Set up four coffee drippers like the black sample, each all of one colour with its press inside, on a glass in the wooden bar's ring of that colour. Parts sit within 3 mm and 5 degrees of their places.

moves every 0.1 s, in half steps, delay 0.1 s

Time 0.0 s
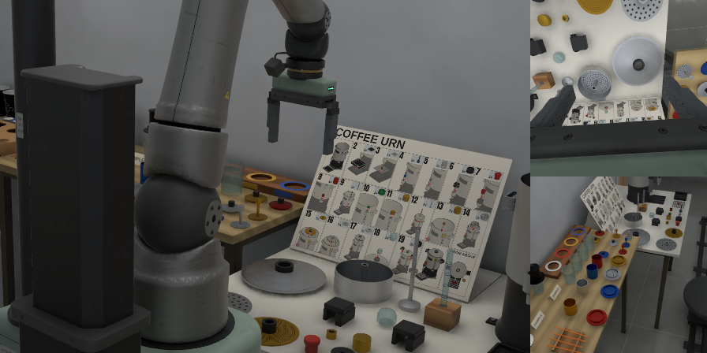C516 R522591608500600500419500558110e490498531

hold
B500502500
B500509500
B500517500
B500526500
B500534500
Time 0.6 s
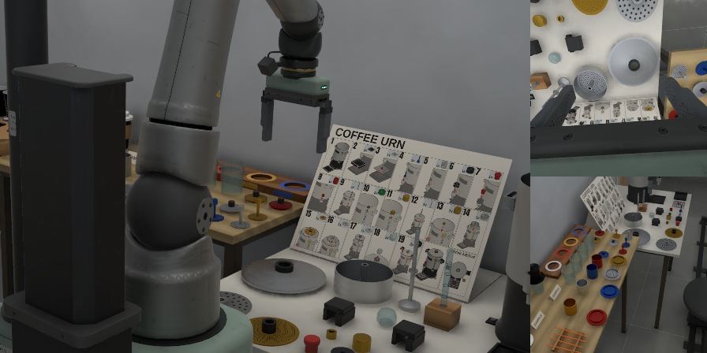C516 R518591611500600500419500558110e487498533

B500541500
B500548500
B500554500
B500559500
B499563500
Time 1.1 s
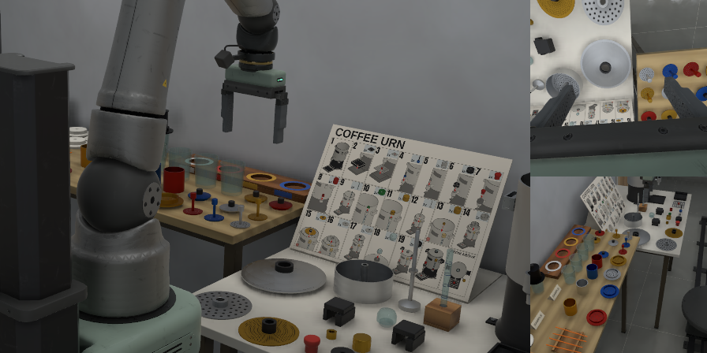C516 R494591628500600500419500558110e462498551

B499566500
B500568500
B500569500
B500569500
B500568500
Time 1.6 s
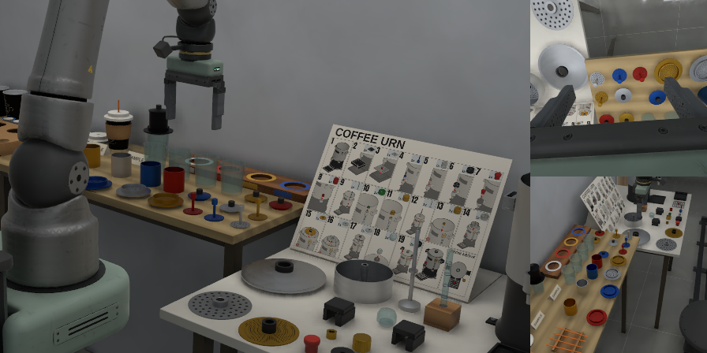C516 R464591650500600500419500558110e431498573

B500566500
B500562500
B500558500
B500553501
B500547501
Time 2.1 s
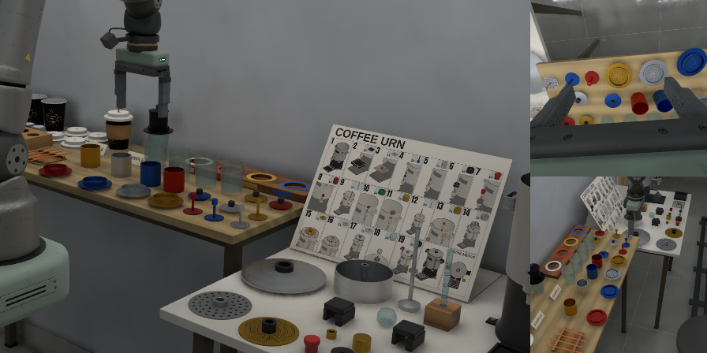C516 R439591668500600500419500558110e409498589

B500541500
B500533499
B500525500
B500517500
B500509500
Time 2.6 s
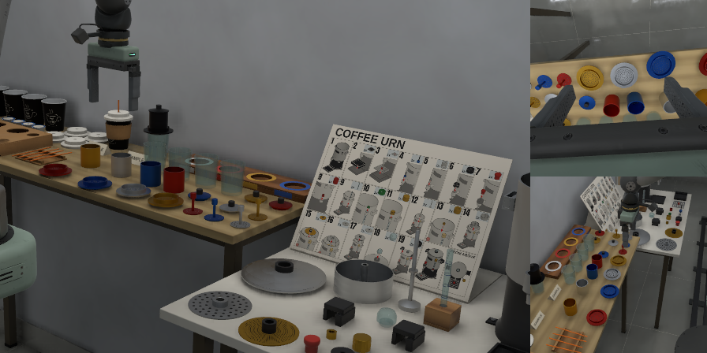C516 R423591679500600500419500558110e392498601

hold
hold
hold
hold
R501500502500500500462
R505504515502498499500
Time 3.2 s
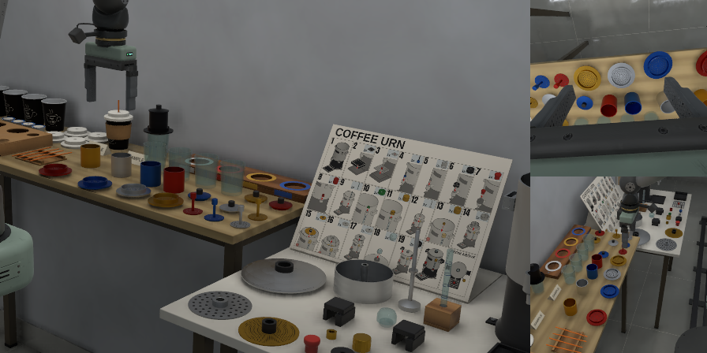C516 R422591680500600500419500558110e390498603

R509512533504494499500
R515524556508486497500
R520530576511480496500
R522536583516478497500
R522538581518474496500
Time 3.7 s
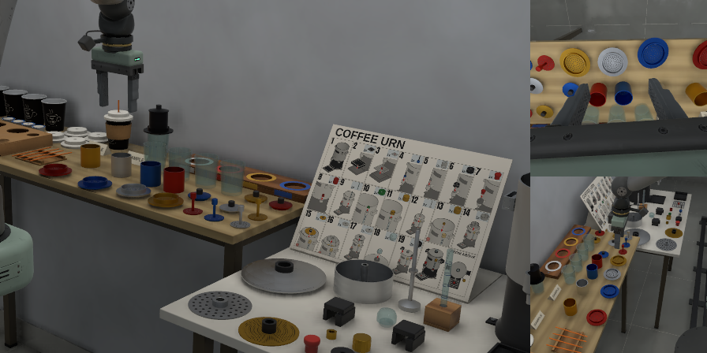C516 R425596691501600505413499550072e393502611

R521536578517472494500
R520534576517472494500
R519534574520472495500
R520534571520474495500
R519534572518474496500
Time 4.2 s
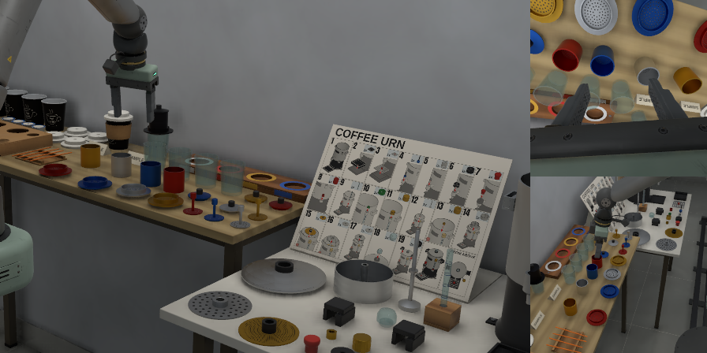C516 R431606713502598521403496526072e401510623

R517534574518472496500
R519536580520472495500
R522536581517474494500
R519534572513480495500
R515530561512484498500
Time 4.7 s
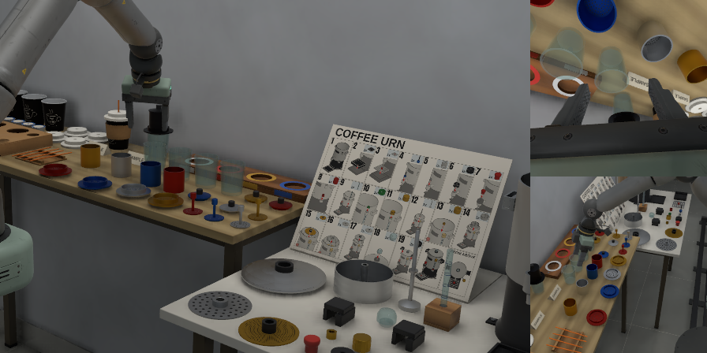C516 R436616734498593536400498500072e412523634

R511522543508490499500
R507516525506494498500
R502508512
hold
hold
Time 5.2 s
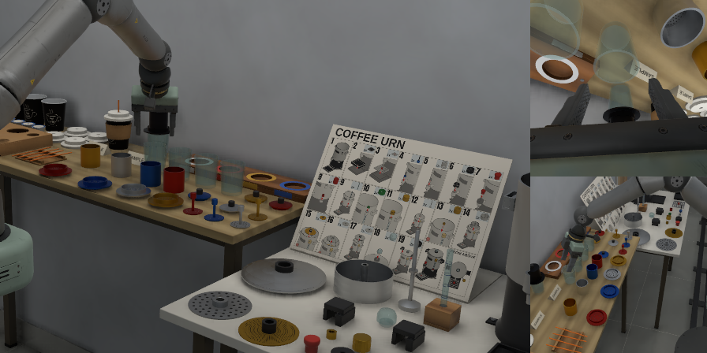C516 R438622744496591542400500491072e417532640

hold
R498510501
R497524499
R499532498
R500534500
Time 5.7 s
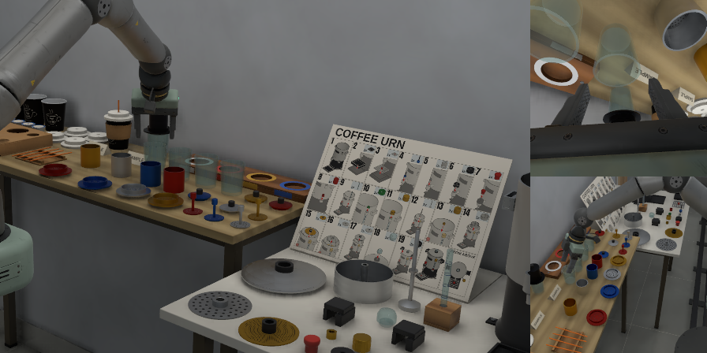C516 R438624744496591542400500491072e417533641

R500532500
R500526500
R500518500
R500512500
hold
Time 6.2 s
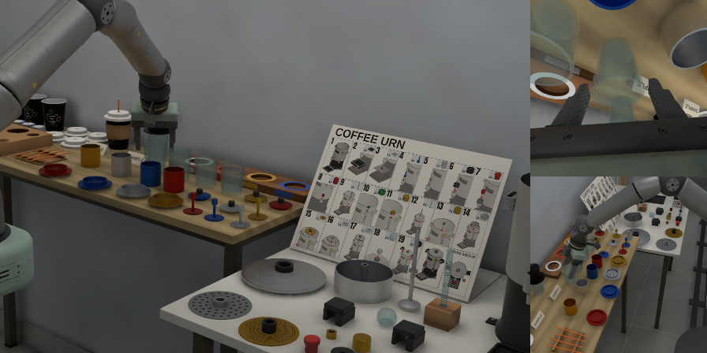C516 R438632744496591542400500491072e418536643

hold
hold
R500500500500500500481
hold
hold
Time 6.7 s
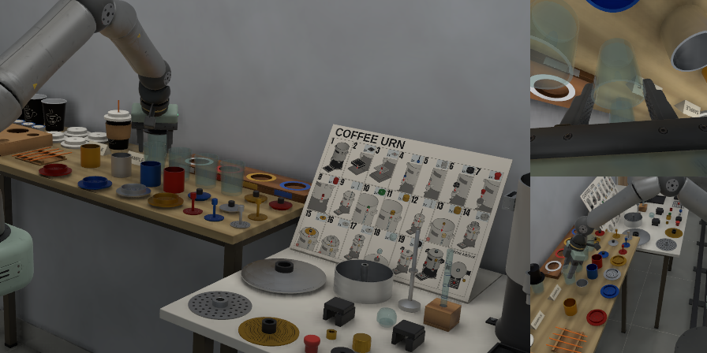C516 R438632744496591542400500491058e418536643

hold
R500490500500502500500
R501474502
R513464506500508500500
R531464515500518500500
R546470524500526500500
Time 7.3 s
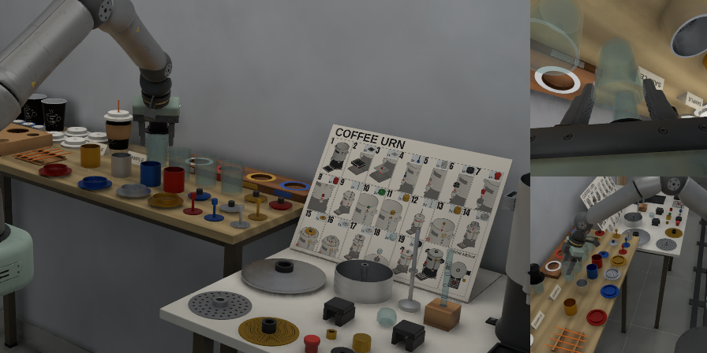C516 R440627745498591542400500496058e417535642

R556478527500532500500
R561486530500534500500
R561490530500536500500
R561490530502536499500
R563492529501532497500
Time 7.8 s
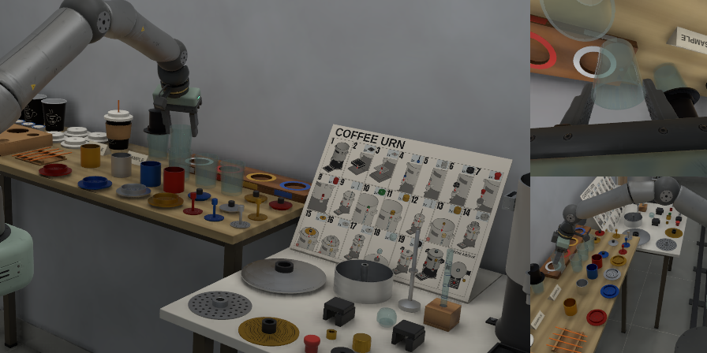C516 R456622753511591540404499527058e415542649

R553498526499526498500
R536508519500518500500
R520508510
hold
hold
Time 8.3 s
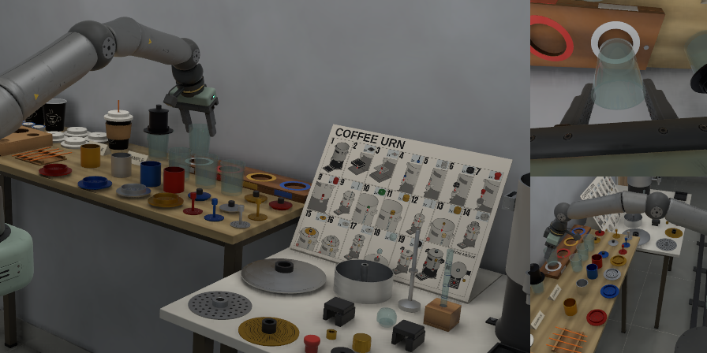C516 R467623758518591538410500543058e417557655

R500498500500502500500
hold
hold
R498508501
R498516501
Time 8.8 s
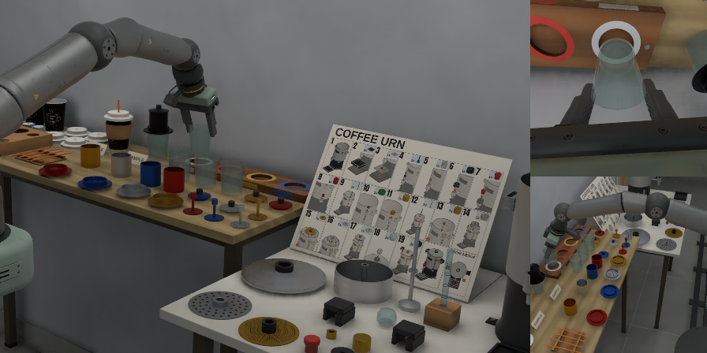C516 R467623758518591538410500544058e416557655

R500520500
R499520498
R499518498
R500514500
R500510500
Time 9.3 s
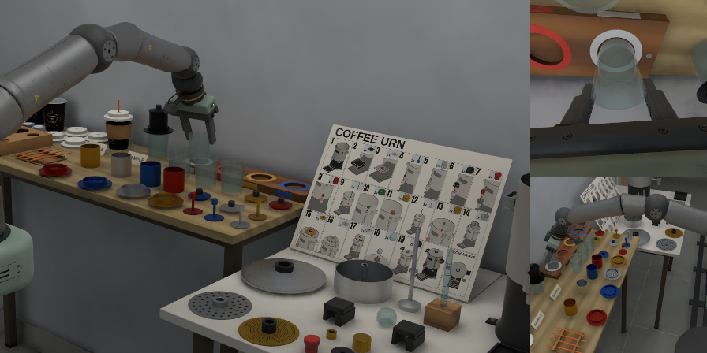C516 R466628758518591538410500544058e416558656

R500508500
hold
hold
R500500500500500500510
hold
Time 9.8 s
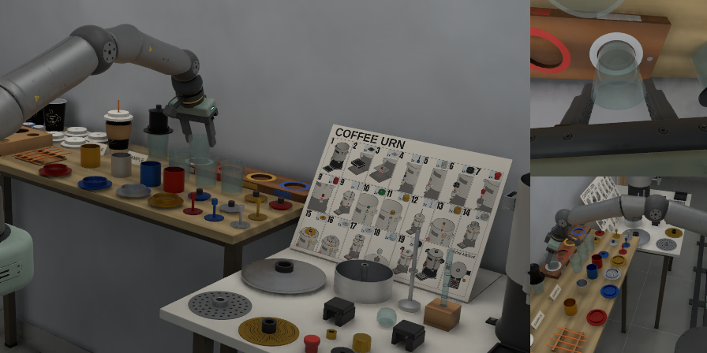C516 R466629758518591538410500544058e417559656

hold
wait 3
R500484500
R500466500
R499450496500494500500
R497446492498488501500
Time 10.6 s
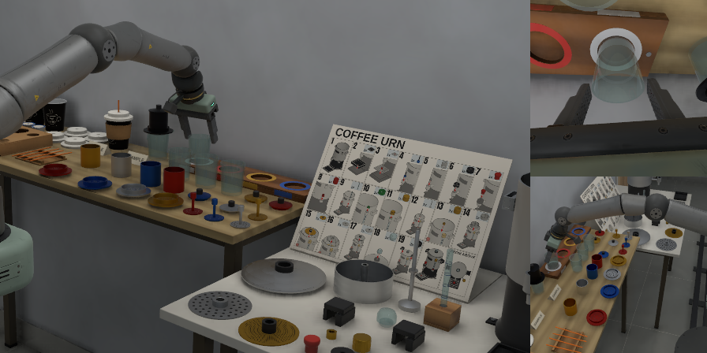C516 R466626758518591538410500544068e416557656

R492456477498484501500
R483474464498478501504
R477488453498472501500
R475500447496470501500
R475508445496468501500
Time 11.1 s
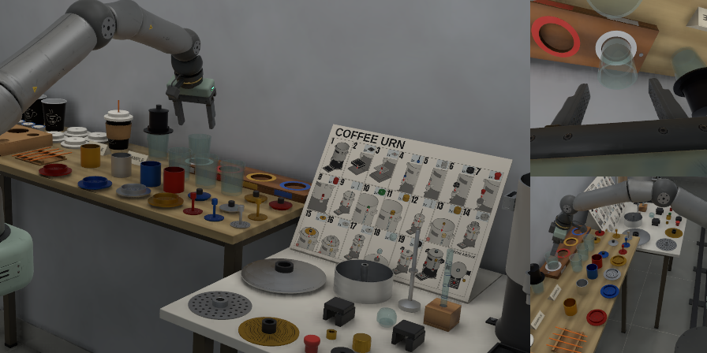C516 R463616751511591539404500527072e418543648

R477510445496468501500
R478514444496472501500
R477516447496474501500
R482516460498482501500
R490516476498490501500
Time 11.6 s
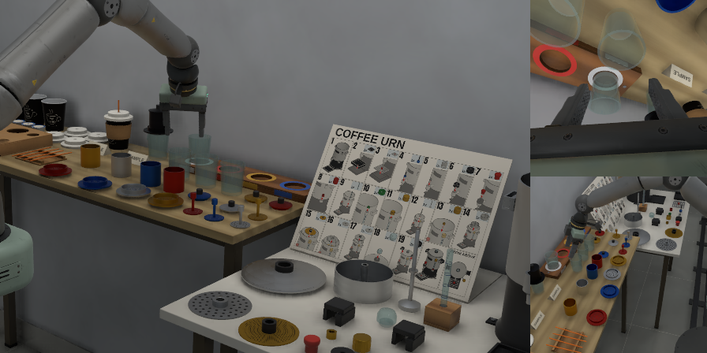C516 R456620734499592538400500497072e422531635

R495510491
hold
R502500499500500500500
hold
R500502500
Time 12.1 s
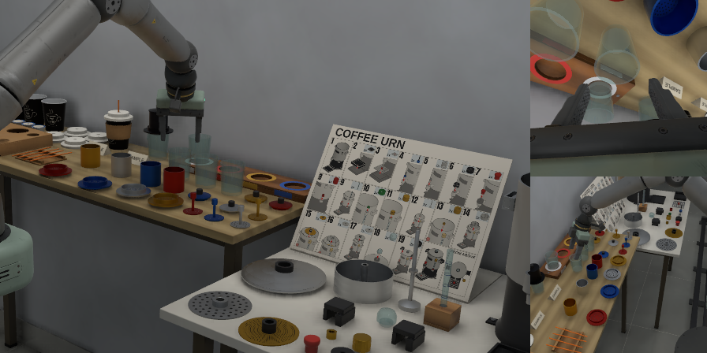C516 R455621732498593538400500494072e423530635

R500512500
R499524498
R500532500
R500534500
R500532500
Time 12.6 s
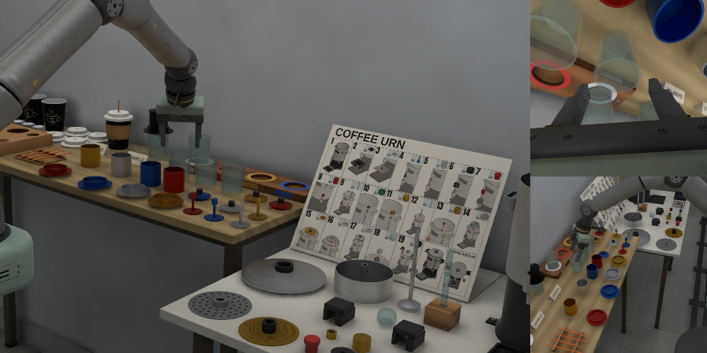C516 R455627732498593537400500494072e424533636

R500526500
R500518500
R500512500
hold
R500502500
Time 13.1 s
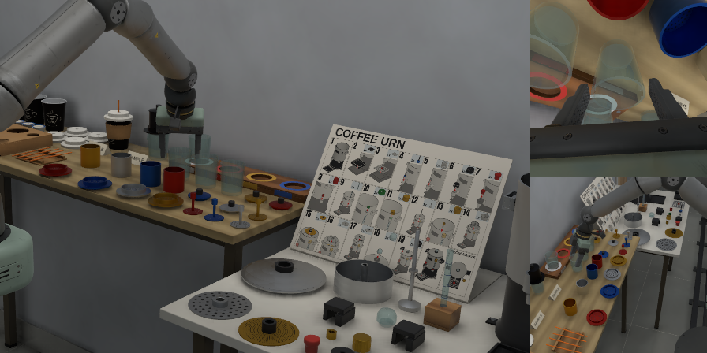C516 R455632732498593537400500494072e425535637

hold
hold
R500500500500500500482
hold
hold
hold
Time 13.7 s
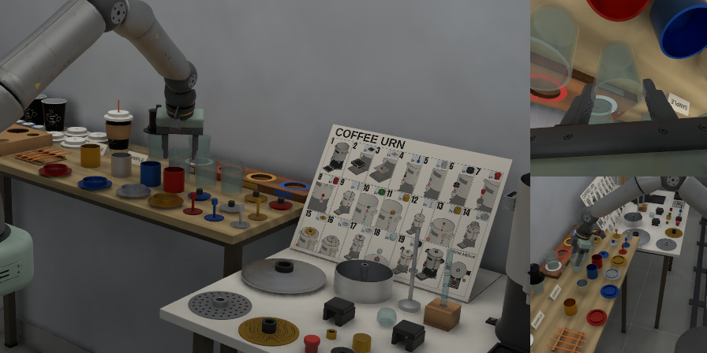C516 R455633732498593537400500494058e425535637

R500490500
R500474500500500500495
R503452501500506500500
R507430502500516500500
R517420505500522500500
R526428508500526500500
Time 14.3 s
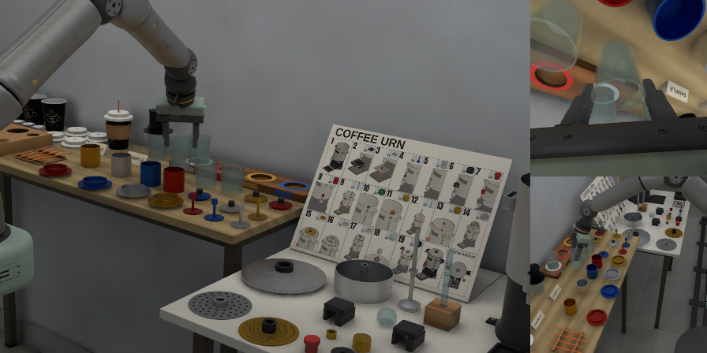C516 R456620732501593538400500502058e420529635

R543448515500528500500
R558466520500528500500
R570484524500530500500
R575498527500532500500
R572512526499532498500
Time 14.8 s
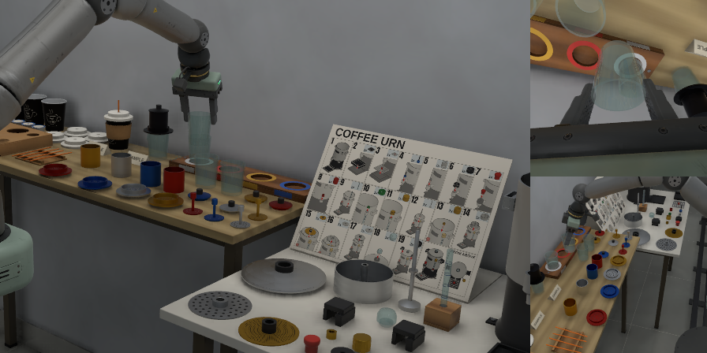C516 R471610738511593536404499530058e421537641

R570524524499530498500
R558534520502526499500
R541546513502520499500
R523544507502514499500
R510534503500508500500
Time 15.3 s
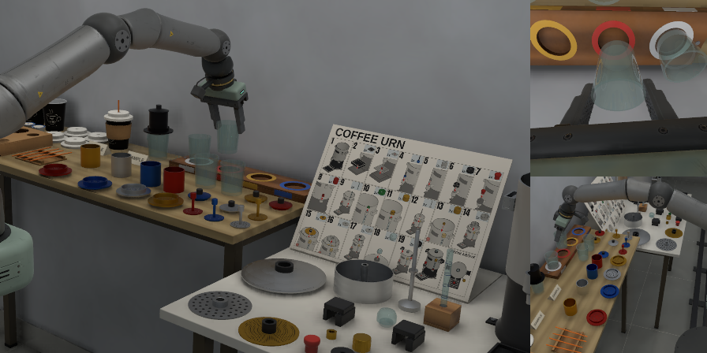C516 R486617743519593532414500551058e425553649

R503520501500504500500
hold
R500502500
hold
hold
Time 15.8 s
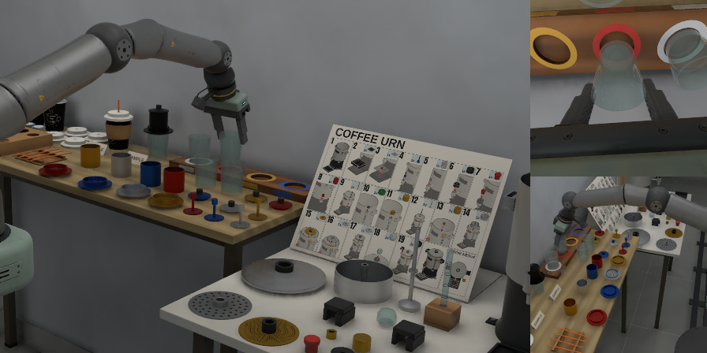C516 R487623743520593532416500554058e426556650

R497508499
R497516499
R500520500
R500520500
R500518500
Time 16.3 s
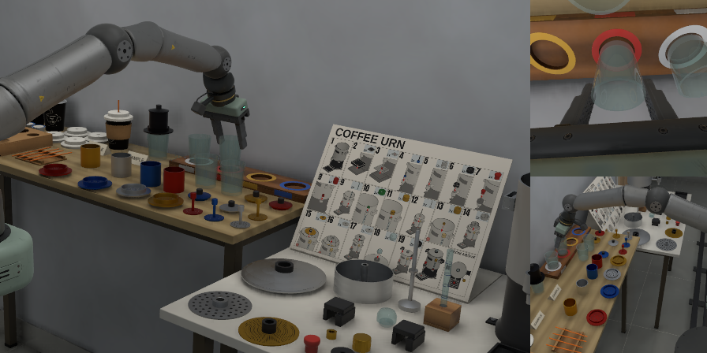C516 R487627743520593531416500554058e426557650

R500514500
R500510500
R500506500
R500504500
hold
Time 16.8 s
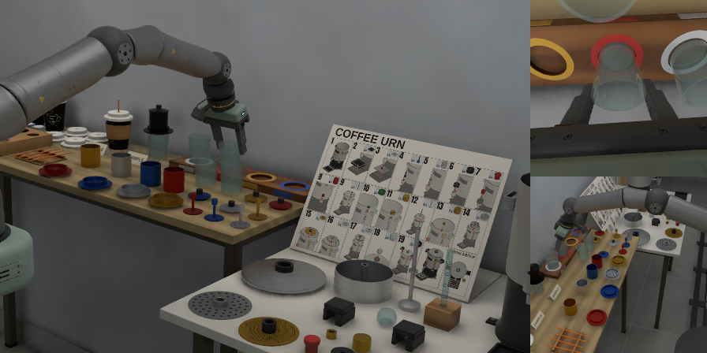C516 R487630743520593532416500554058e426558650

hold
R500500500500500500510
hold
hold
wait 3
R500480500
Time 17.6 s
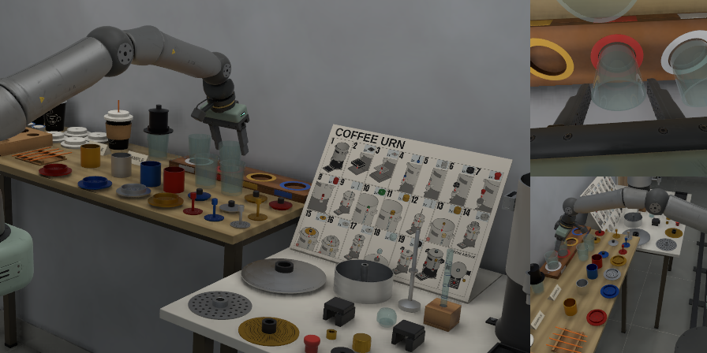C516 R487630743520593532416500554068e426558650

R499458498500498500500
R496438495500490500500
R493434492500478500500
R486448479500472500500
R480470467500468500504
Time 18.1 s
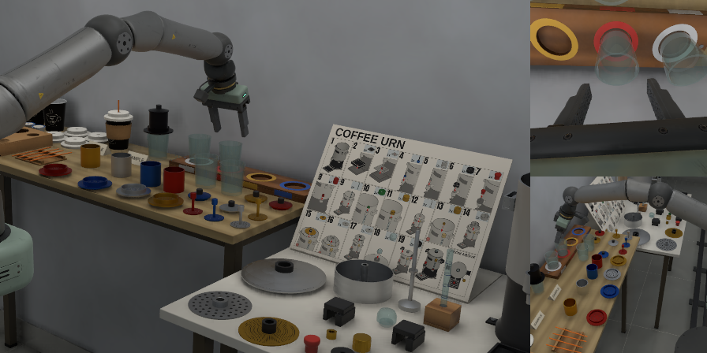C516 R486616742517593534410500544068e426552648

R474490460502466499500
R472504457502464499500
R472512457500464500500
R470516457500464500500
R470520455501464502500
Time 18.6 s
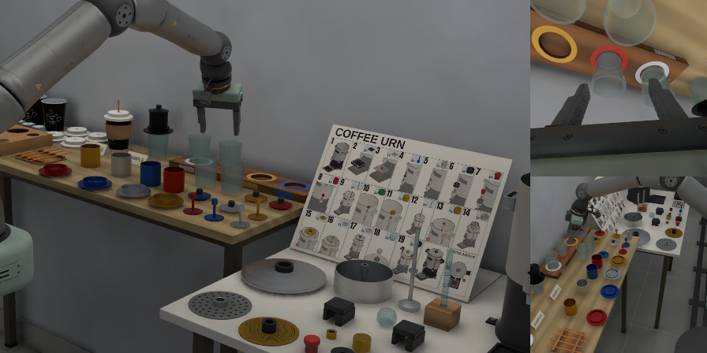C516 R479616730505592538401501512072e428537636

R471522453501466502500
R479524463500476500500
R483520476500486500500
R492512488
R499504496500498500500
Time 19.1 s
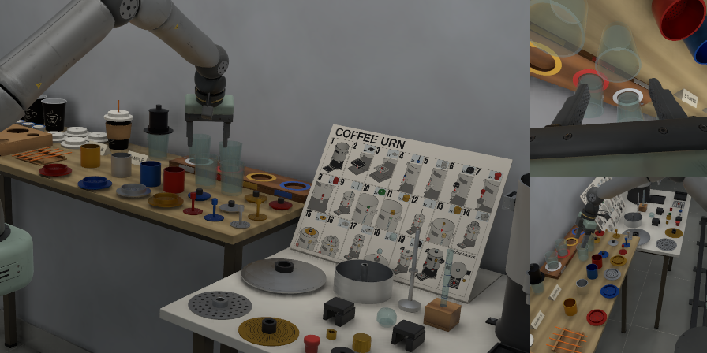C516 R472621721496592539401500489072e432531627

R500500500
hold
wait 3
R502500499
hold
hold
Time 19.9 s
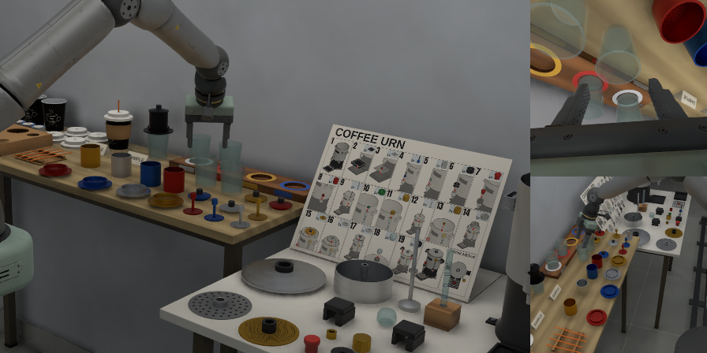C516 R473621721496592539401500489072e433531627

hold
R498512501
R498524501
R498532501
R500534500
R500532500
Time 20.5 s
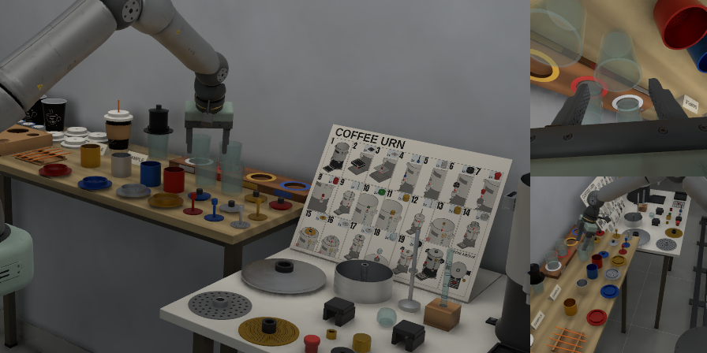C516 R472626721496592539401500489072e433533627

R500528500
R499520498
R500510500
R500504500
hold
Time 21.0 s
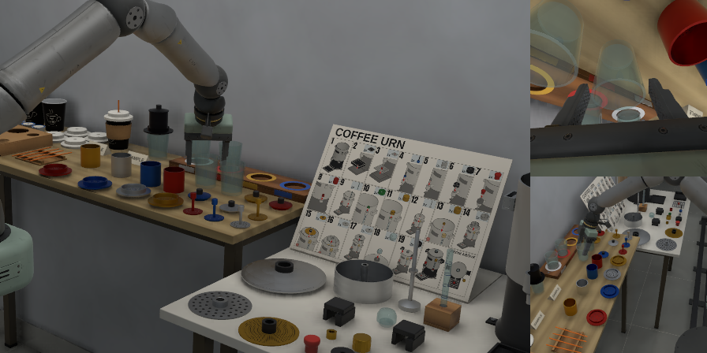C516 R472632721496592539401500489072e435535629

hold
hold
R500500500498500501482
hold
hold
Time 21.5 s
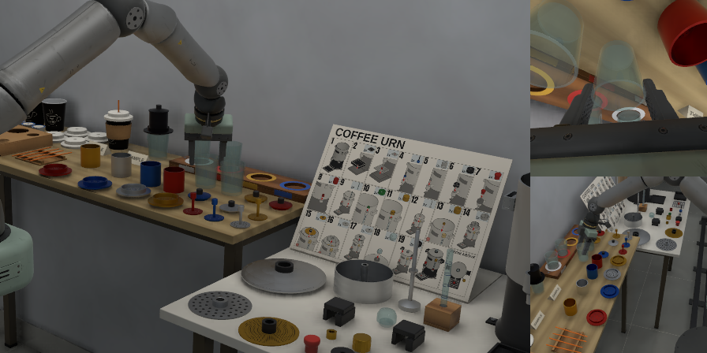C516 R472632721496592538401500489059e435536629

hold
R500488500
R500470500500502500500
R503444501502510499500
R507420502500522500500
R514412504500532500500
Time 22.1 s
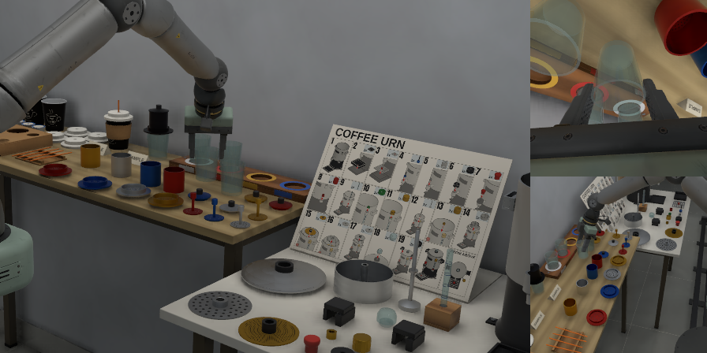C516 R473624721498592539400500494059e431530627

R523420505500534500500
R537440508500534500500
R553466511500534500500
R562492514500534500500
R567514515500534500500
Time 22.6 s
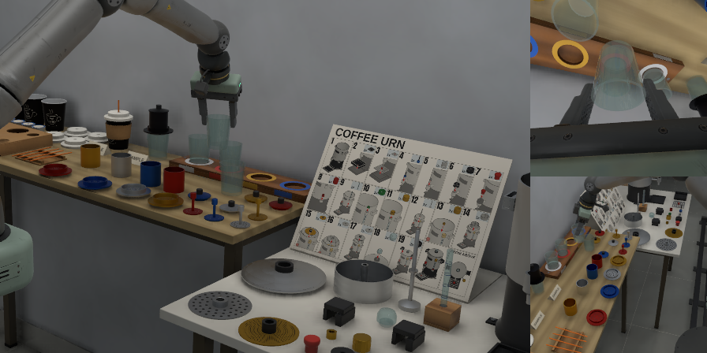C516 R481608722509592538403500523059e426528629

R568526514500536500500
R570534514500536500500
R570540514501534497500
R567544515501530497500
R551540512500524500500
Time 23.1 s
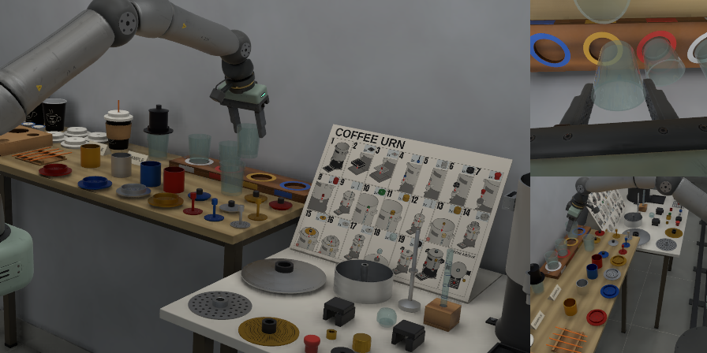C516 R500615726521592533416500554059e431544639

R530534507500514500500
R514522504502506499500
hold
R502502499500502500500
hold
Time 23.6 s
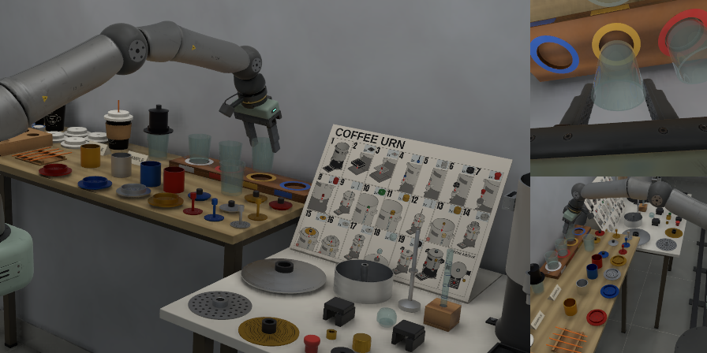C516 R508623729525592530423499564059e434555643

hold
R499508498
R499516498
R500520500
R498520501
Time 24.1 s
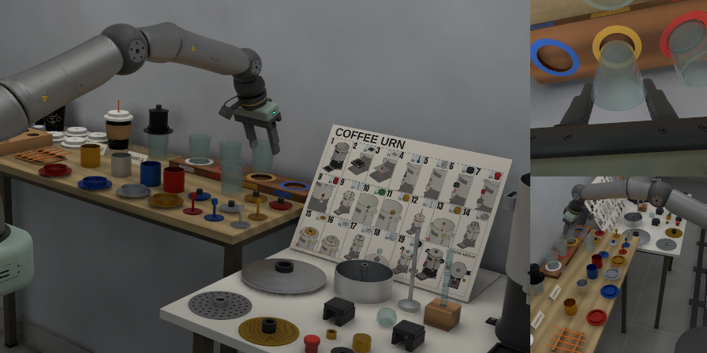C516 R508625728525592530424500565059e434556644

R497518499
R500514500
R500508500
R500506500
hold
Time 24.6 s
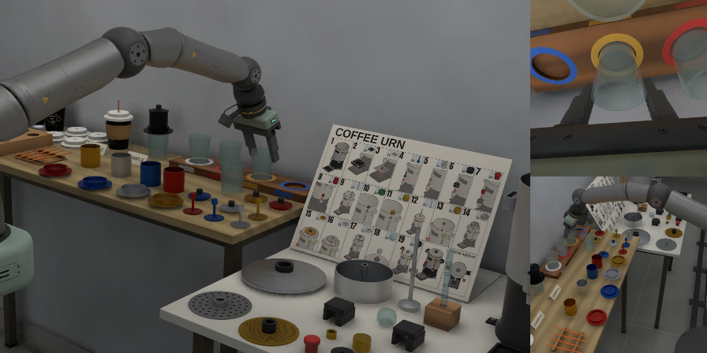C516 R508629728525592530424500565059e435557644

hold
R500500500500500500510
R500500500500500500509
hold
hold
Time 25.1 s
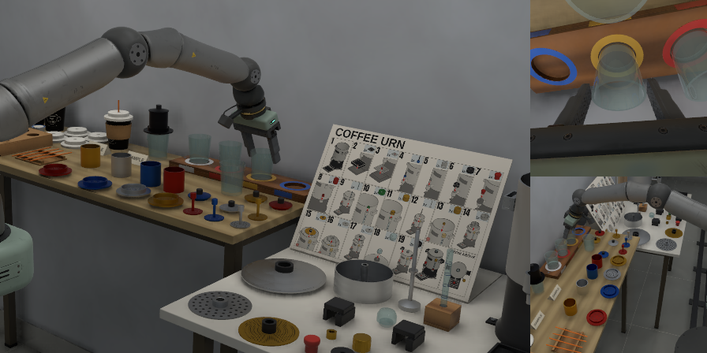C516 R508629728525592530424500565068e435557644

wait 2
R500484500
R500466500
R499456496
R495460493
R482470479502500499500
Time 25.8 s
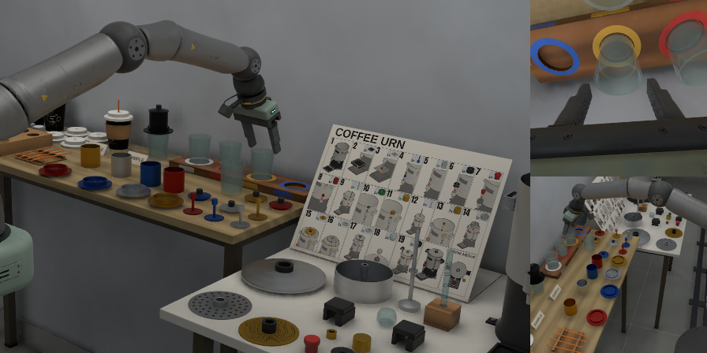C516 R507622728525592530424500565068e434555643

R467478465503500497504
R452488447503500497500
R444500437503498497500
R447504440
R456508452502500499500
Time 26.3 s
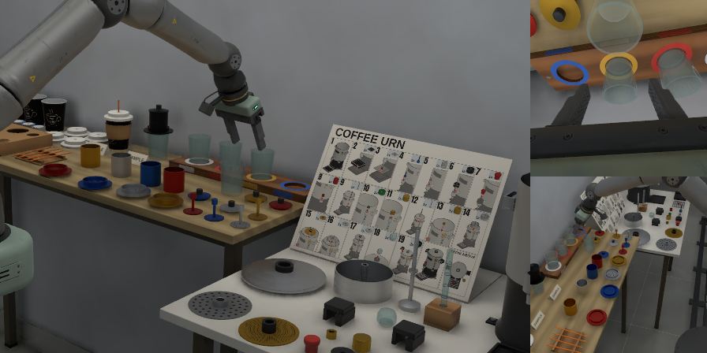C516 R496619715527590533423500564072e426533634

R470514468
R483514481500500500500
R493510492
R499504498
hold
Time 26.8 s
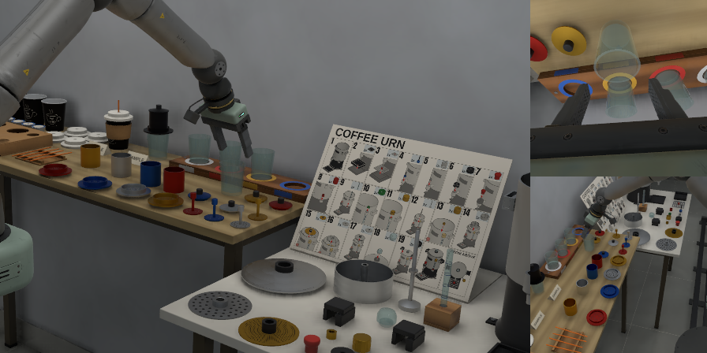C516 R490621709528590534423500564072e422525629

hold
R500512500
R500524500
R500534500
R500534500
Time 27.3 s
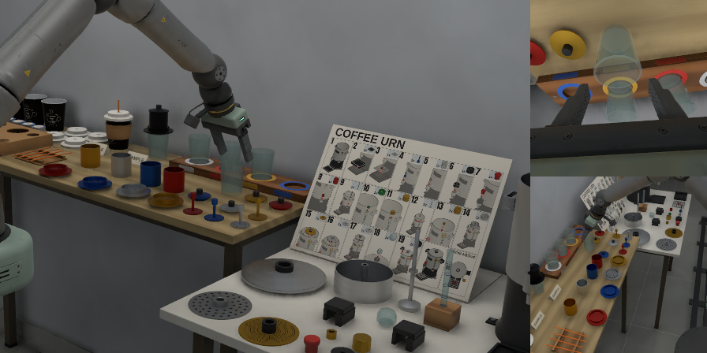C516 R491625709528590534423500564072e422526630

R500532500
R500528500
R500518500
R500510500
hold
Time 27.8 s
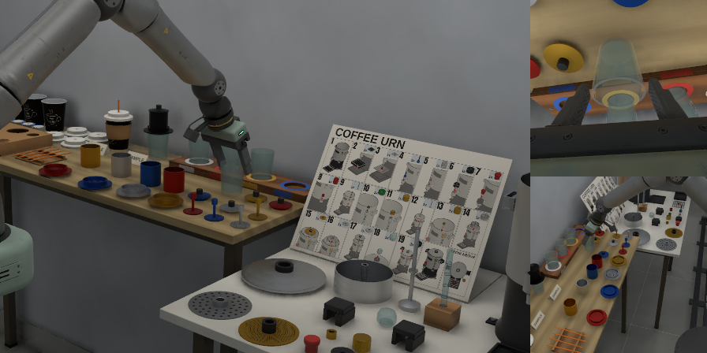C516 R491632709528590534423500564072e424529632

R500502500
hold
hold
R500500500499500498483
hold
R500500500500500500500
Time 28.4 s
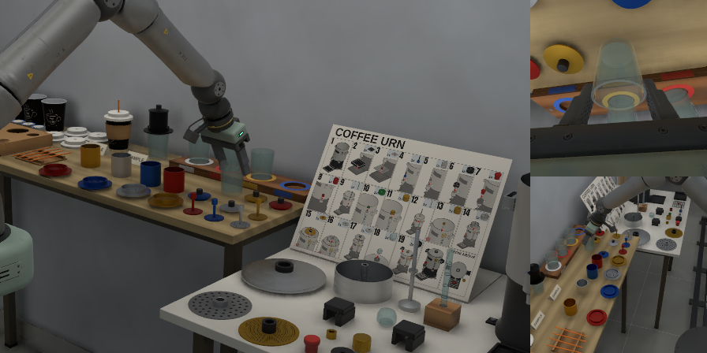C516 R490632709528590533423500564059e424529633

hold
R500490500
R500474500500500500495
R503448501500502500500
R509422501500504500500
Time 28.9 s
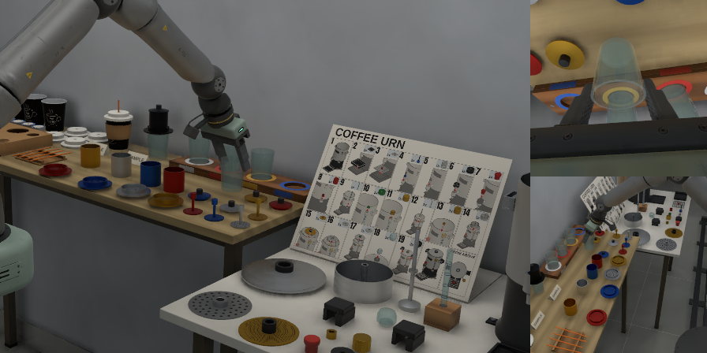C516 R491627709528590533424500565059e423527631

R520416502500504500500
R537424504500504500500
R560444509500506500500
R582460512500506500500
R595478512500506500500
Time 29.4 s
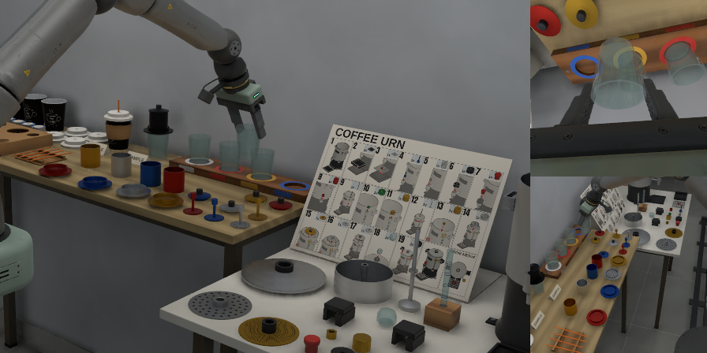C516 R501609710530590532427500568059e423526630

R600494514502508499500
R591510513502508499500
R578528511501506497500
R556542508501504497500
R534554505
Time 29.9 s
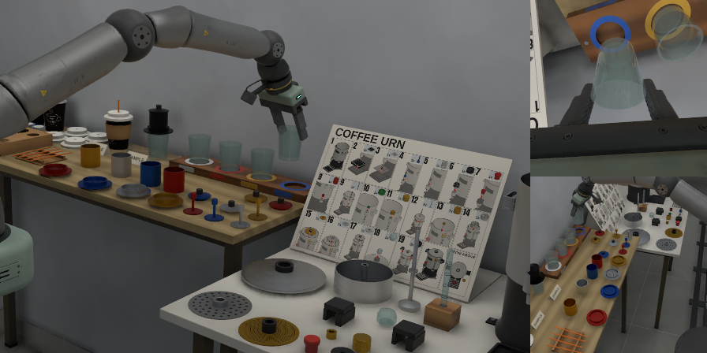C516 R525612713531590530431500572059e439548635

R518552502502502499500
R507540502
R500524500500502500500
R500508500
hold
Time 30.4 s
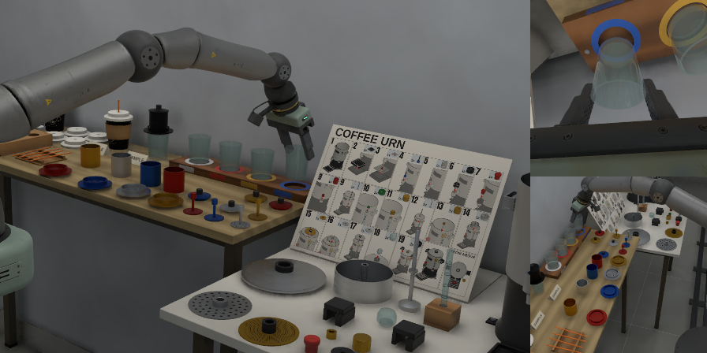C516 R528623714532590530432500573059e443558637

hold
hold
R497508499
R497518499
R500520500
R500520500
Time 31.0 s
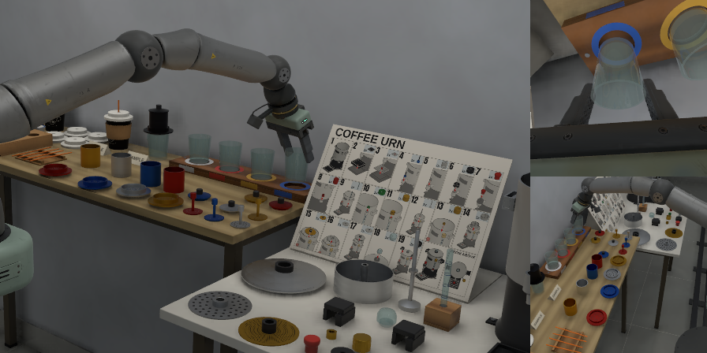C516 R528625714532590530432500573059e443558637

R500518500
R500514500
R500510500
R500506500
hold
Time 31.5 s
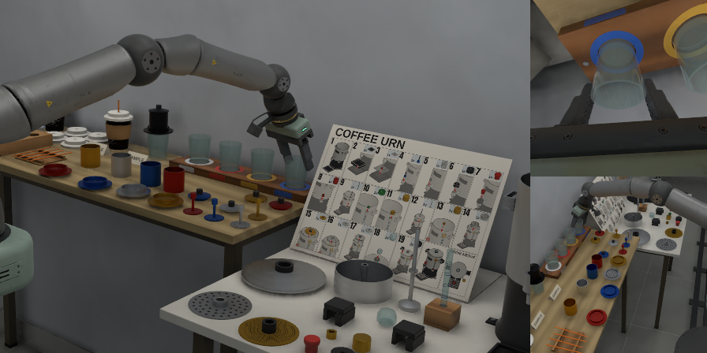C516 R528629714532590530432500573059e443560637

hold
R500500500500500500510
R500500500500500500509
hold
hold
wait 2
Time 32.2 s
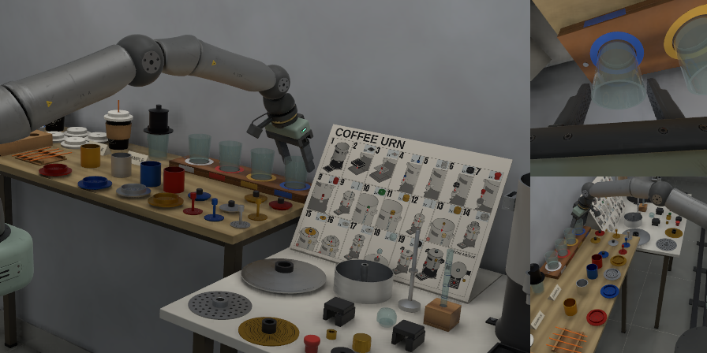C516 R528629714532590530432500573068e443560637

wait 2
R500484500
R500466500
R496454499
R486456496500498500500
R464466493500496500500
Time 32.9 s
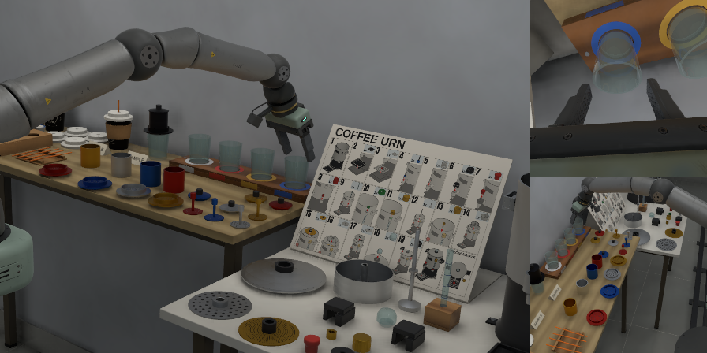C516 R527621714532590530432500573068e441554636

R441478489500494500504
R419494486498492501500
R406504484498490501500
R399512482500488500500
R398514480500488500500
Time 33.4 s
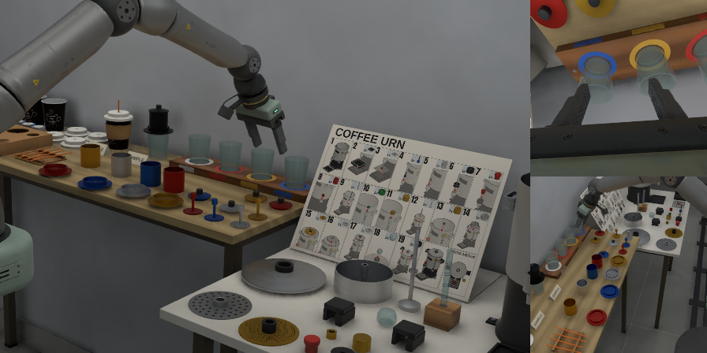C516 R505619710530590533426500567072e429532631

R400518482499488503500
R401520483497486503500
R402522481498486501500
R399520482498486501500
R399522482499486503500
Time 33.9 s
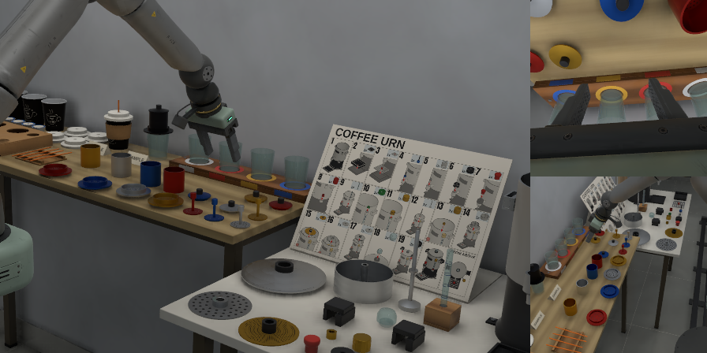C516 R477625704525590535418501557072e417519626

R403522483499486503500
R402522481498486501500
R400522482500486500500
R403522483500488500500
R407522483498490501500
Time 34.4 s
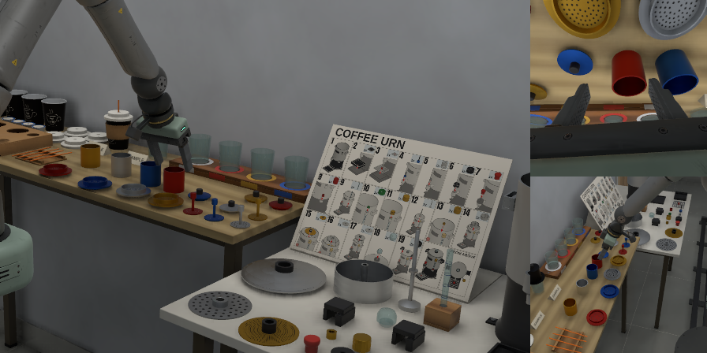C516 R450631699520590538411500546072e407512623

R416522485499492503500
R432518488
R452516491500496500500
R469512496
R486508496
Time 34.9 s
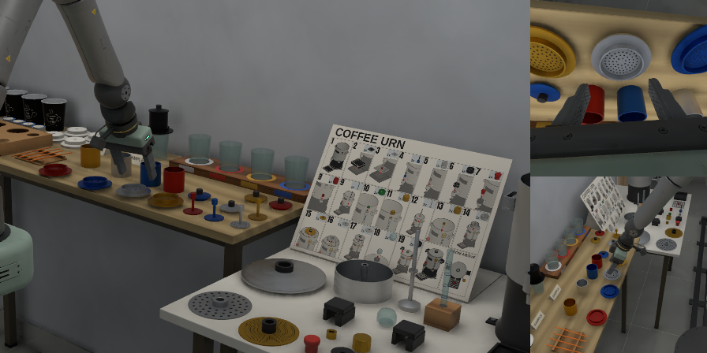C516 R434635696518590539409500542072e400510623

hold
hold
hold
R500508500
R500520500
R500526500498500501500
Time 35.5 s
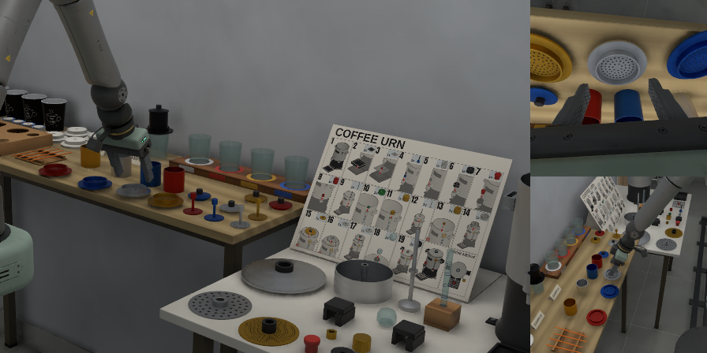C516 R433637696518590539409500542072e400511625

R500526500
R500518500
R500512500
R500506500
hold
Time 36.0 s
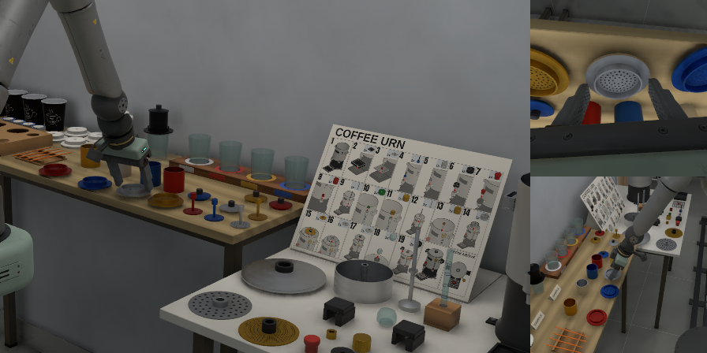C516 R433642696518591538409500542072e401514628

hold
R500500500500500500481
hold
hold
hold
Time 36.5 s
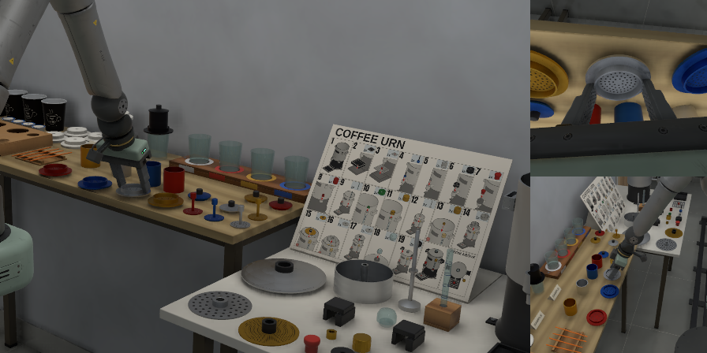C516 R433642696518591538409500542056e401514628

R500496500
R500480500
R503460501
R505436509
R511420519
R520424540
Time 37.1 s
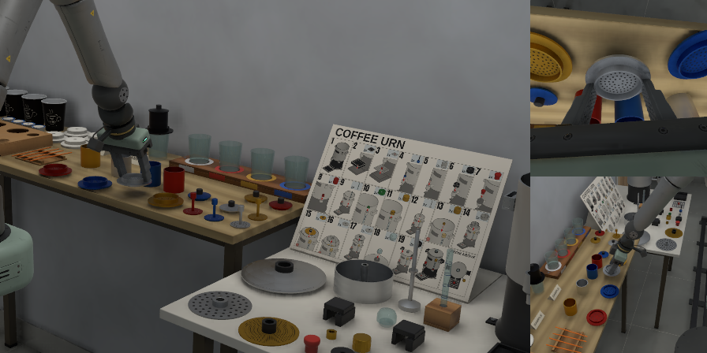C516 R434631697518591538409500542056e398508621

R532438561
R542456579500502500500
R549468587
R550478590
R551484592
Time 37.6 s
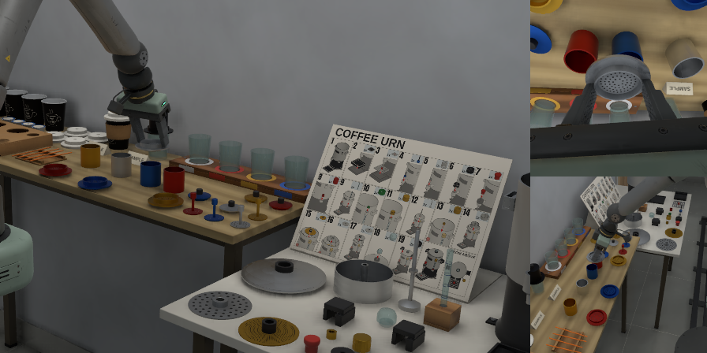C516 R443618714518591538409500542056e400512626

R550488595
R552490594502502499500
R552492594
R551496592
R546500584
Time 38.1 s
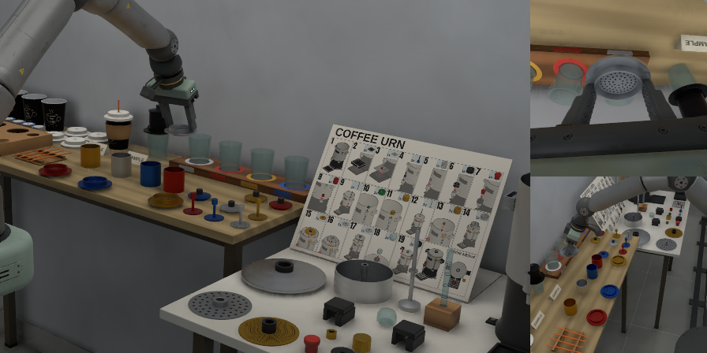C516 R457615740518591537410500543056e409529642

R539500569
R525504548
R515508531
R507506514
hold
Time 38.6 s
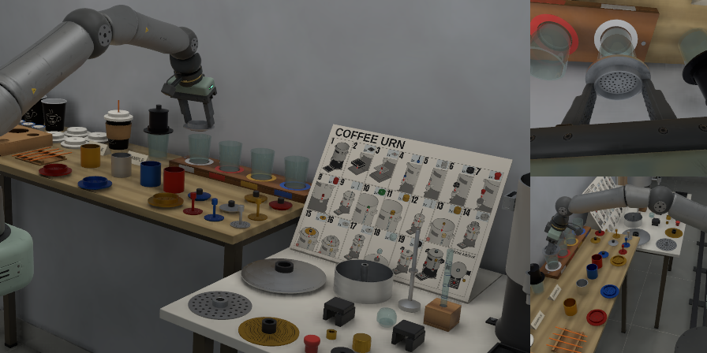C516 R465616756518591538410500543056e415551654

hold
hold
R500508500
R502514499
R503518501
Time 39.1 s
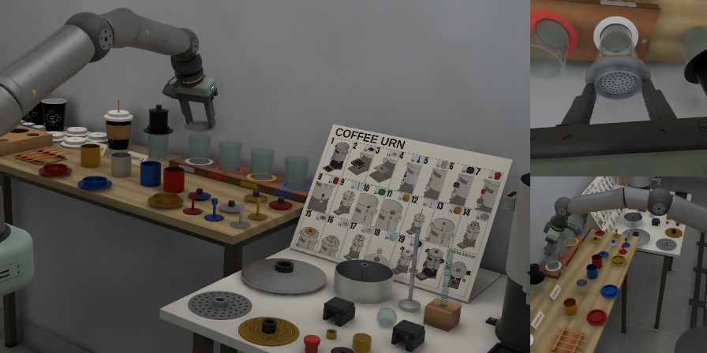C516 R466617757518591538410500543056e415552654

R500518500
R500516500
R500512500
R500510500
R500506500
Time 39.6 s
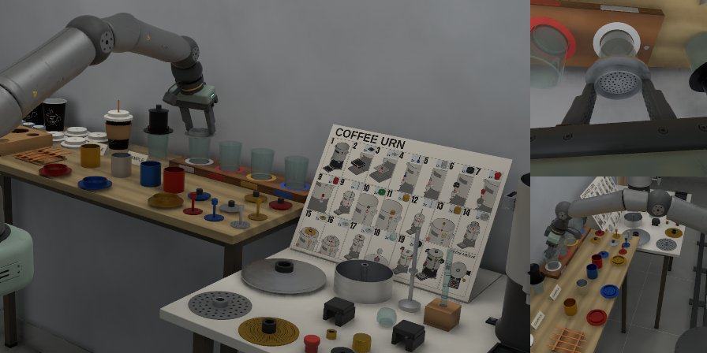C516 R466622757518591538410500543056e416554655

R500502500
hold
hold
R500500500500500500510
hold
hold
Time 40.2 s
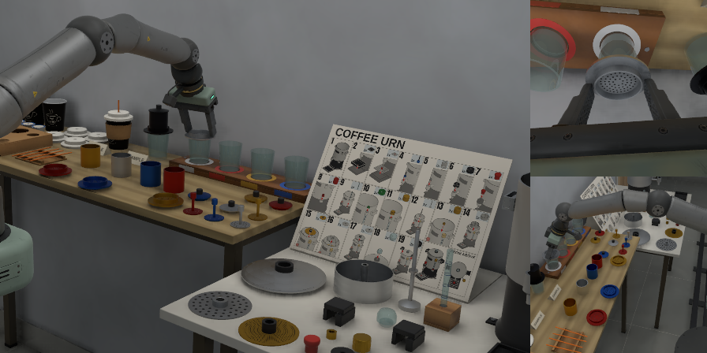C516 R466622757518591538410500543066e416554655

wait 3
R498486501
R493474498
R474474492500498500500
R452486485498494501506
R424498477498492501500
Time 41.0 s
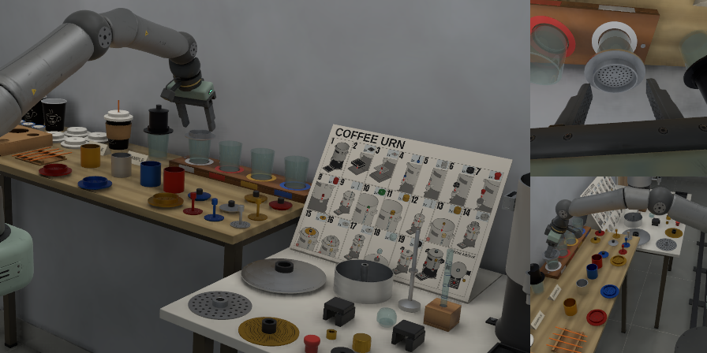C516 R464618756518591538410500543066e414550653

R405510470498488501500
R395516466498486501500
R395520466498484501500
R394522469498482501500
R396522468496482501500
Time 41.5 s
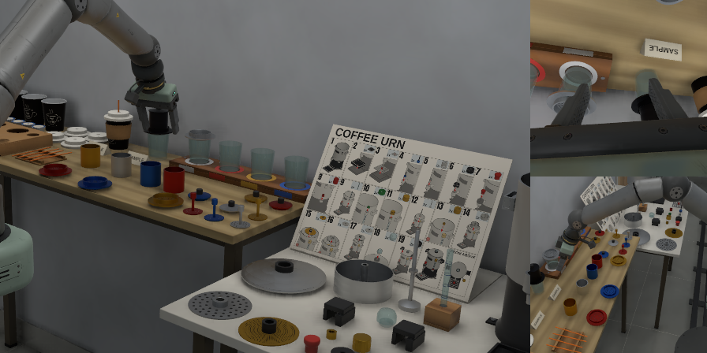C516 R435621747513591539405500530072e401530645

R396524468496482501500e457468485
R396524468498482501500
R395524466498482501500
R397526466496484501500
R394526469496484501500
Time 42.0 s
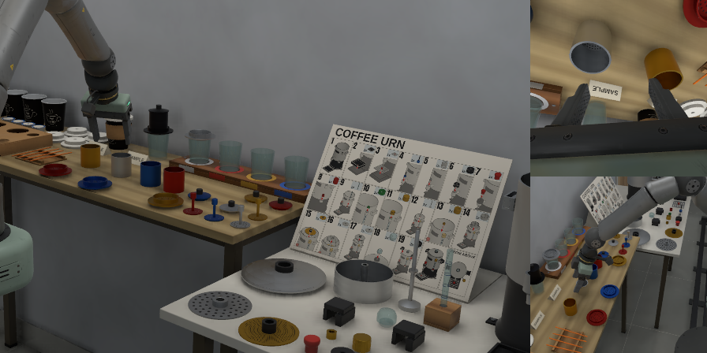C516 R407628738506592539401500513072e389522642

R397526470498484501500
R410522472498488501500
R426520475498492501500
R447518482
R467514490500496500500
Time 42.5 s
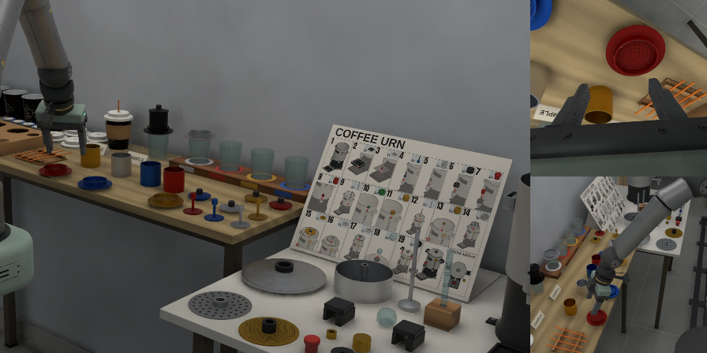C516 R384634731501593538400500503072e381520640

R483508495
hold
R500500500
hold
R500502500
R500510500
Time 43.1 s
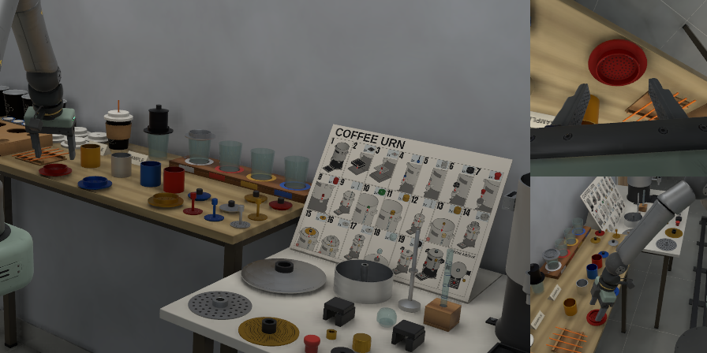C516 R379636729501593538400500501072e379520641

R500520500
R500526500
R500526500
R500520500
R500512500
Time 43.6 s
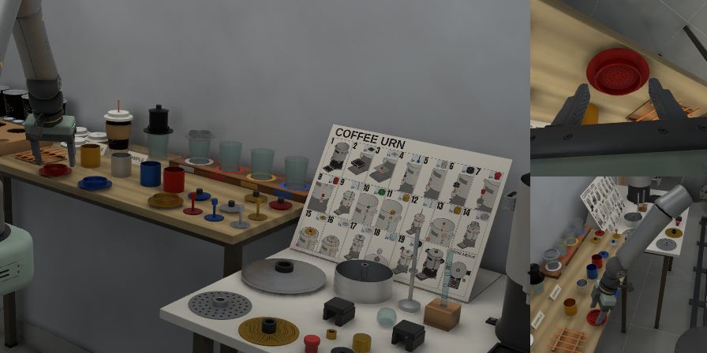C516 R379642729501593538400500501072e379523644

hold
R500502500
hold
hold
R500498500500500500480
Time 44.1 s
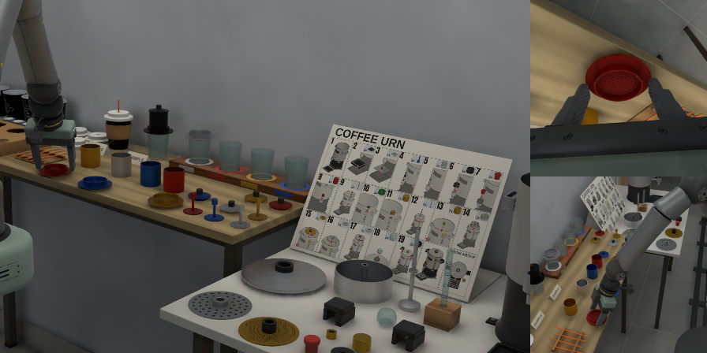C516 R379643729501593538400500501072e379523644

hold
R500500500
hold
R500498500
R500482500500502500495
R504464501
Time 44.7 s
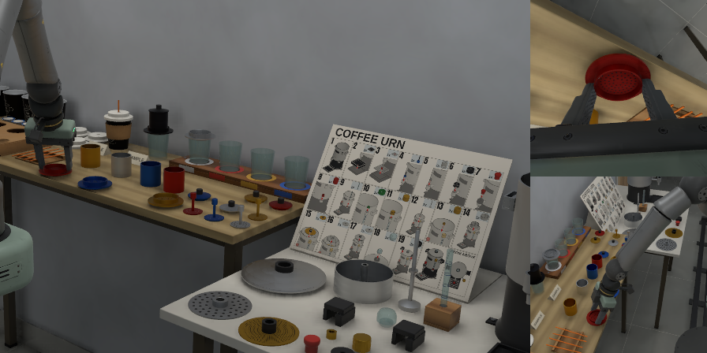C516 R379642729501593538400500501056e378523643

R520452502500504500500
R542450505498506501500
R568454508498508501500
R589460512500512500500
R600468514501514502500
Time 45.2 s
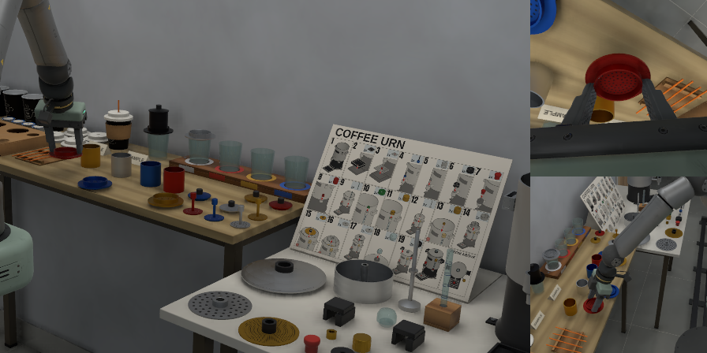C516 R388631730502593537400500506056e382519639

R604472513500516500500
R606476512500516500500
R603478511502516499500
R604480513502518499500
R604480513500518500500
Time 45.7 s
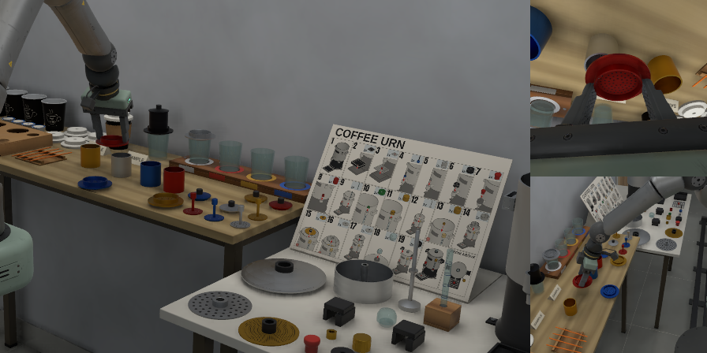C516 R417623734507593537402500520056e394520638

R604482513500518500500
R606482512499520498500
R605484510499520498500
R604484513502518499500
R606484512502516499500
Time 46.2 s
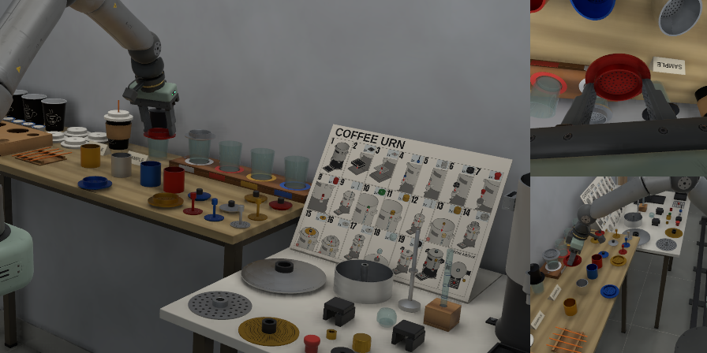C516 R448617738515593534408500539056e406528642

R604486513500516500500
R604490513500514500500
R603492511502512499500
R592496510502510499500
R575502508500508500500
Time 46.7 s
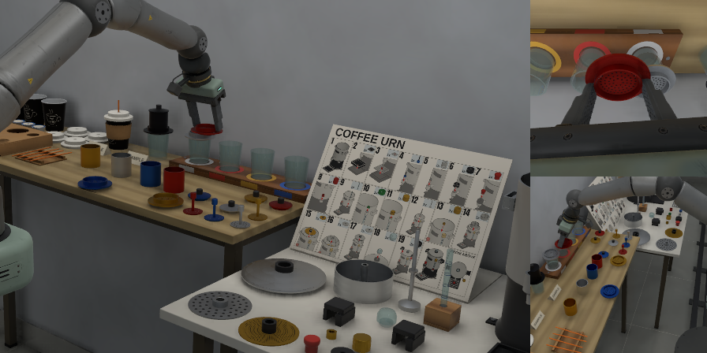C516 R477614741519593532414499551056e420544647

R549510506499506498500
R529514505
R511510502
hold
hold
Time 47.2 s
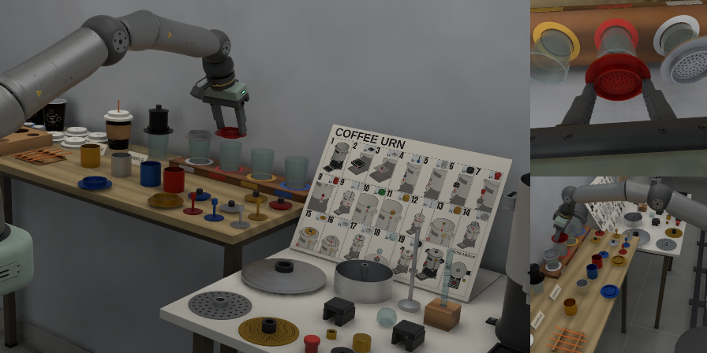C516 R487617742520593531416500554056e424553649

hold
R500508500
R500514500
R500520500
R500518500
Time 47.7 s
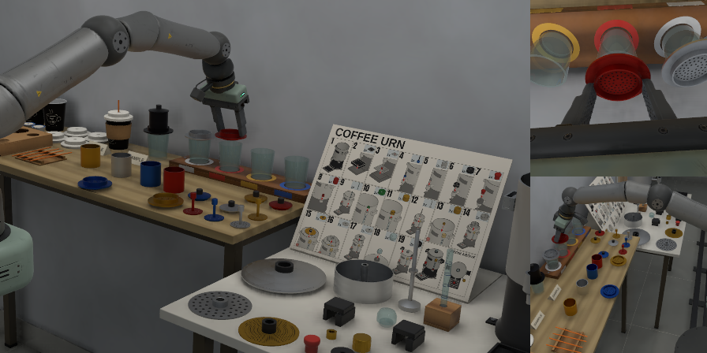C516 R487618742521593531416500554056e424553649

R501516502
R500512500
R500508500
R500504500
hold
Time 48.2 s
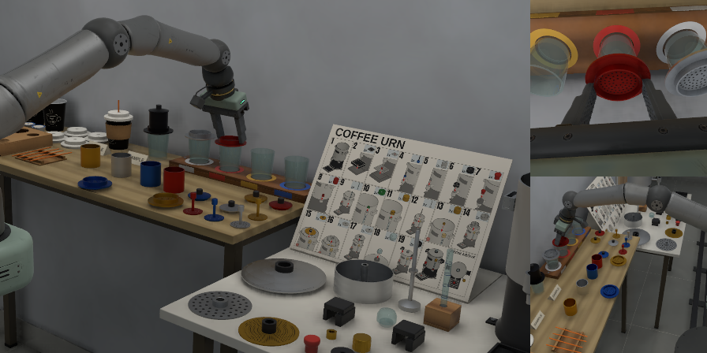C516 R487622743521593531416500554056e424554650

hold
hold
R500500500500500500510
hold
hold
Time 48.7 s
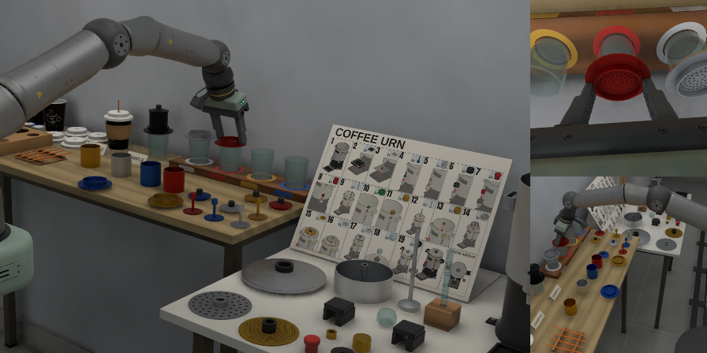C516 R487622743521593531416500554066e424554650

hold
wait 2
R500486500
R499474496
R491474480
R481486462500502500505
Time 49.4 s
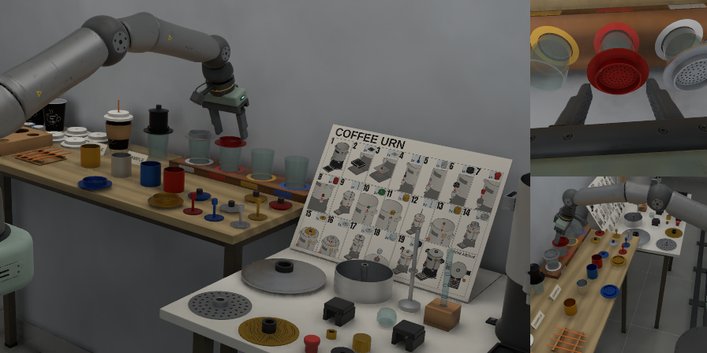C516 R486619742521593532416500554066e424553649

R467496442
R456508422
R450516411500502500500
R450522411
R452526411500502500500
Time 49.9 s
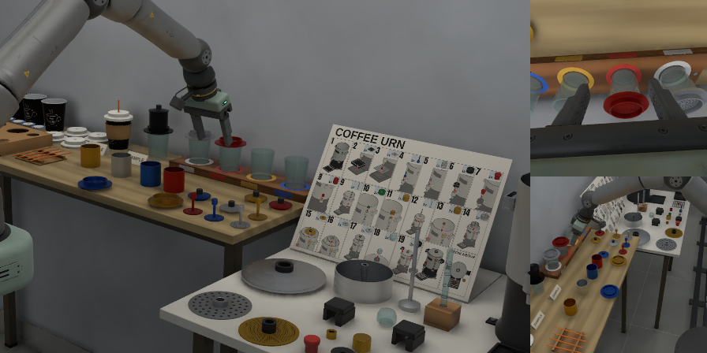C516 R474621720522592532417500556071e415526636

R452526411
R452526411499502503500
R453528413499502503500
R453528413500502500500
R452528415500502500500
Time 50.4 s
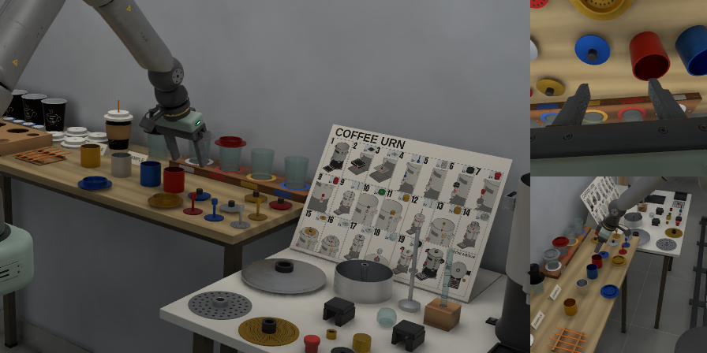C516 R463627698522592532418500557071e410515625

R458528428
R469528441498502501500
R480526460
R488522479
R495514491
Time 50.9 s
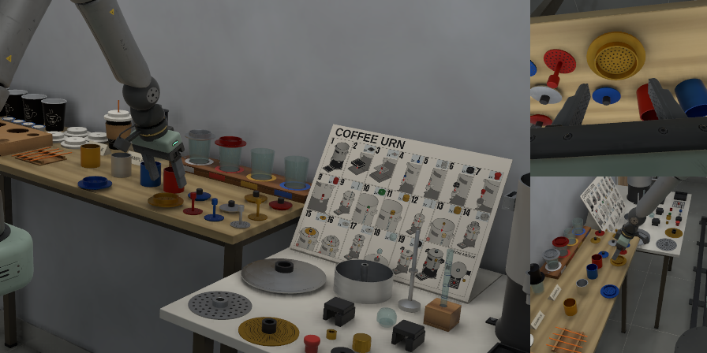C516 R454635682523592532419500558071e407510619

R499504498500500500500
R500500500
hold
R500502500
R500510500
R500518500
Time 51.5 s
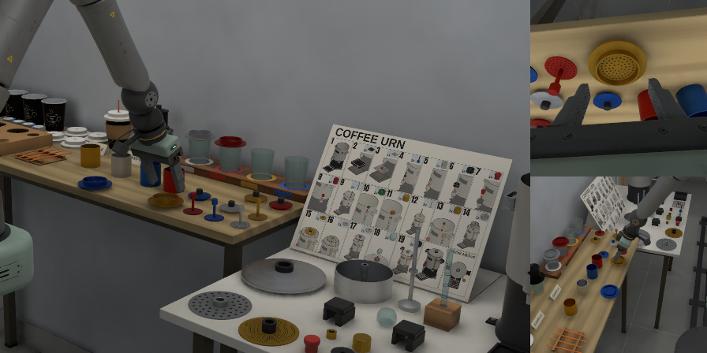C516 R454637681523592532419500558071e408510619

R500524500
R500526500
R500522500
R500512500
R500506500
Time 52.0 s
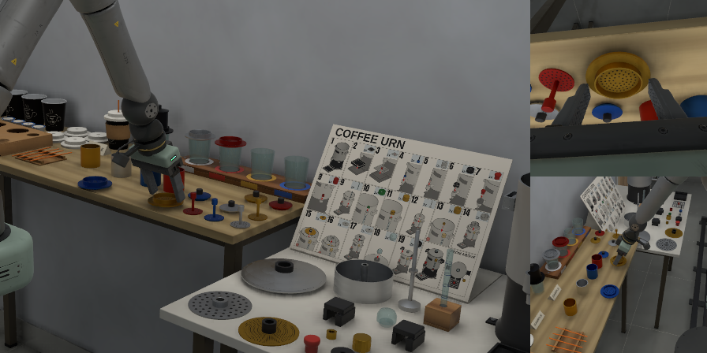C516 R454642681523592532419500558071e411513622

hold
hold
hold
R500500500500500500481
hold
hold
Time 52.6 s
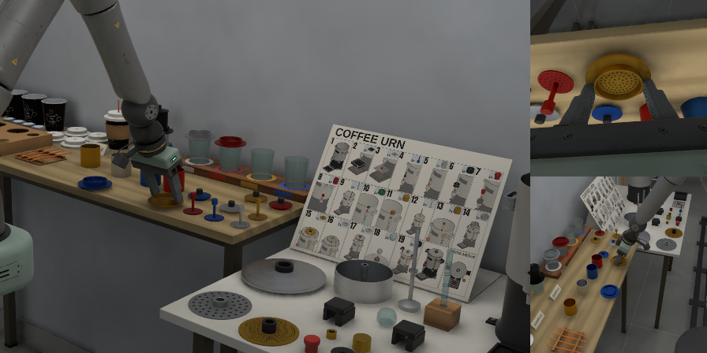C516 R454643681523592532419500558057e411513622

hold
R500490500
R500474500
R509460507
R522454522
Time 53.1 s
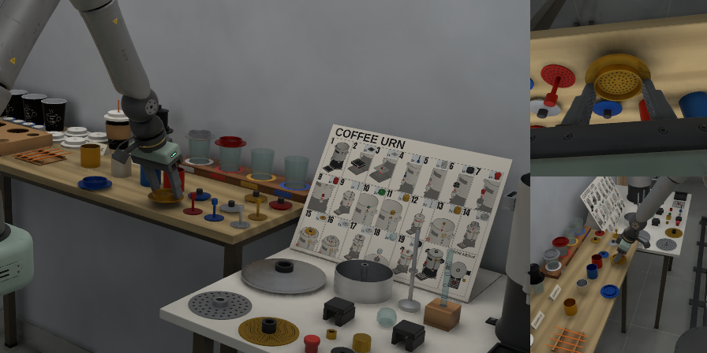C516 R455637682523592532419500558057e409511620

R540456537500502500500
R560460551500504500500
R572464560
R575466563500502500500
R575468565502504499500
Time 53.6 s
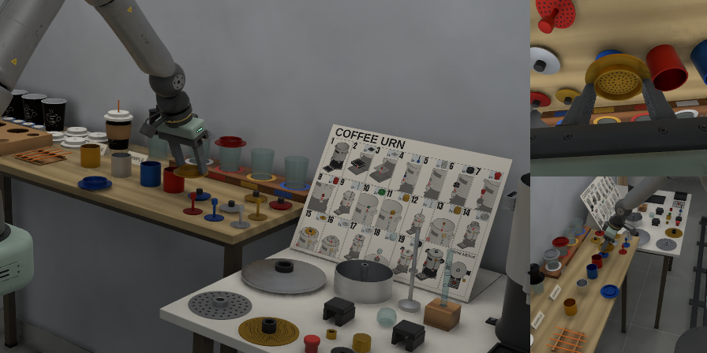C516 R468627694523592531420500560057e411513622

R575472565502504499500
R575472565502504499500
R576472567501504497500
R575474565499504498500
R575476565500504500500
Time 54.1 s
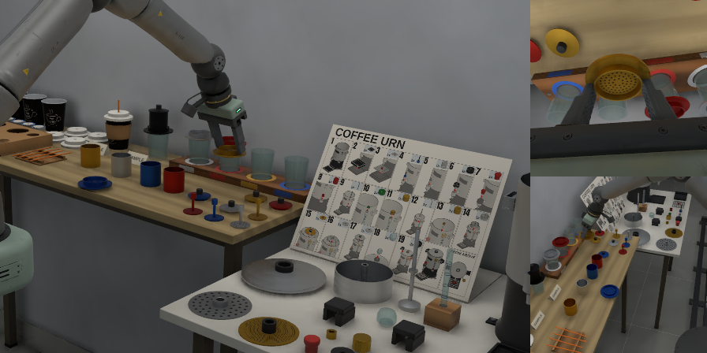C516 R491619714524592530422500563057e422529634

R572480562
R563486554502502499500
R549492542
R531500529
R518504515
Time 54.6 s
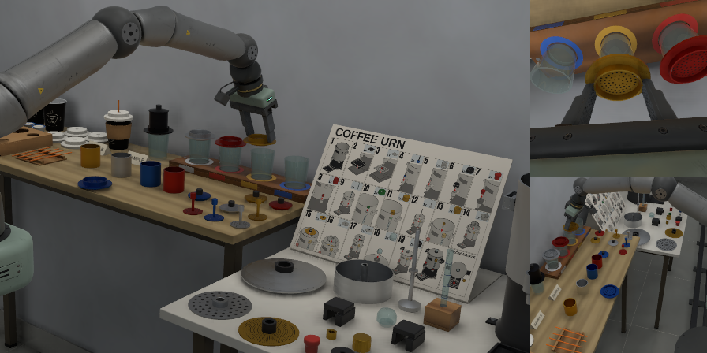C516 R506616727524592530423500564057e432550642

R506502506
hold
hold
hold
R500508500
R500516500
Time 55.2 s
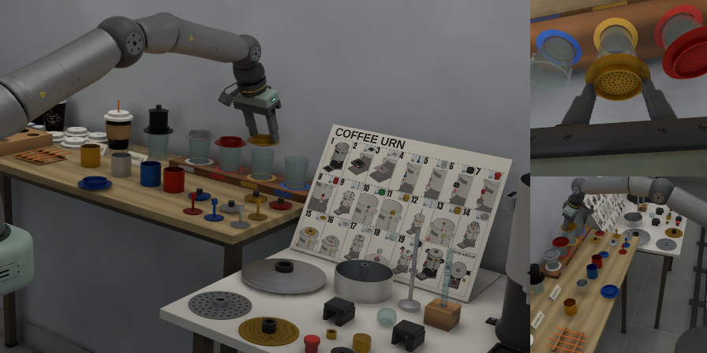C516 R507616728525592530423500564057e433552643

R500520500
R500518500
R500516500
R500514500
R500508500
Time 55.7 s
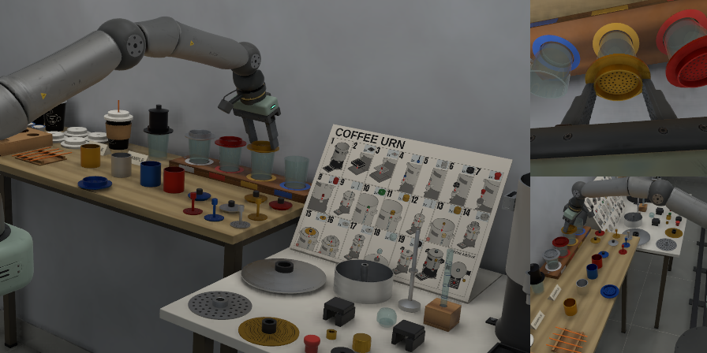C516 R507621728525592530423500564057e433554643

R500504500
R500502500
hold
hold
R500502500500500500510
R500502500500500500509
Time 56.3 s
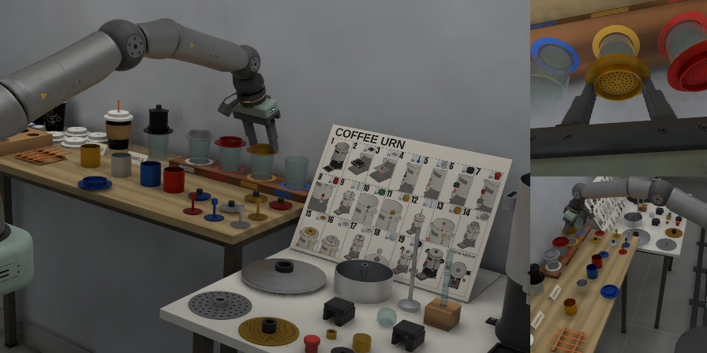C516 R507622728525592530423500564057e433554643

hold
hold
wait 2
R500484500
R496472499
R477474493500498500500
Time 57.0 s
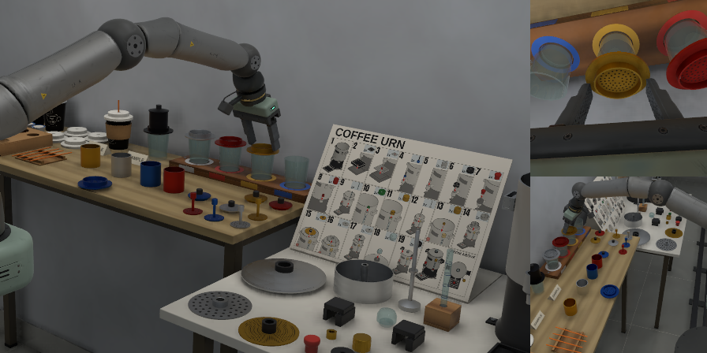C516 R507620728525592530423500564066e433553643

R452486489500496500506
R425494486500492500500
R404506480500490500500e440416480
R395512477502488499500
R393516478502486499500
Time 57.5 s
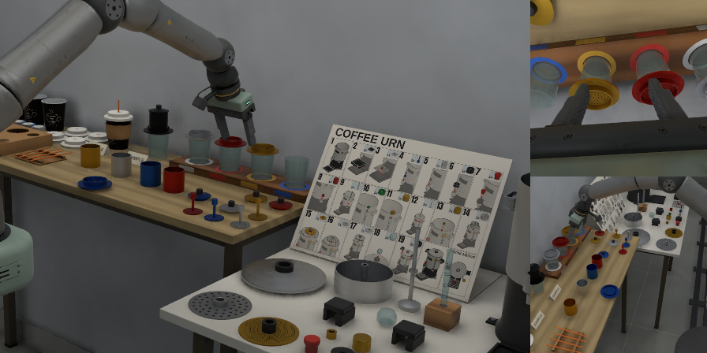C516 R488619724523592532419500559072e423536639

R395518477500484500500
R395520479500482500500
R395520479500482500500
R393522478500482500500
R393522478502482499500
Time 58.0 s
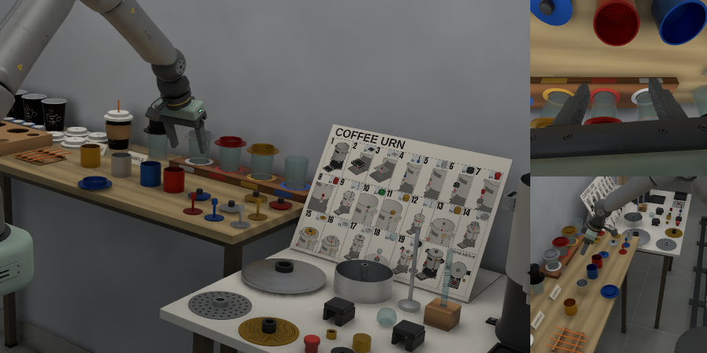C516 R459624718519591537411500545072e411521632

R395522479502484499500
R397522478500484500500
R395522479500484500500
R395522479502486499500
R397522478502486499500
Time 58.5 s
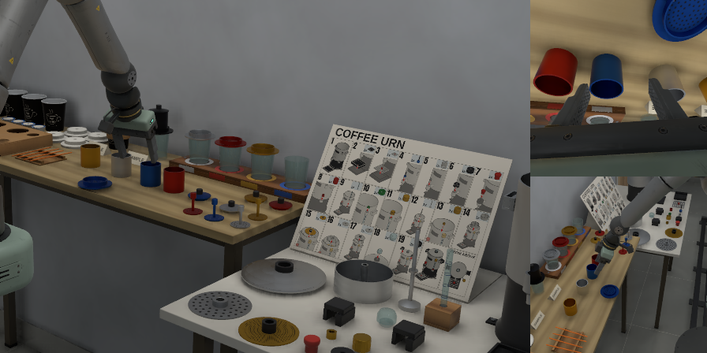C516 R427630711513590541405500530072e398512628

R408520479500488500500
R425518484500492500500
R445516489
R466514493500498500500
R486508496
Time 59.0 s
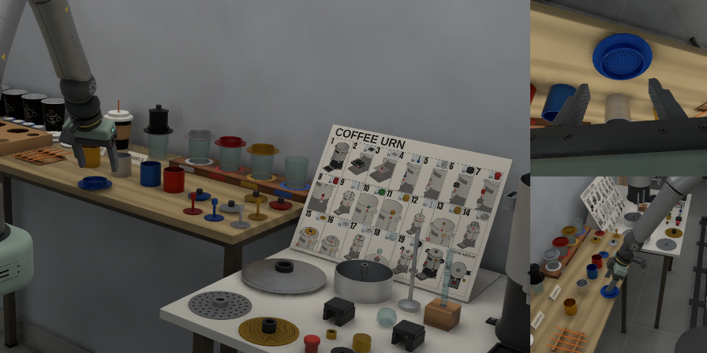C516 R410635707511590543403500524072e390511628

hold
R500500500
hold
R500502500
R500510500
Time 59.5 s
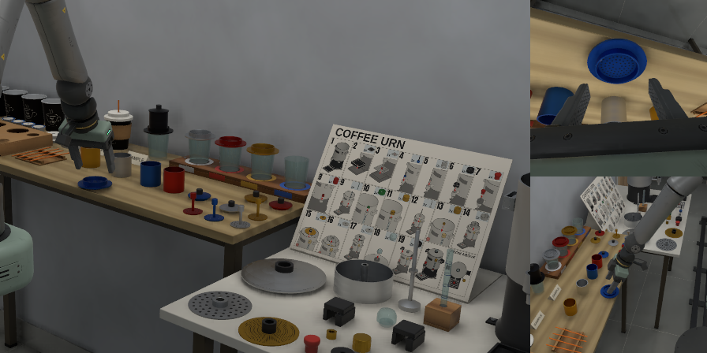C516 R408636707510590543403500523072e389511628

R500520500
R500526500
R500526500
R499520498
R500512500
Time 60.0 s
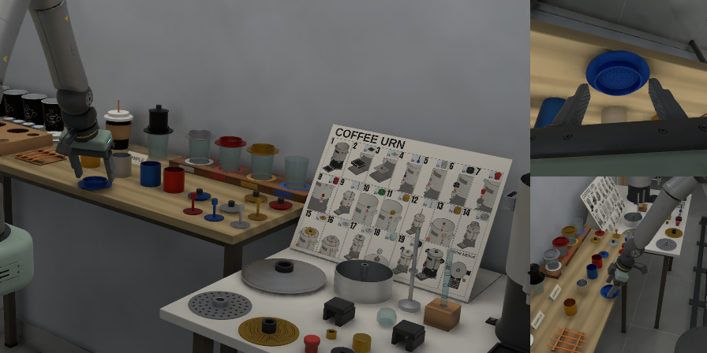C516 R408641707510590543403500523072e390514632

R500506500
hold
hold
hold
R500500500501498502481
hold
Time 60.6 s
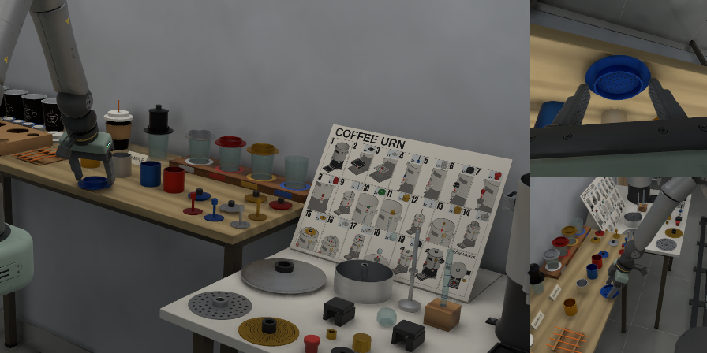C516 R408642707510590543403500523067e391514633

R500500500500500500500
R498500501
R500490500
R502472499500502500496
R509452501
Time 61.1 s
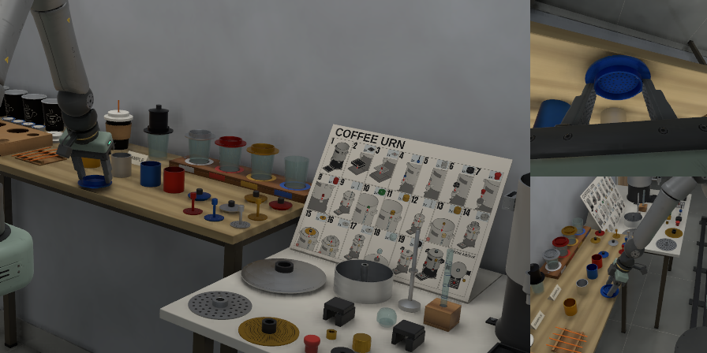C516 R408641707510590543403500523057e391514632

R524440502500504500500
R549440502500508500500
R575448504500510500500
R593458506498512501500
R601468505500514500500
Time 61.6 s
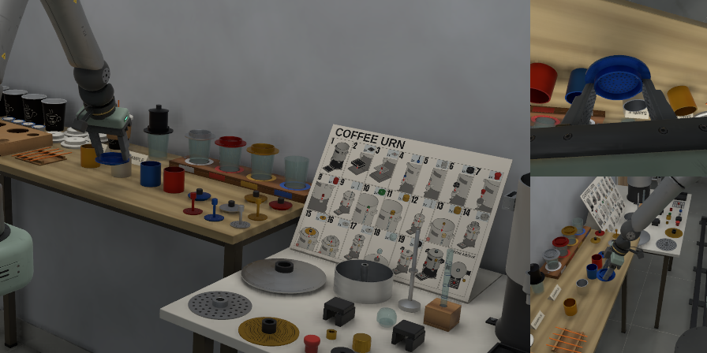C516 R421626707512590542404500529057e393508624

R604474506500516500500
R606478506500516500500
R606482506499516498500
R606484506501516497500
R606486506502518499500
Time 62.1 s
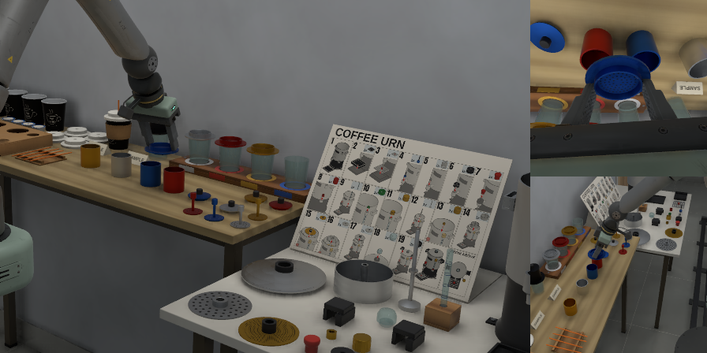C516 R450620709519590539410500543057e403511623

R607486503500518500500
R607486503500518500500
R608488505500518500500
R606488506502516499500
R606490506502516499500
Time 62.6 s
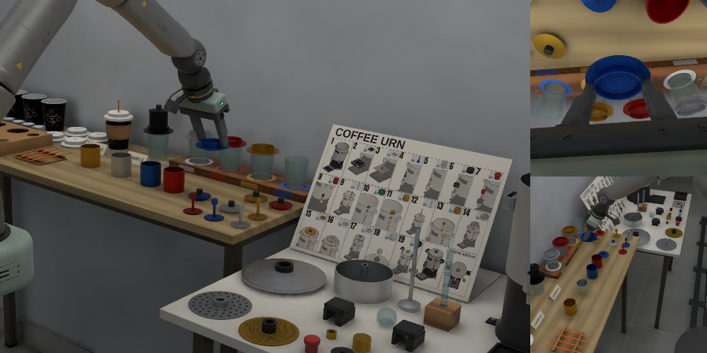C516 R483616711525590535419499559057e417521628

R607490503499516498500
R606492506499516498500
R606494506502514499500
R607496503502512499500
R599498504500512500500
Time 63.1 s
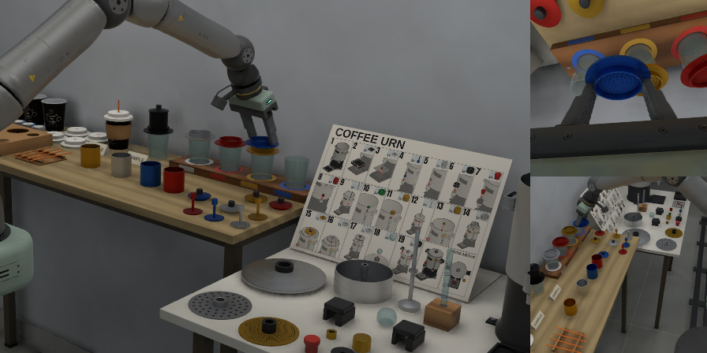C516 R512614712530590532428500569057e431537634

R584502505499510498500
R563508506501506497500
R539514503
R522512501
hold
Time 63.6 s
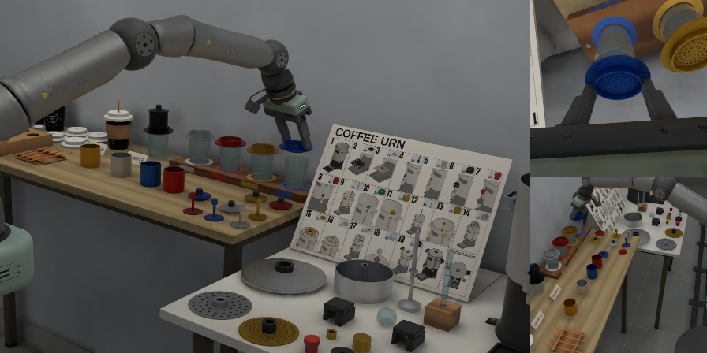C516 R527616713532590530432500573057e441553636

hold
hold
hold
R500508500
R500516500
R500520500
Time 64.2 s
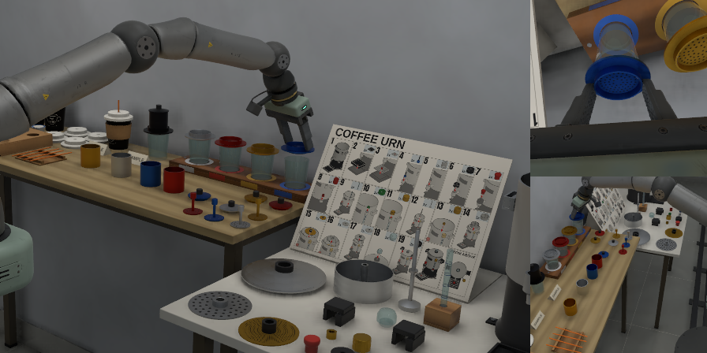C516 R527617713532590530432500573057e441553636

R498518501
R498516501
R500512500
R500508500
R500506500
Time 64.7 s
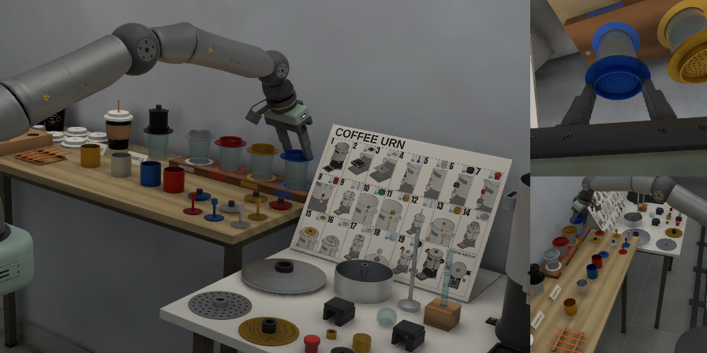C516 R527621713532590530432500573057e441554637

hold
hold
hold
R500500500500500500510
R500500500500500500509
hold
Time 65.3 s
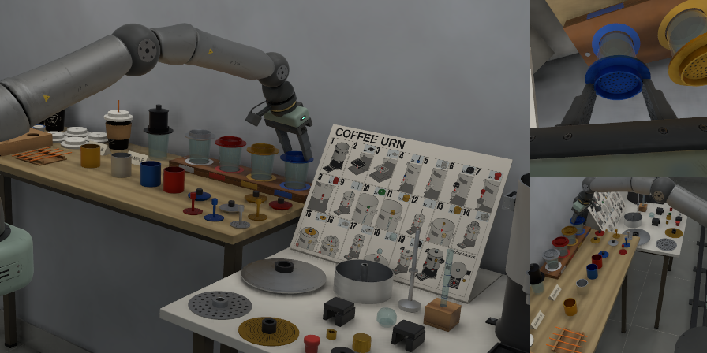C516 R527622713532590530432500573067e441555637

hold
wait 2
R500488500
R496474501
R478472503500498500500
R455482509500496500497
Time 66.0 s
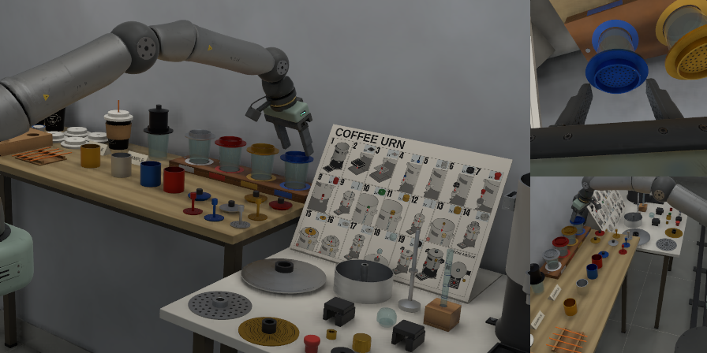C516 R526619713532590530432500573066e441554636

R429490514500492500500
R408496517498488501500
R396500519498486501500
R395506521499486503500e444448503
R397508521499484503500
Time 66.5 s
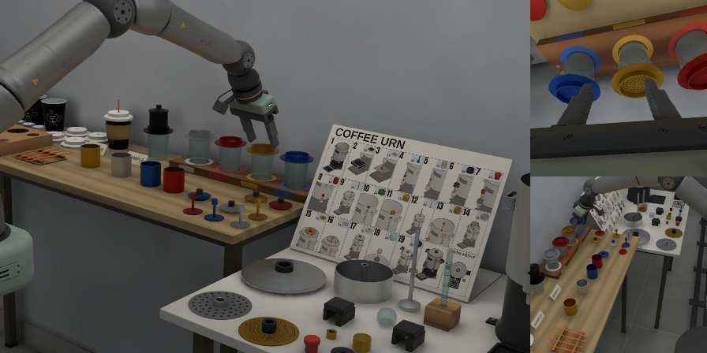C516 R501617718528590533424500565063e426535636

R396508519500482500500
R396508519500482500500
R395510520498482501500
R395512521498482501500
R395510521499480503500
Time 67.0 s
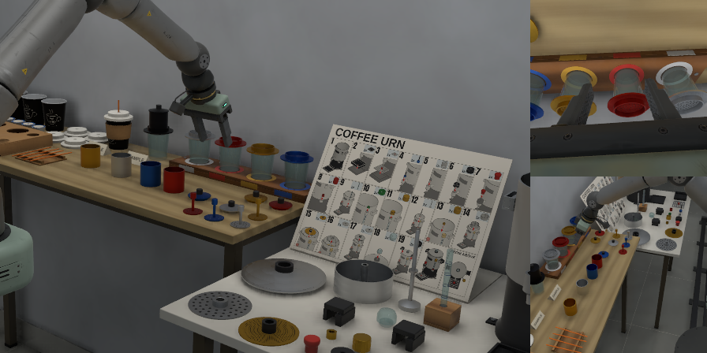C516 R472620723522590537414500551063e413525636

R397510521499480503500
R396512519498482501500
R395510520500484500500
R396512519500484500500
R399512520498484501500
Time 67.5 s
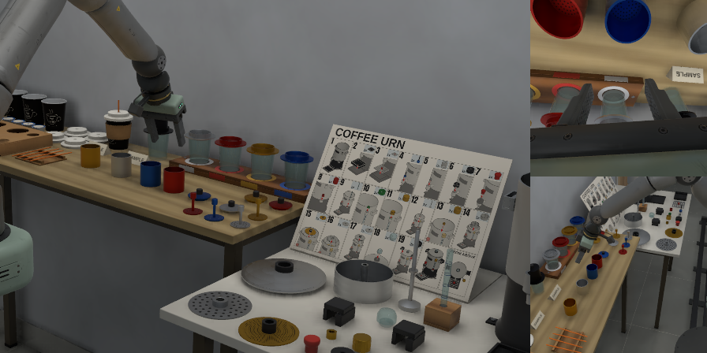C516 R446623728516590540407500537063e405521636

R401512520498486501500
R410512516501490502500
R426512513501492502500
R448512509500494500500
R468510507
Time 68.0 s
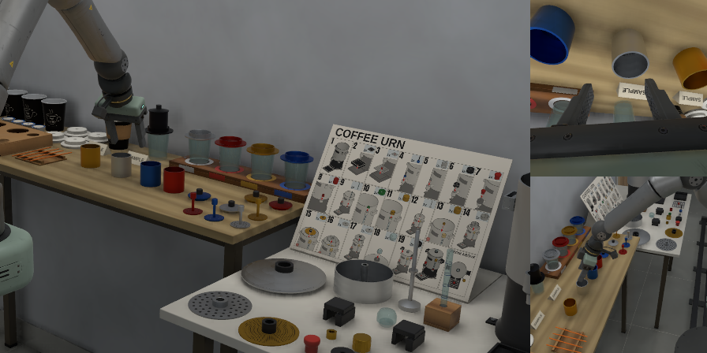C516 R421626733511591541403500526063e394520639

R486506503
hold
hold
R500512500
R499524498
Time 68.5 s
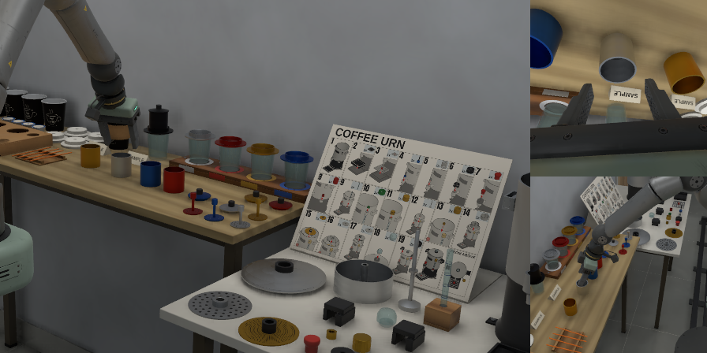C516 R419628733511591541403500526063e393521639

R499530498
R500532500
R500530500
R500526500
R500516500
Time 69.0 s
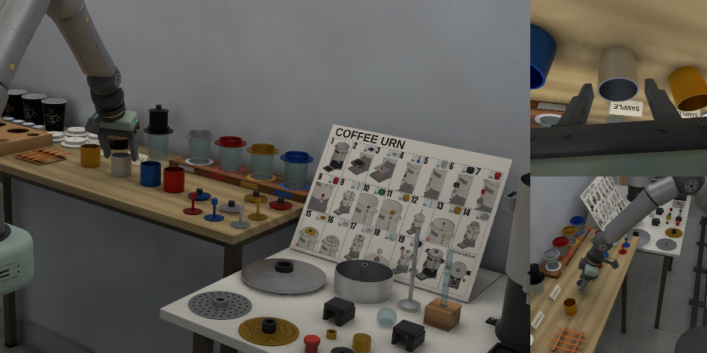C516 R419636733511591541403500526063e394524643

R501510502
R500506500
hold
R500500500
hold
R500500500500500500482
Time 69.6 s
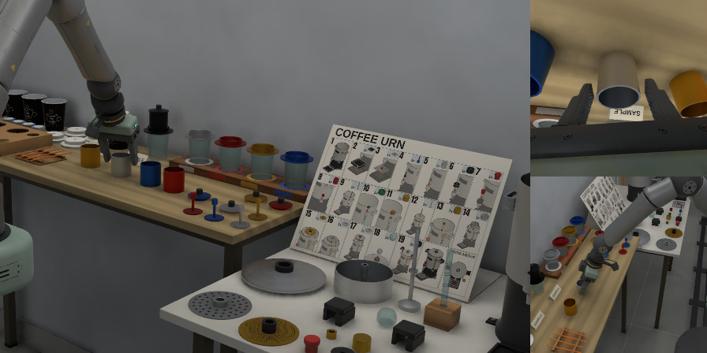C516 R419638733511591541403500526063e394525643

hold
hold
hold
R500496500
R500482500
R503464501
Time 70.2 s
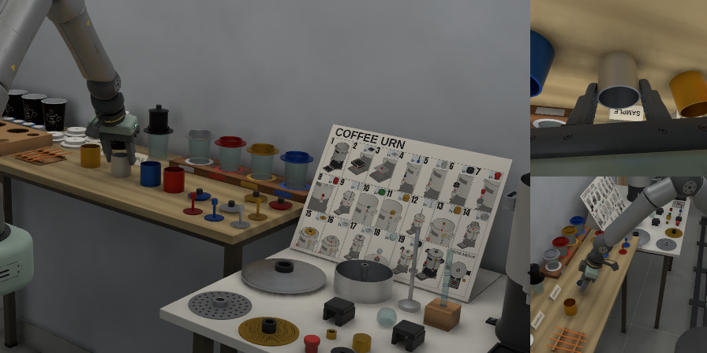C516 R419637733511591541403500526049e394525643

R510442503500502500500
R520430508500504500500
R538432519500506500500
R559440530500508500500
R574450538500510500500
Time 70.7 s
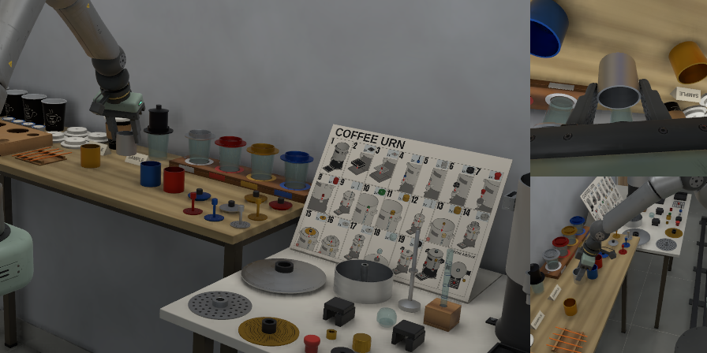C516 R424622735512591541404500529049e394520639

R580460540500510500500
R585466543500510500500
R587470544500510500500
R587474544500510500500
R585480543502510499500
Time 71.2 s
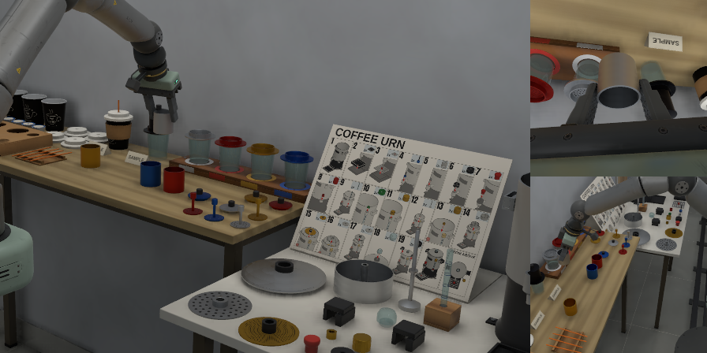C516 R448610748516591538408500538049e406533647

R574486538502508499500
R562490532
R544498523502502499500
R526506514502502499500
R513504506
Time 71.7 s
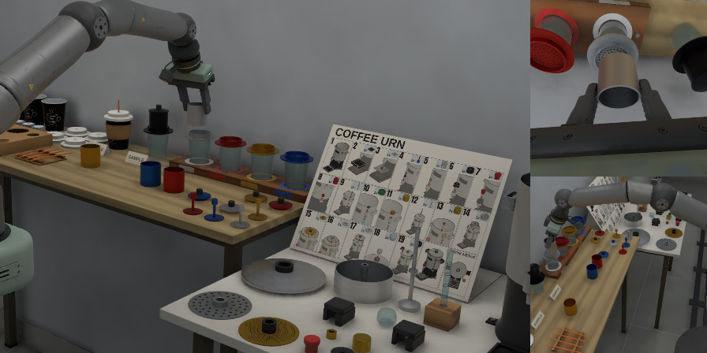C516 R465608756518591538410499543049e414550653

hold
hold
hold
hold
R500510500
R500518500
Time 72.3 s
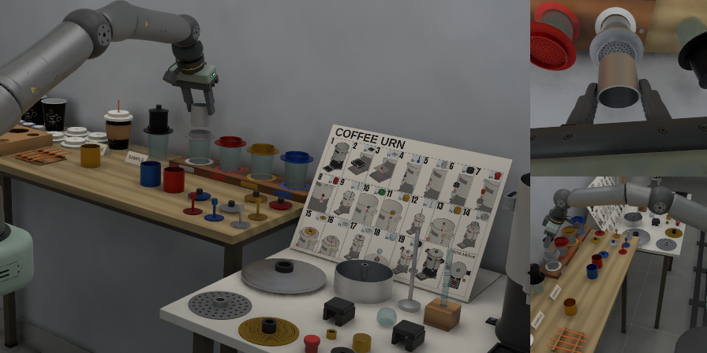C516 R466608757518591538410500543049e415550654

R500522500
R500520500
R500518500
R500514500
R500510500
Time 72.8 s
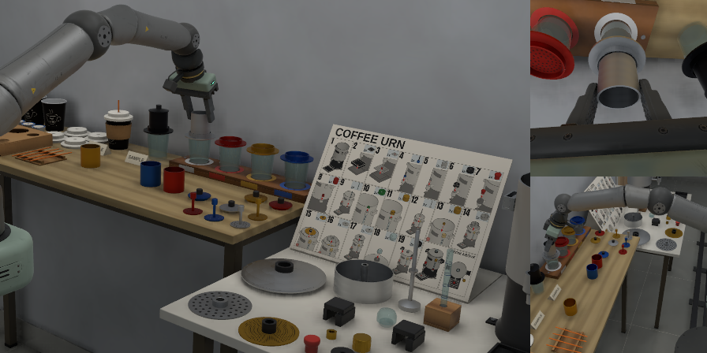C516 R466614757518591538410500543049e415551654

R500506500
hold
R500500500
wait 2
R500500500500500500510
R500500500500500500509
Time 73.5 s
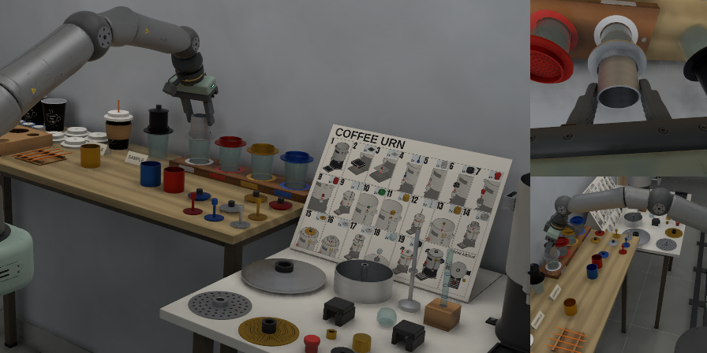C516 R466615757518591538410500543051e415552654

hold
hold
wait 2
R500482500
R500464500
R499460496500498500500
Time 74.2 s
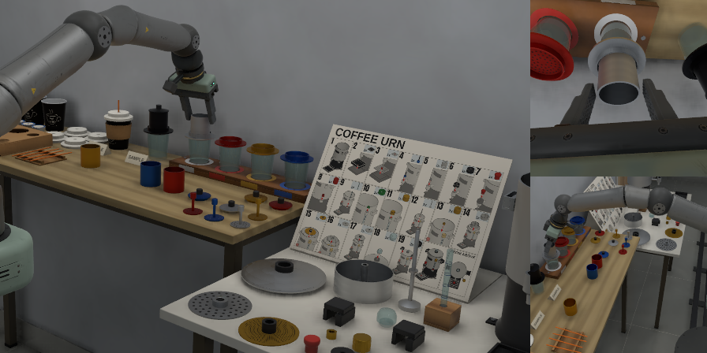C516 R466613757518591538410500543058e415551654

R497468486
R492484465498494501500
R486502441498488501506
R481520422498482501500
R479532410496476501500
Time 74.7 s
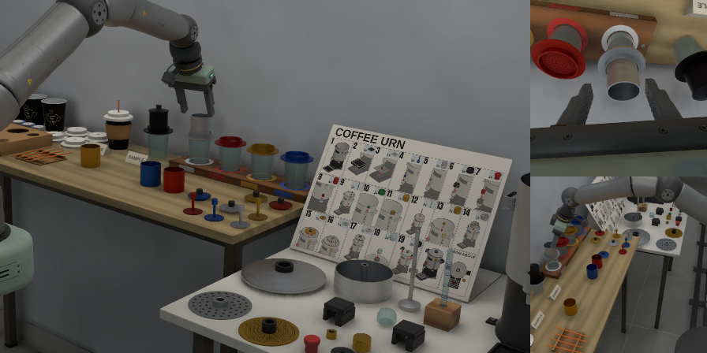C516 R463609744514591539406500535064e413534644

R477540404496472501500
R477544404496470501500
R476544407496472501500
R477544409496474501500
R480538418496480501500
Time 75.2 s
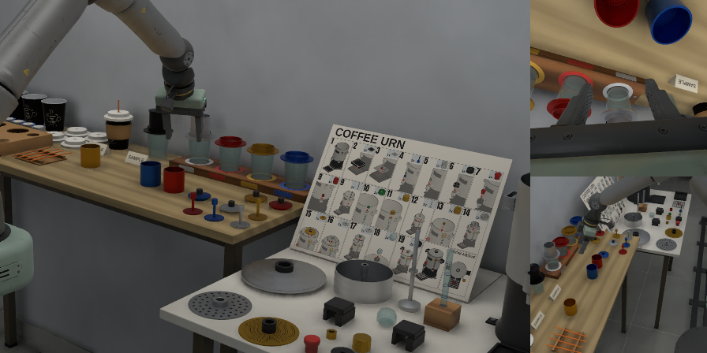C516 R458620721505592539401500512064e417522630

R485532433496486501500
R491528455498490501500
R495520472498494501500
R497512486
hold
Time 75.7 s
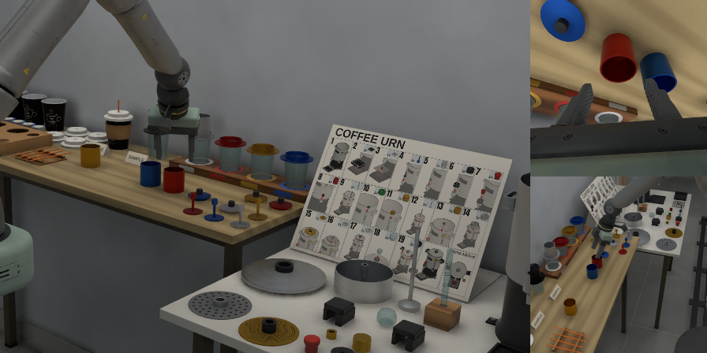C516 R455627707500593537400500501064e421518621

hold
hold
R498510501
R498522501e500510513
R500532500
R501534502
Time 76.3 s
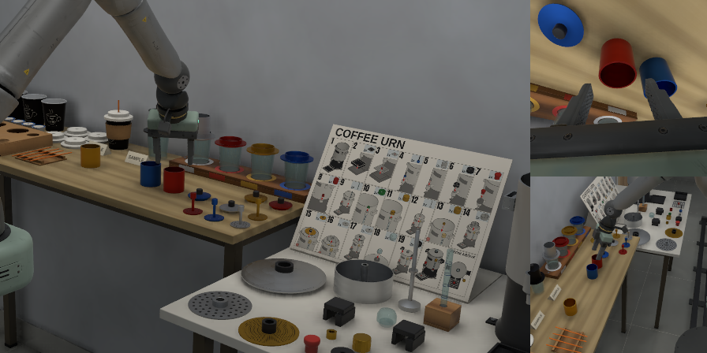C516 R455630707500593537400500501064e421519622

R500530500
R500524500
R500516500
R500512500
R500506500
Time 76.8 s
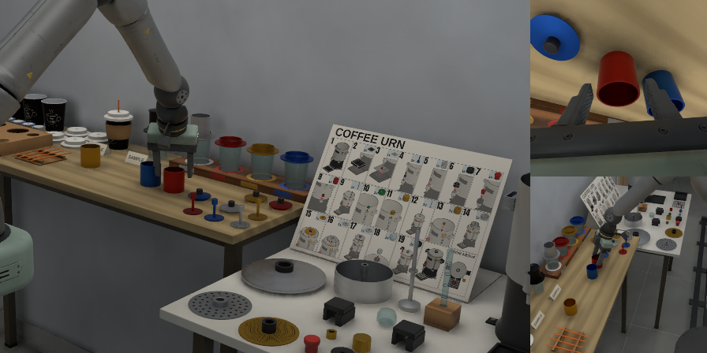C516 R455637707500593537400500501064e424522625

hold
hold
R500500500500500500482
hold
hold
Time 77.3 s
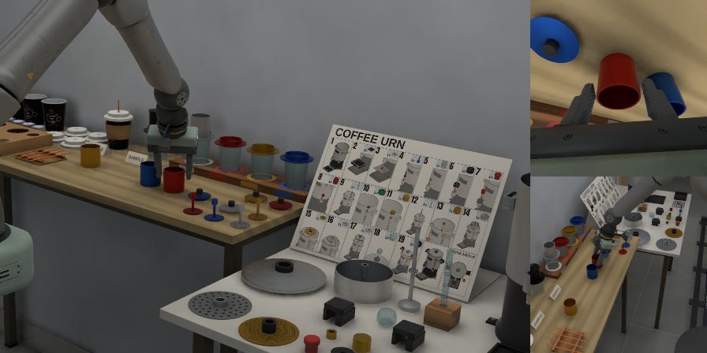C516 R455638707500593537400500501048e424523625

hold
R500488500500500500497
R500470500500502500500
R506446504500506500500
R513428514500514500500
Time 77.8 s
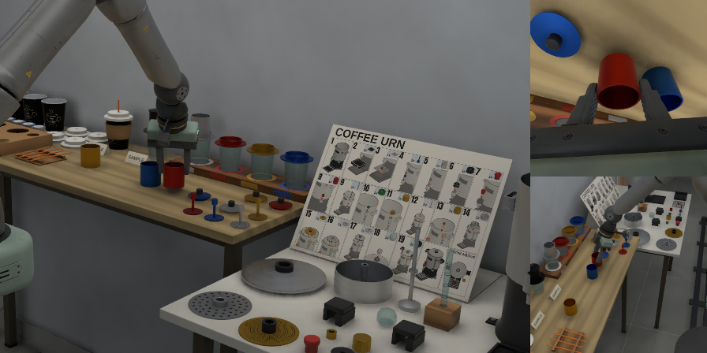C516 R455633707501593537400500502048e423521624

R528424531500522500500
R545430550500528500500
R558442564500532500500
R565454571500534500500
R569464576500536500500
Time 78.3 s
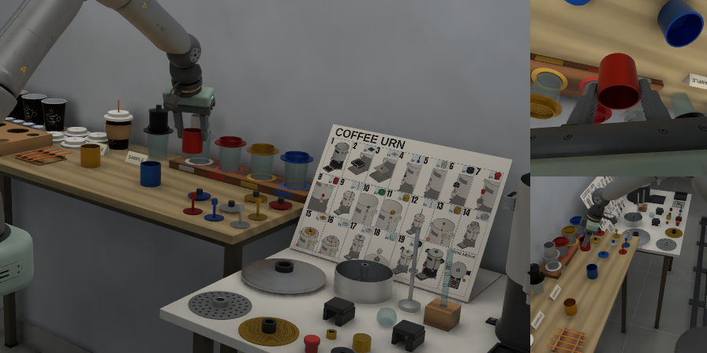C516 R466615720510593536404500526048e416520628

R571470577500534500500
R568474574500530500500
R559480566501524497500
R545492550501516497500
R529502534502508499500
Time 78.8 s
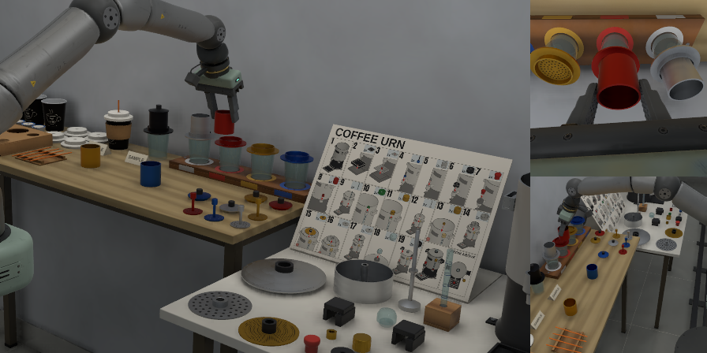C516 R484608740519593531415500553048e422546647

R517504519502504499500
R507502508
hold
hold
R500508500
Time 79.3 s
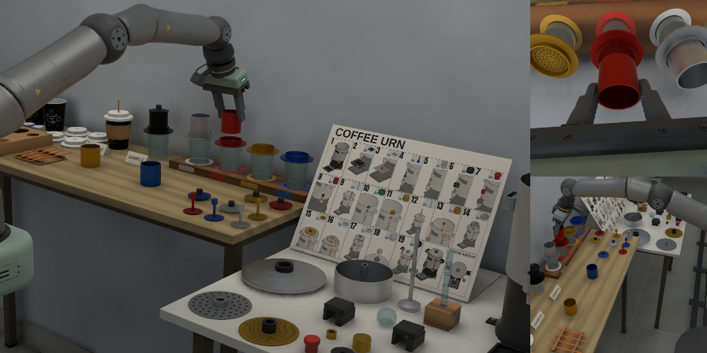C516 R486609742520593531416500554048e424552649

R500516500
R502520499
R500520500
R500518500
R500516500
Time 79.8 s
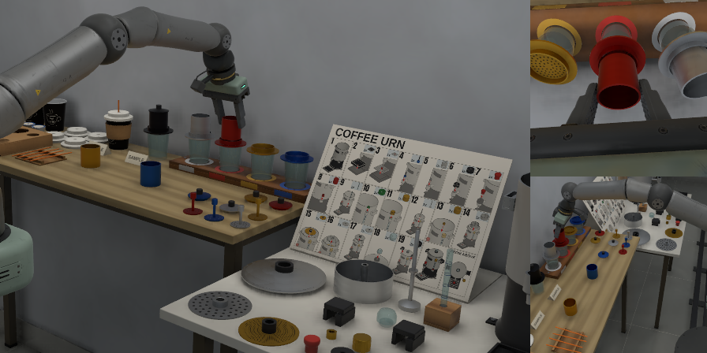C516 R486613742520593531416500554048e424552649

R500512500
R500506500
hold
R500502500
hold
R500500500
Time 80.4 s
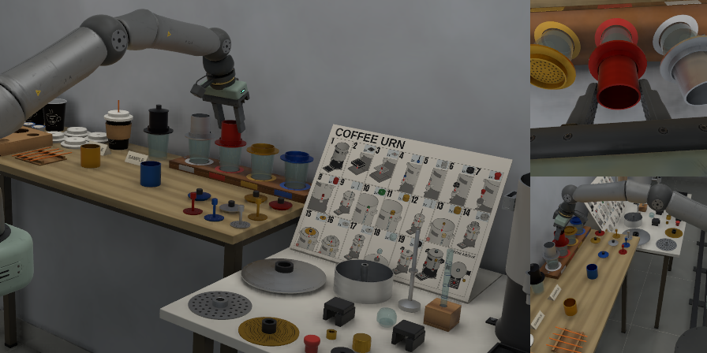C516 R486615742520593531416500554048e424552650

R500500500500500500509
hold
hold
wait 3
R500482500
R498462501
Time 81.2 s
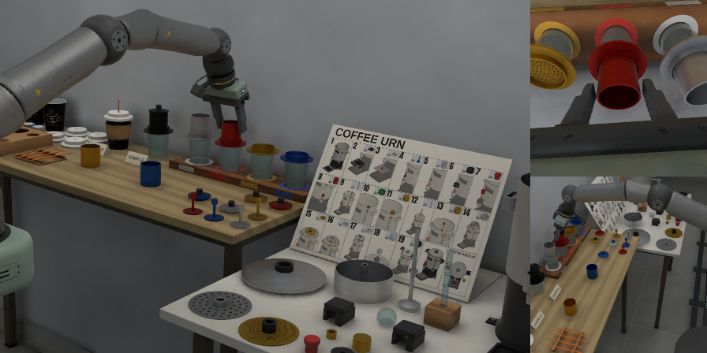C516 R486614742520593531416500554057e424552649

R494452500
R484458501500498500500
R457470504500494500500
R429488508500492500506
R408502511500488500500
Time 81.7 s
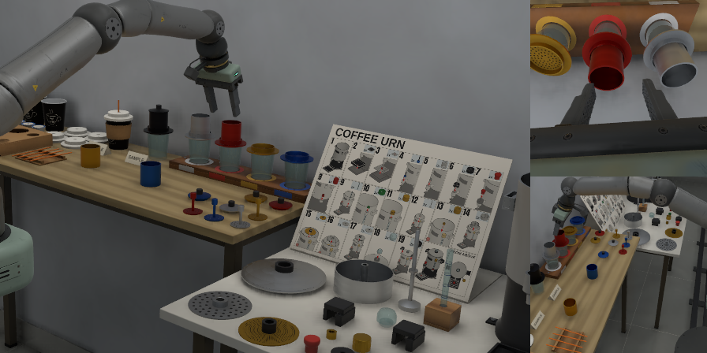C516 R480605743519593532414500552058e421547648

R400514509500486500500
R398522510500484500500
R396526511500484500500
R398528510500482500500
R396528511500482500500
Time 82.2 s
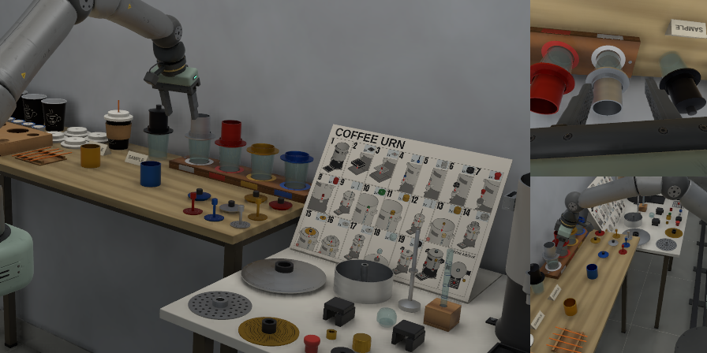C516 R452610746515593535408500539063e407533646

R398528510500482500500
R398530510500482500500
R398530510500482500500
R398532510500482500500
R398530510502484499500
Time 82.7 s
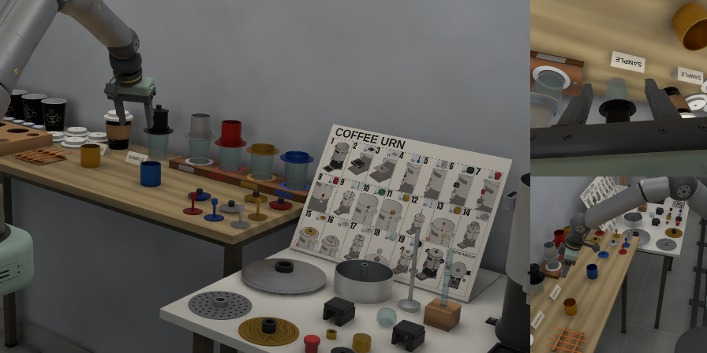C516 R423618748509592537403500522063e397529646

R400528509503486501500
R410526508501490502500
R429524508500492500500
R449520505500494500500
R469516502
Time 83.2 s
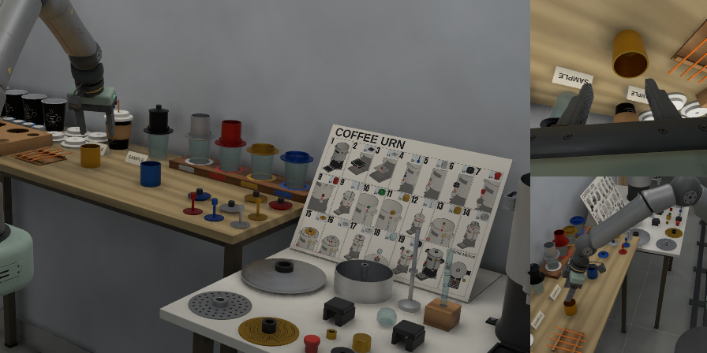C516 R399626750505592539401500512063e387529648

R485508501
hold
R500500500
hold
R500502500
R500512500
R500522500
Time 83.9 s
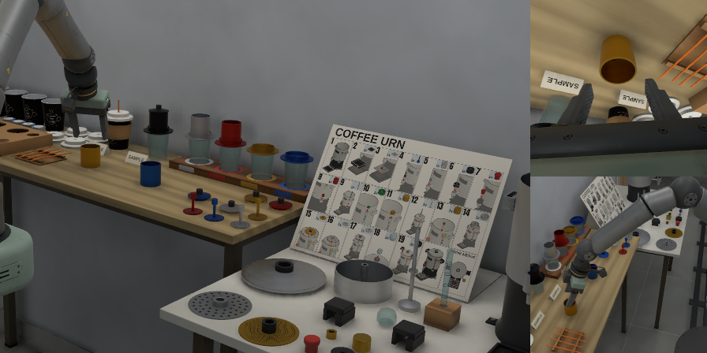C516 R397628751504592539401500511063e385530649

R500530500
R500532500
R500532500
R500526500
R500516500
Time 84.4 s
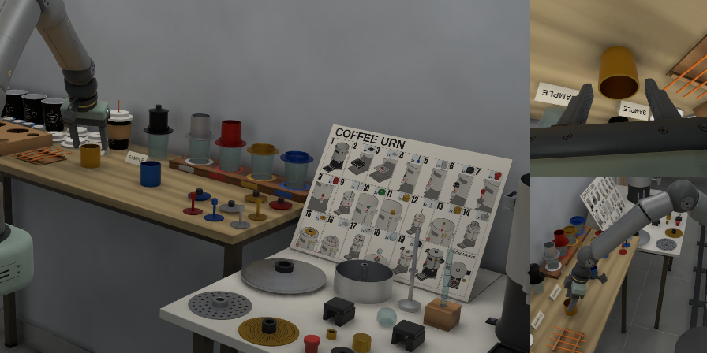C516 R397635751504592539401500511063e385533651

R499510498
R499506498
hold
hold
hold
R501500502500498500481
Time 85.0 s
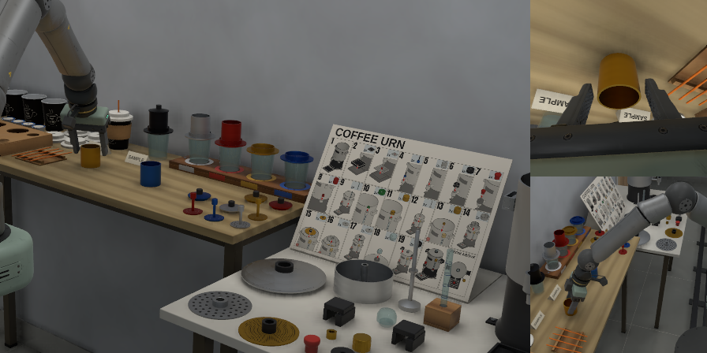C516 R396638750504592539401500511063e385534652

hold
R500500500
hold
R500490500
R502470499500502500495
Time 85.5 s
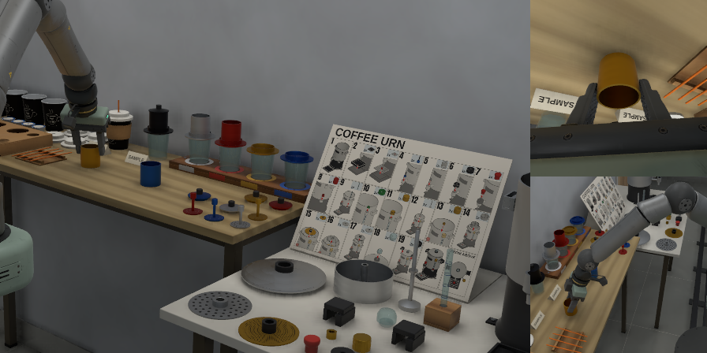C516 R396638751504592539401500510049e386534652

R508446497500504500500
R520426495500506500500
R544422491500508500500
R568428487500510500500
R585440483500512500500
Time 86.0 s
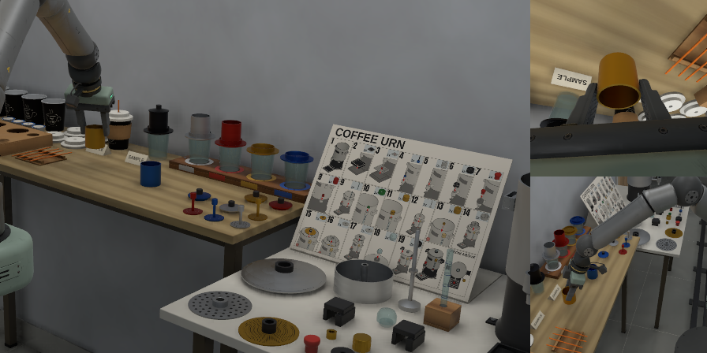C516 R403621749506592539401500516049e388526645

R595450480500514500500
R600458478500516500500e527490486
R603464479498516501500
R603468479500516500500
R607472478499516498500
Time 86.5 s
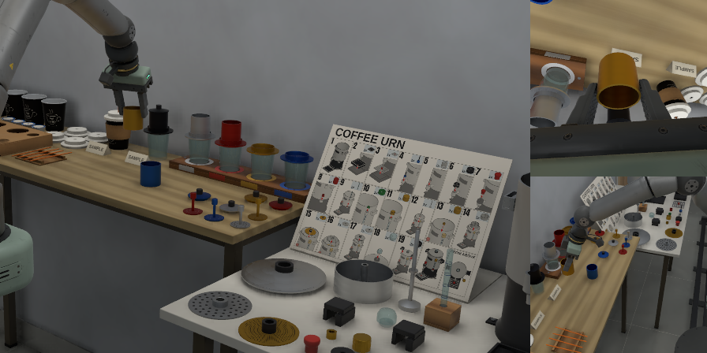C516 R430608744511592537404500529049e397523641

R604472477499518498500
R604476477500518500500
R607478478500518500500
R607480478500518500500
R605480479500516500500
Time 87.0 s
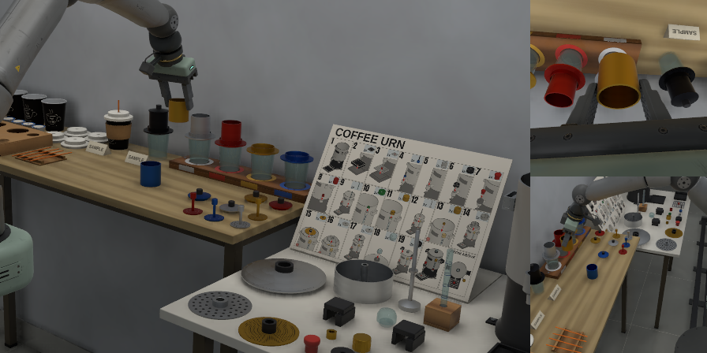C516 R460601738517592534411500545049e408527640

R606482476502516499500
R609488477502516499500
R609492477500516500500
R607498478499514498500
R600510478499512498500
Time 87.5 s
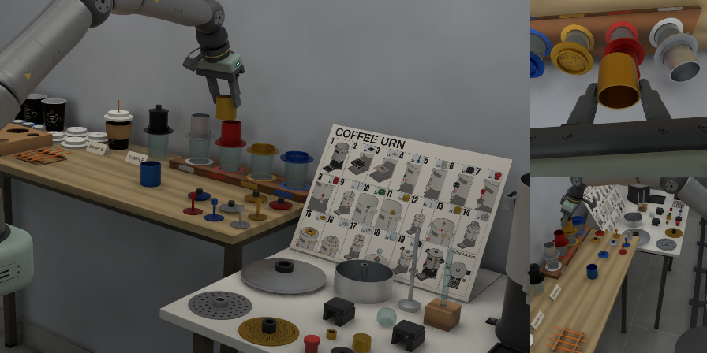C516 R486598732522592532418500557049e419535641

R583524482500510500500
R559540488502506499500
R536544494502504499500
R516538497500504500500
R506526500
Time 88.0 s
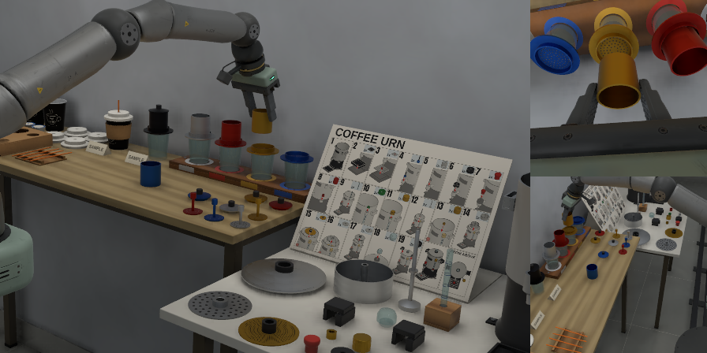C516 R507606728525592530423500564049e432550643

R500510500
hold
hold
hold
hold
R500508500
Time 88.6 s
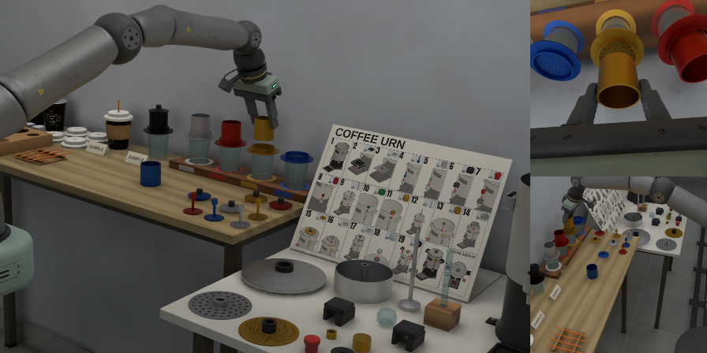C516 R507608728525592530423500564049e432551643

R500518500
R500522500
R500520500
R500518500
R500516500
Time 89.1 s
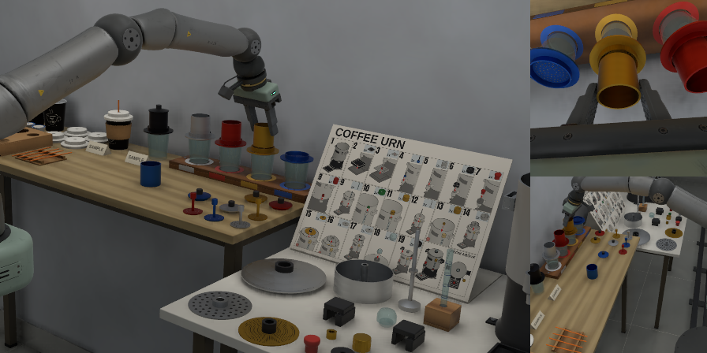C516 R507613728525592530423500564049e432551643

R498510501
R498506501
hold
hold
R502500499500500500510
R502500499500500500509
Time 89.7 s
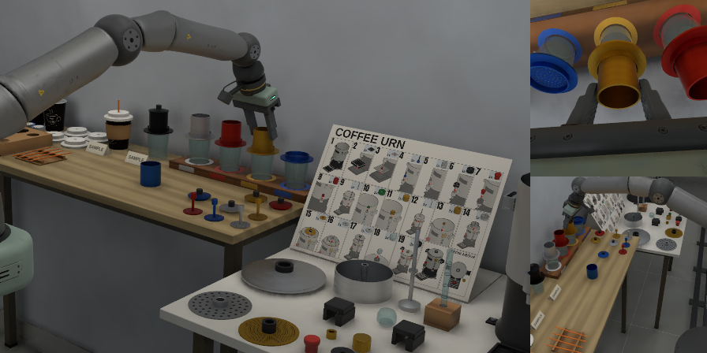C516 R507615728525592530423500564049e432551643

hold
hold
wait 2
R500482500
R498464501
R493458498
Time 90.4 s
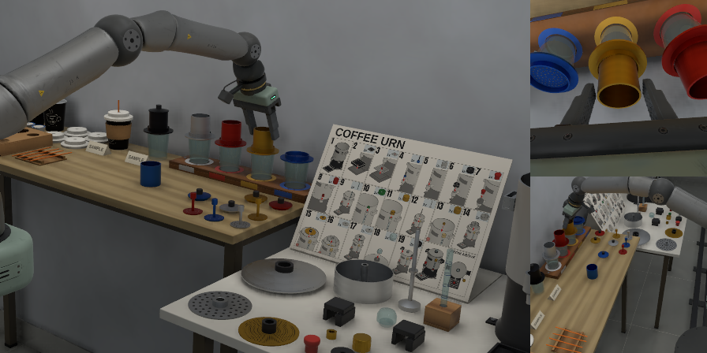C516 R507613728525592530423500564058e432551643

R482468498500498500500
R456484494500496500500
R428498489500494500506
R406512486502490499500
R397522485501488497500
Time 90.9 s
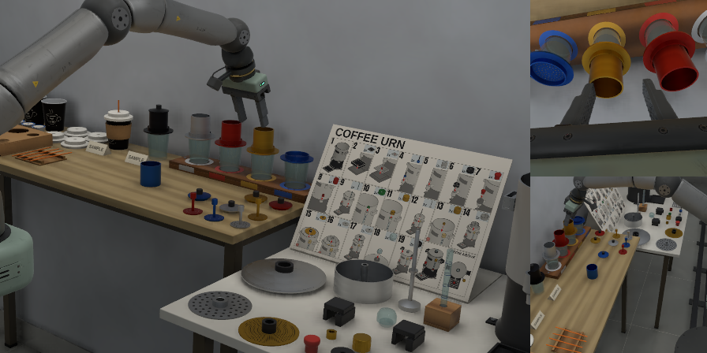C516 R495608726524592532421500561064e422534639

R395528484501486497500
R395530484502484499500
R397532483502484499500
R395532484502486499500
R395534484500486500500
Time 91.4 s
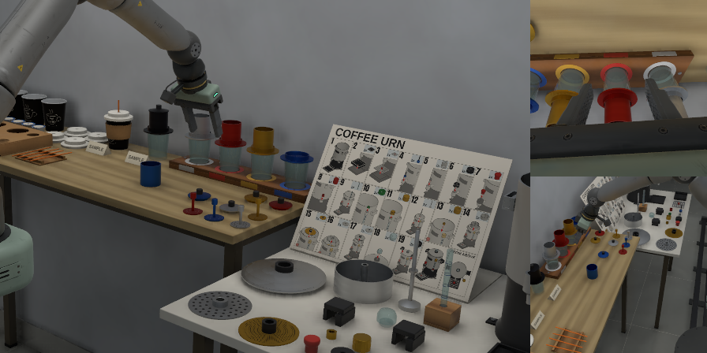C516 R469615722522591537414500551064e410521633

R399534484500488500500
R411534487502490499500
R427530489500492500500
R453528493500494500500
R475524496
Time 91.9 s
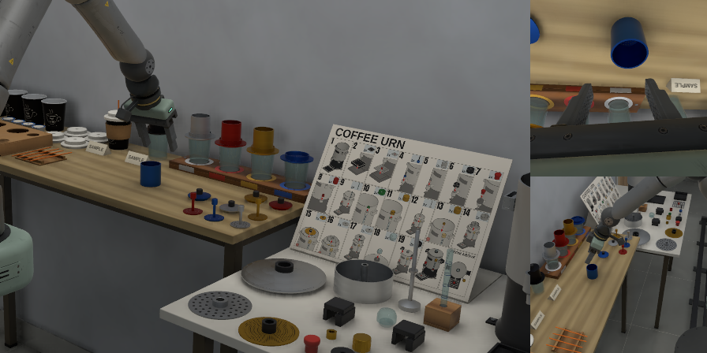C516 R442625718518590540409500541064e400515631

R489514498
hold
hold
R502500499
R500502500
R500512500
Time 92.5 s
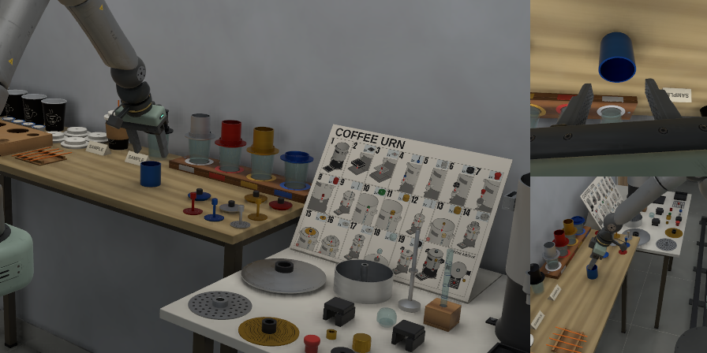C516 R440627717518590540408500540064e400516631

R500522500
R502530499
R500534500
R500532500
R500526500
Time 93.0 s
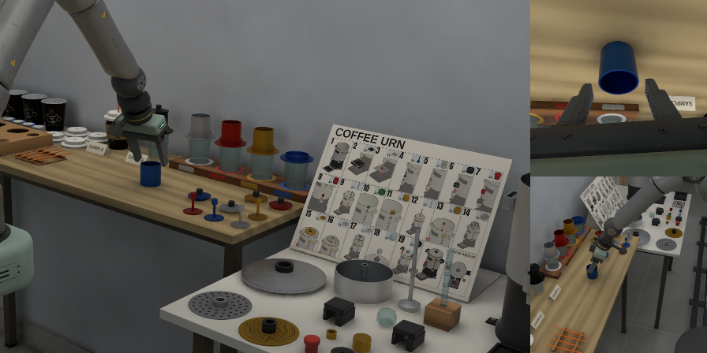C516 R440633717518590540408500540064e401518634

R499518498
R498510501
hold
R500502500
hold
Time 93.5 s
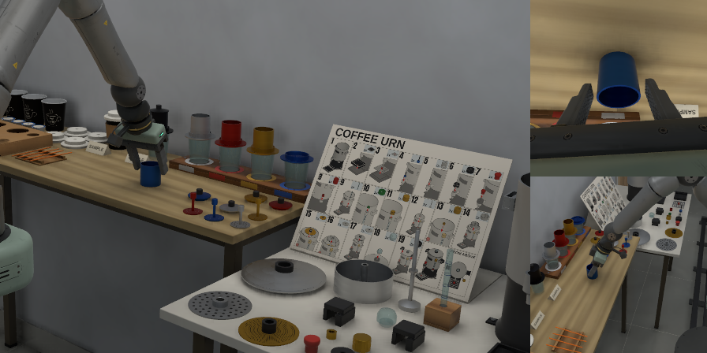C516 R440638717518590540408500540064e402520636

hold
R500500500500500500482
hold
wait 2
R500496500
R500482500500500500496
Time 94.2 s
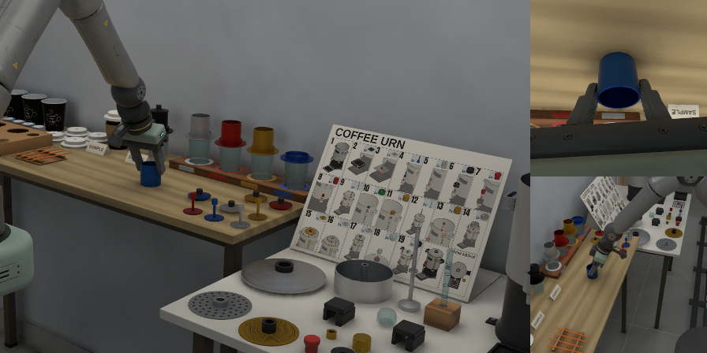C516 R440638717518590540408500540049e402520636

R502464499
R509440501500504500500
R521424499500506500500
R544420498500508500500
R566428496500510500500
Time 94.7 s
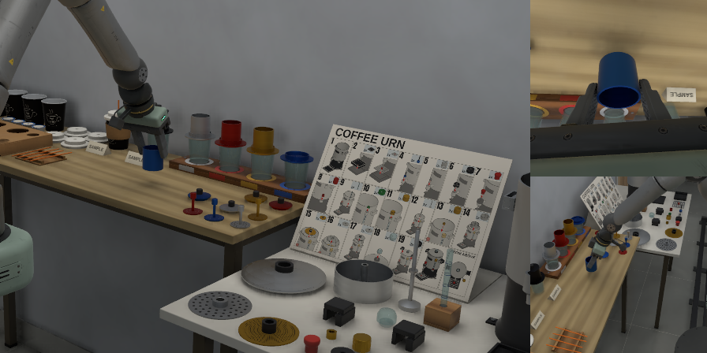C516 R443623717519590540410500543049e400514629

R579442496500510500500
R587450495500510500500
R594456497500512500500
R596462496500514500500
R595468494500514500500e531520510
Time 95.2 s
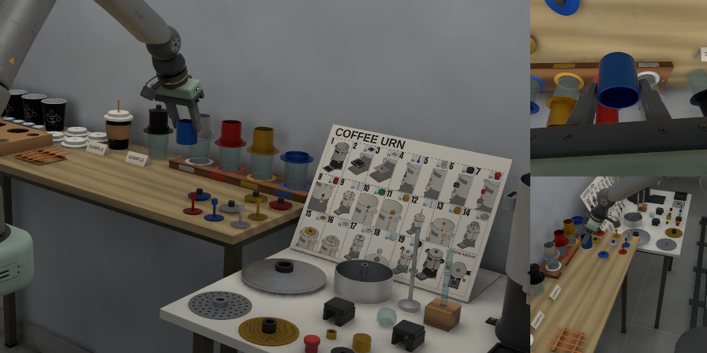C516 R464609716522590537414500551049e406515627

R598468496500514500500e534524514
R598472496500514500500e539530514
R600474495502514499500
R602476494502512499500
R602480494499512498500
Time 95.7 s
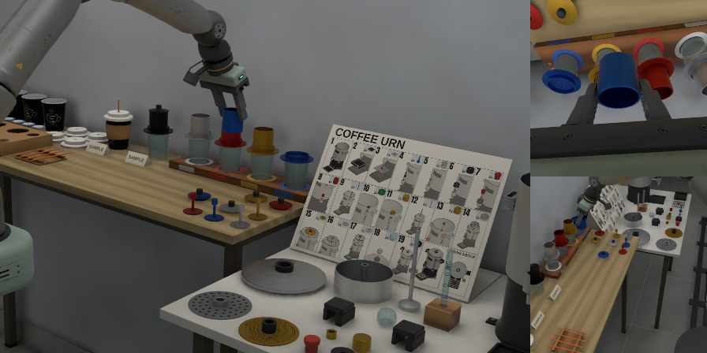C516 R494600715527590534422500563049e420525631

R602486494499512498500
R598492496502512499500
R592504496502510499500
R580518498500508500500
R557534499500506500500
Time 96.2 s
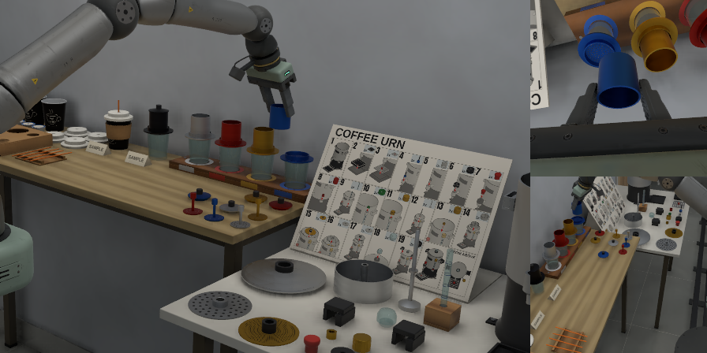C516 R518598713530590531429500570049e433540635

R537544498501506497500
R516538499
R506530500
R502516499
hold
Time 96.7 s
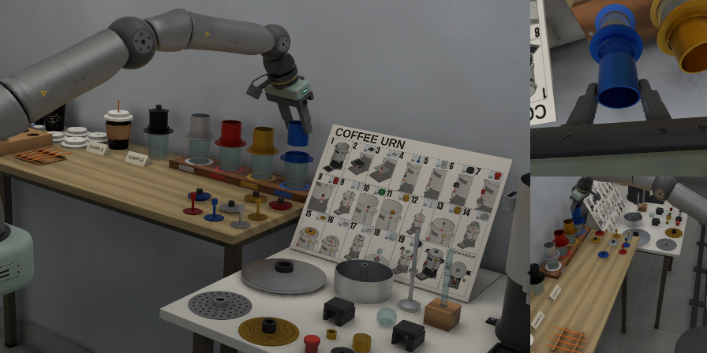C516 R527608713532590530432500573049e440552637

hold
hold
R500508500
R500518500
R500522500
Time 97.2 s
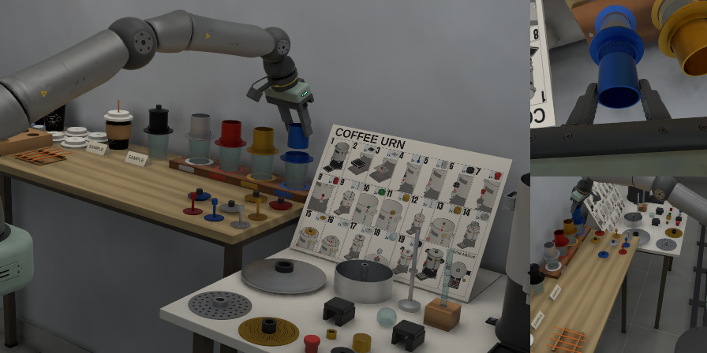C516 R527609713532590530432500573049e440552637

R500522500
R500518500
R500516500
R498510501
R498508501
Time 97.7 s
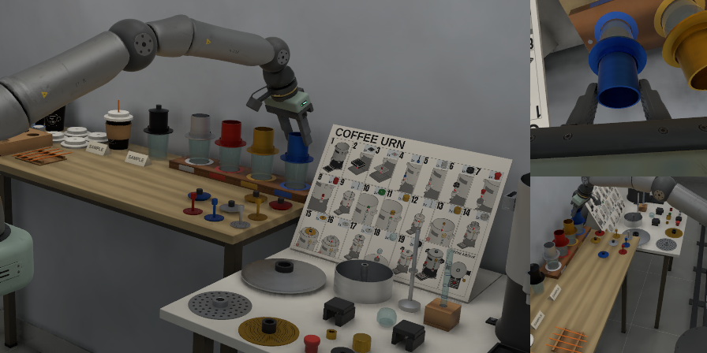C516 R527615713532590530432500573049e440553637

hold
hold
hold
R500500500500500500510
R500500500500500500509
hold
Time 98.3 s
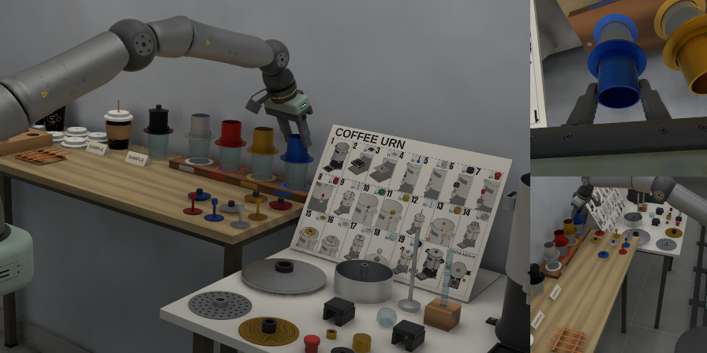C516 R527615713532590530432500573058e440553637

hold
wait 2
R500480500
R500462500
R497460492
R494470483
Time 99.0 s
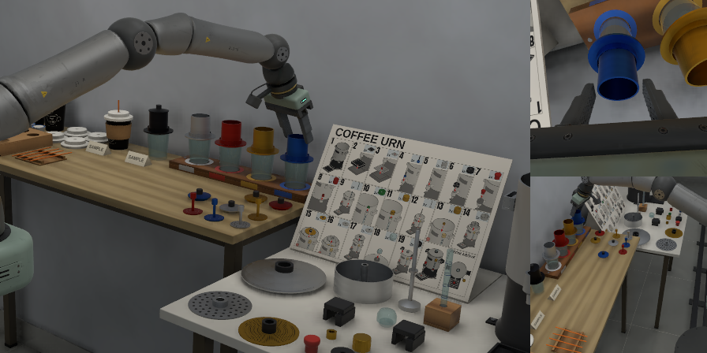C516 R527611713532590530432500573058e439552637

R482484460500502500500
R467502435500504500471
R455516418500506500500
R451528409499508503500
R450536405499510503500
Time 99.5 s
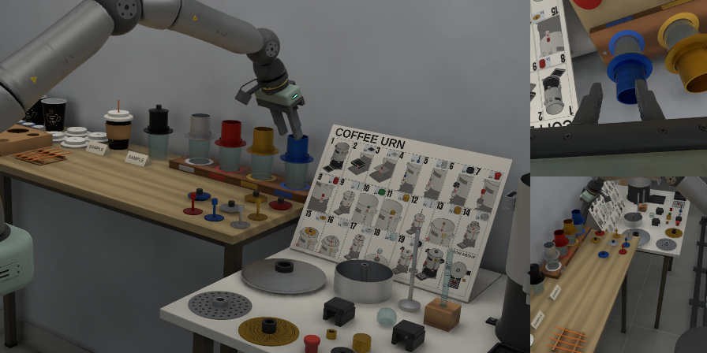C516 R519610697534590529434500576029e430528627

R452538404499510503500
R452538404497510503500
R453538406497510503500
R453538408498508501500
R453538408498508501500
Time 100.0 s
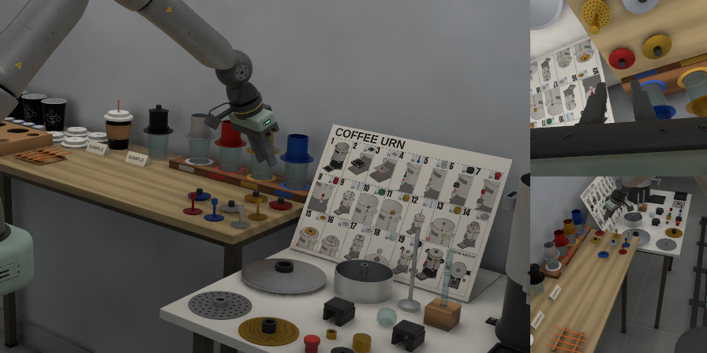C516 R506620671535590525442500581029e422515615

R457534418499506503500
R464530432499504503500
R477524451
R486518471500502500500
R494512487
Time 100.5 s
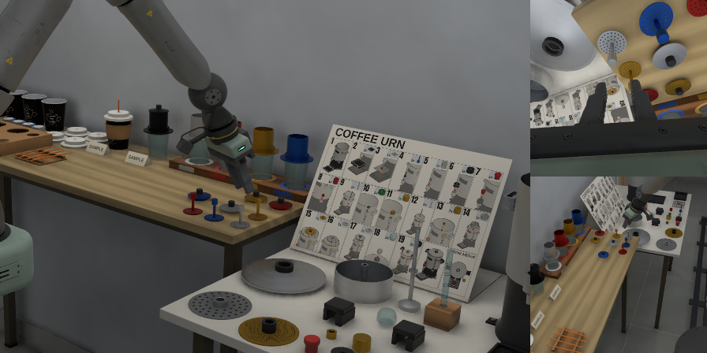C516 R497628653535591523445500584029e421510608

R499504496
hold
hold
R500510500
R500520500
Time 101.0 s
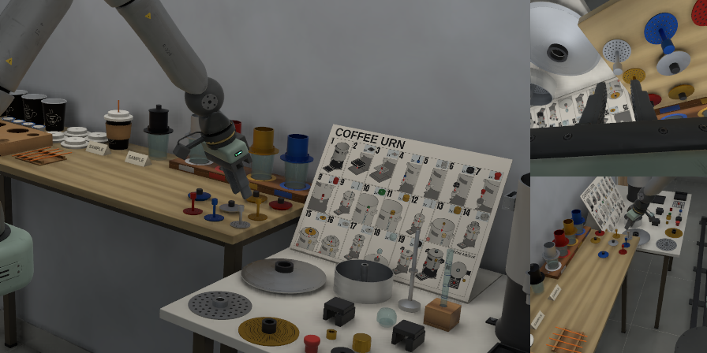C516 R496629651535591523446500584029e421510607

R500526500
R498526501
R500520500
R499514498
R500506500
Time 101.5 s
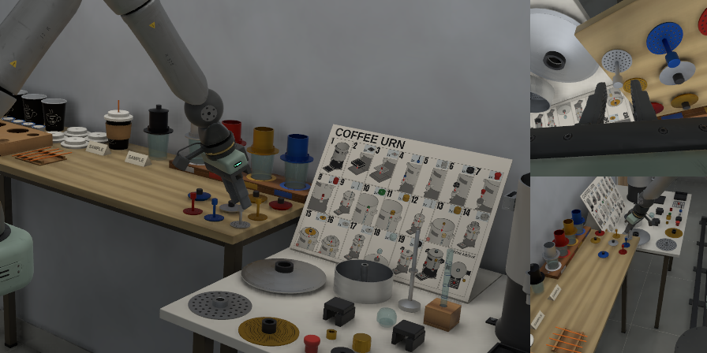C516 R496635651535591523446500584029e425513609

hold
hold
hold
R500500500500500500480
hold
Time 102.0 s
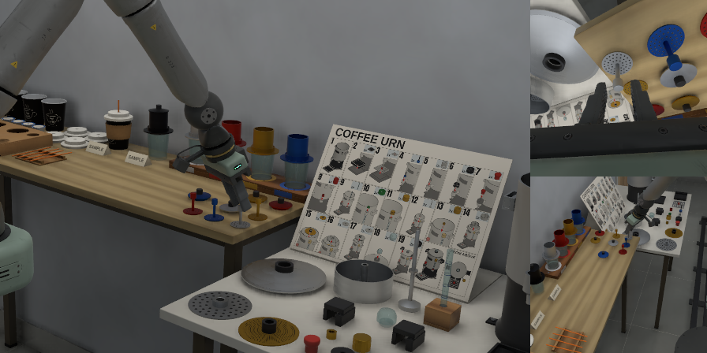C516 R496636651535591523446500584026e425513609

hold
hold
R500492500
R500474500
R496460514500498500500
R489456536500496500500
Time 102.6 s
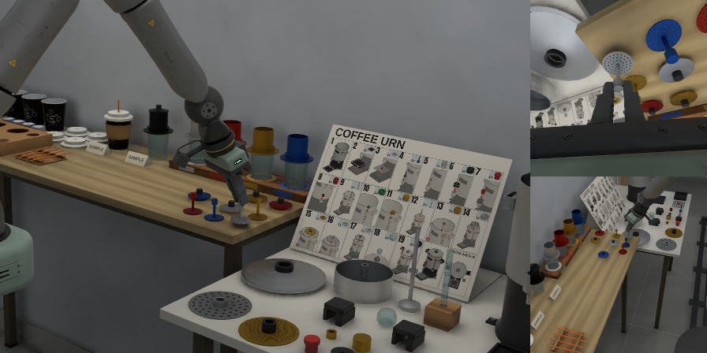C516 R496631652535591523445500584011e422511608

R483456561500492500500
R478458582500490500500
R474460596500488500500
R473462598500486500500
R473464598500484500500
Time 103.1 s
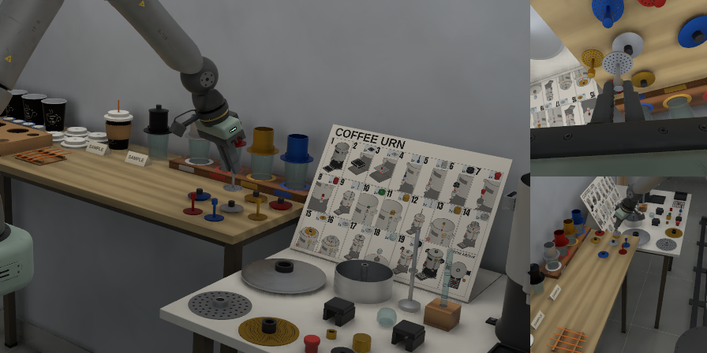C516 R490619675533591527437500578011e413511616

R473466598500484500500
R471466599500484500500
R471464599500482500500
R471466601500482500500e490522537
R473468600500482500500e493526541
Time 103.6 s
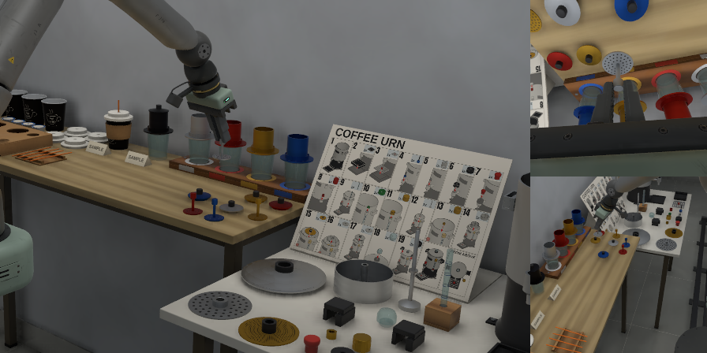C516 R482609702528591531425500566011e410515625

R471468599502482499500
R471468599502482499500
R471468601500484500500
R471470601500484500500
R471470601502484499500
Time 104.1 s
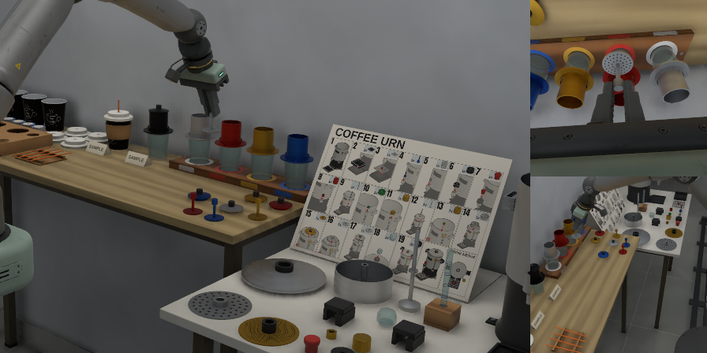C516 R474601730522591535415500553011e410525637

R471472599502486499500
R473478594500490500500
R478482584500492500500
R482490565502492499500
R489500542
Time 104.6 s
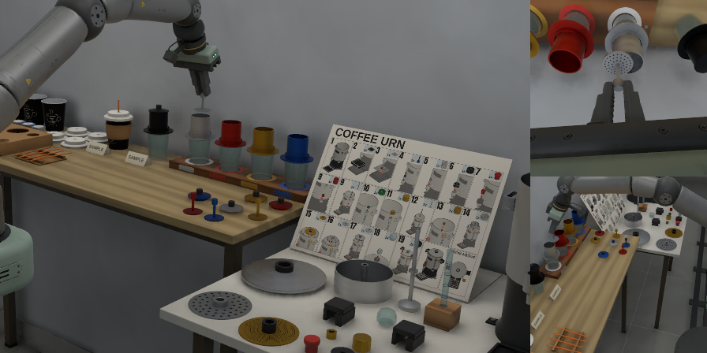C516 R467595752519591537411500545011e413541649

R493502523
R498502511
hold
hold
hold
R502508499
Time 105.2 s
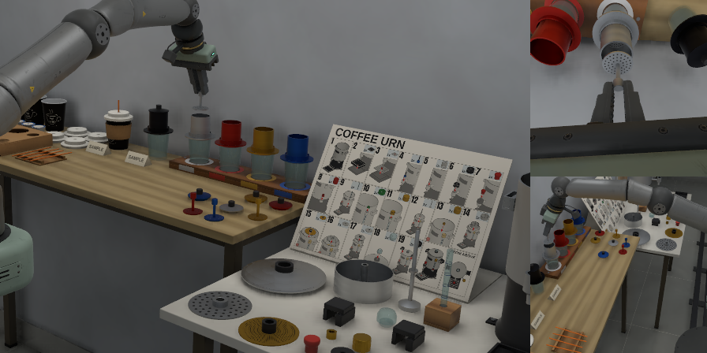C516 R466596756519591538410500544011e414551654

R502518499
R502522499
R500524500
R500530500
R500536500
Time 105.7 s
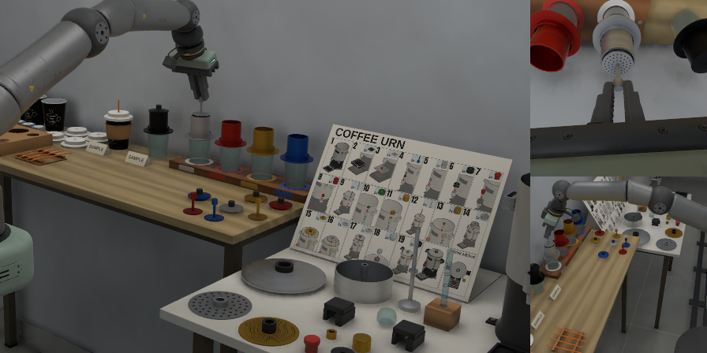C516 R466600756519591538410500544011e414550654

R500540500
R500540500
R500534500
R498524501
R498512501
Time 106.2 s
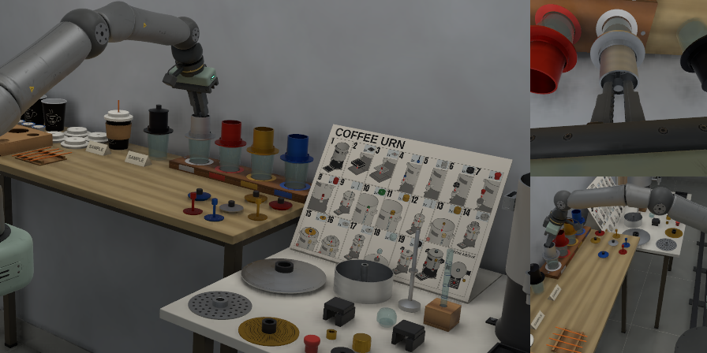C516 R466611756519591538410500544011e413551654

R500506500
hold
hold
hold
R500500500500500500505
hold
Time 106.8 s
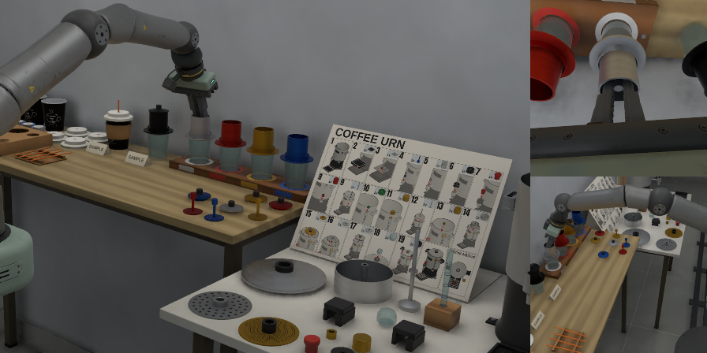C516 R466612756519591538410500544011e413551654

hold
hold
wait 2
R500484500
R501470497
R502470480500502500500
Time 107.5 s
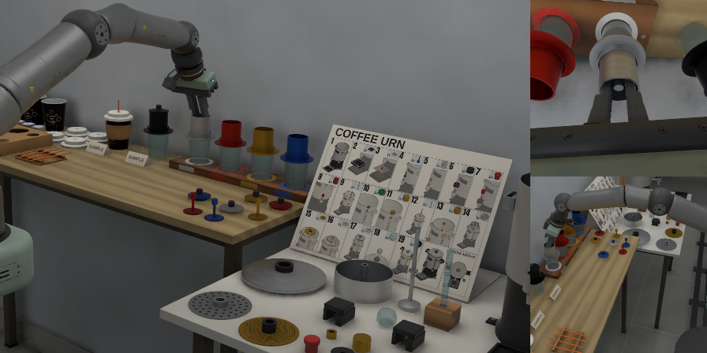C516 R466611756519591538410500544016e413551654

R501482460498504501513
R502496432498506501500
R503510406498508501500
R503518393498510501500
R504524391499510503500
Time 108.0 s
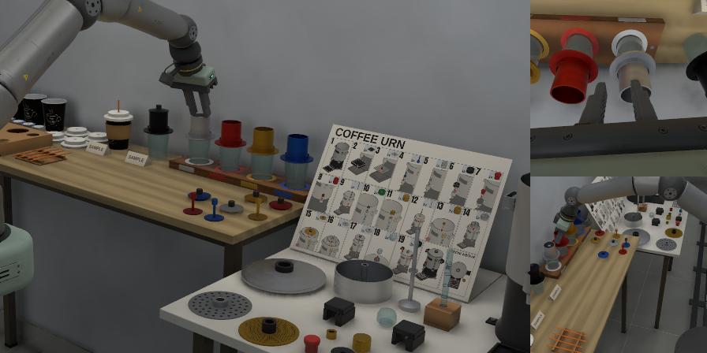C516 R467608739520591536413500549029e409529641

R505530392499512503500
R505530392496514501500
R502530391496514501500
R502530391497512503500
R505530392497512503500
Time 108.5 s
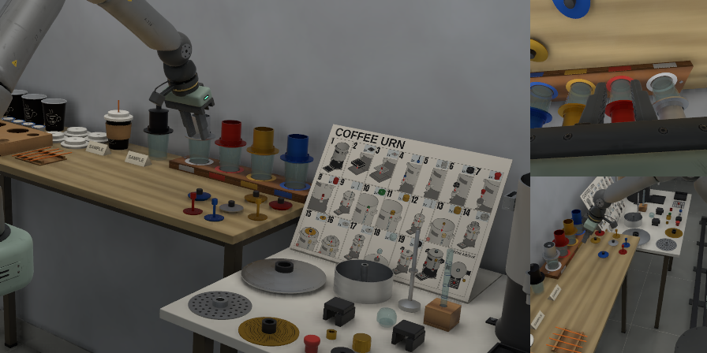C516 R468616712523592533418500558029e407517630

R504532395496514501500
R503532393498512501500
R504530395498510501500
R503528406498510501500
R501524423498508501500
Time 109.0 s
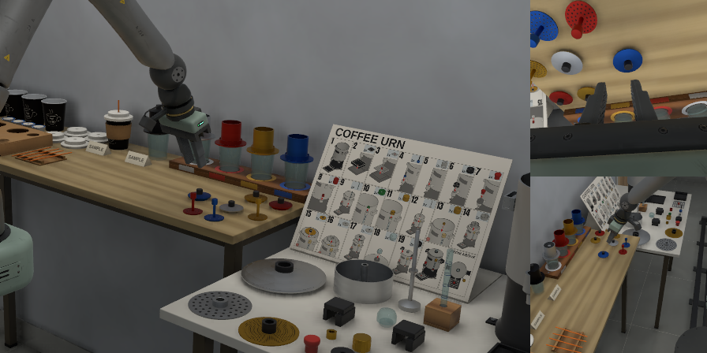C516 R469624682526592529426500567029e407509618

R502520444
R503516465499502503500
R501510485
hold
hold
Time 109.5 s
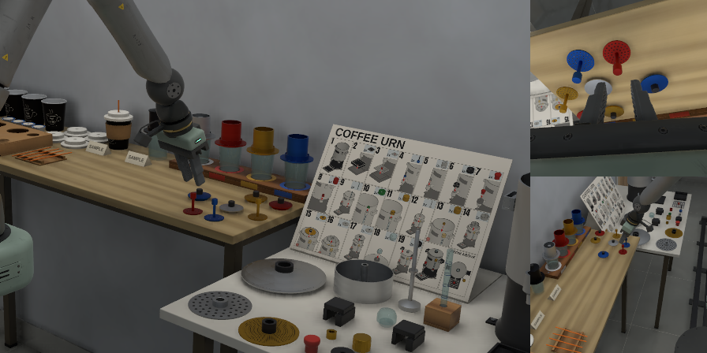C516 R470629669526593527428499570029e410507612

hold
R500510500
R500520500
R500526500
R500526500
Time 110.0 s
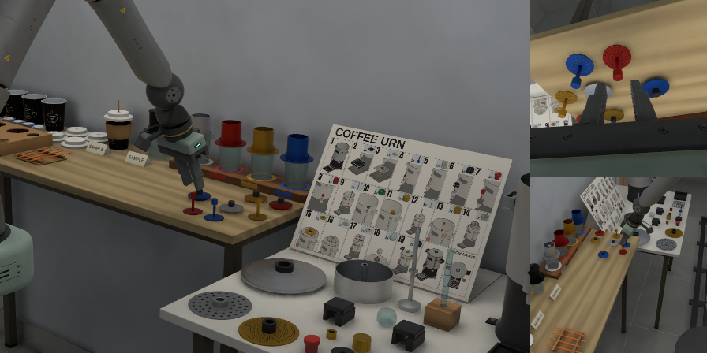C516 R470632669526593527428500570029e411508613

R500522500
R500514500
R500506500
hold
hold
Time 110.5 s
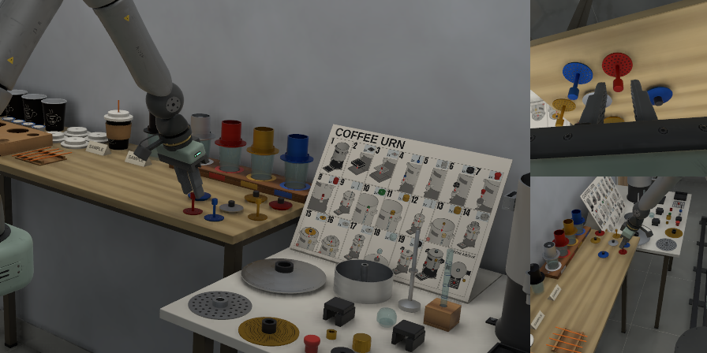C516 R470636669526593527428500570029e413510615

hold
R500500500499500498480
hold
R500500500500500500500
hold
R500490500
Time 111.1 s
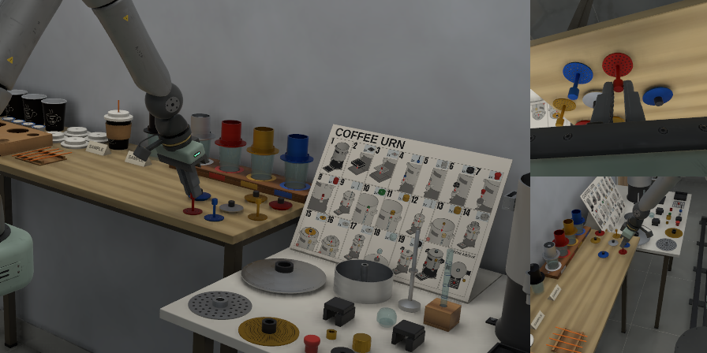C516 R470636669526593527428500570012e413510615

R498472501
R500452506500498500500
R504436518
R511430537500496500500
R514434559500494500500
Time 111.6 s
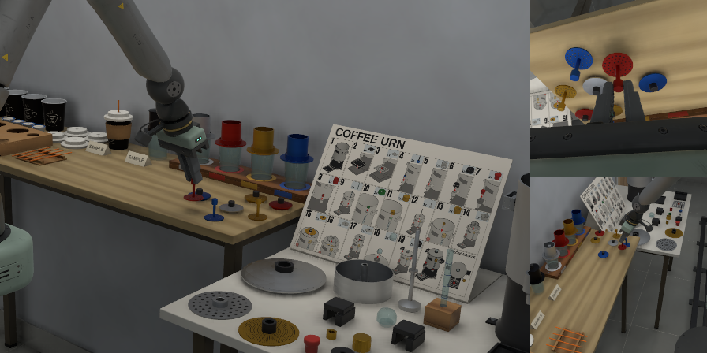C516 R470626671526593527428500569012e408507612

R520442576500494500500
R519450586500494500500
R521456590500492500500
R521460592500492500500e509530545
R521462592500492500500
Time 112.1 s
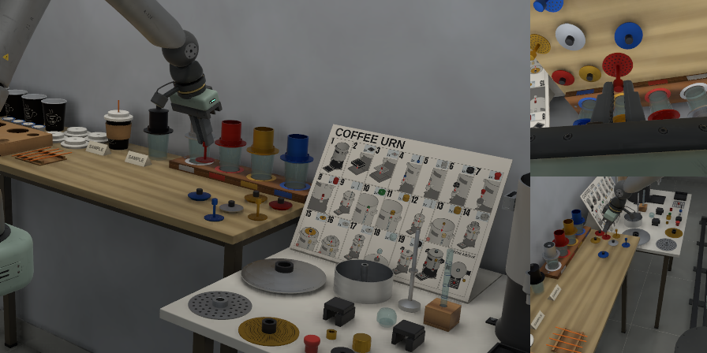C516 R475611691524593528423500564012e407510618

R519464593500492500500
R522466594502492499500
R522468594502492499500
R522470594500494500500
R524472593500494500500
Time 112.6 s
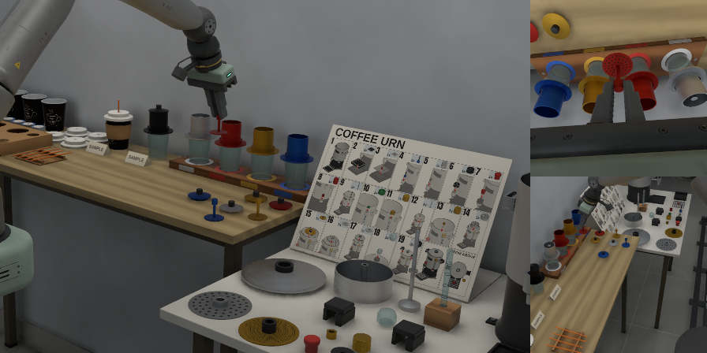C516 R481600720521593530419500558012e415526635

R522476588502494499500
R521482578
R515490561501496497500
R510500541
R505502521
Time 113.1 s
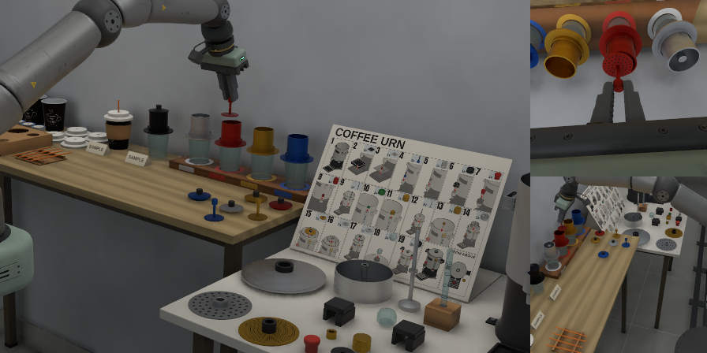C516 R486596740520593530416501554012e423550648

R503502509
hold
hold
hold
R500508500
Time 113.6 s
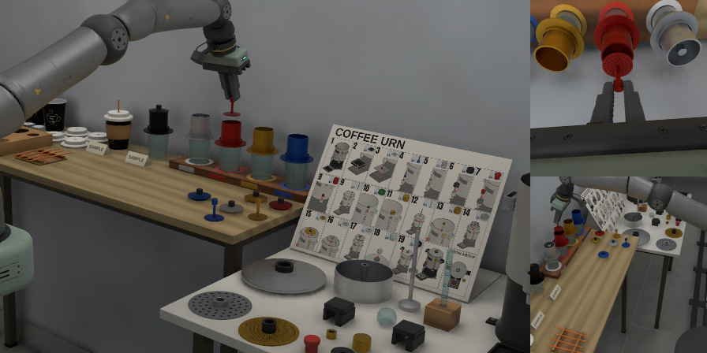C516 R486596742521593531416501554012e424552649

R500518500
R500522500
R500524500
R500530500
R500536500
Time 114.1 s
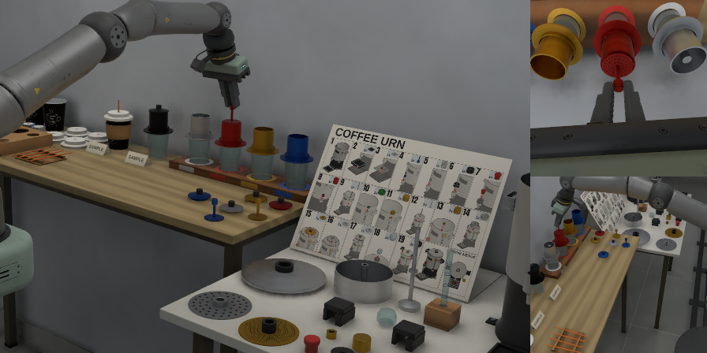C516 R486601742521593531416501554012e423551649

R500540500
R500540500
R500532500
R500522500
R500514500
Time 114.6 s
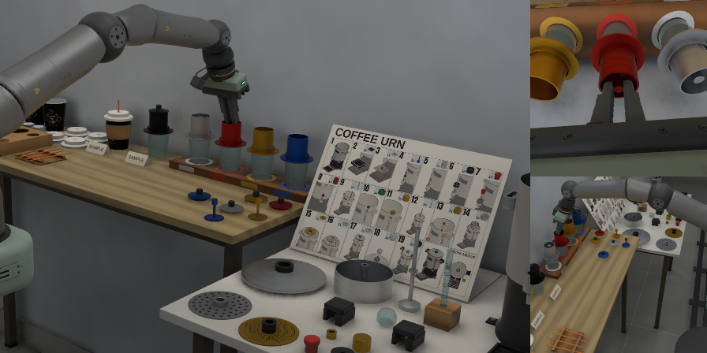C516 R486612742521593531416501554012e423551649

R500508500
hold
hold
R500500500500500500504
hold
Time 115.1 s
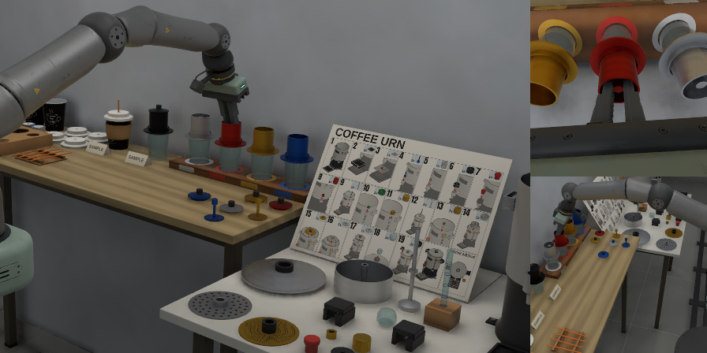C516 R486613742521593531416501554014e423551649

hold
hold
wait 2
R500484500
R501470497
R504470486500502500500
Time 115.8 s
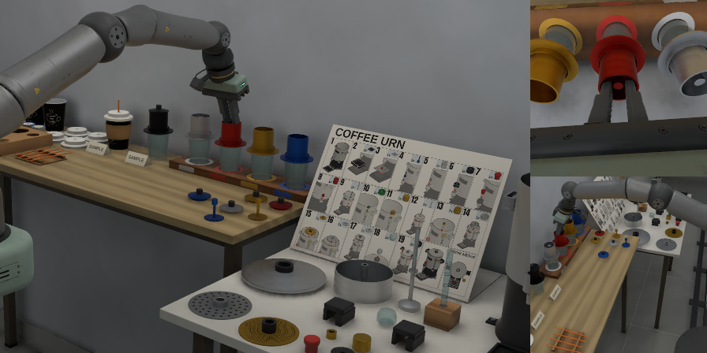C516 R486609742521593531416501554016e423550649

R507482470500504500513
R515496444500506500500
R519508419500508500500
R522518405500512500500
R524524403500514500500
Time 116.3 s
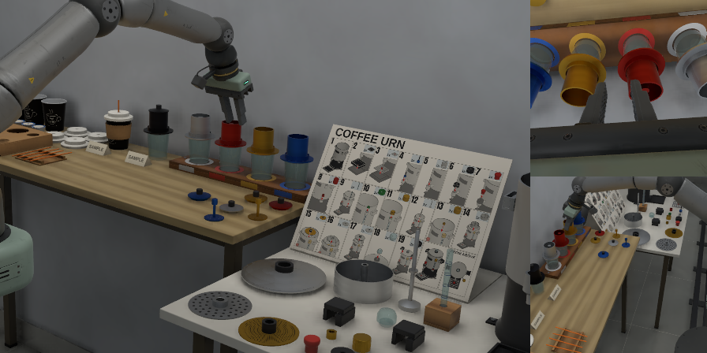C516 R490609727523593530419500559029e421538642

R524528403500514500500
R524528403500516500500
R524530403500516500500
R524532403500518500500
R524530403500516500500
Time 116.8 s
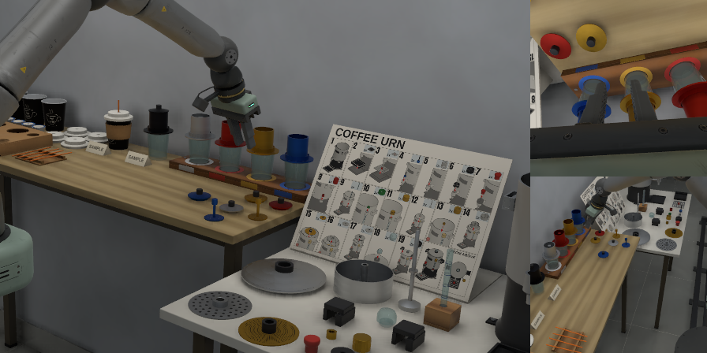C516 R497617700527592527429500570029e420524630

R524530405500516500500
R524532405500514500500
R521532408500512500500
R519526419500510500500
R517522433500508500500
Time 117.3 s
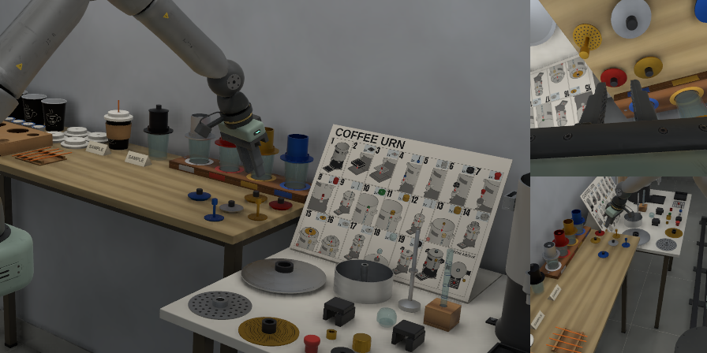C516 R503625675531592524439500579029e423519620

R511520452500506500500
R507516470
R502508489
hold
R500500500
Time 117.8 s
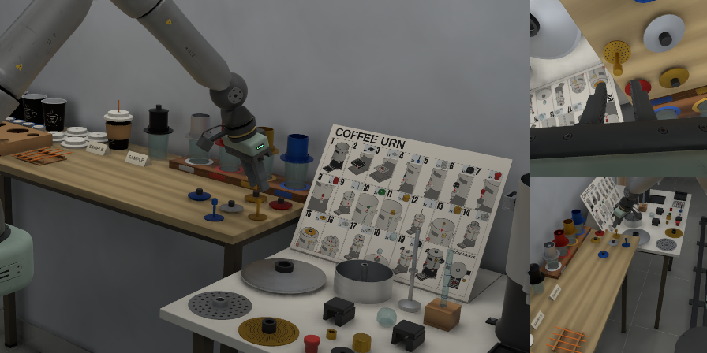C516 R505629665532592523442500581029e426518616

hold
R500502500
R500510500
R500520500
R500526500
R500526500
R500520500
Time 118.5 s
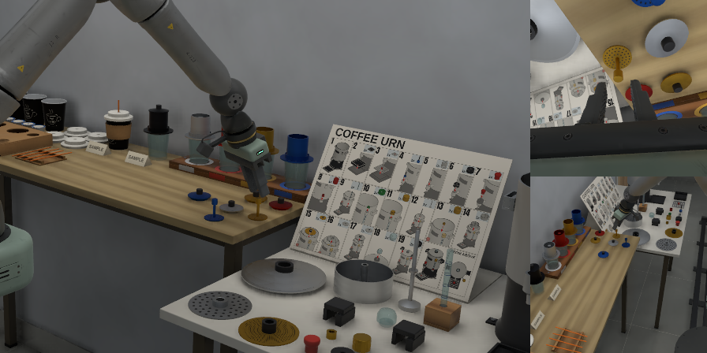C516 R505633665532592523442500581029e428520617

R500514500
hold
hold
hold
R500500500500502500481
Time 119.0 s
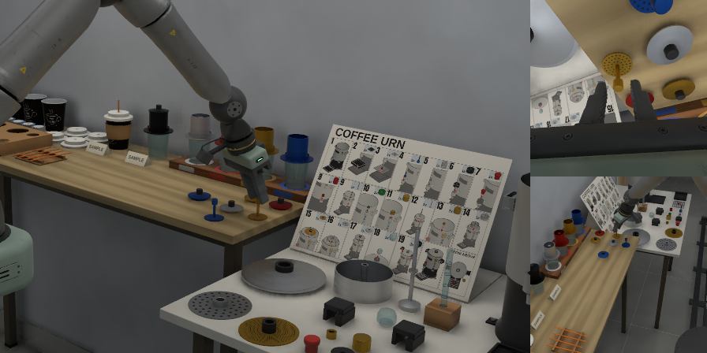C516 R505636665532592523442500581029e429521617

hold
hold
hold
R500492500
R500474500500498500497
R499448504
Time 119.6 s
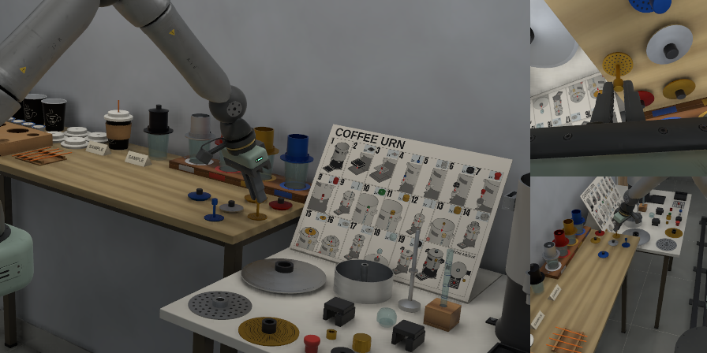C516 R505635665532592523442500582012e429521617

R500426513500496500500
R500416530500492500500
R502420550500492500500
R503432569500492500500e483502523
R503442582500490500500
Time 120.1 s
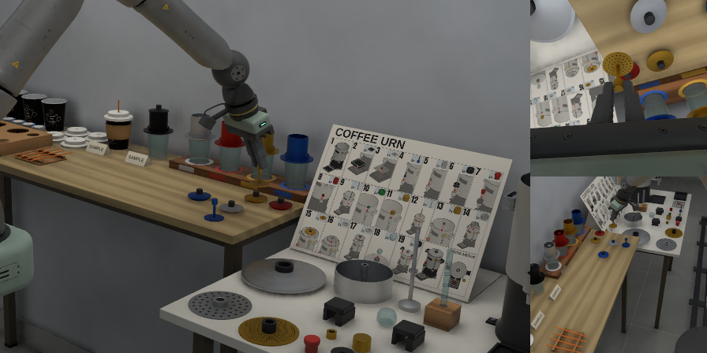C516 R505614674530592525438500578011e421516617

R502450590500488500500
R503458594500488500500
R502462597500488500500
R502464599500488500500
R504468598500490500500
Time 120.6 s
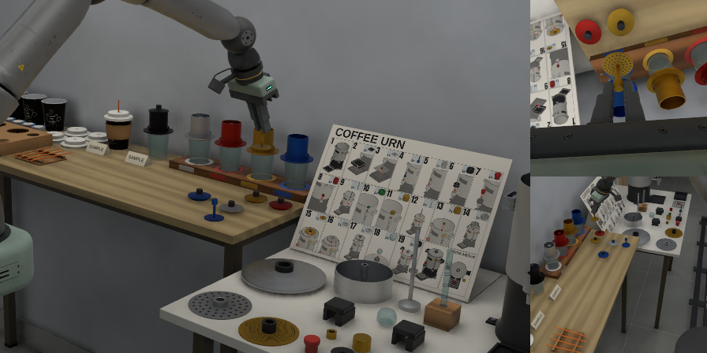C516 R506603696528592527430500572011e423522625

R502472599502490499500
R502476590502492499500
R504482579501494497500
R505492562
R502502542500498500500
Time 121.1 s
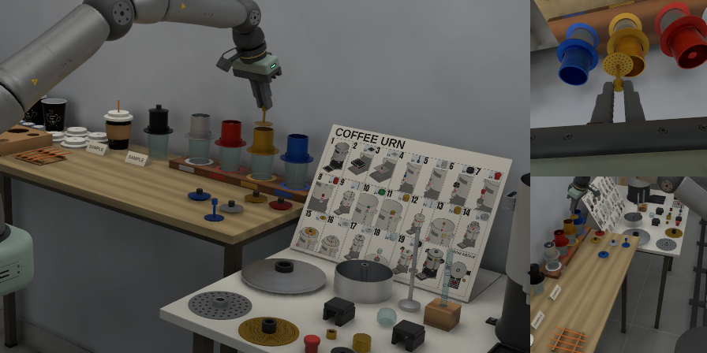C516 R506595721526592529425500566011e429541639

R501504521
R501502508502498499500
hold
hold
hold
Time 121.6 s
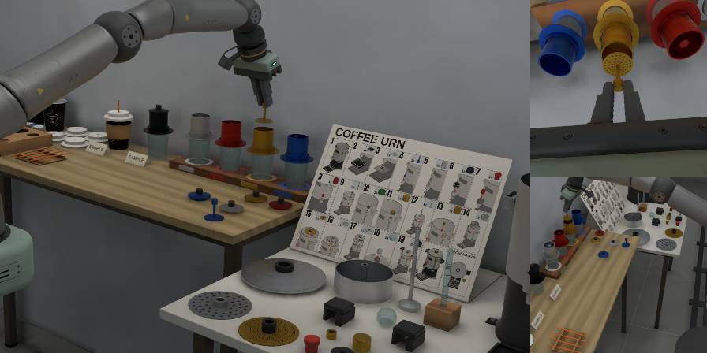C516 R506595727525592530424500564011e432550642

R500510500
R500518500
R500522500
R499524498
R500530500
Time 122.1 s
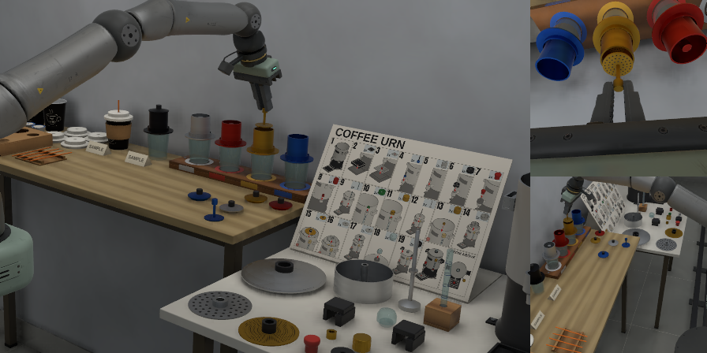C516 R506600727525592530424500564011e431549642

R500536500
R500540500
R500540500
R500532500
R500522500
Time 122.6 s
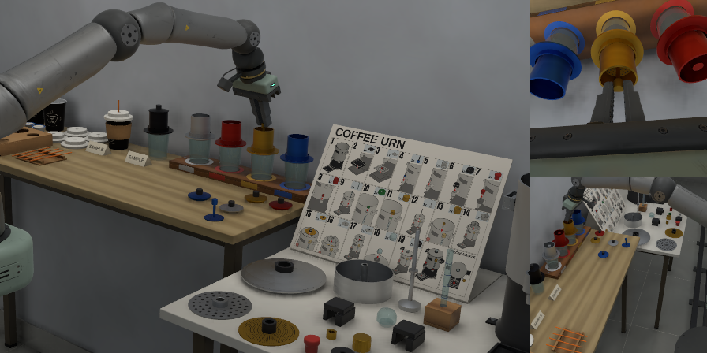C516 R506609727525592530424500564011e431549643

R500514500
R500508500
hold
hold
R500500500500500500504
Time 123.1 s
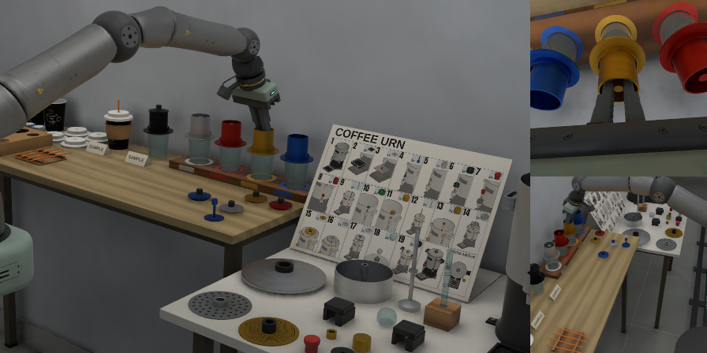C516 R506612727525592530424500564011e431550643

hold
hold
hold
R500486500
R499470496
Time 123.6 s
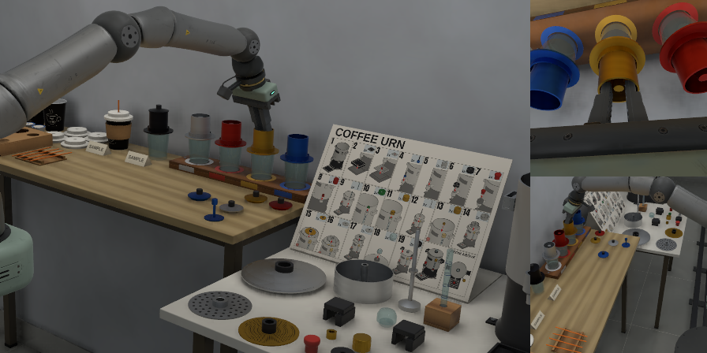C516 R506612727525592530424500564015e431550643

R494470483500502500500
R488482466500502500513
R478498442500504500500
R469512418502506499500
R465524404501506497500
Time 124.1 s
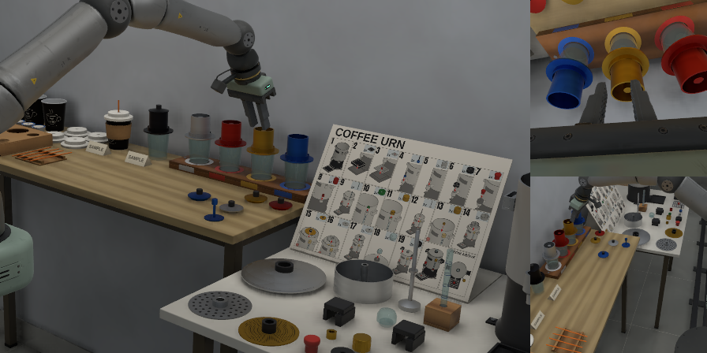C516 R503608717526592530425500566028e427538638

R464530402499508498500
R463534405500508500500
R464534402502510499500
R464536402502510499500
R463538405500508500500
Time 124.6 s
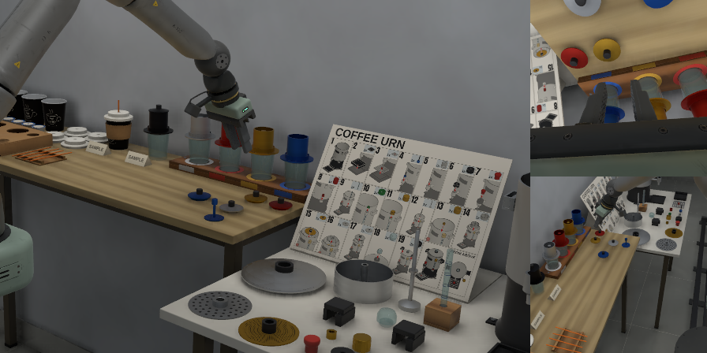C516 R493616691531590530431500572028e418518624

R465536404500508500500
R465534406500508500500
R467532418500506500500
R474530431500504500500
R483524451
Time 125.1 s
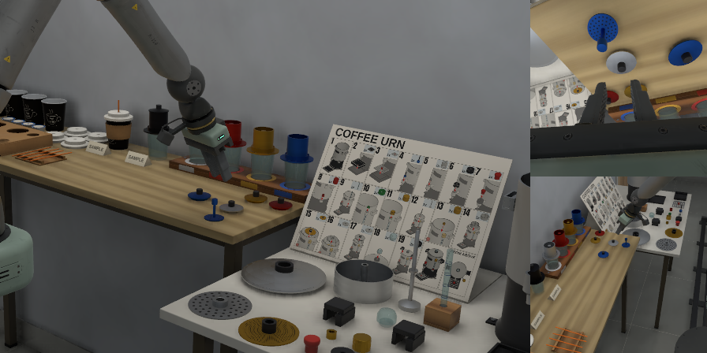C516 R483627664533590528436500577028e414508610

R490516470500502500500
R494510487
hold
R500502500
hold
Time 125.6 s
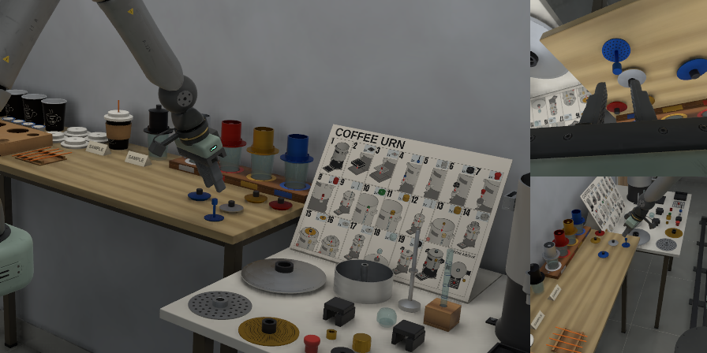C516 R482629660534590528437500577028e415508608

hold
R500510500
R500520500
R500526500
R500526500
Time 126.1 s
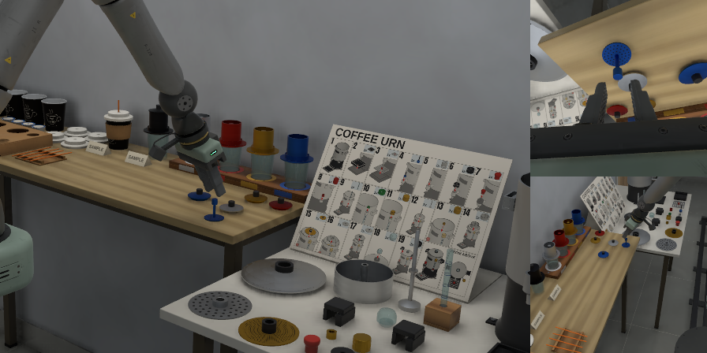C516 R482633660534590528437500577028e417509609

R499522498
R500514500
hold
hold
hold
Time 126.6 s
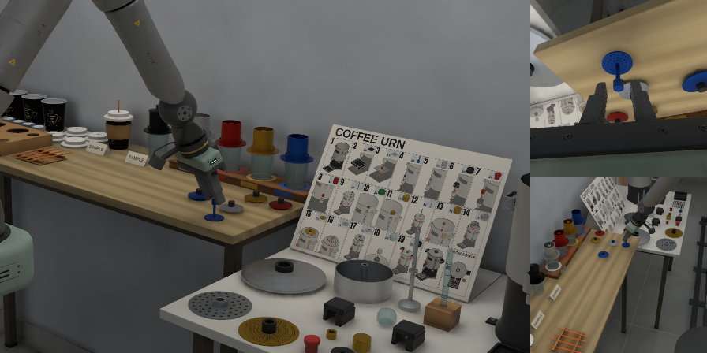C516 R482636660534590528437500577028e419511610

R500500500500500500481
hold
hold
hold
R500496500500500500497
R500480500
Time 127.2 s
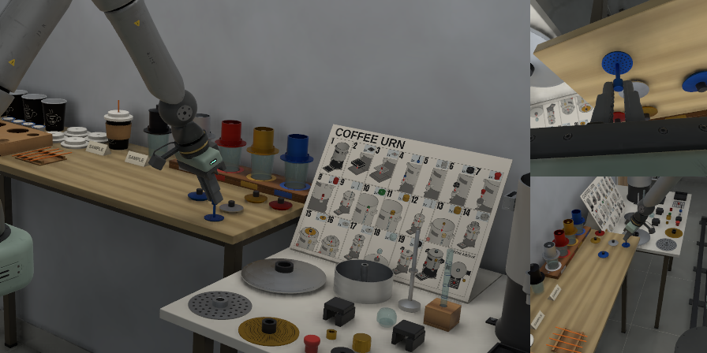C516 R482636660534590528437500577011e419511610

R501460502
R510438511
R521426523500498500500
R536426543
R552434558
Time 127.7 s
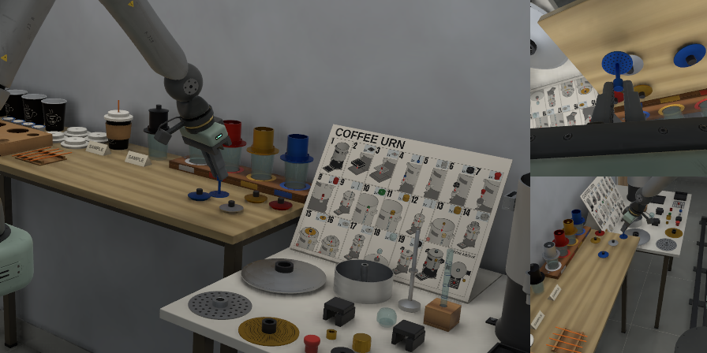C516 R487619665534590528436500577011e412507608

R560444570498498501500
R563450571
R565456573499496498500
R567458576e533542546
R565460577502498499500e535550547
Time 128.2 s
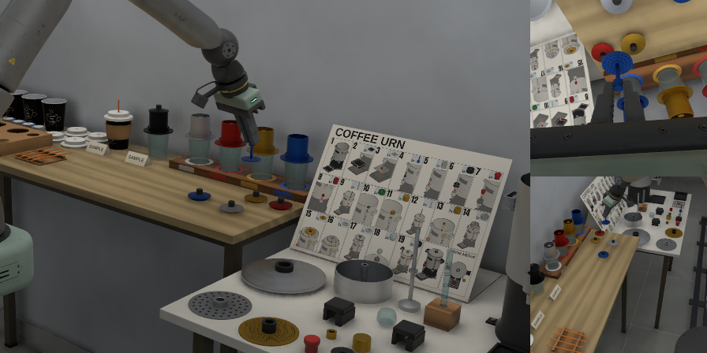C516 R502607683533590528434501575011e417513616

R565462579502498499500
R569464576502498499500
R567468576
R560474570502498499500
R552480558
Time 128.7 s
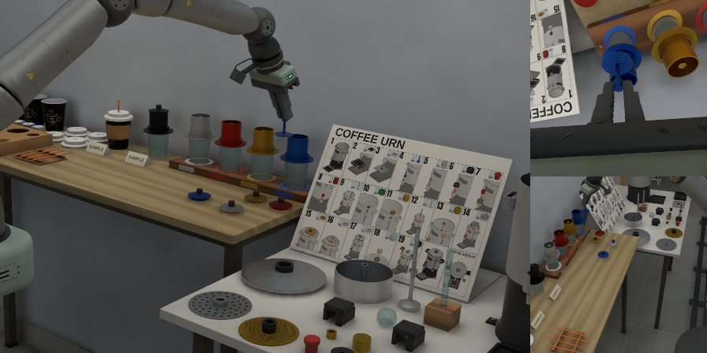C516 R520597705532590529433500574011e430531629

R538492542501498497500
R524502528
R513502512
hold
hold
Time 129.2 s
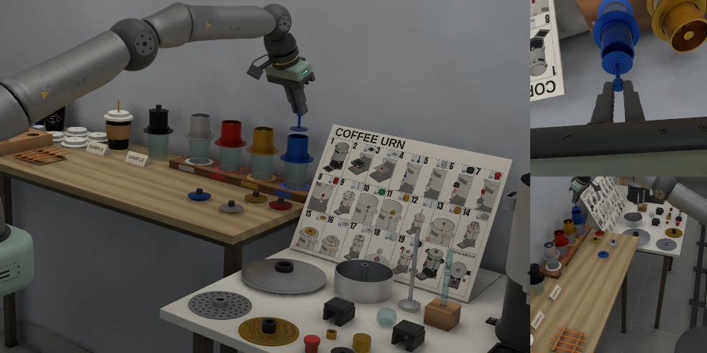C516 R527596713532590529432500573011e440552636

hold
R501508502
R501516502
R500522500
R498524501
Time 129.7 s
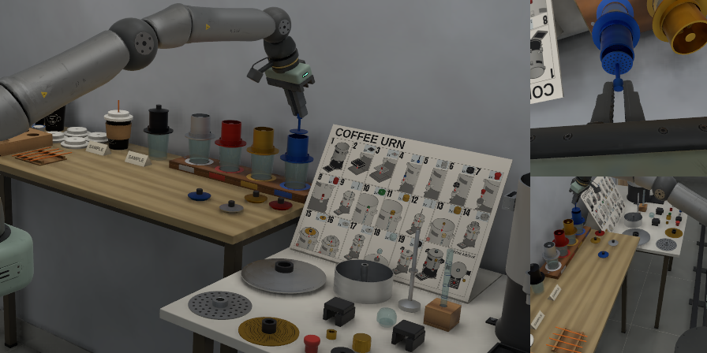C516 R527598713532590530432500573011e440552636

R498530501
R500536500
R502540499
R500540500
R500534500
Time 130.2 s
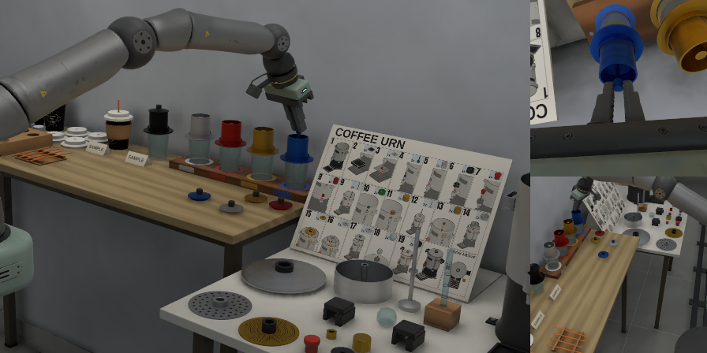C516 R527609713532590530432500573011e439552636

R500522500
R500514500
hold
hold
R500500500
hold
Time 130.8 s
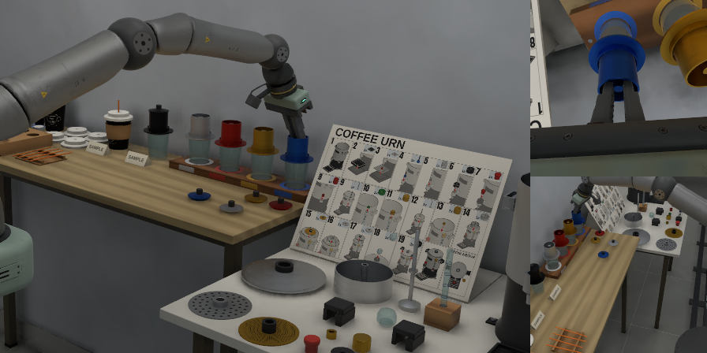C516 R527612713532590530432500573011e439552637

hold
R500500500500500500505
hold
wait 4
R500486500
R497470499
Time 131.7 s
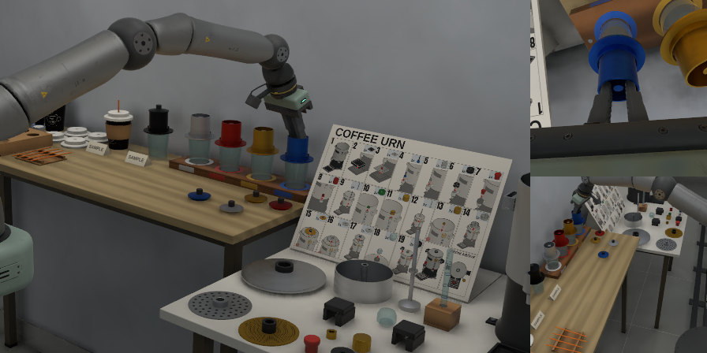C516 R527611713532590530432500573016e439552637

R490470491
R480484479500500500515
R463508462
R447526446
R438538437498502501500
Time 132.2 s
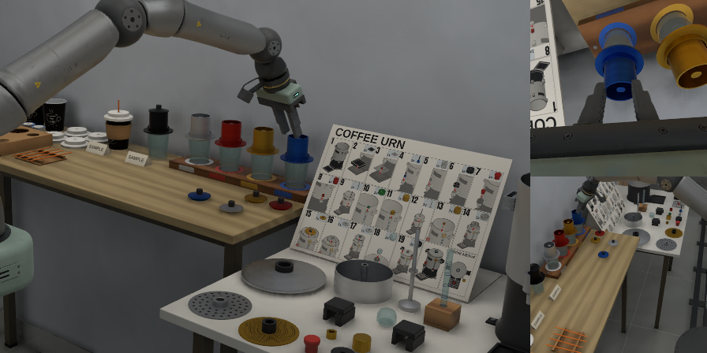C516 R519610705533590530432500573031e432536632

R435548434
R437554433499502503500
R437554433
R437554435
R438552437
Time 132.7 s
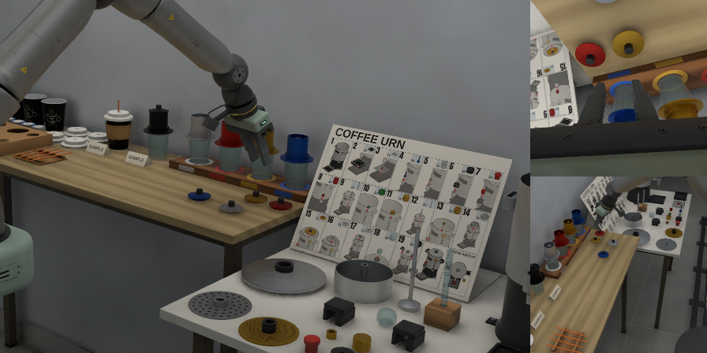C516 R502624687532590529433500574031e423521623

R446546442499500503500
R456540452
R468532469498502501500
R481522481498502501500
R490510491
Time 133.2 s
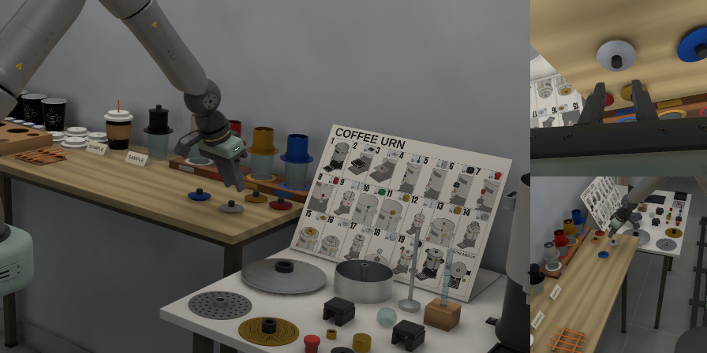C516 R491634676532590528434500575031e422517619

R499504496
hold
hold
R500512500
R500524500
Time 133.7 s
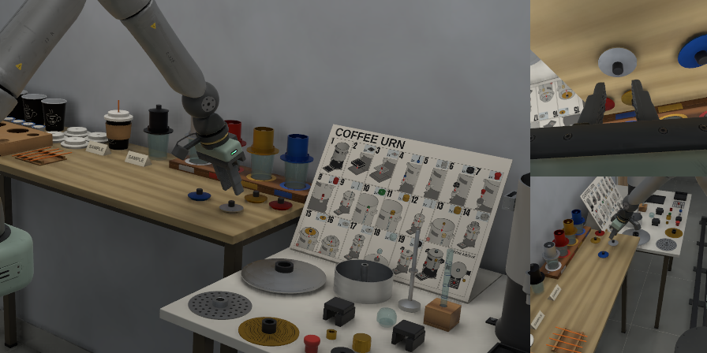C516 R491635675532591528434500575031e422517619

R500530500
R500530500
R500524500
R500516500
R498508501
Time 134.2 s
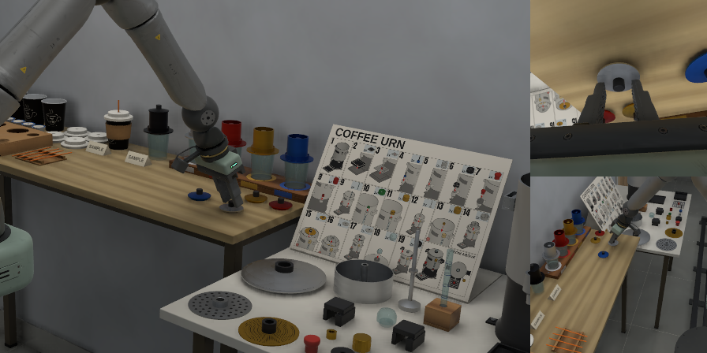C516 R491642675532591528434500575031e425521621

hold
hold
hold
R500500500500500500479
hold
hold
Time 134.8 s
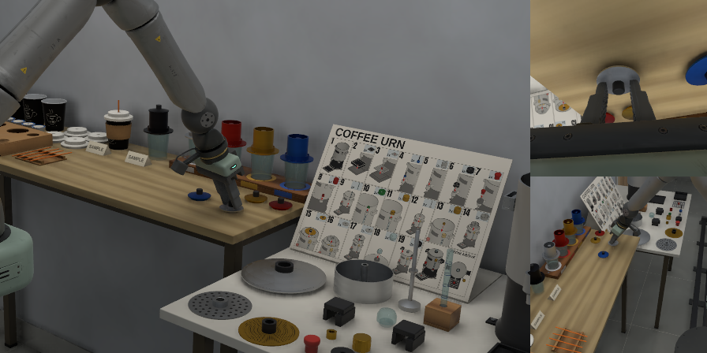C516 R491642675532591528434500575013e425521621

R500502500
R500492500
R500476500
R497458510500498500500
R494446525500494500500
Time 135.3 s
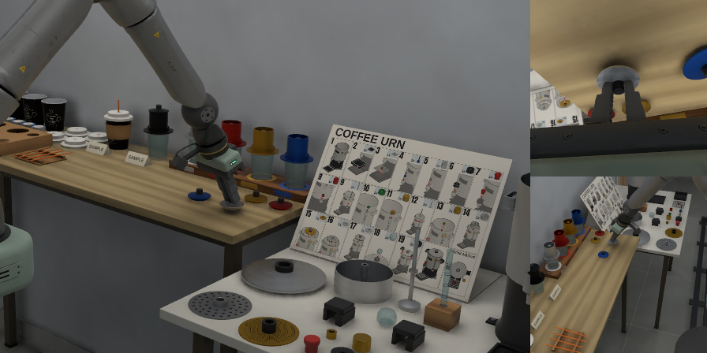C516 R491639675532591528434500575013e424520621

R488442544500492500500
R481444566500492500500
R475448581500490500500
R473454588500488500500
R475458587500488500500
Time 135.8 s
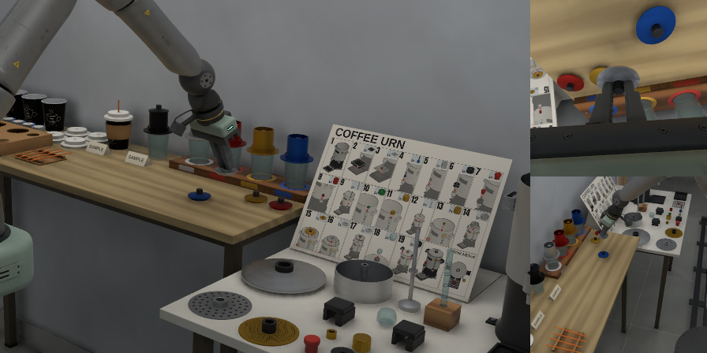C516 R485623694529591531427500568013e415517624

R474460589500486500500
R474460589500486500500
R474462589502486499500
R473462592502484499500
R473462592500484500500
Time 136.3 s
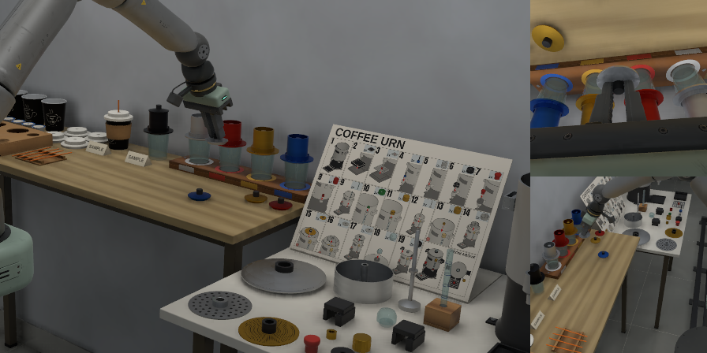C516 R478613716525591534419500559013e413521631

R473464592500486500500
R473468592502488499500
R472468590502488499500
R474472589500488500500
R476478583500490500500
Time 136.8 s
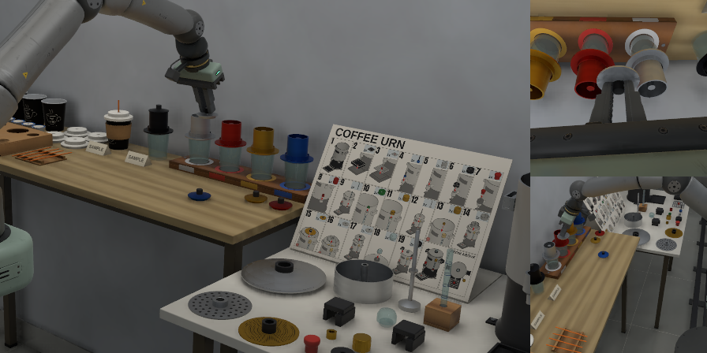C516 R470603742520591537412500548013e413532642

R480488570502494499500
R484498552502496499500
R490510533
R497512516
hold
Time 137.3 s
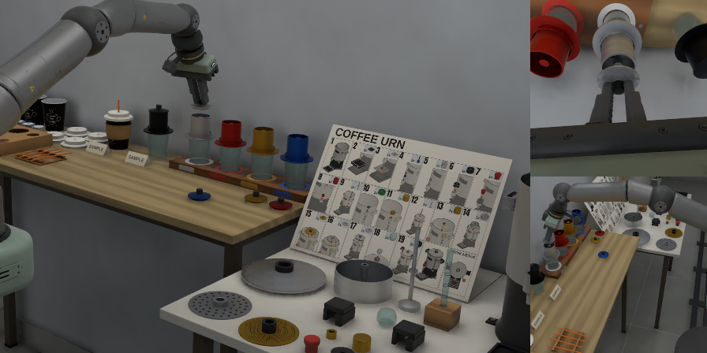C516 R466603756519591538410500544013e414550653

hold
R500508500
R500514500502500499500
R500518500
R500516500
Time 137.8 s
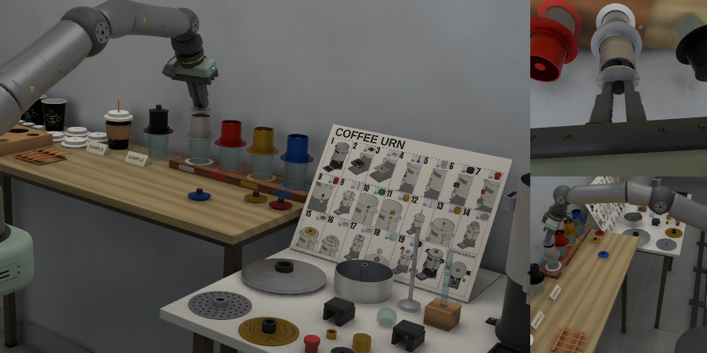C516 R466605756519590539410500544013e414549653

R501516502
R500512500
R500508500
R500506500
hold
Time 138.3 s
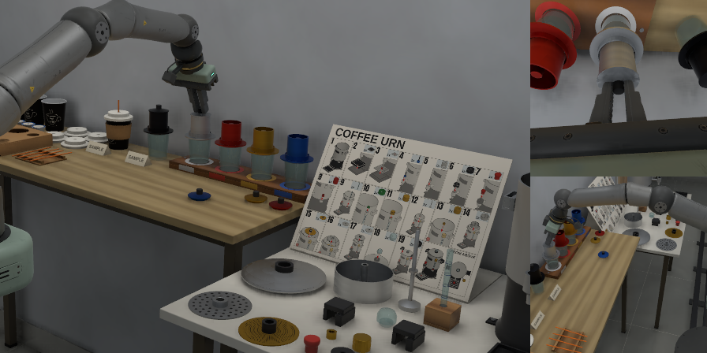C516 R466608757519590539410500544013e414550653

hold
R500502500500500500510
hold
R500500500
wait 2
R500482500
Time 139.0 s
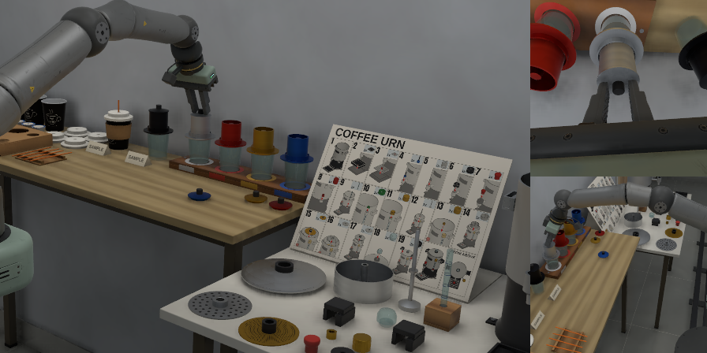C516 R466609756519590539410500544023e414550653

R501466497
R509462489500502500500
R519470476500504500508
R535486454498506501500
R547504435498508501500
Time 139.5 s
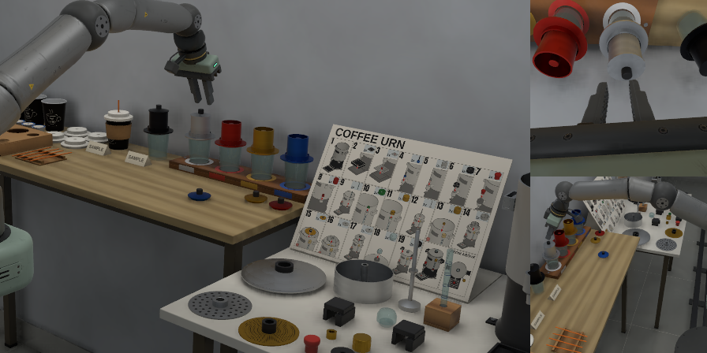C516 R470601751520590538411500546031e415544650

R556520423499512503500
R558530418499514503500e509458465
R560536418498514501500
R557536421498516501500
R559538420498518501500
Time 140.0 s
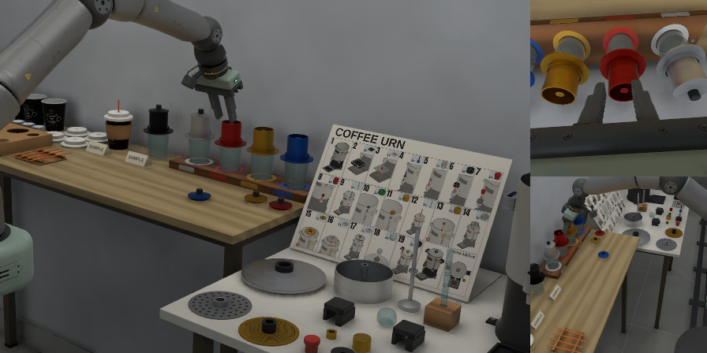C516 R485608731523591535417500556031e417534642

R557540421498518501500
R558540418496516501500
R558542418497516503500
R557542421499516503500
R558542423498516501500
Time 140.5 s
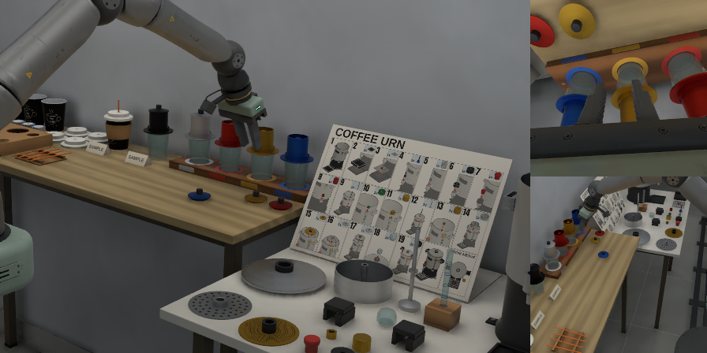C516 R501619709526592529428499569031e424531635

R557542421498516501500
R556544423498514501500
R549538432498510501500
R539534446498506501500
R526528466500504500500
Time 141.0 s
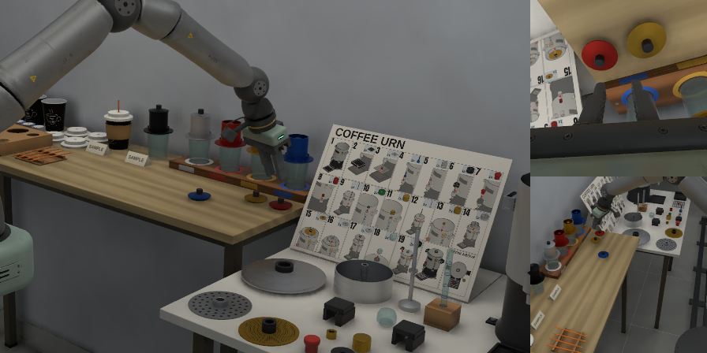C516 R516630689529593524436500577031e432534629

R514524480500504500500
R506512492
hold
R500500500
hold
R500502500
R500512500
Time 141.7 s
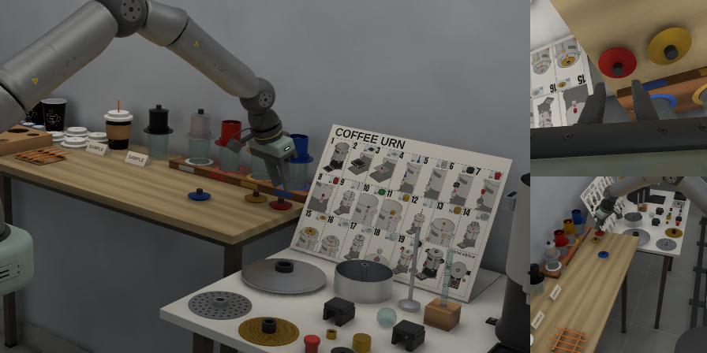C516 R518635685529593523438500579031e436536628

R500524500
R500530500
R500530500
R500524500
R498516501
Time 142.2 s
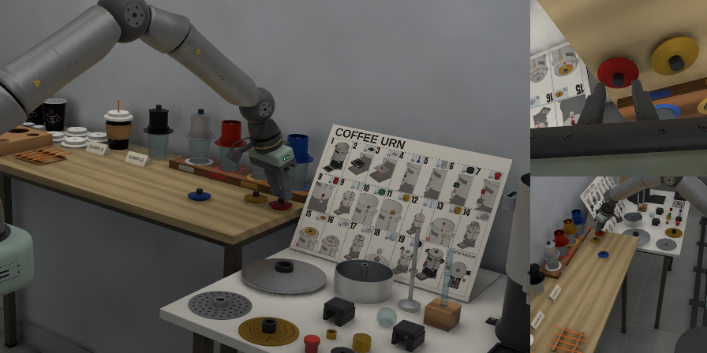C516 R519641685529593523438500579031e438539629

R498508501
hold
R500500500
hold
R500500500500500500478
hold
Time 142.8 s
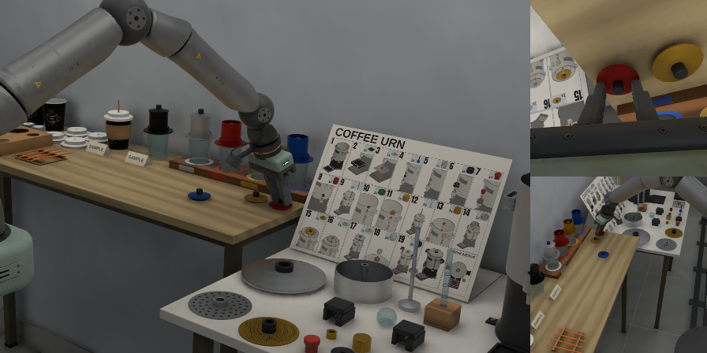C516 R518643685529593523438500579031e438539629

hold
hold
R500498500
R500484500
R500462500500498500500
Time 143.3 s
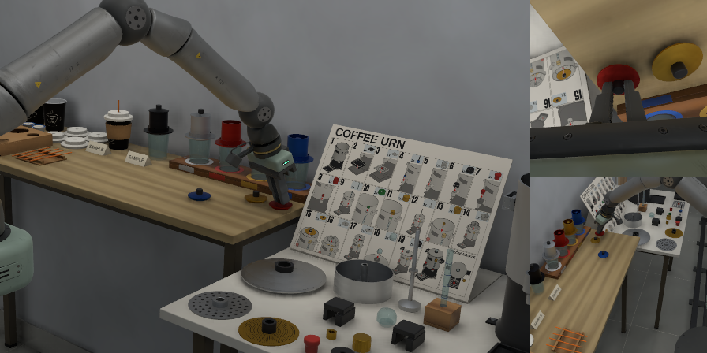C516 R518641685529593523438500579013e437539629

R498436501500496500500
R498414505500494500500
R494404513500492500500
R488402521500490500500
R481408536500490500500
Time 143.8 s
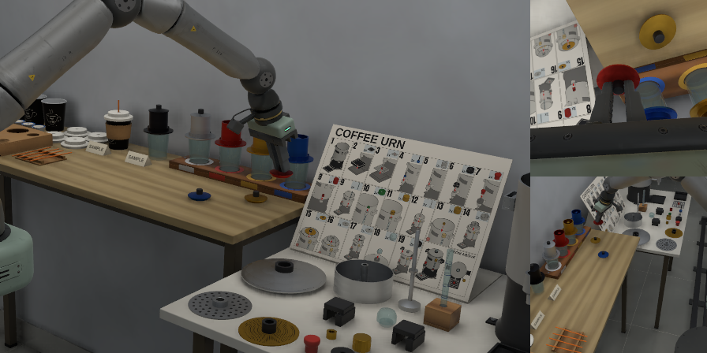C516 R517619688528593525433500574013e432529625

R471420550500488500500
R464438567498488501500
R457454578500488500500
R454472586500486500500
R450478589500486500500
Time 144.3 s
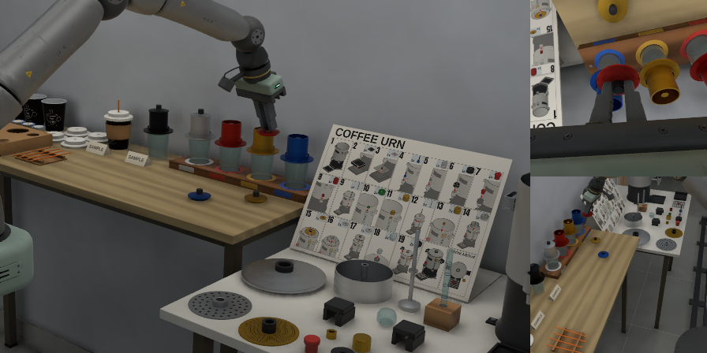C516 R508603704525593528426500567013e428528628

R451488591500488500500
R450494589500488500500
R450498589500488500500
R452500588502490499500
R457502578503492501500
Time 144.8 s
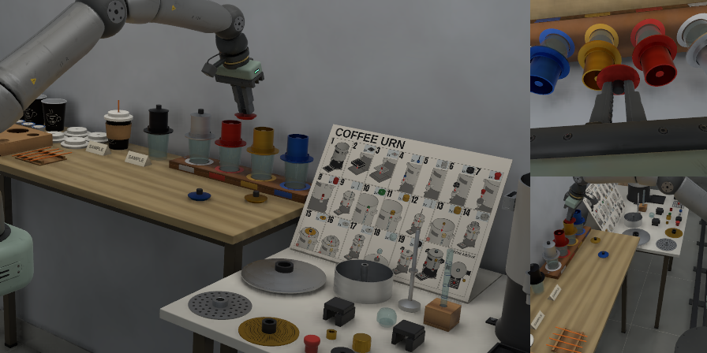C516 R494601729522593530418501558013e425538640

R465506563501494502500
R476510542500496500500
R484512527
R494504513
hold
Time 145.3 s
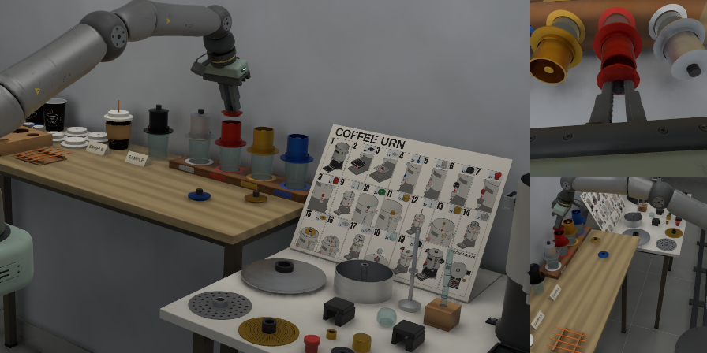C516 R486603742520593531416500554013e424551649

hold
hold
R500508500
R500516500
R500518500
R500516500
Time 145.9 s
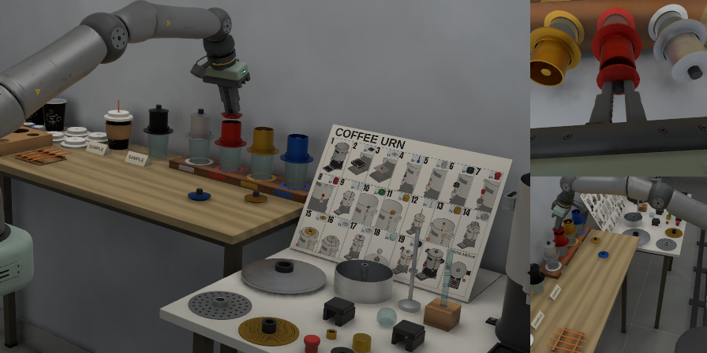C516 R486604742520593531416500554013e424551649

R499516498
R500512500
R500508500
R500506500
R500504500
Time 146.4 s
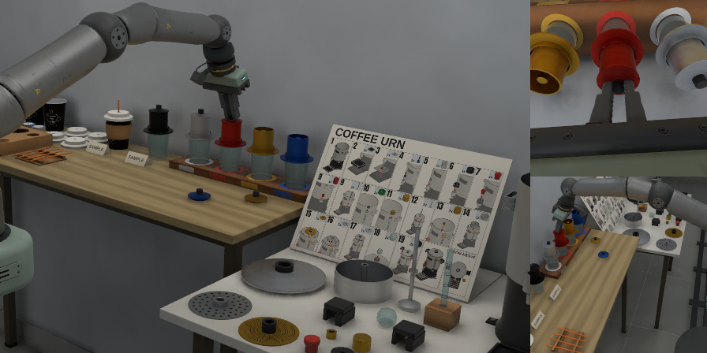C516 R486608742520593531416500554013e424551649

hold
hold
R500500500500500500510
hold
hold
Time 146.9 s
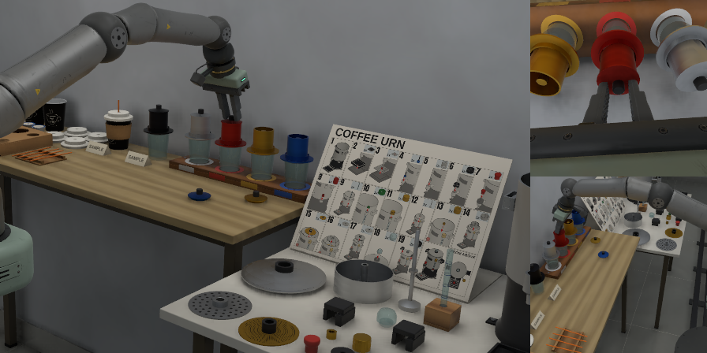C516 R486609742520593531416500554023e423551649

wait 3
R500484500
R501470497
R506470485
R513484470500502500508
R521506444500506500500
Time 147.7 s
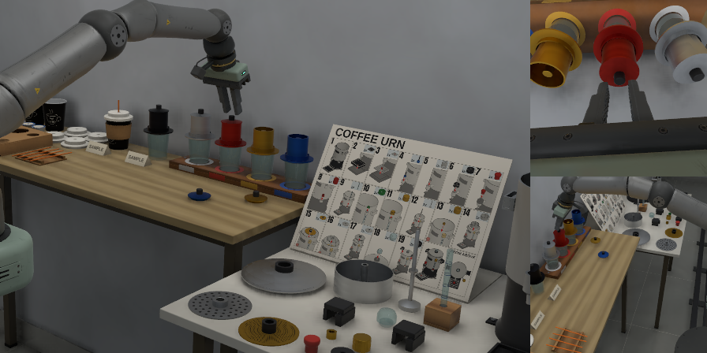C516 R487604741520593531416500554023e424549648

R529524424500510500500
R531536413500510500500
R532544410502512499500
R532548410502514499500
R532552410500514500500
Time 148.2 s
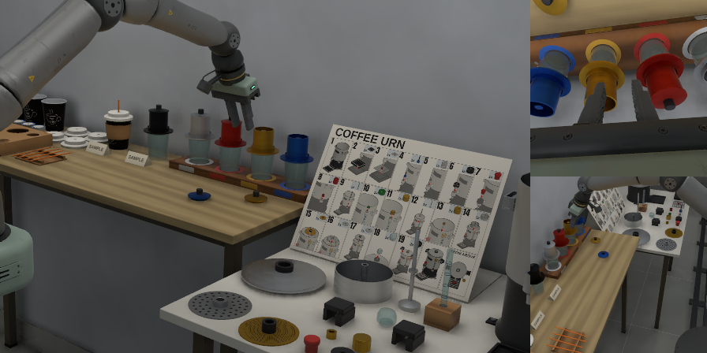C516 R495611721523592530421500562031e423533637

R534558414500514500500
R531560419499512498500
R523562437500510500500e512502492
R515560457500508500500
R510550475
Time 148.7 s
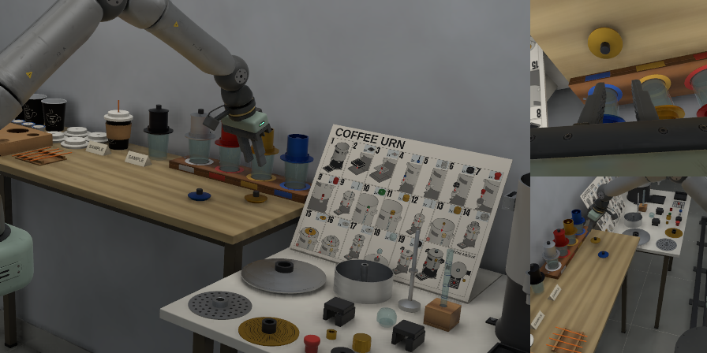C516 R503628698527592528430500571031e427530631

R505534490500502500500
R499516498
R498506501
hold
hold
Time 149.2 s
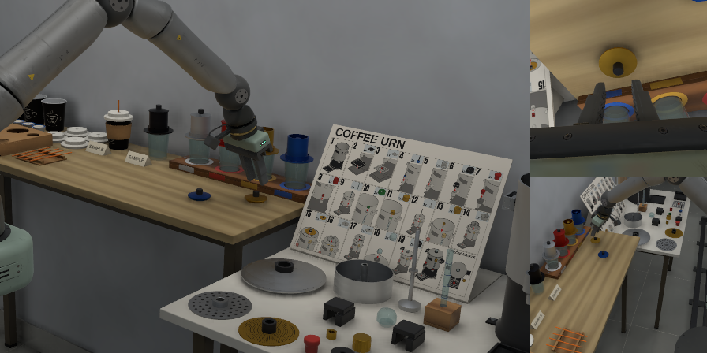C516 R504635695528592527431500572031e429532631

R500512500
R500524500
R498532501
R498530501
R500524500
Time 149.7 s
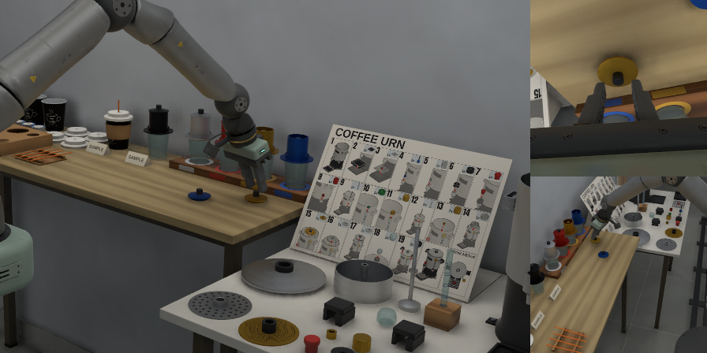C516 R504641696528592527431500572031e430535632

R502516499
hold
hold
hold
R500500500500500500479
hold
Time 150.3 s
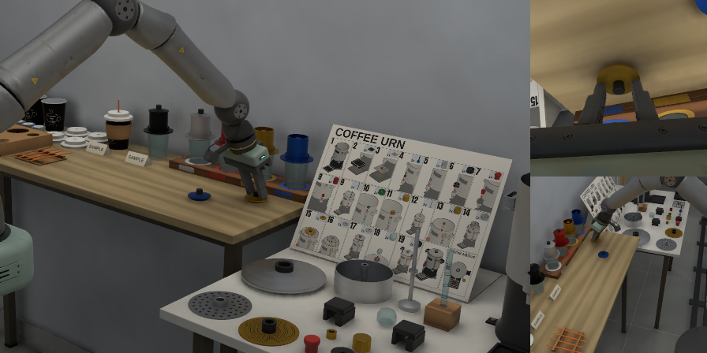C516 R504643696528592527431500572031e431536633

hold
hold
R500492500
R500472500
R501442502
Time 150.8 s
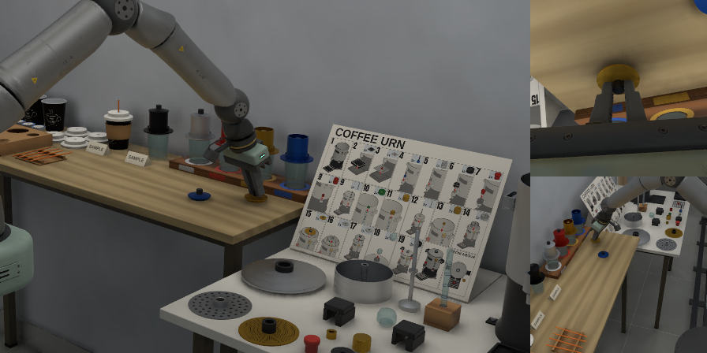C516 R504641696528592527431500572013e431535633

R499416504500496500500
R501400515500494500500
R502396525500494500500
R502404544498494501500
R505416564498494501500
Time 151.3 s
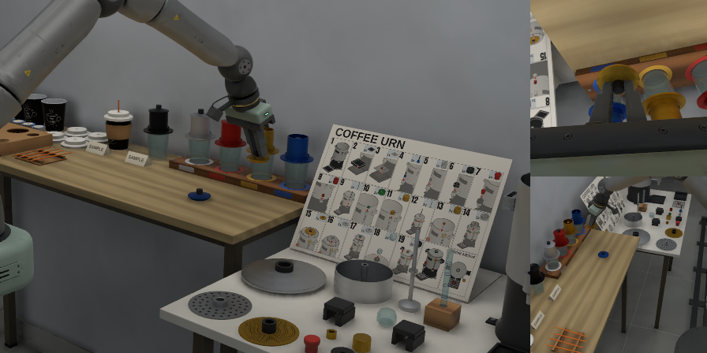C516 R504614701527592528427500569013e425527629

R507432580500494500500
R510446590502494499500
R509462586502494499500
R508480573
R506496553
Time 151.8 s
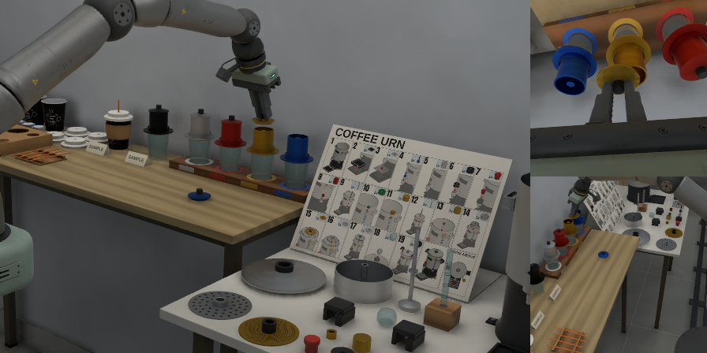C516 R506601721525592529424500565013e429539637

R502512531500498500500
R501514515
R501508504
hold
R500500500
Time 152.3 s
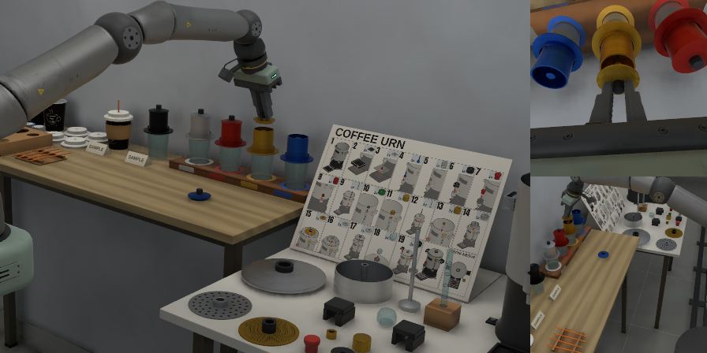C516 R507603727525592530424500564013e432550643

hold
R500504500
R500510500
R500516500
R501518502
R500516500
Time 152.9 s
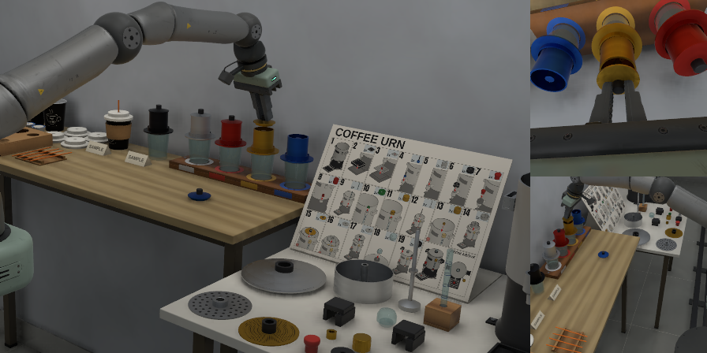C516 R507605728525592530424500565013e432551643

R500514500
R500510500
R500508500
R500504500
hold
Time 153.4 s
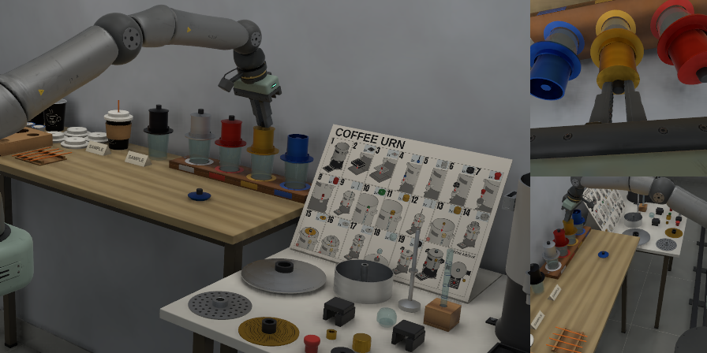C516 R507608728525592530424500565013e432551643

hold
R500500500500500500510
hold
hold
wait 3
R500484500
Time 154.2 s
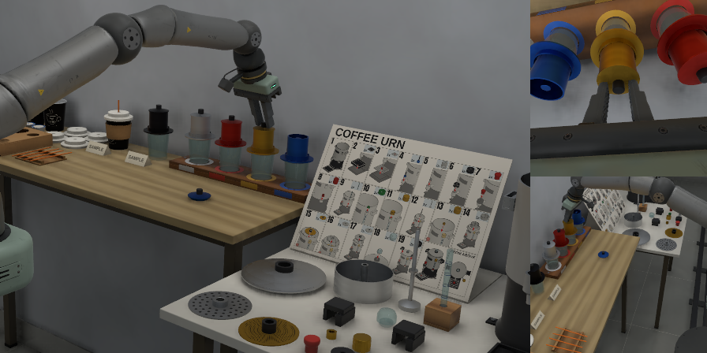C516 R507608728525592530424500565023e432551643

R499470498
R493472492
R481486481500500500507
R464508468
R448530454501498497500
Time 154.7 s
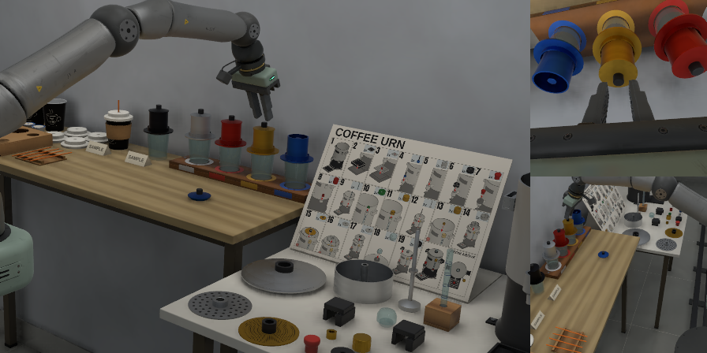C516 R505604726525592530424500565031e430545641

R441548444
R437554441502498499500
R437560439502498499500
R437562439501498497500
R435562442501498497500
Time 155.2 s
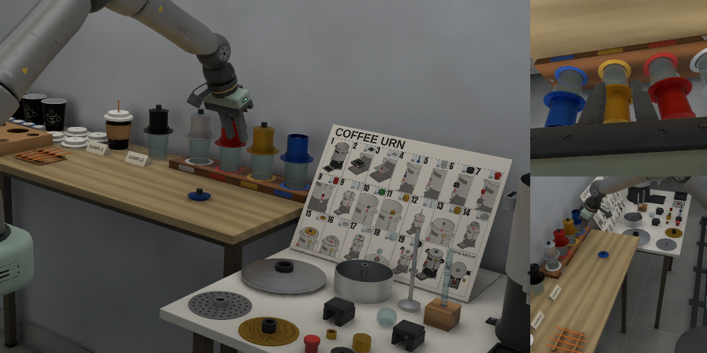C516 R489616711526591532422500563030e418524632

R439562445502498499500
R447554451502498499500
R456544458
R469534471
R480524484
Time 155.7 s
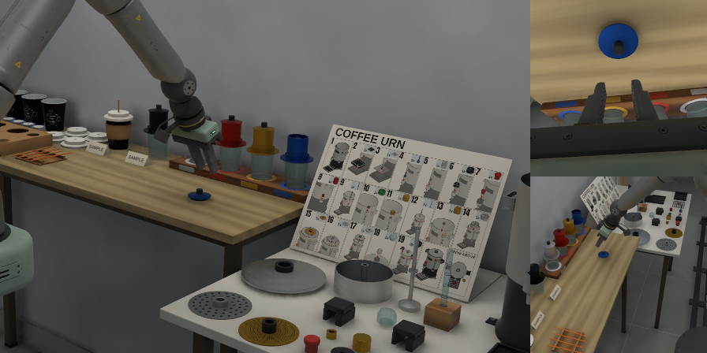C516 R473632696527590534421500562030e414517626

R491512493
hold
hold
R500512500
R500524500
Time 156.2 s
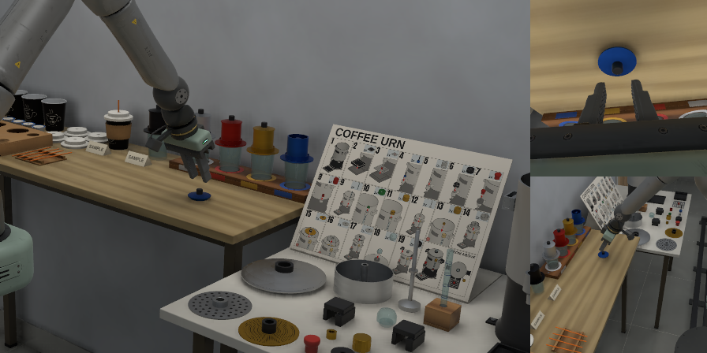C516 R471634694527590534421500562030e414518626

R500532500
R502532499
R502524499
R500514500
hold
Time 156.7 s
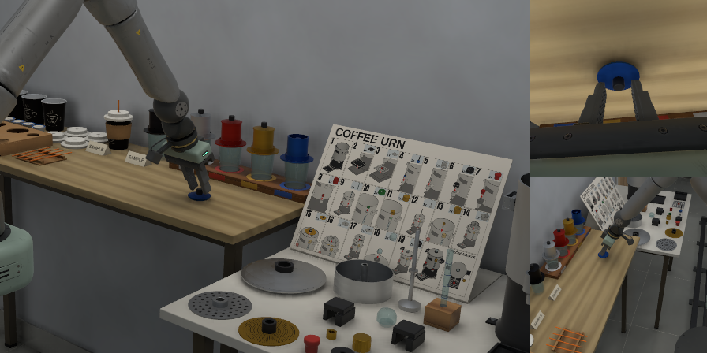C516 R471642694527590534421500562030e417521629

R500502500
hold
hold
R500500500500498500479
hold
hold
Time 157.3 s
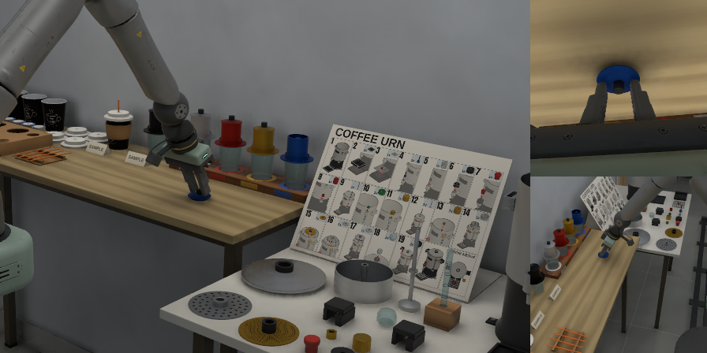C516 R471642694527590534421500561013e417521629

hold
R500498500
R500484500
R501464502
R505438502500502500500
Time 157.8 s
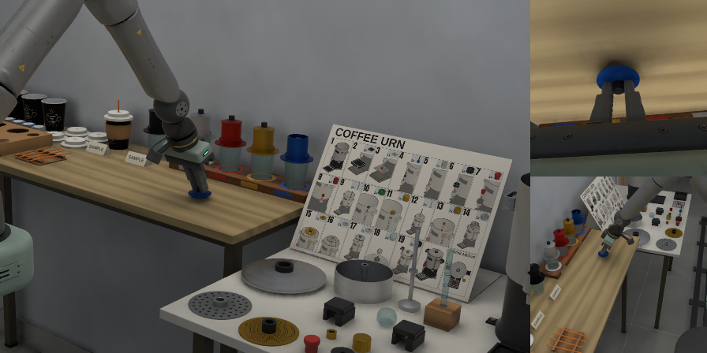C516 R471640694527590534421500561013e417520628

R515420506500504500500
R533418510500506500500
R552426516500506500500
R569436521500506500500
R579444526500508500500
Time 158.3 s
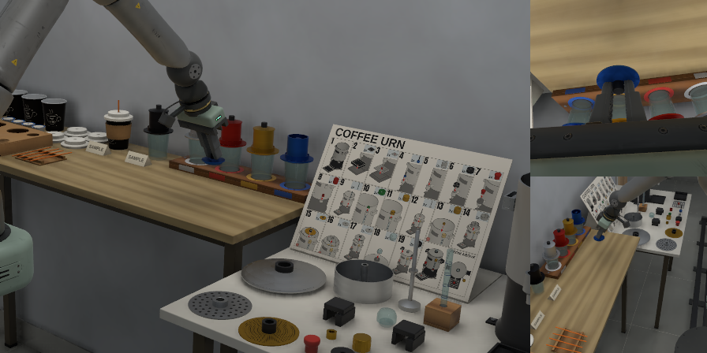C516 R480619697528590533424500565013e412515624

R586454527500508500500
R586460527500508500500
R588462529502508499500
R591466530502506499500
R591470530502506499500
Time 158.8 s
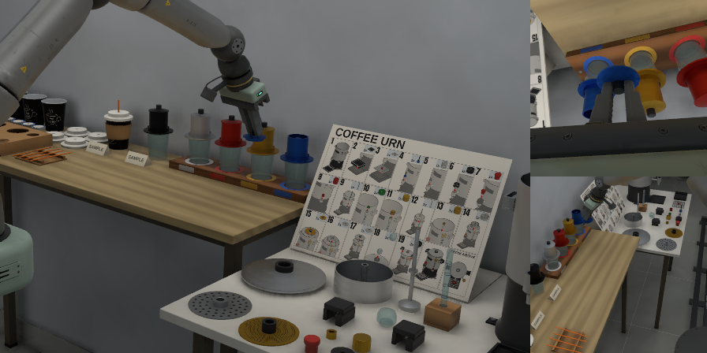C516 R504607705530590531429500570013e422524628

R586472529501506497500
R577478526501504497500
R565486522
R548496515500502500500
R529502509
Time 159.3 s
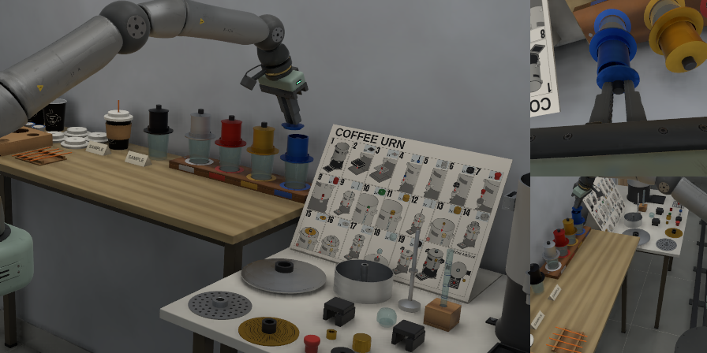C516 R525602712532590530431500573013e437544634

R512502504
hold
R501498502
hold
hold
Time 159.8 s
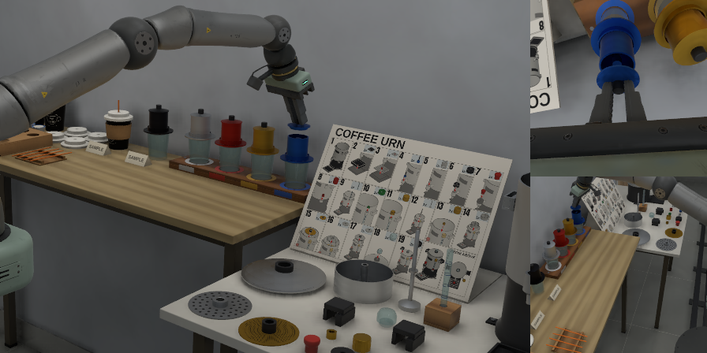C516 R527602713532590530432500573013e440552636

R500508500
R499516498
R499520498
R500518500
R501516502
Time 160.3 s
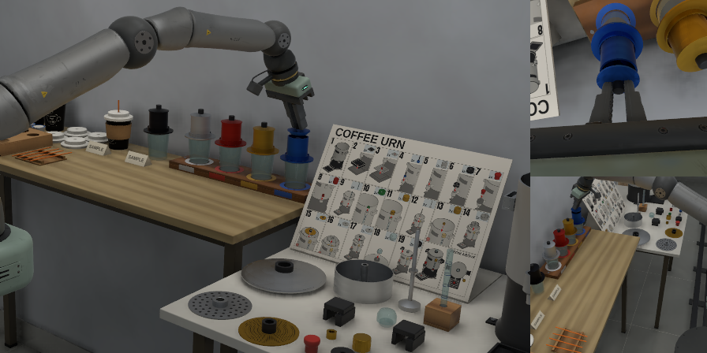C516 R527606713532590530432500573013e440551636

R500514500
R499510498
R500506500
hold
hold
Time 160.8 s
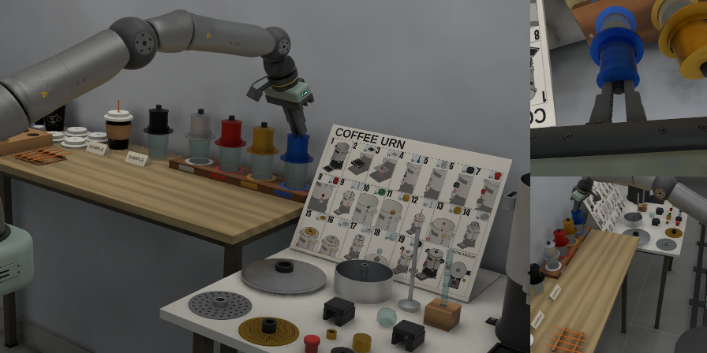C516 R527608713532590530432500573013e440552636

hold
R500500500500500500510
hold
hold
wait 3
R500482500
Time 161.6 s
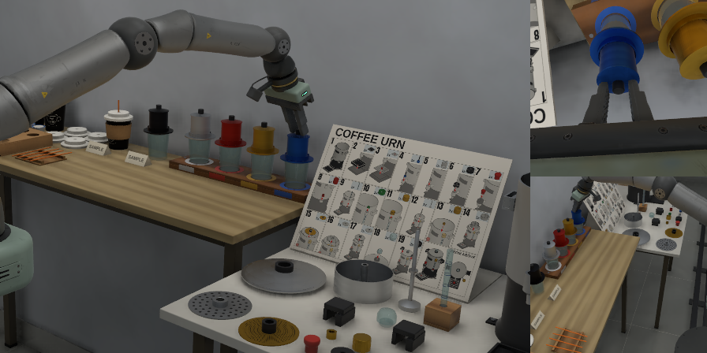C516 R527608713532590530432500573023e440552636

R497466499
R490458491
R479458482
R460458463
R444458448500500500540
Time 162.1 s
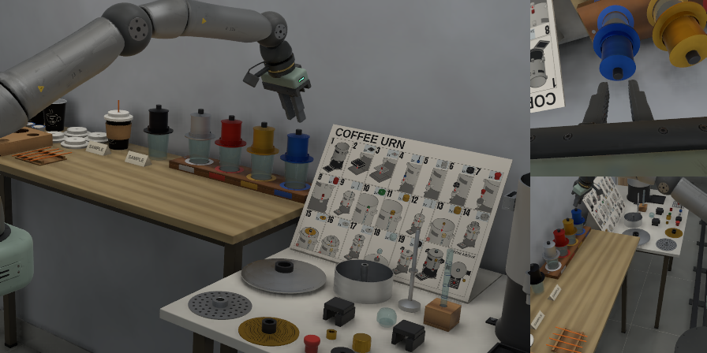C516 R522598708532590530432500573023e435539632

R434458438500500500540e430392457
R432464439500500500540
R439472447498500501526
R451480456
R468496469
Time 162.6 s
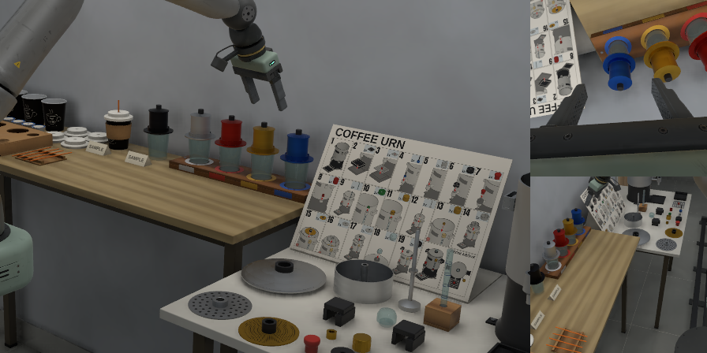C516 R507589694532590530432500573079e420518622

R481506481
R491506493
hold
hold
hold
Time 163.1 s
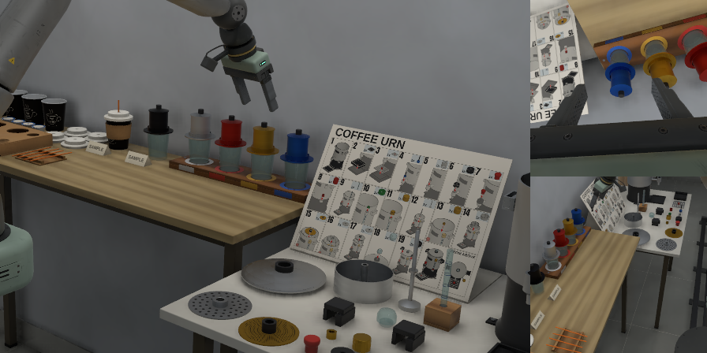C516 R503590691532590530432500573079e416513618

hold
hold
hold
hold
hold
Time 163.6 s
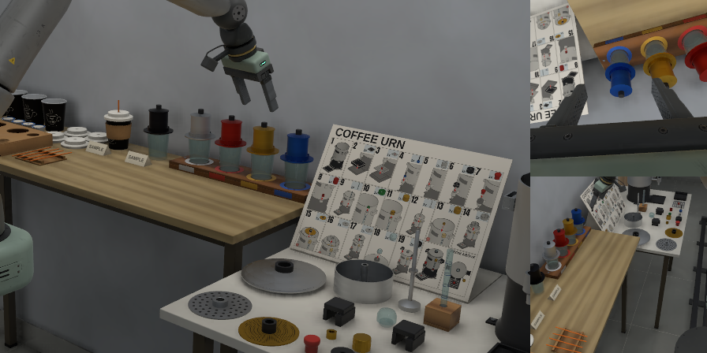C516 R503590691532590530432500573079e416513618

hold
hold
hold
hold
hold
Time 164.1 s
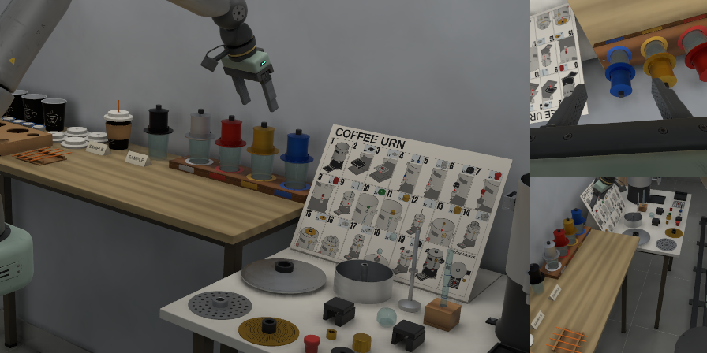C516 R503590691532590530432500573079e416513618

done
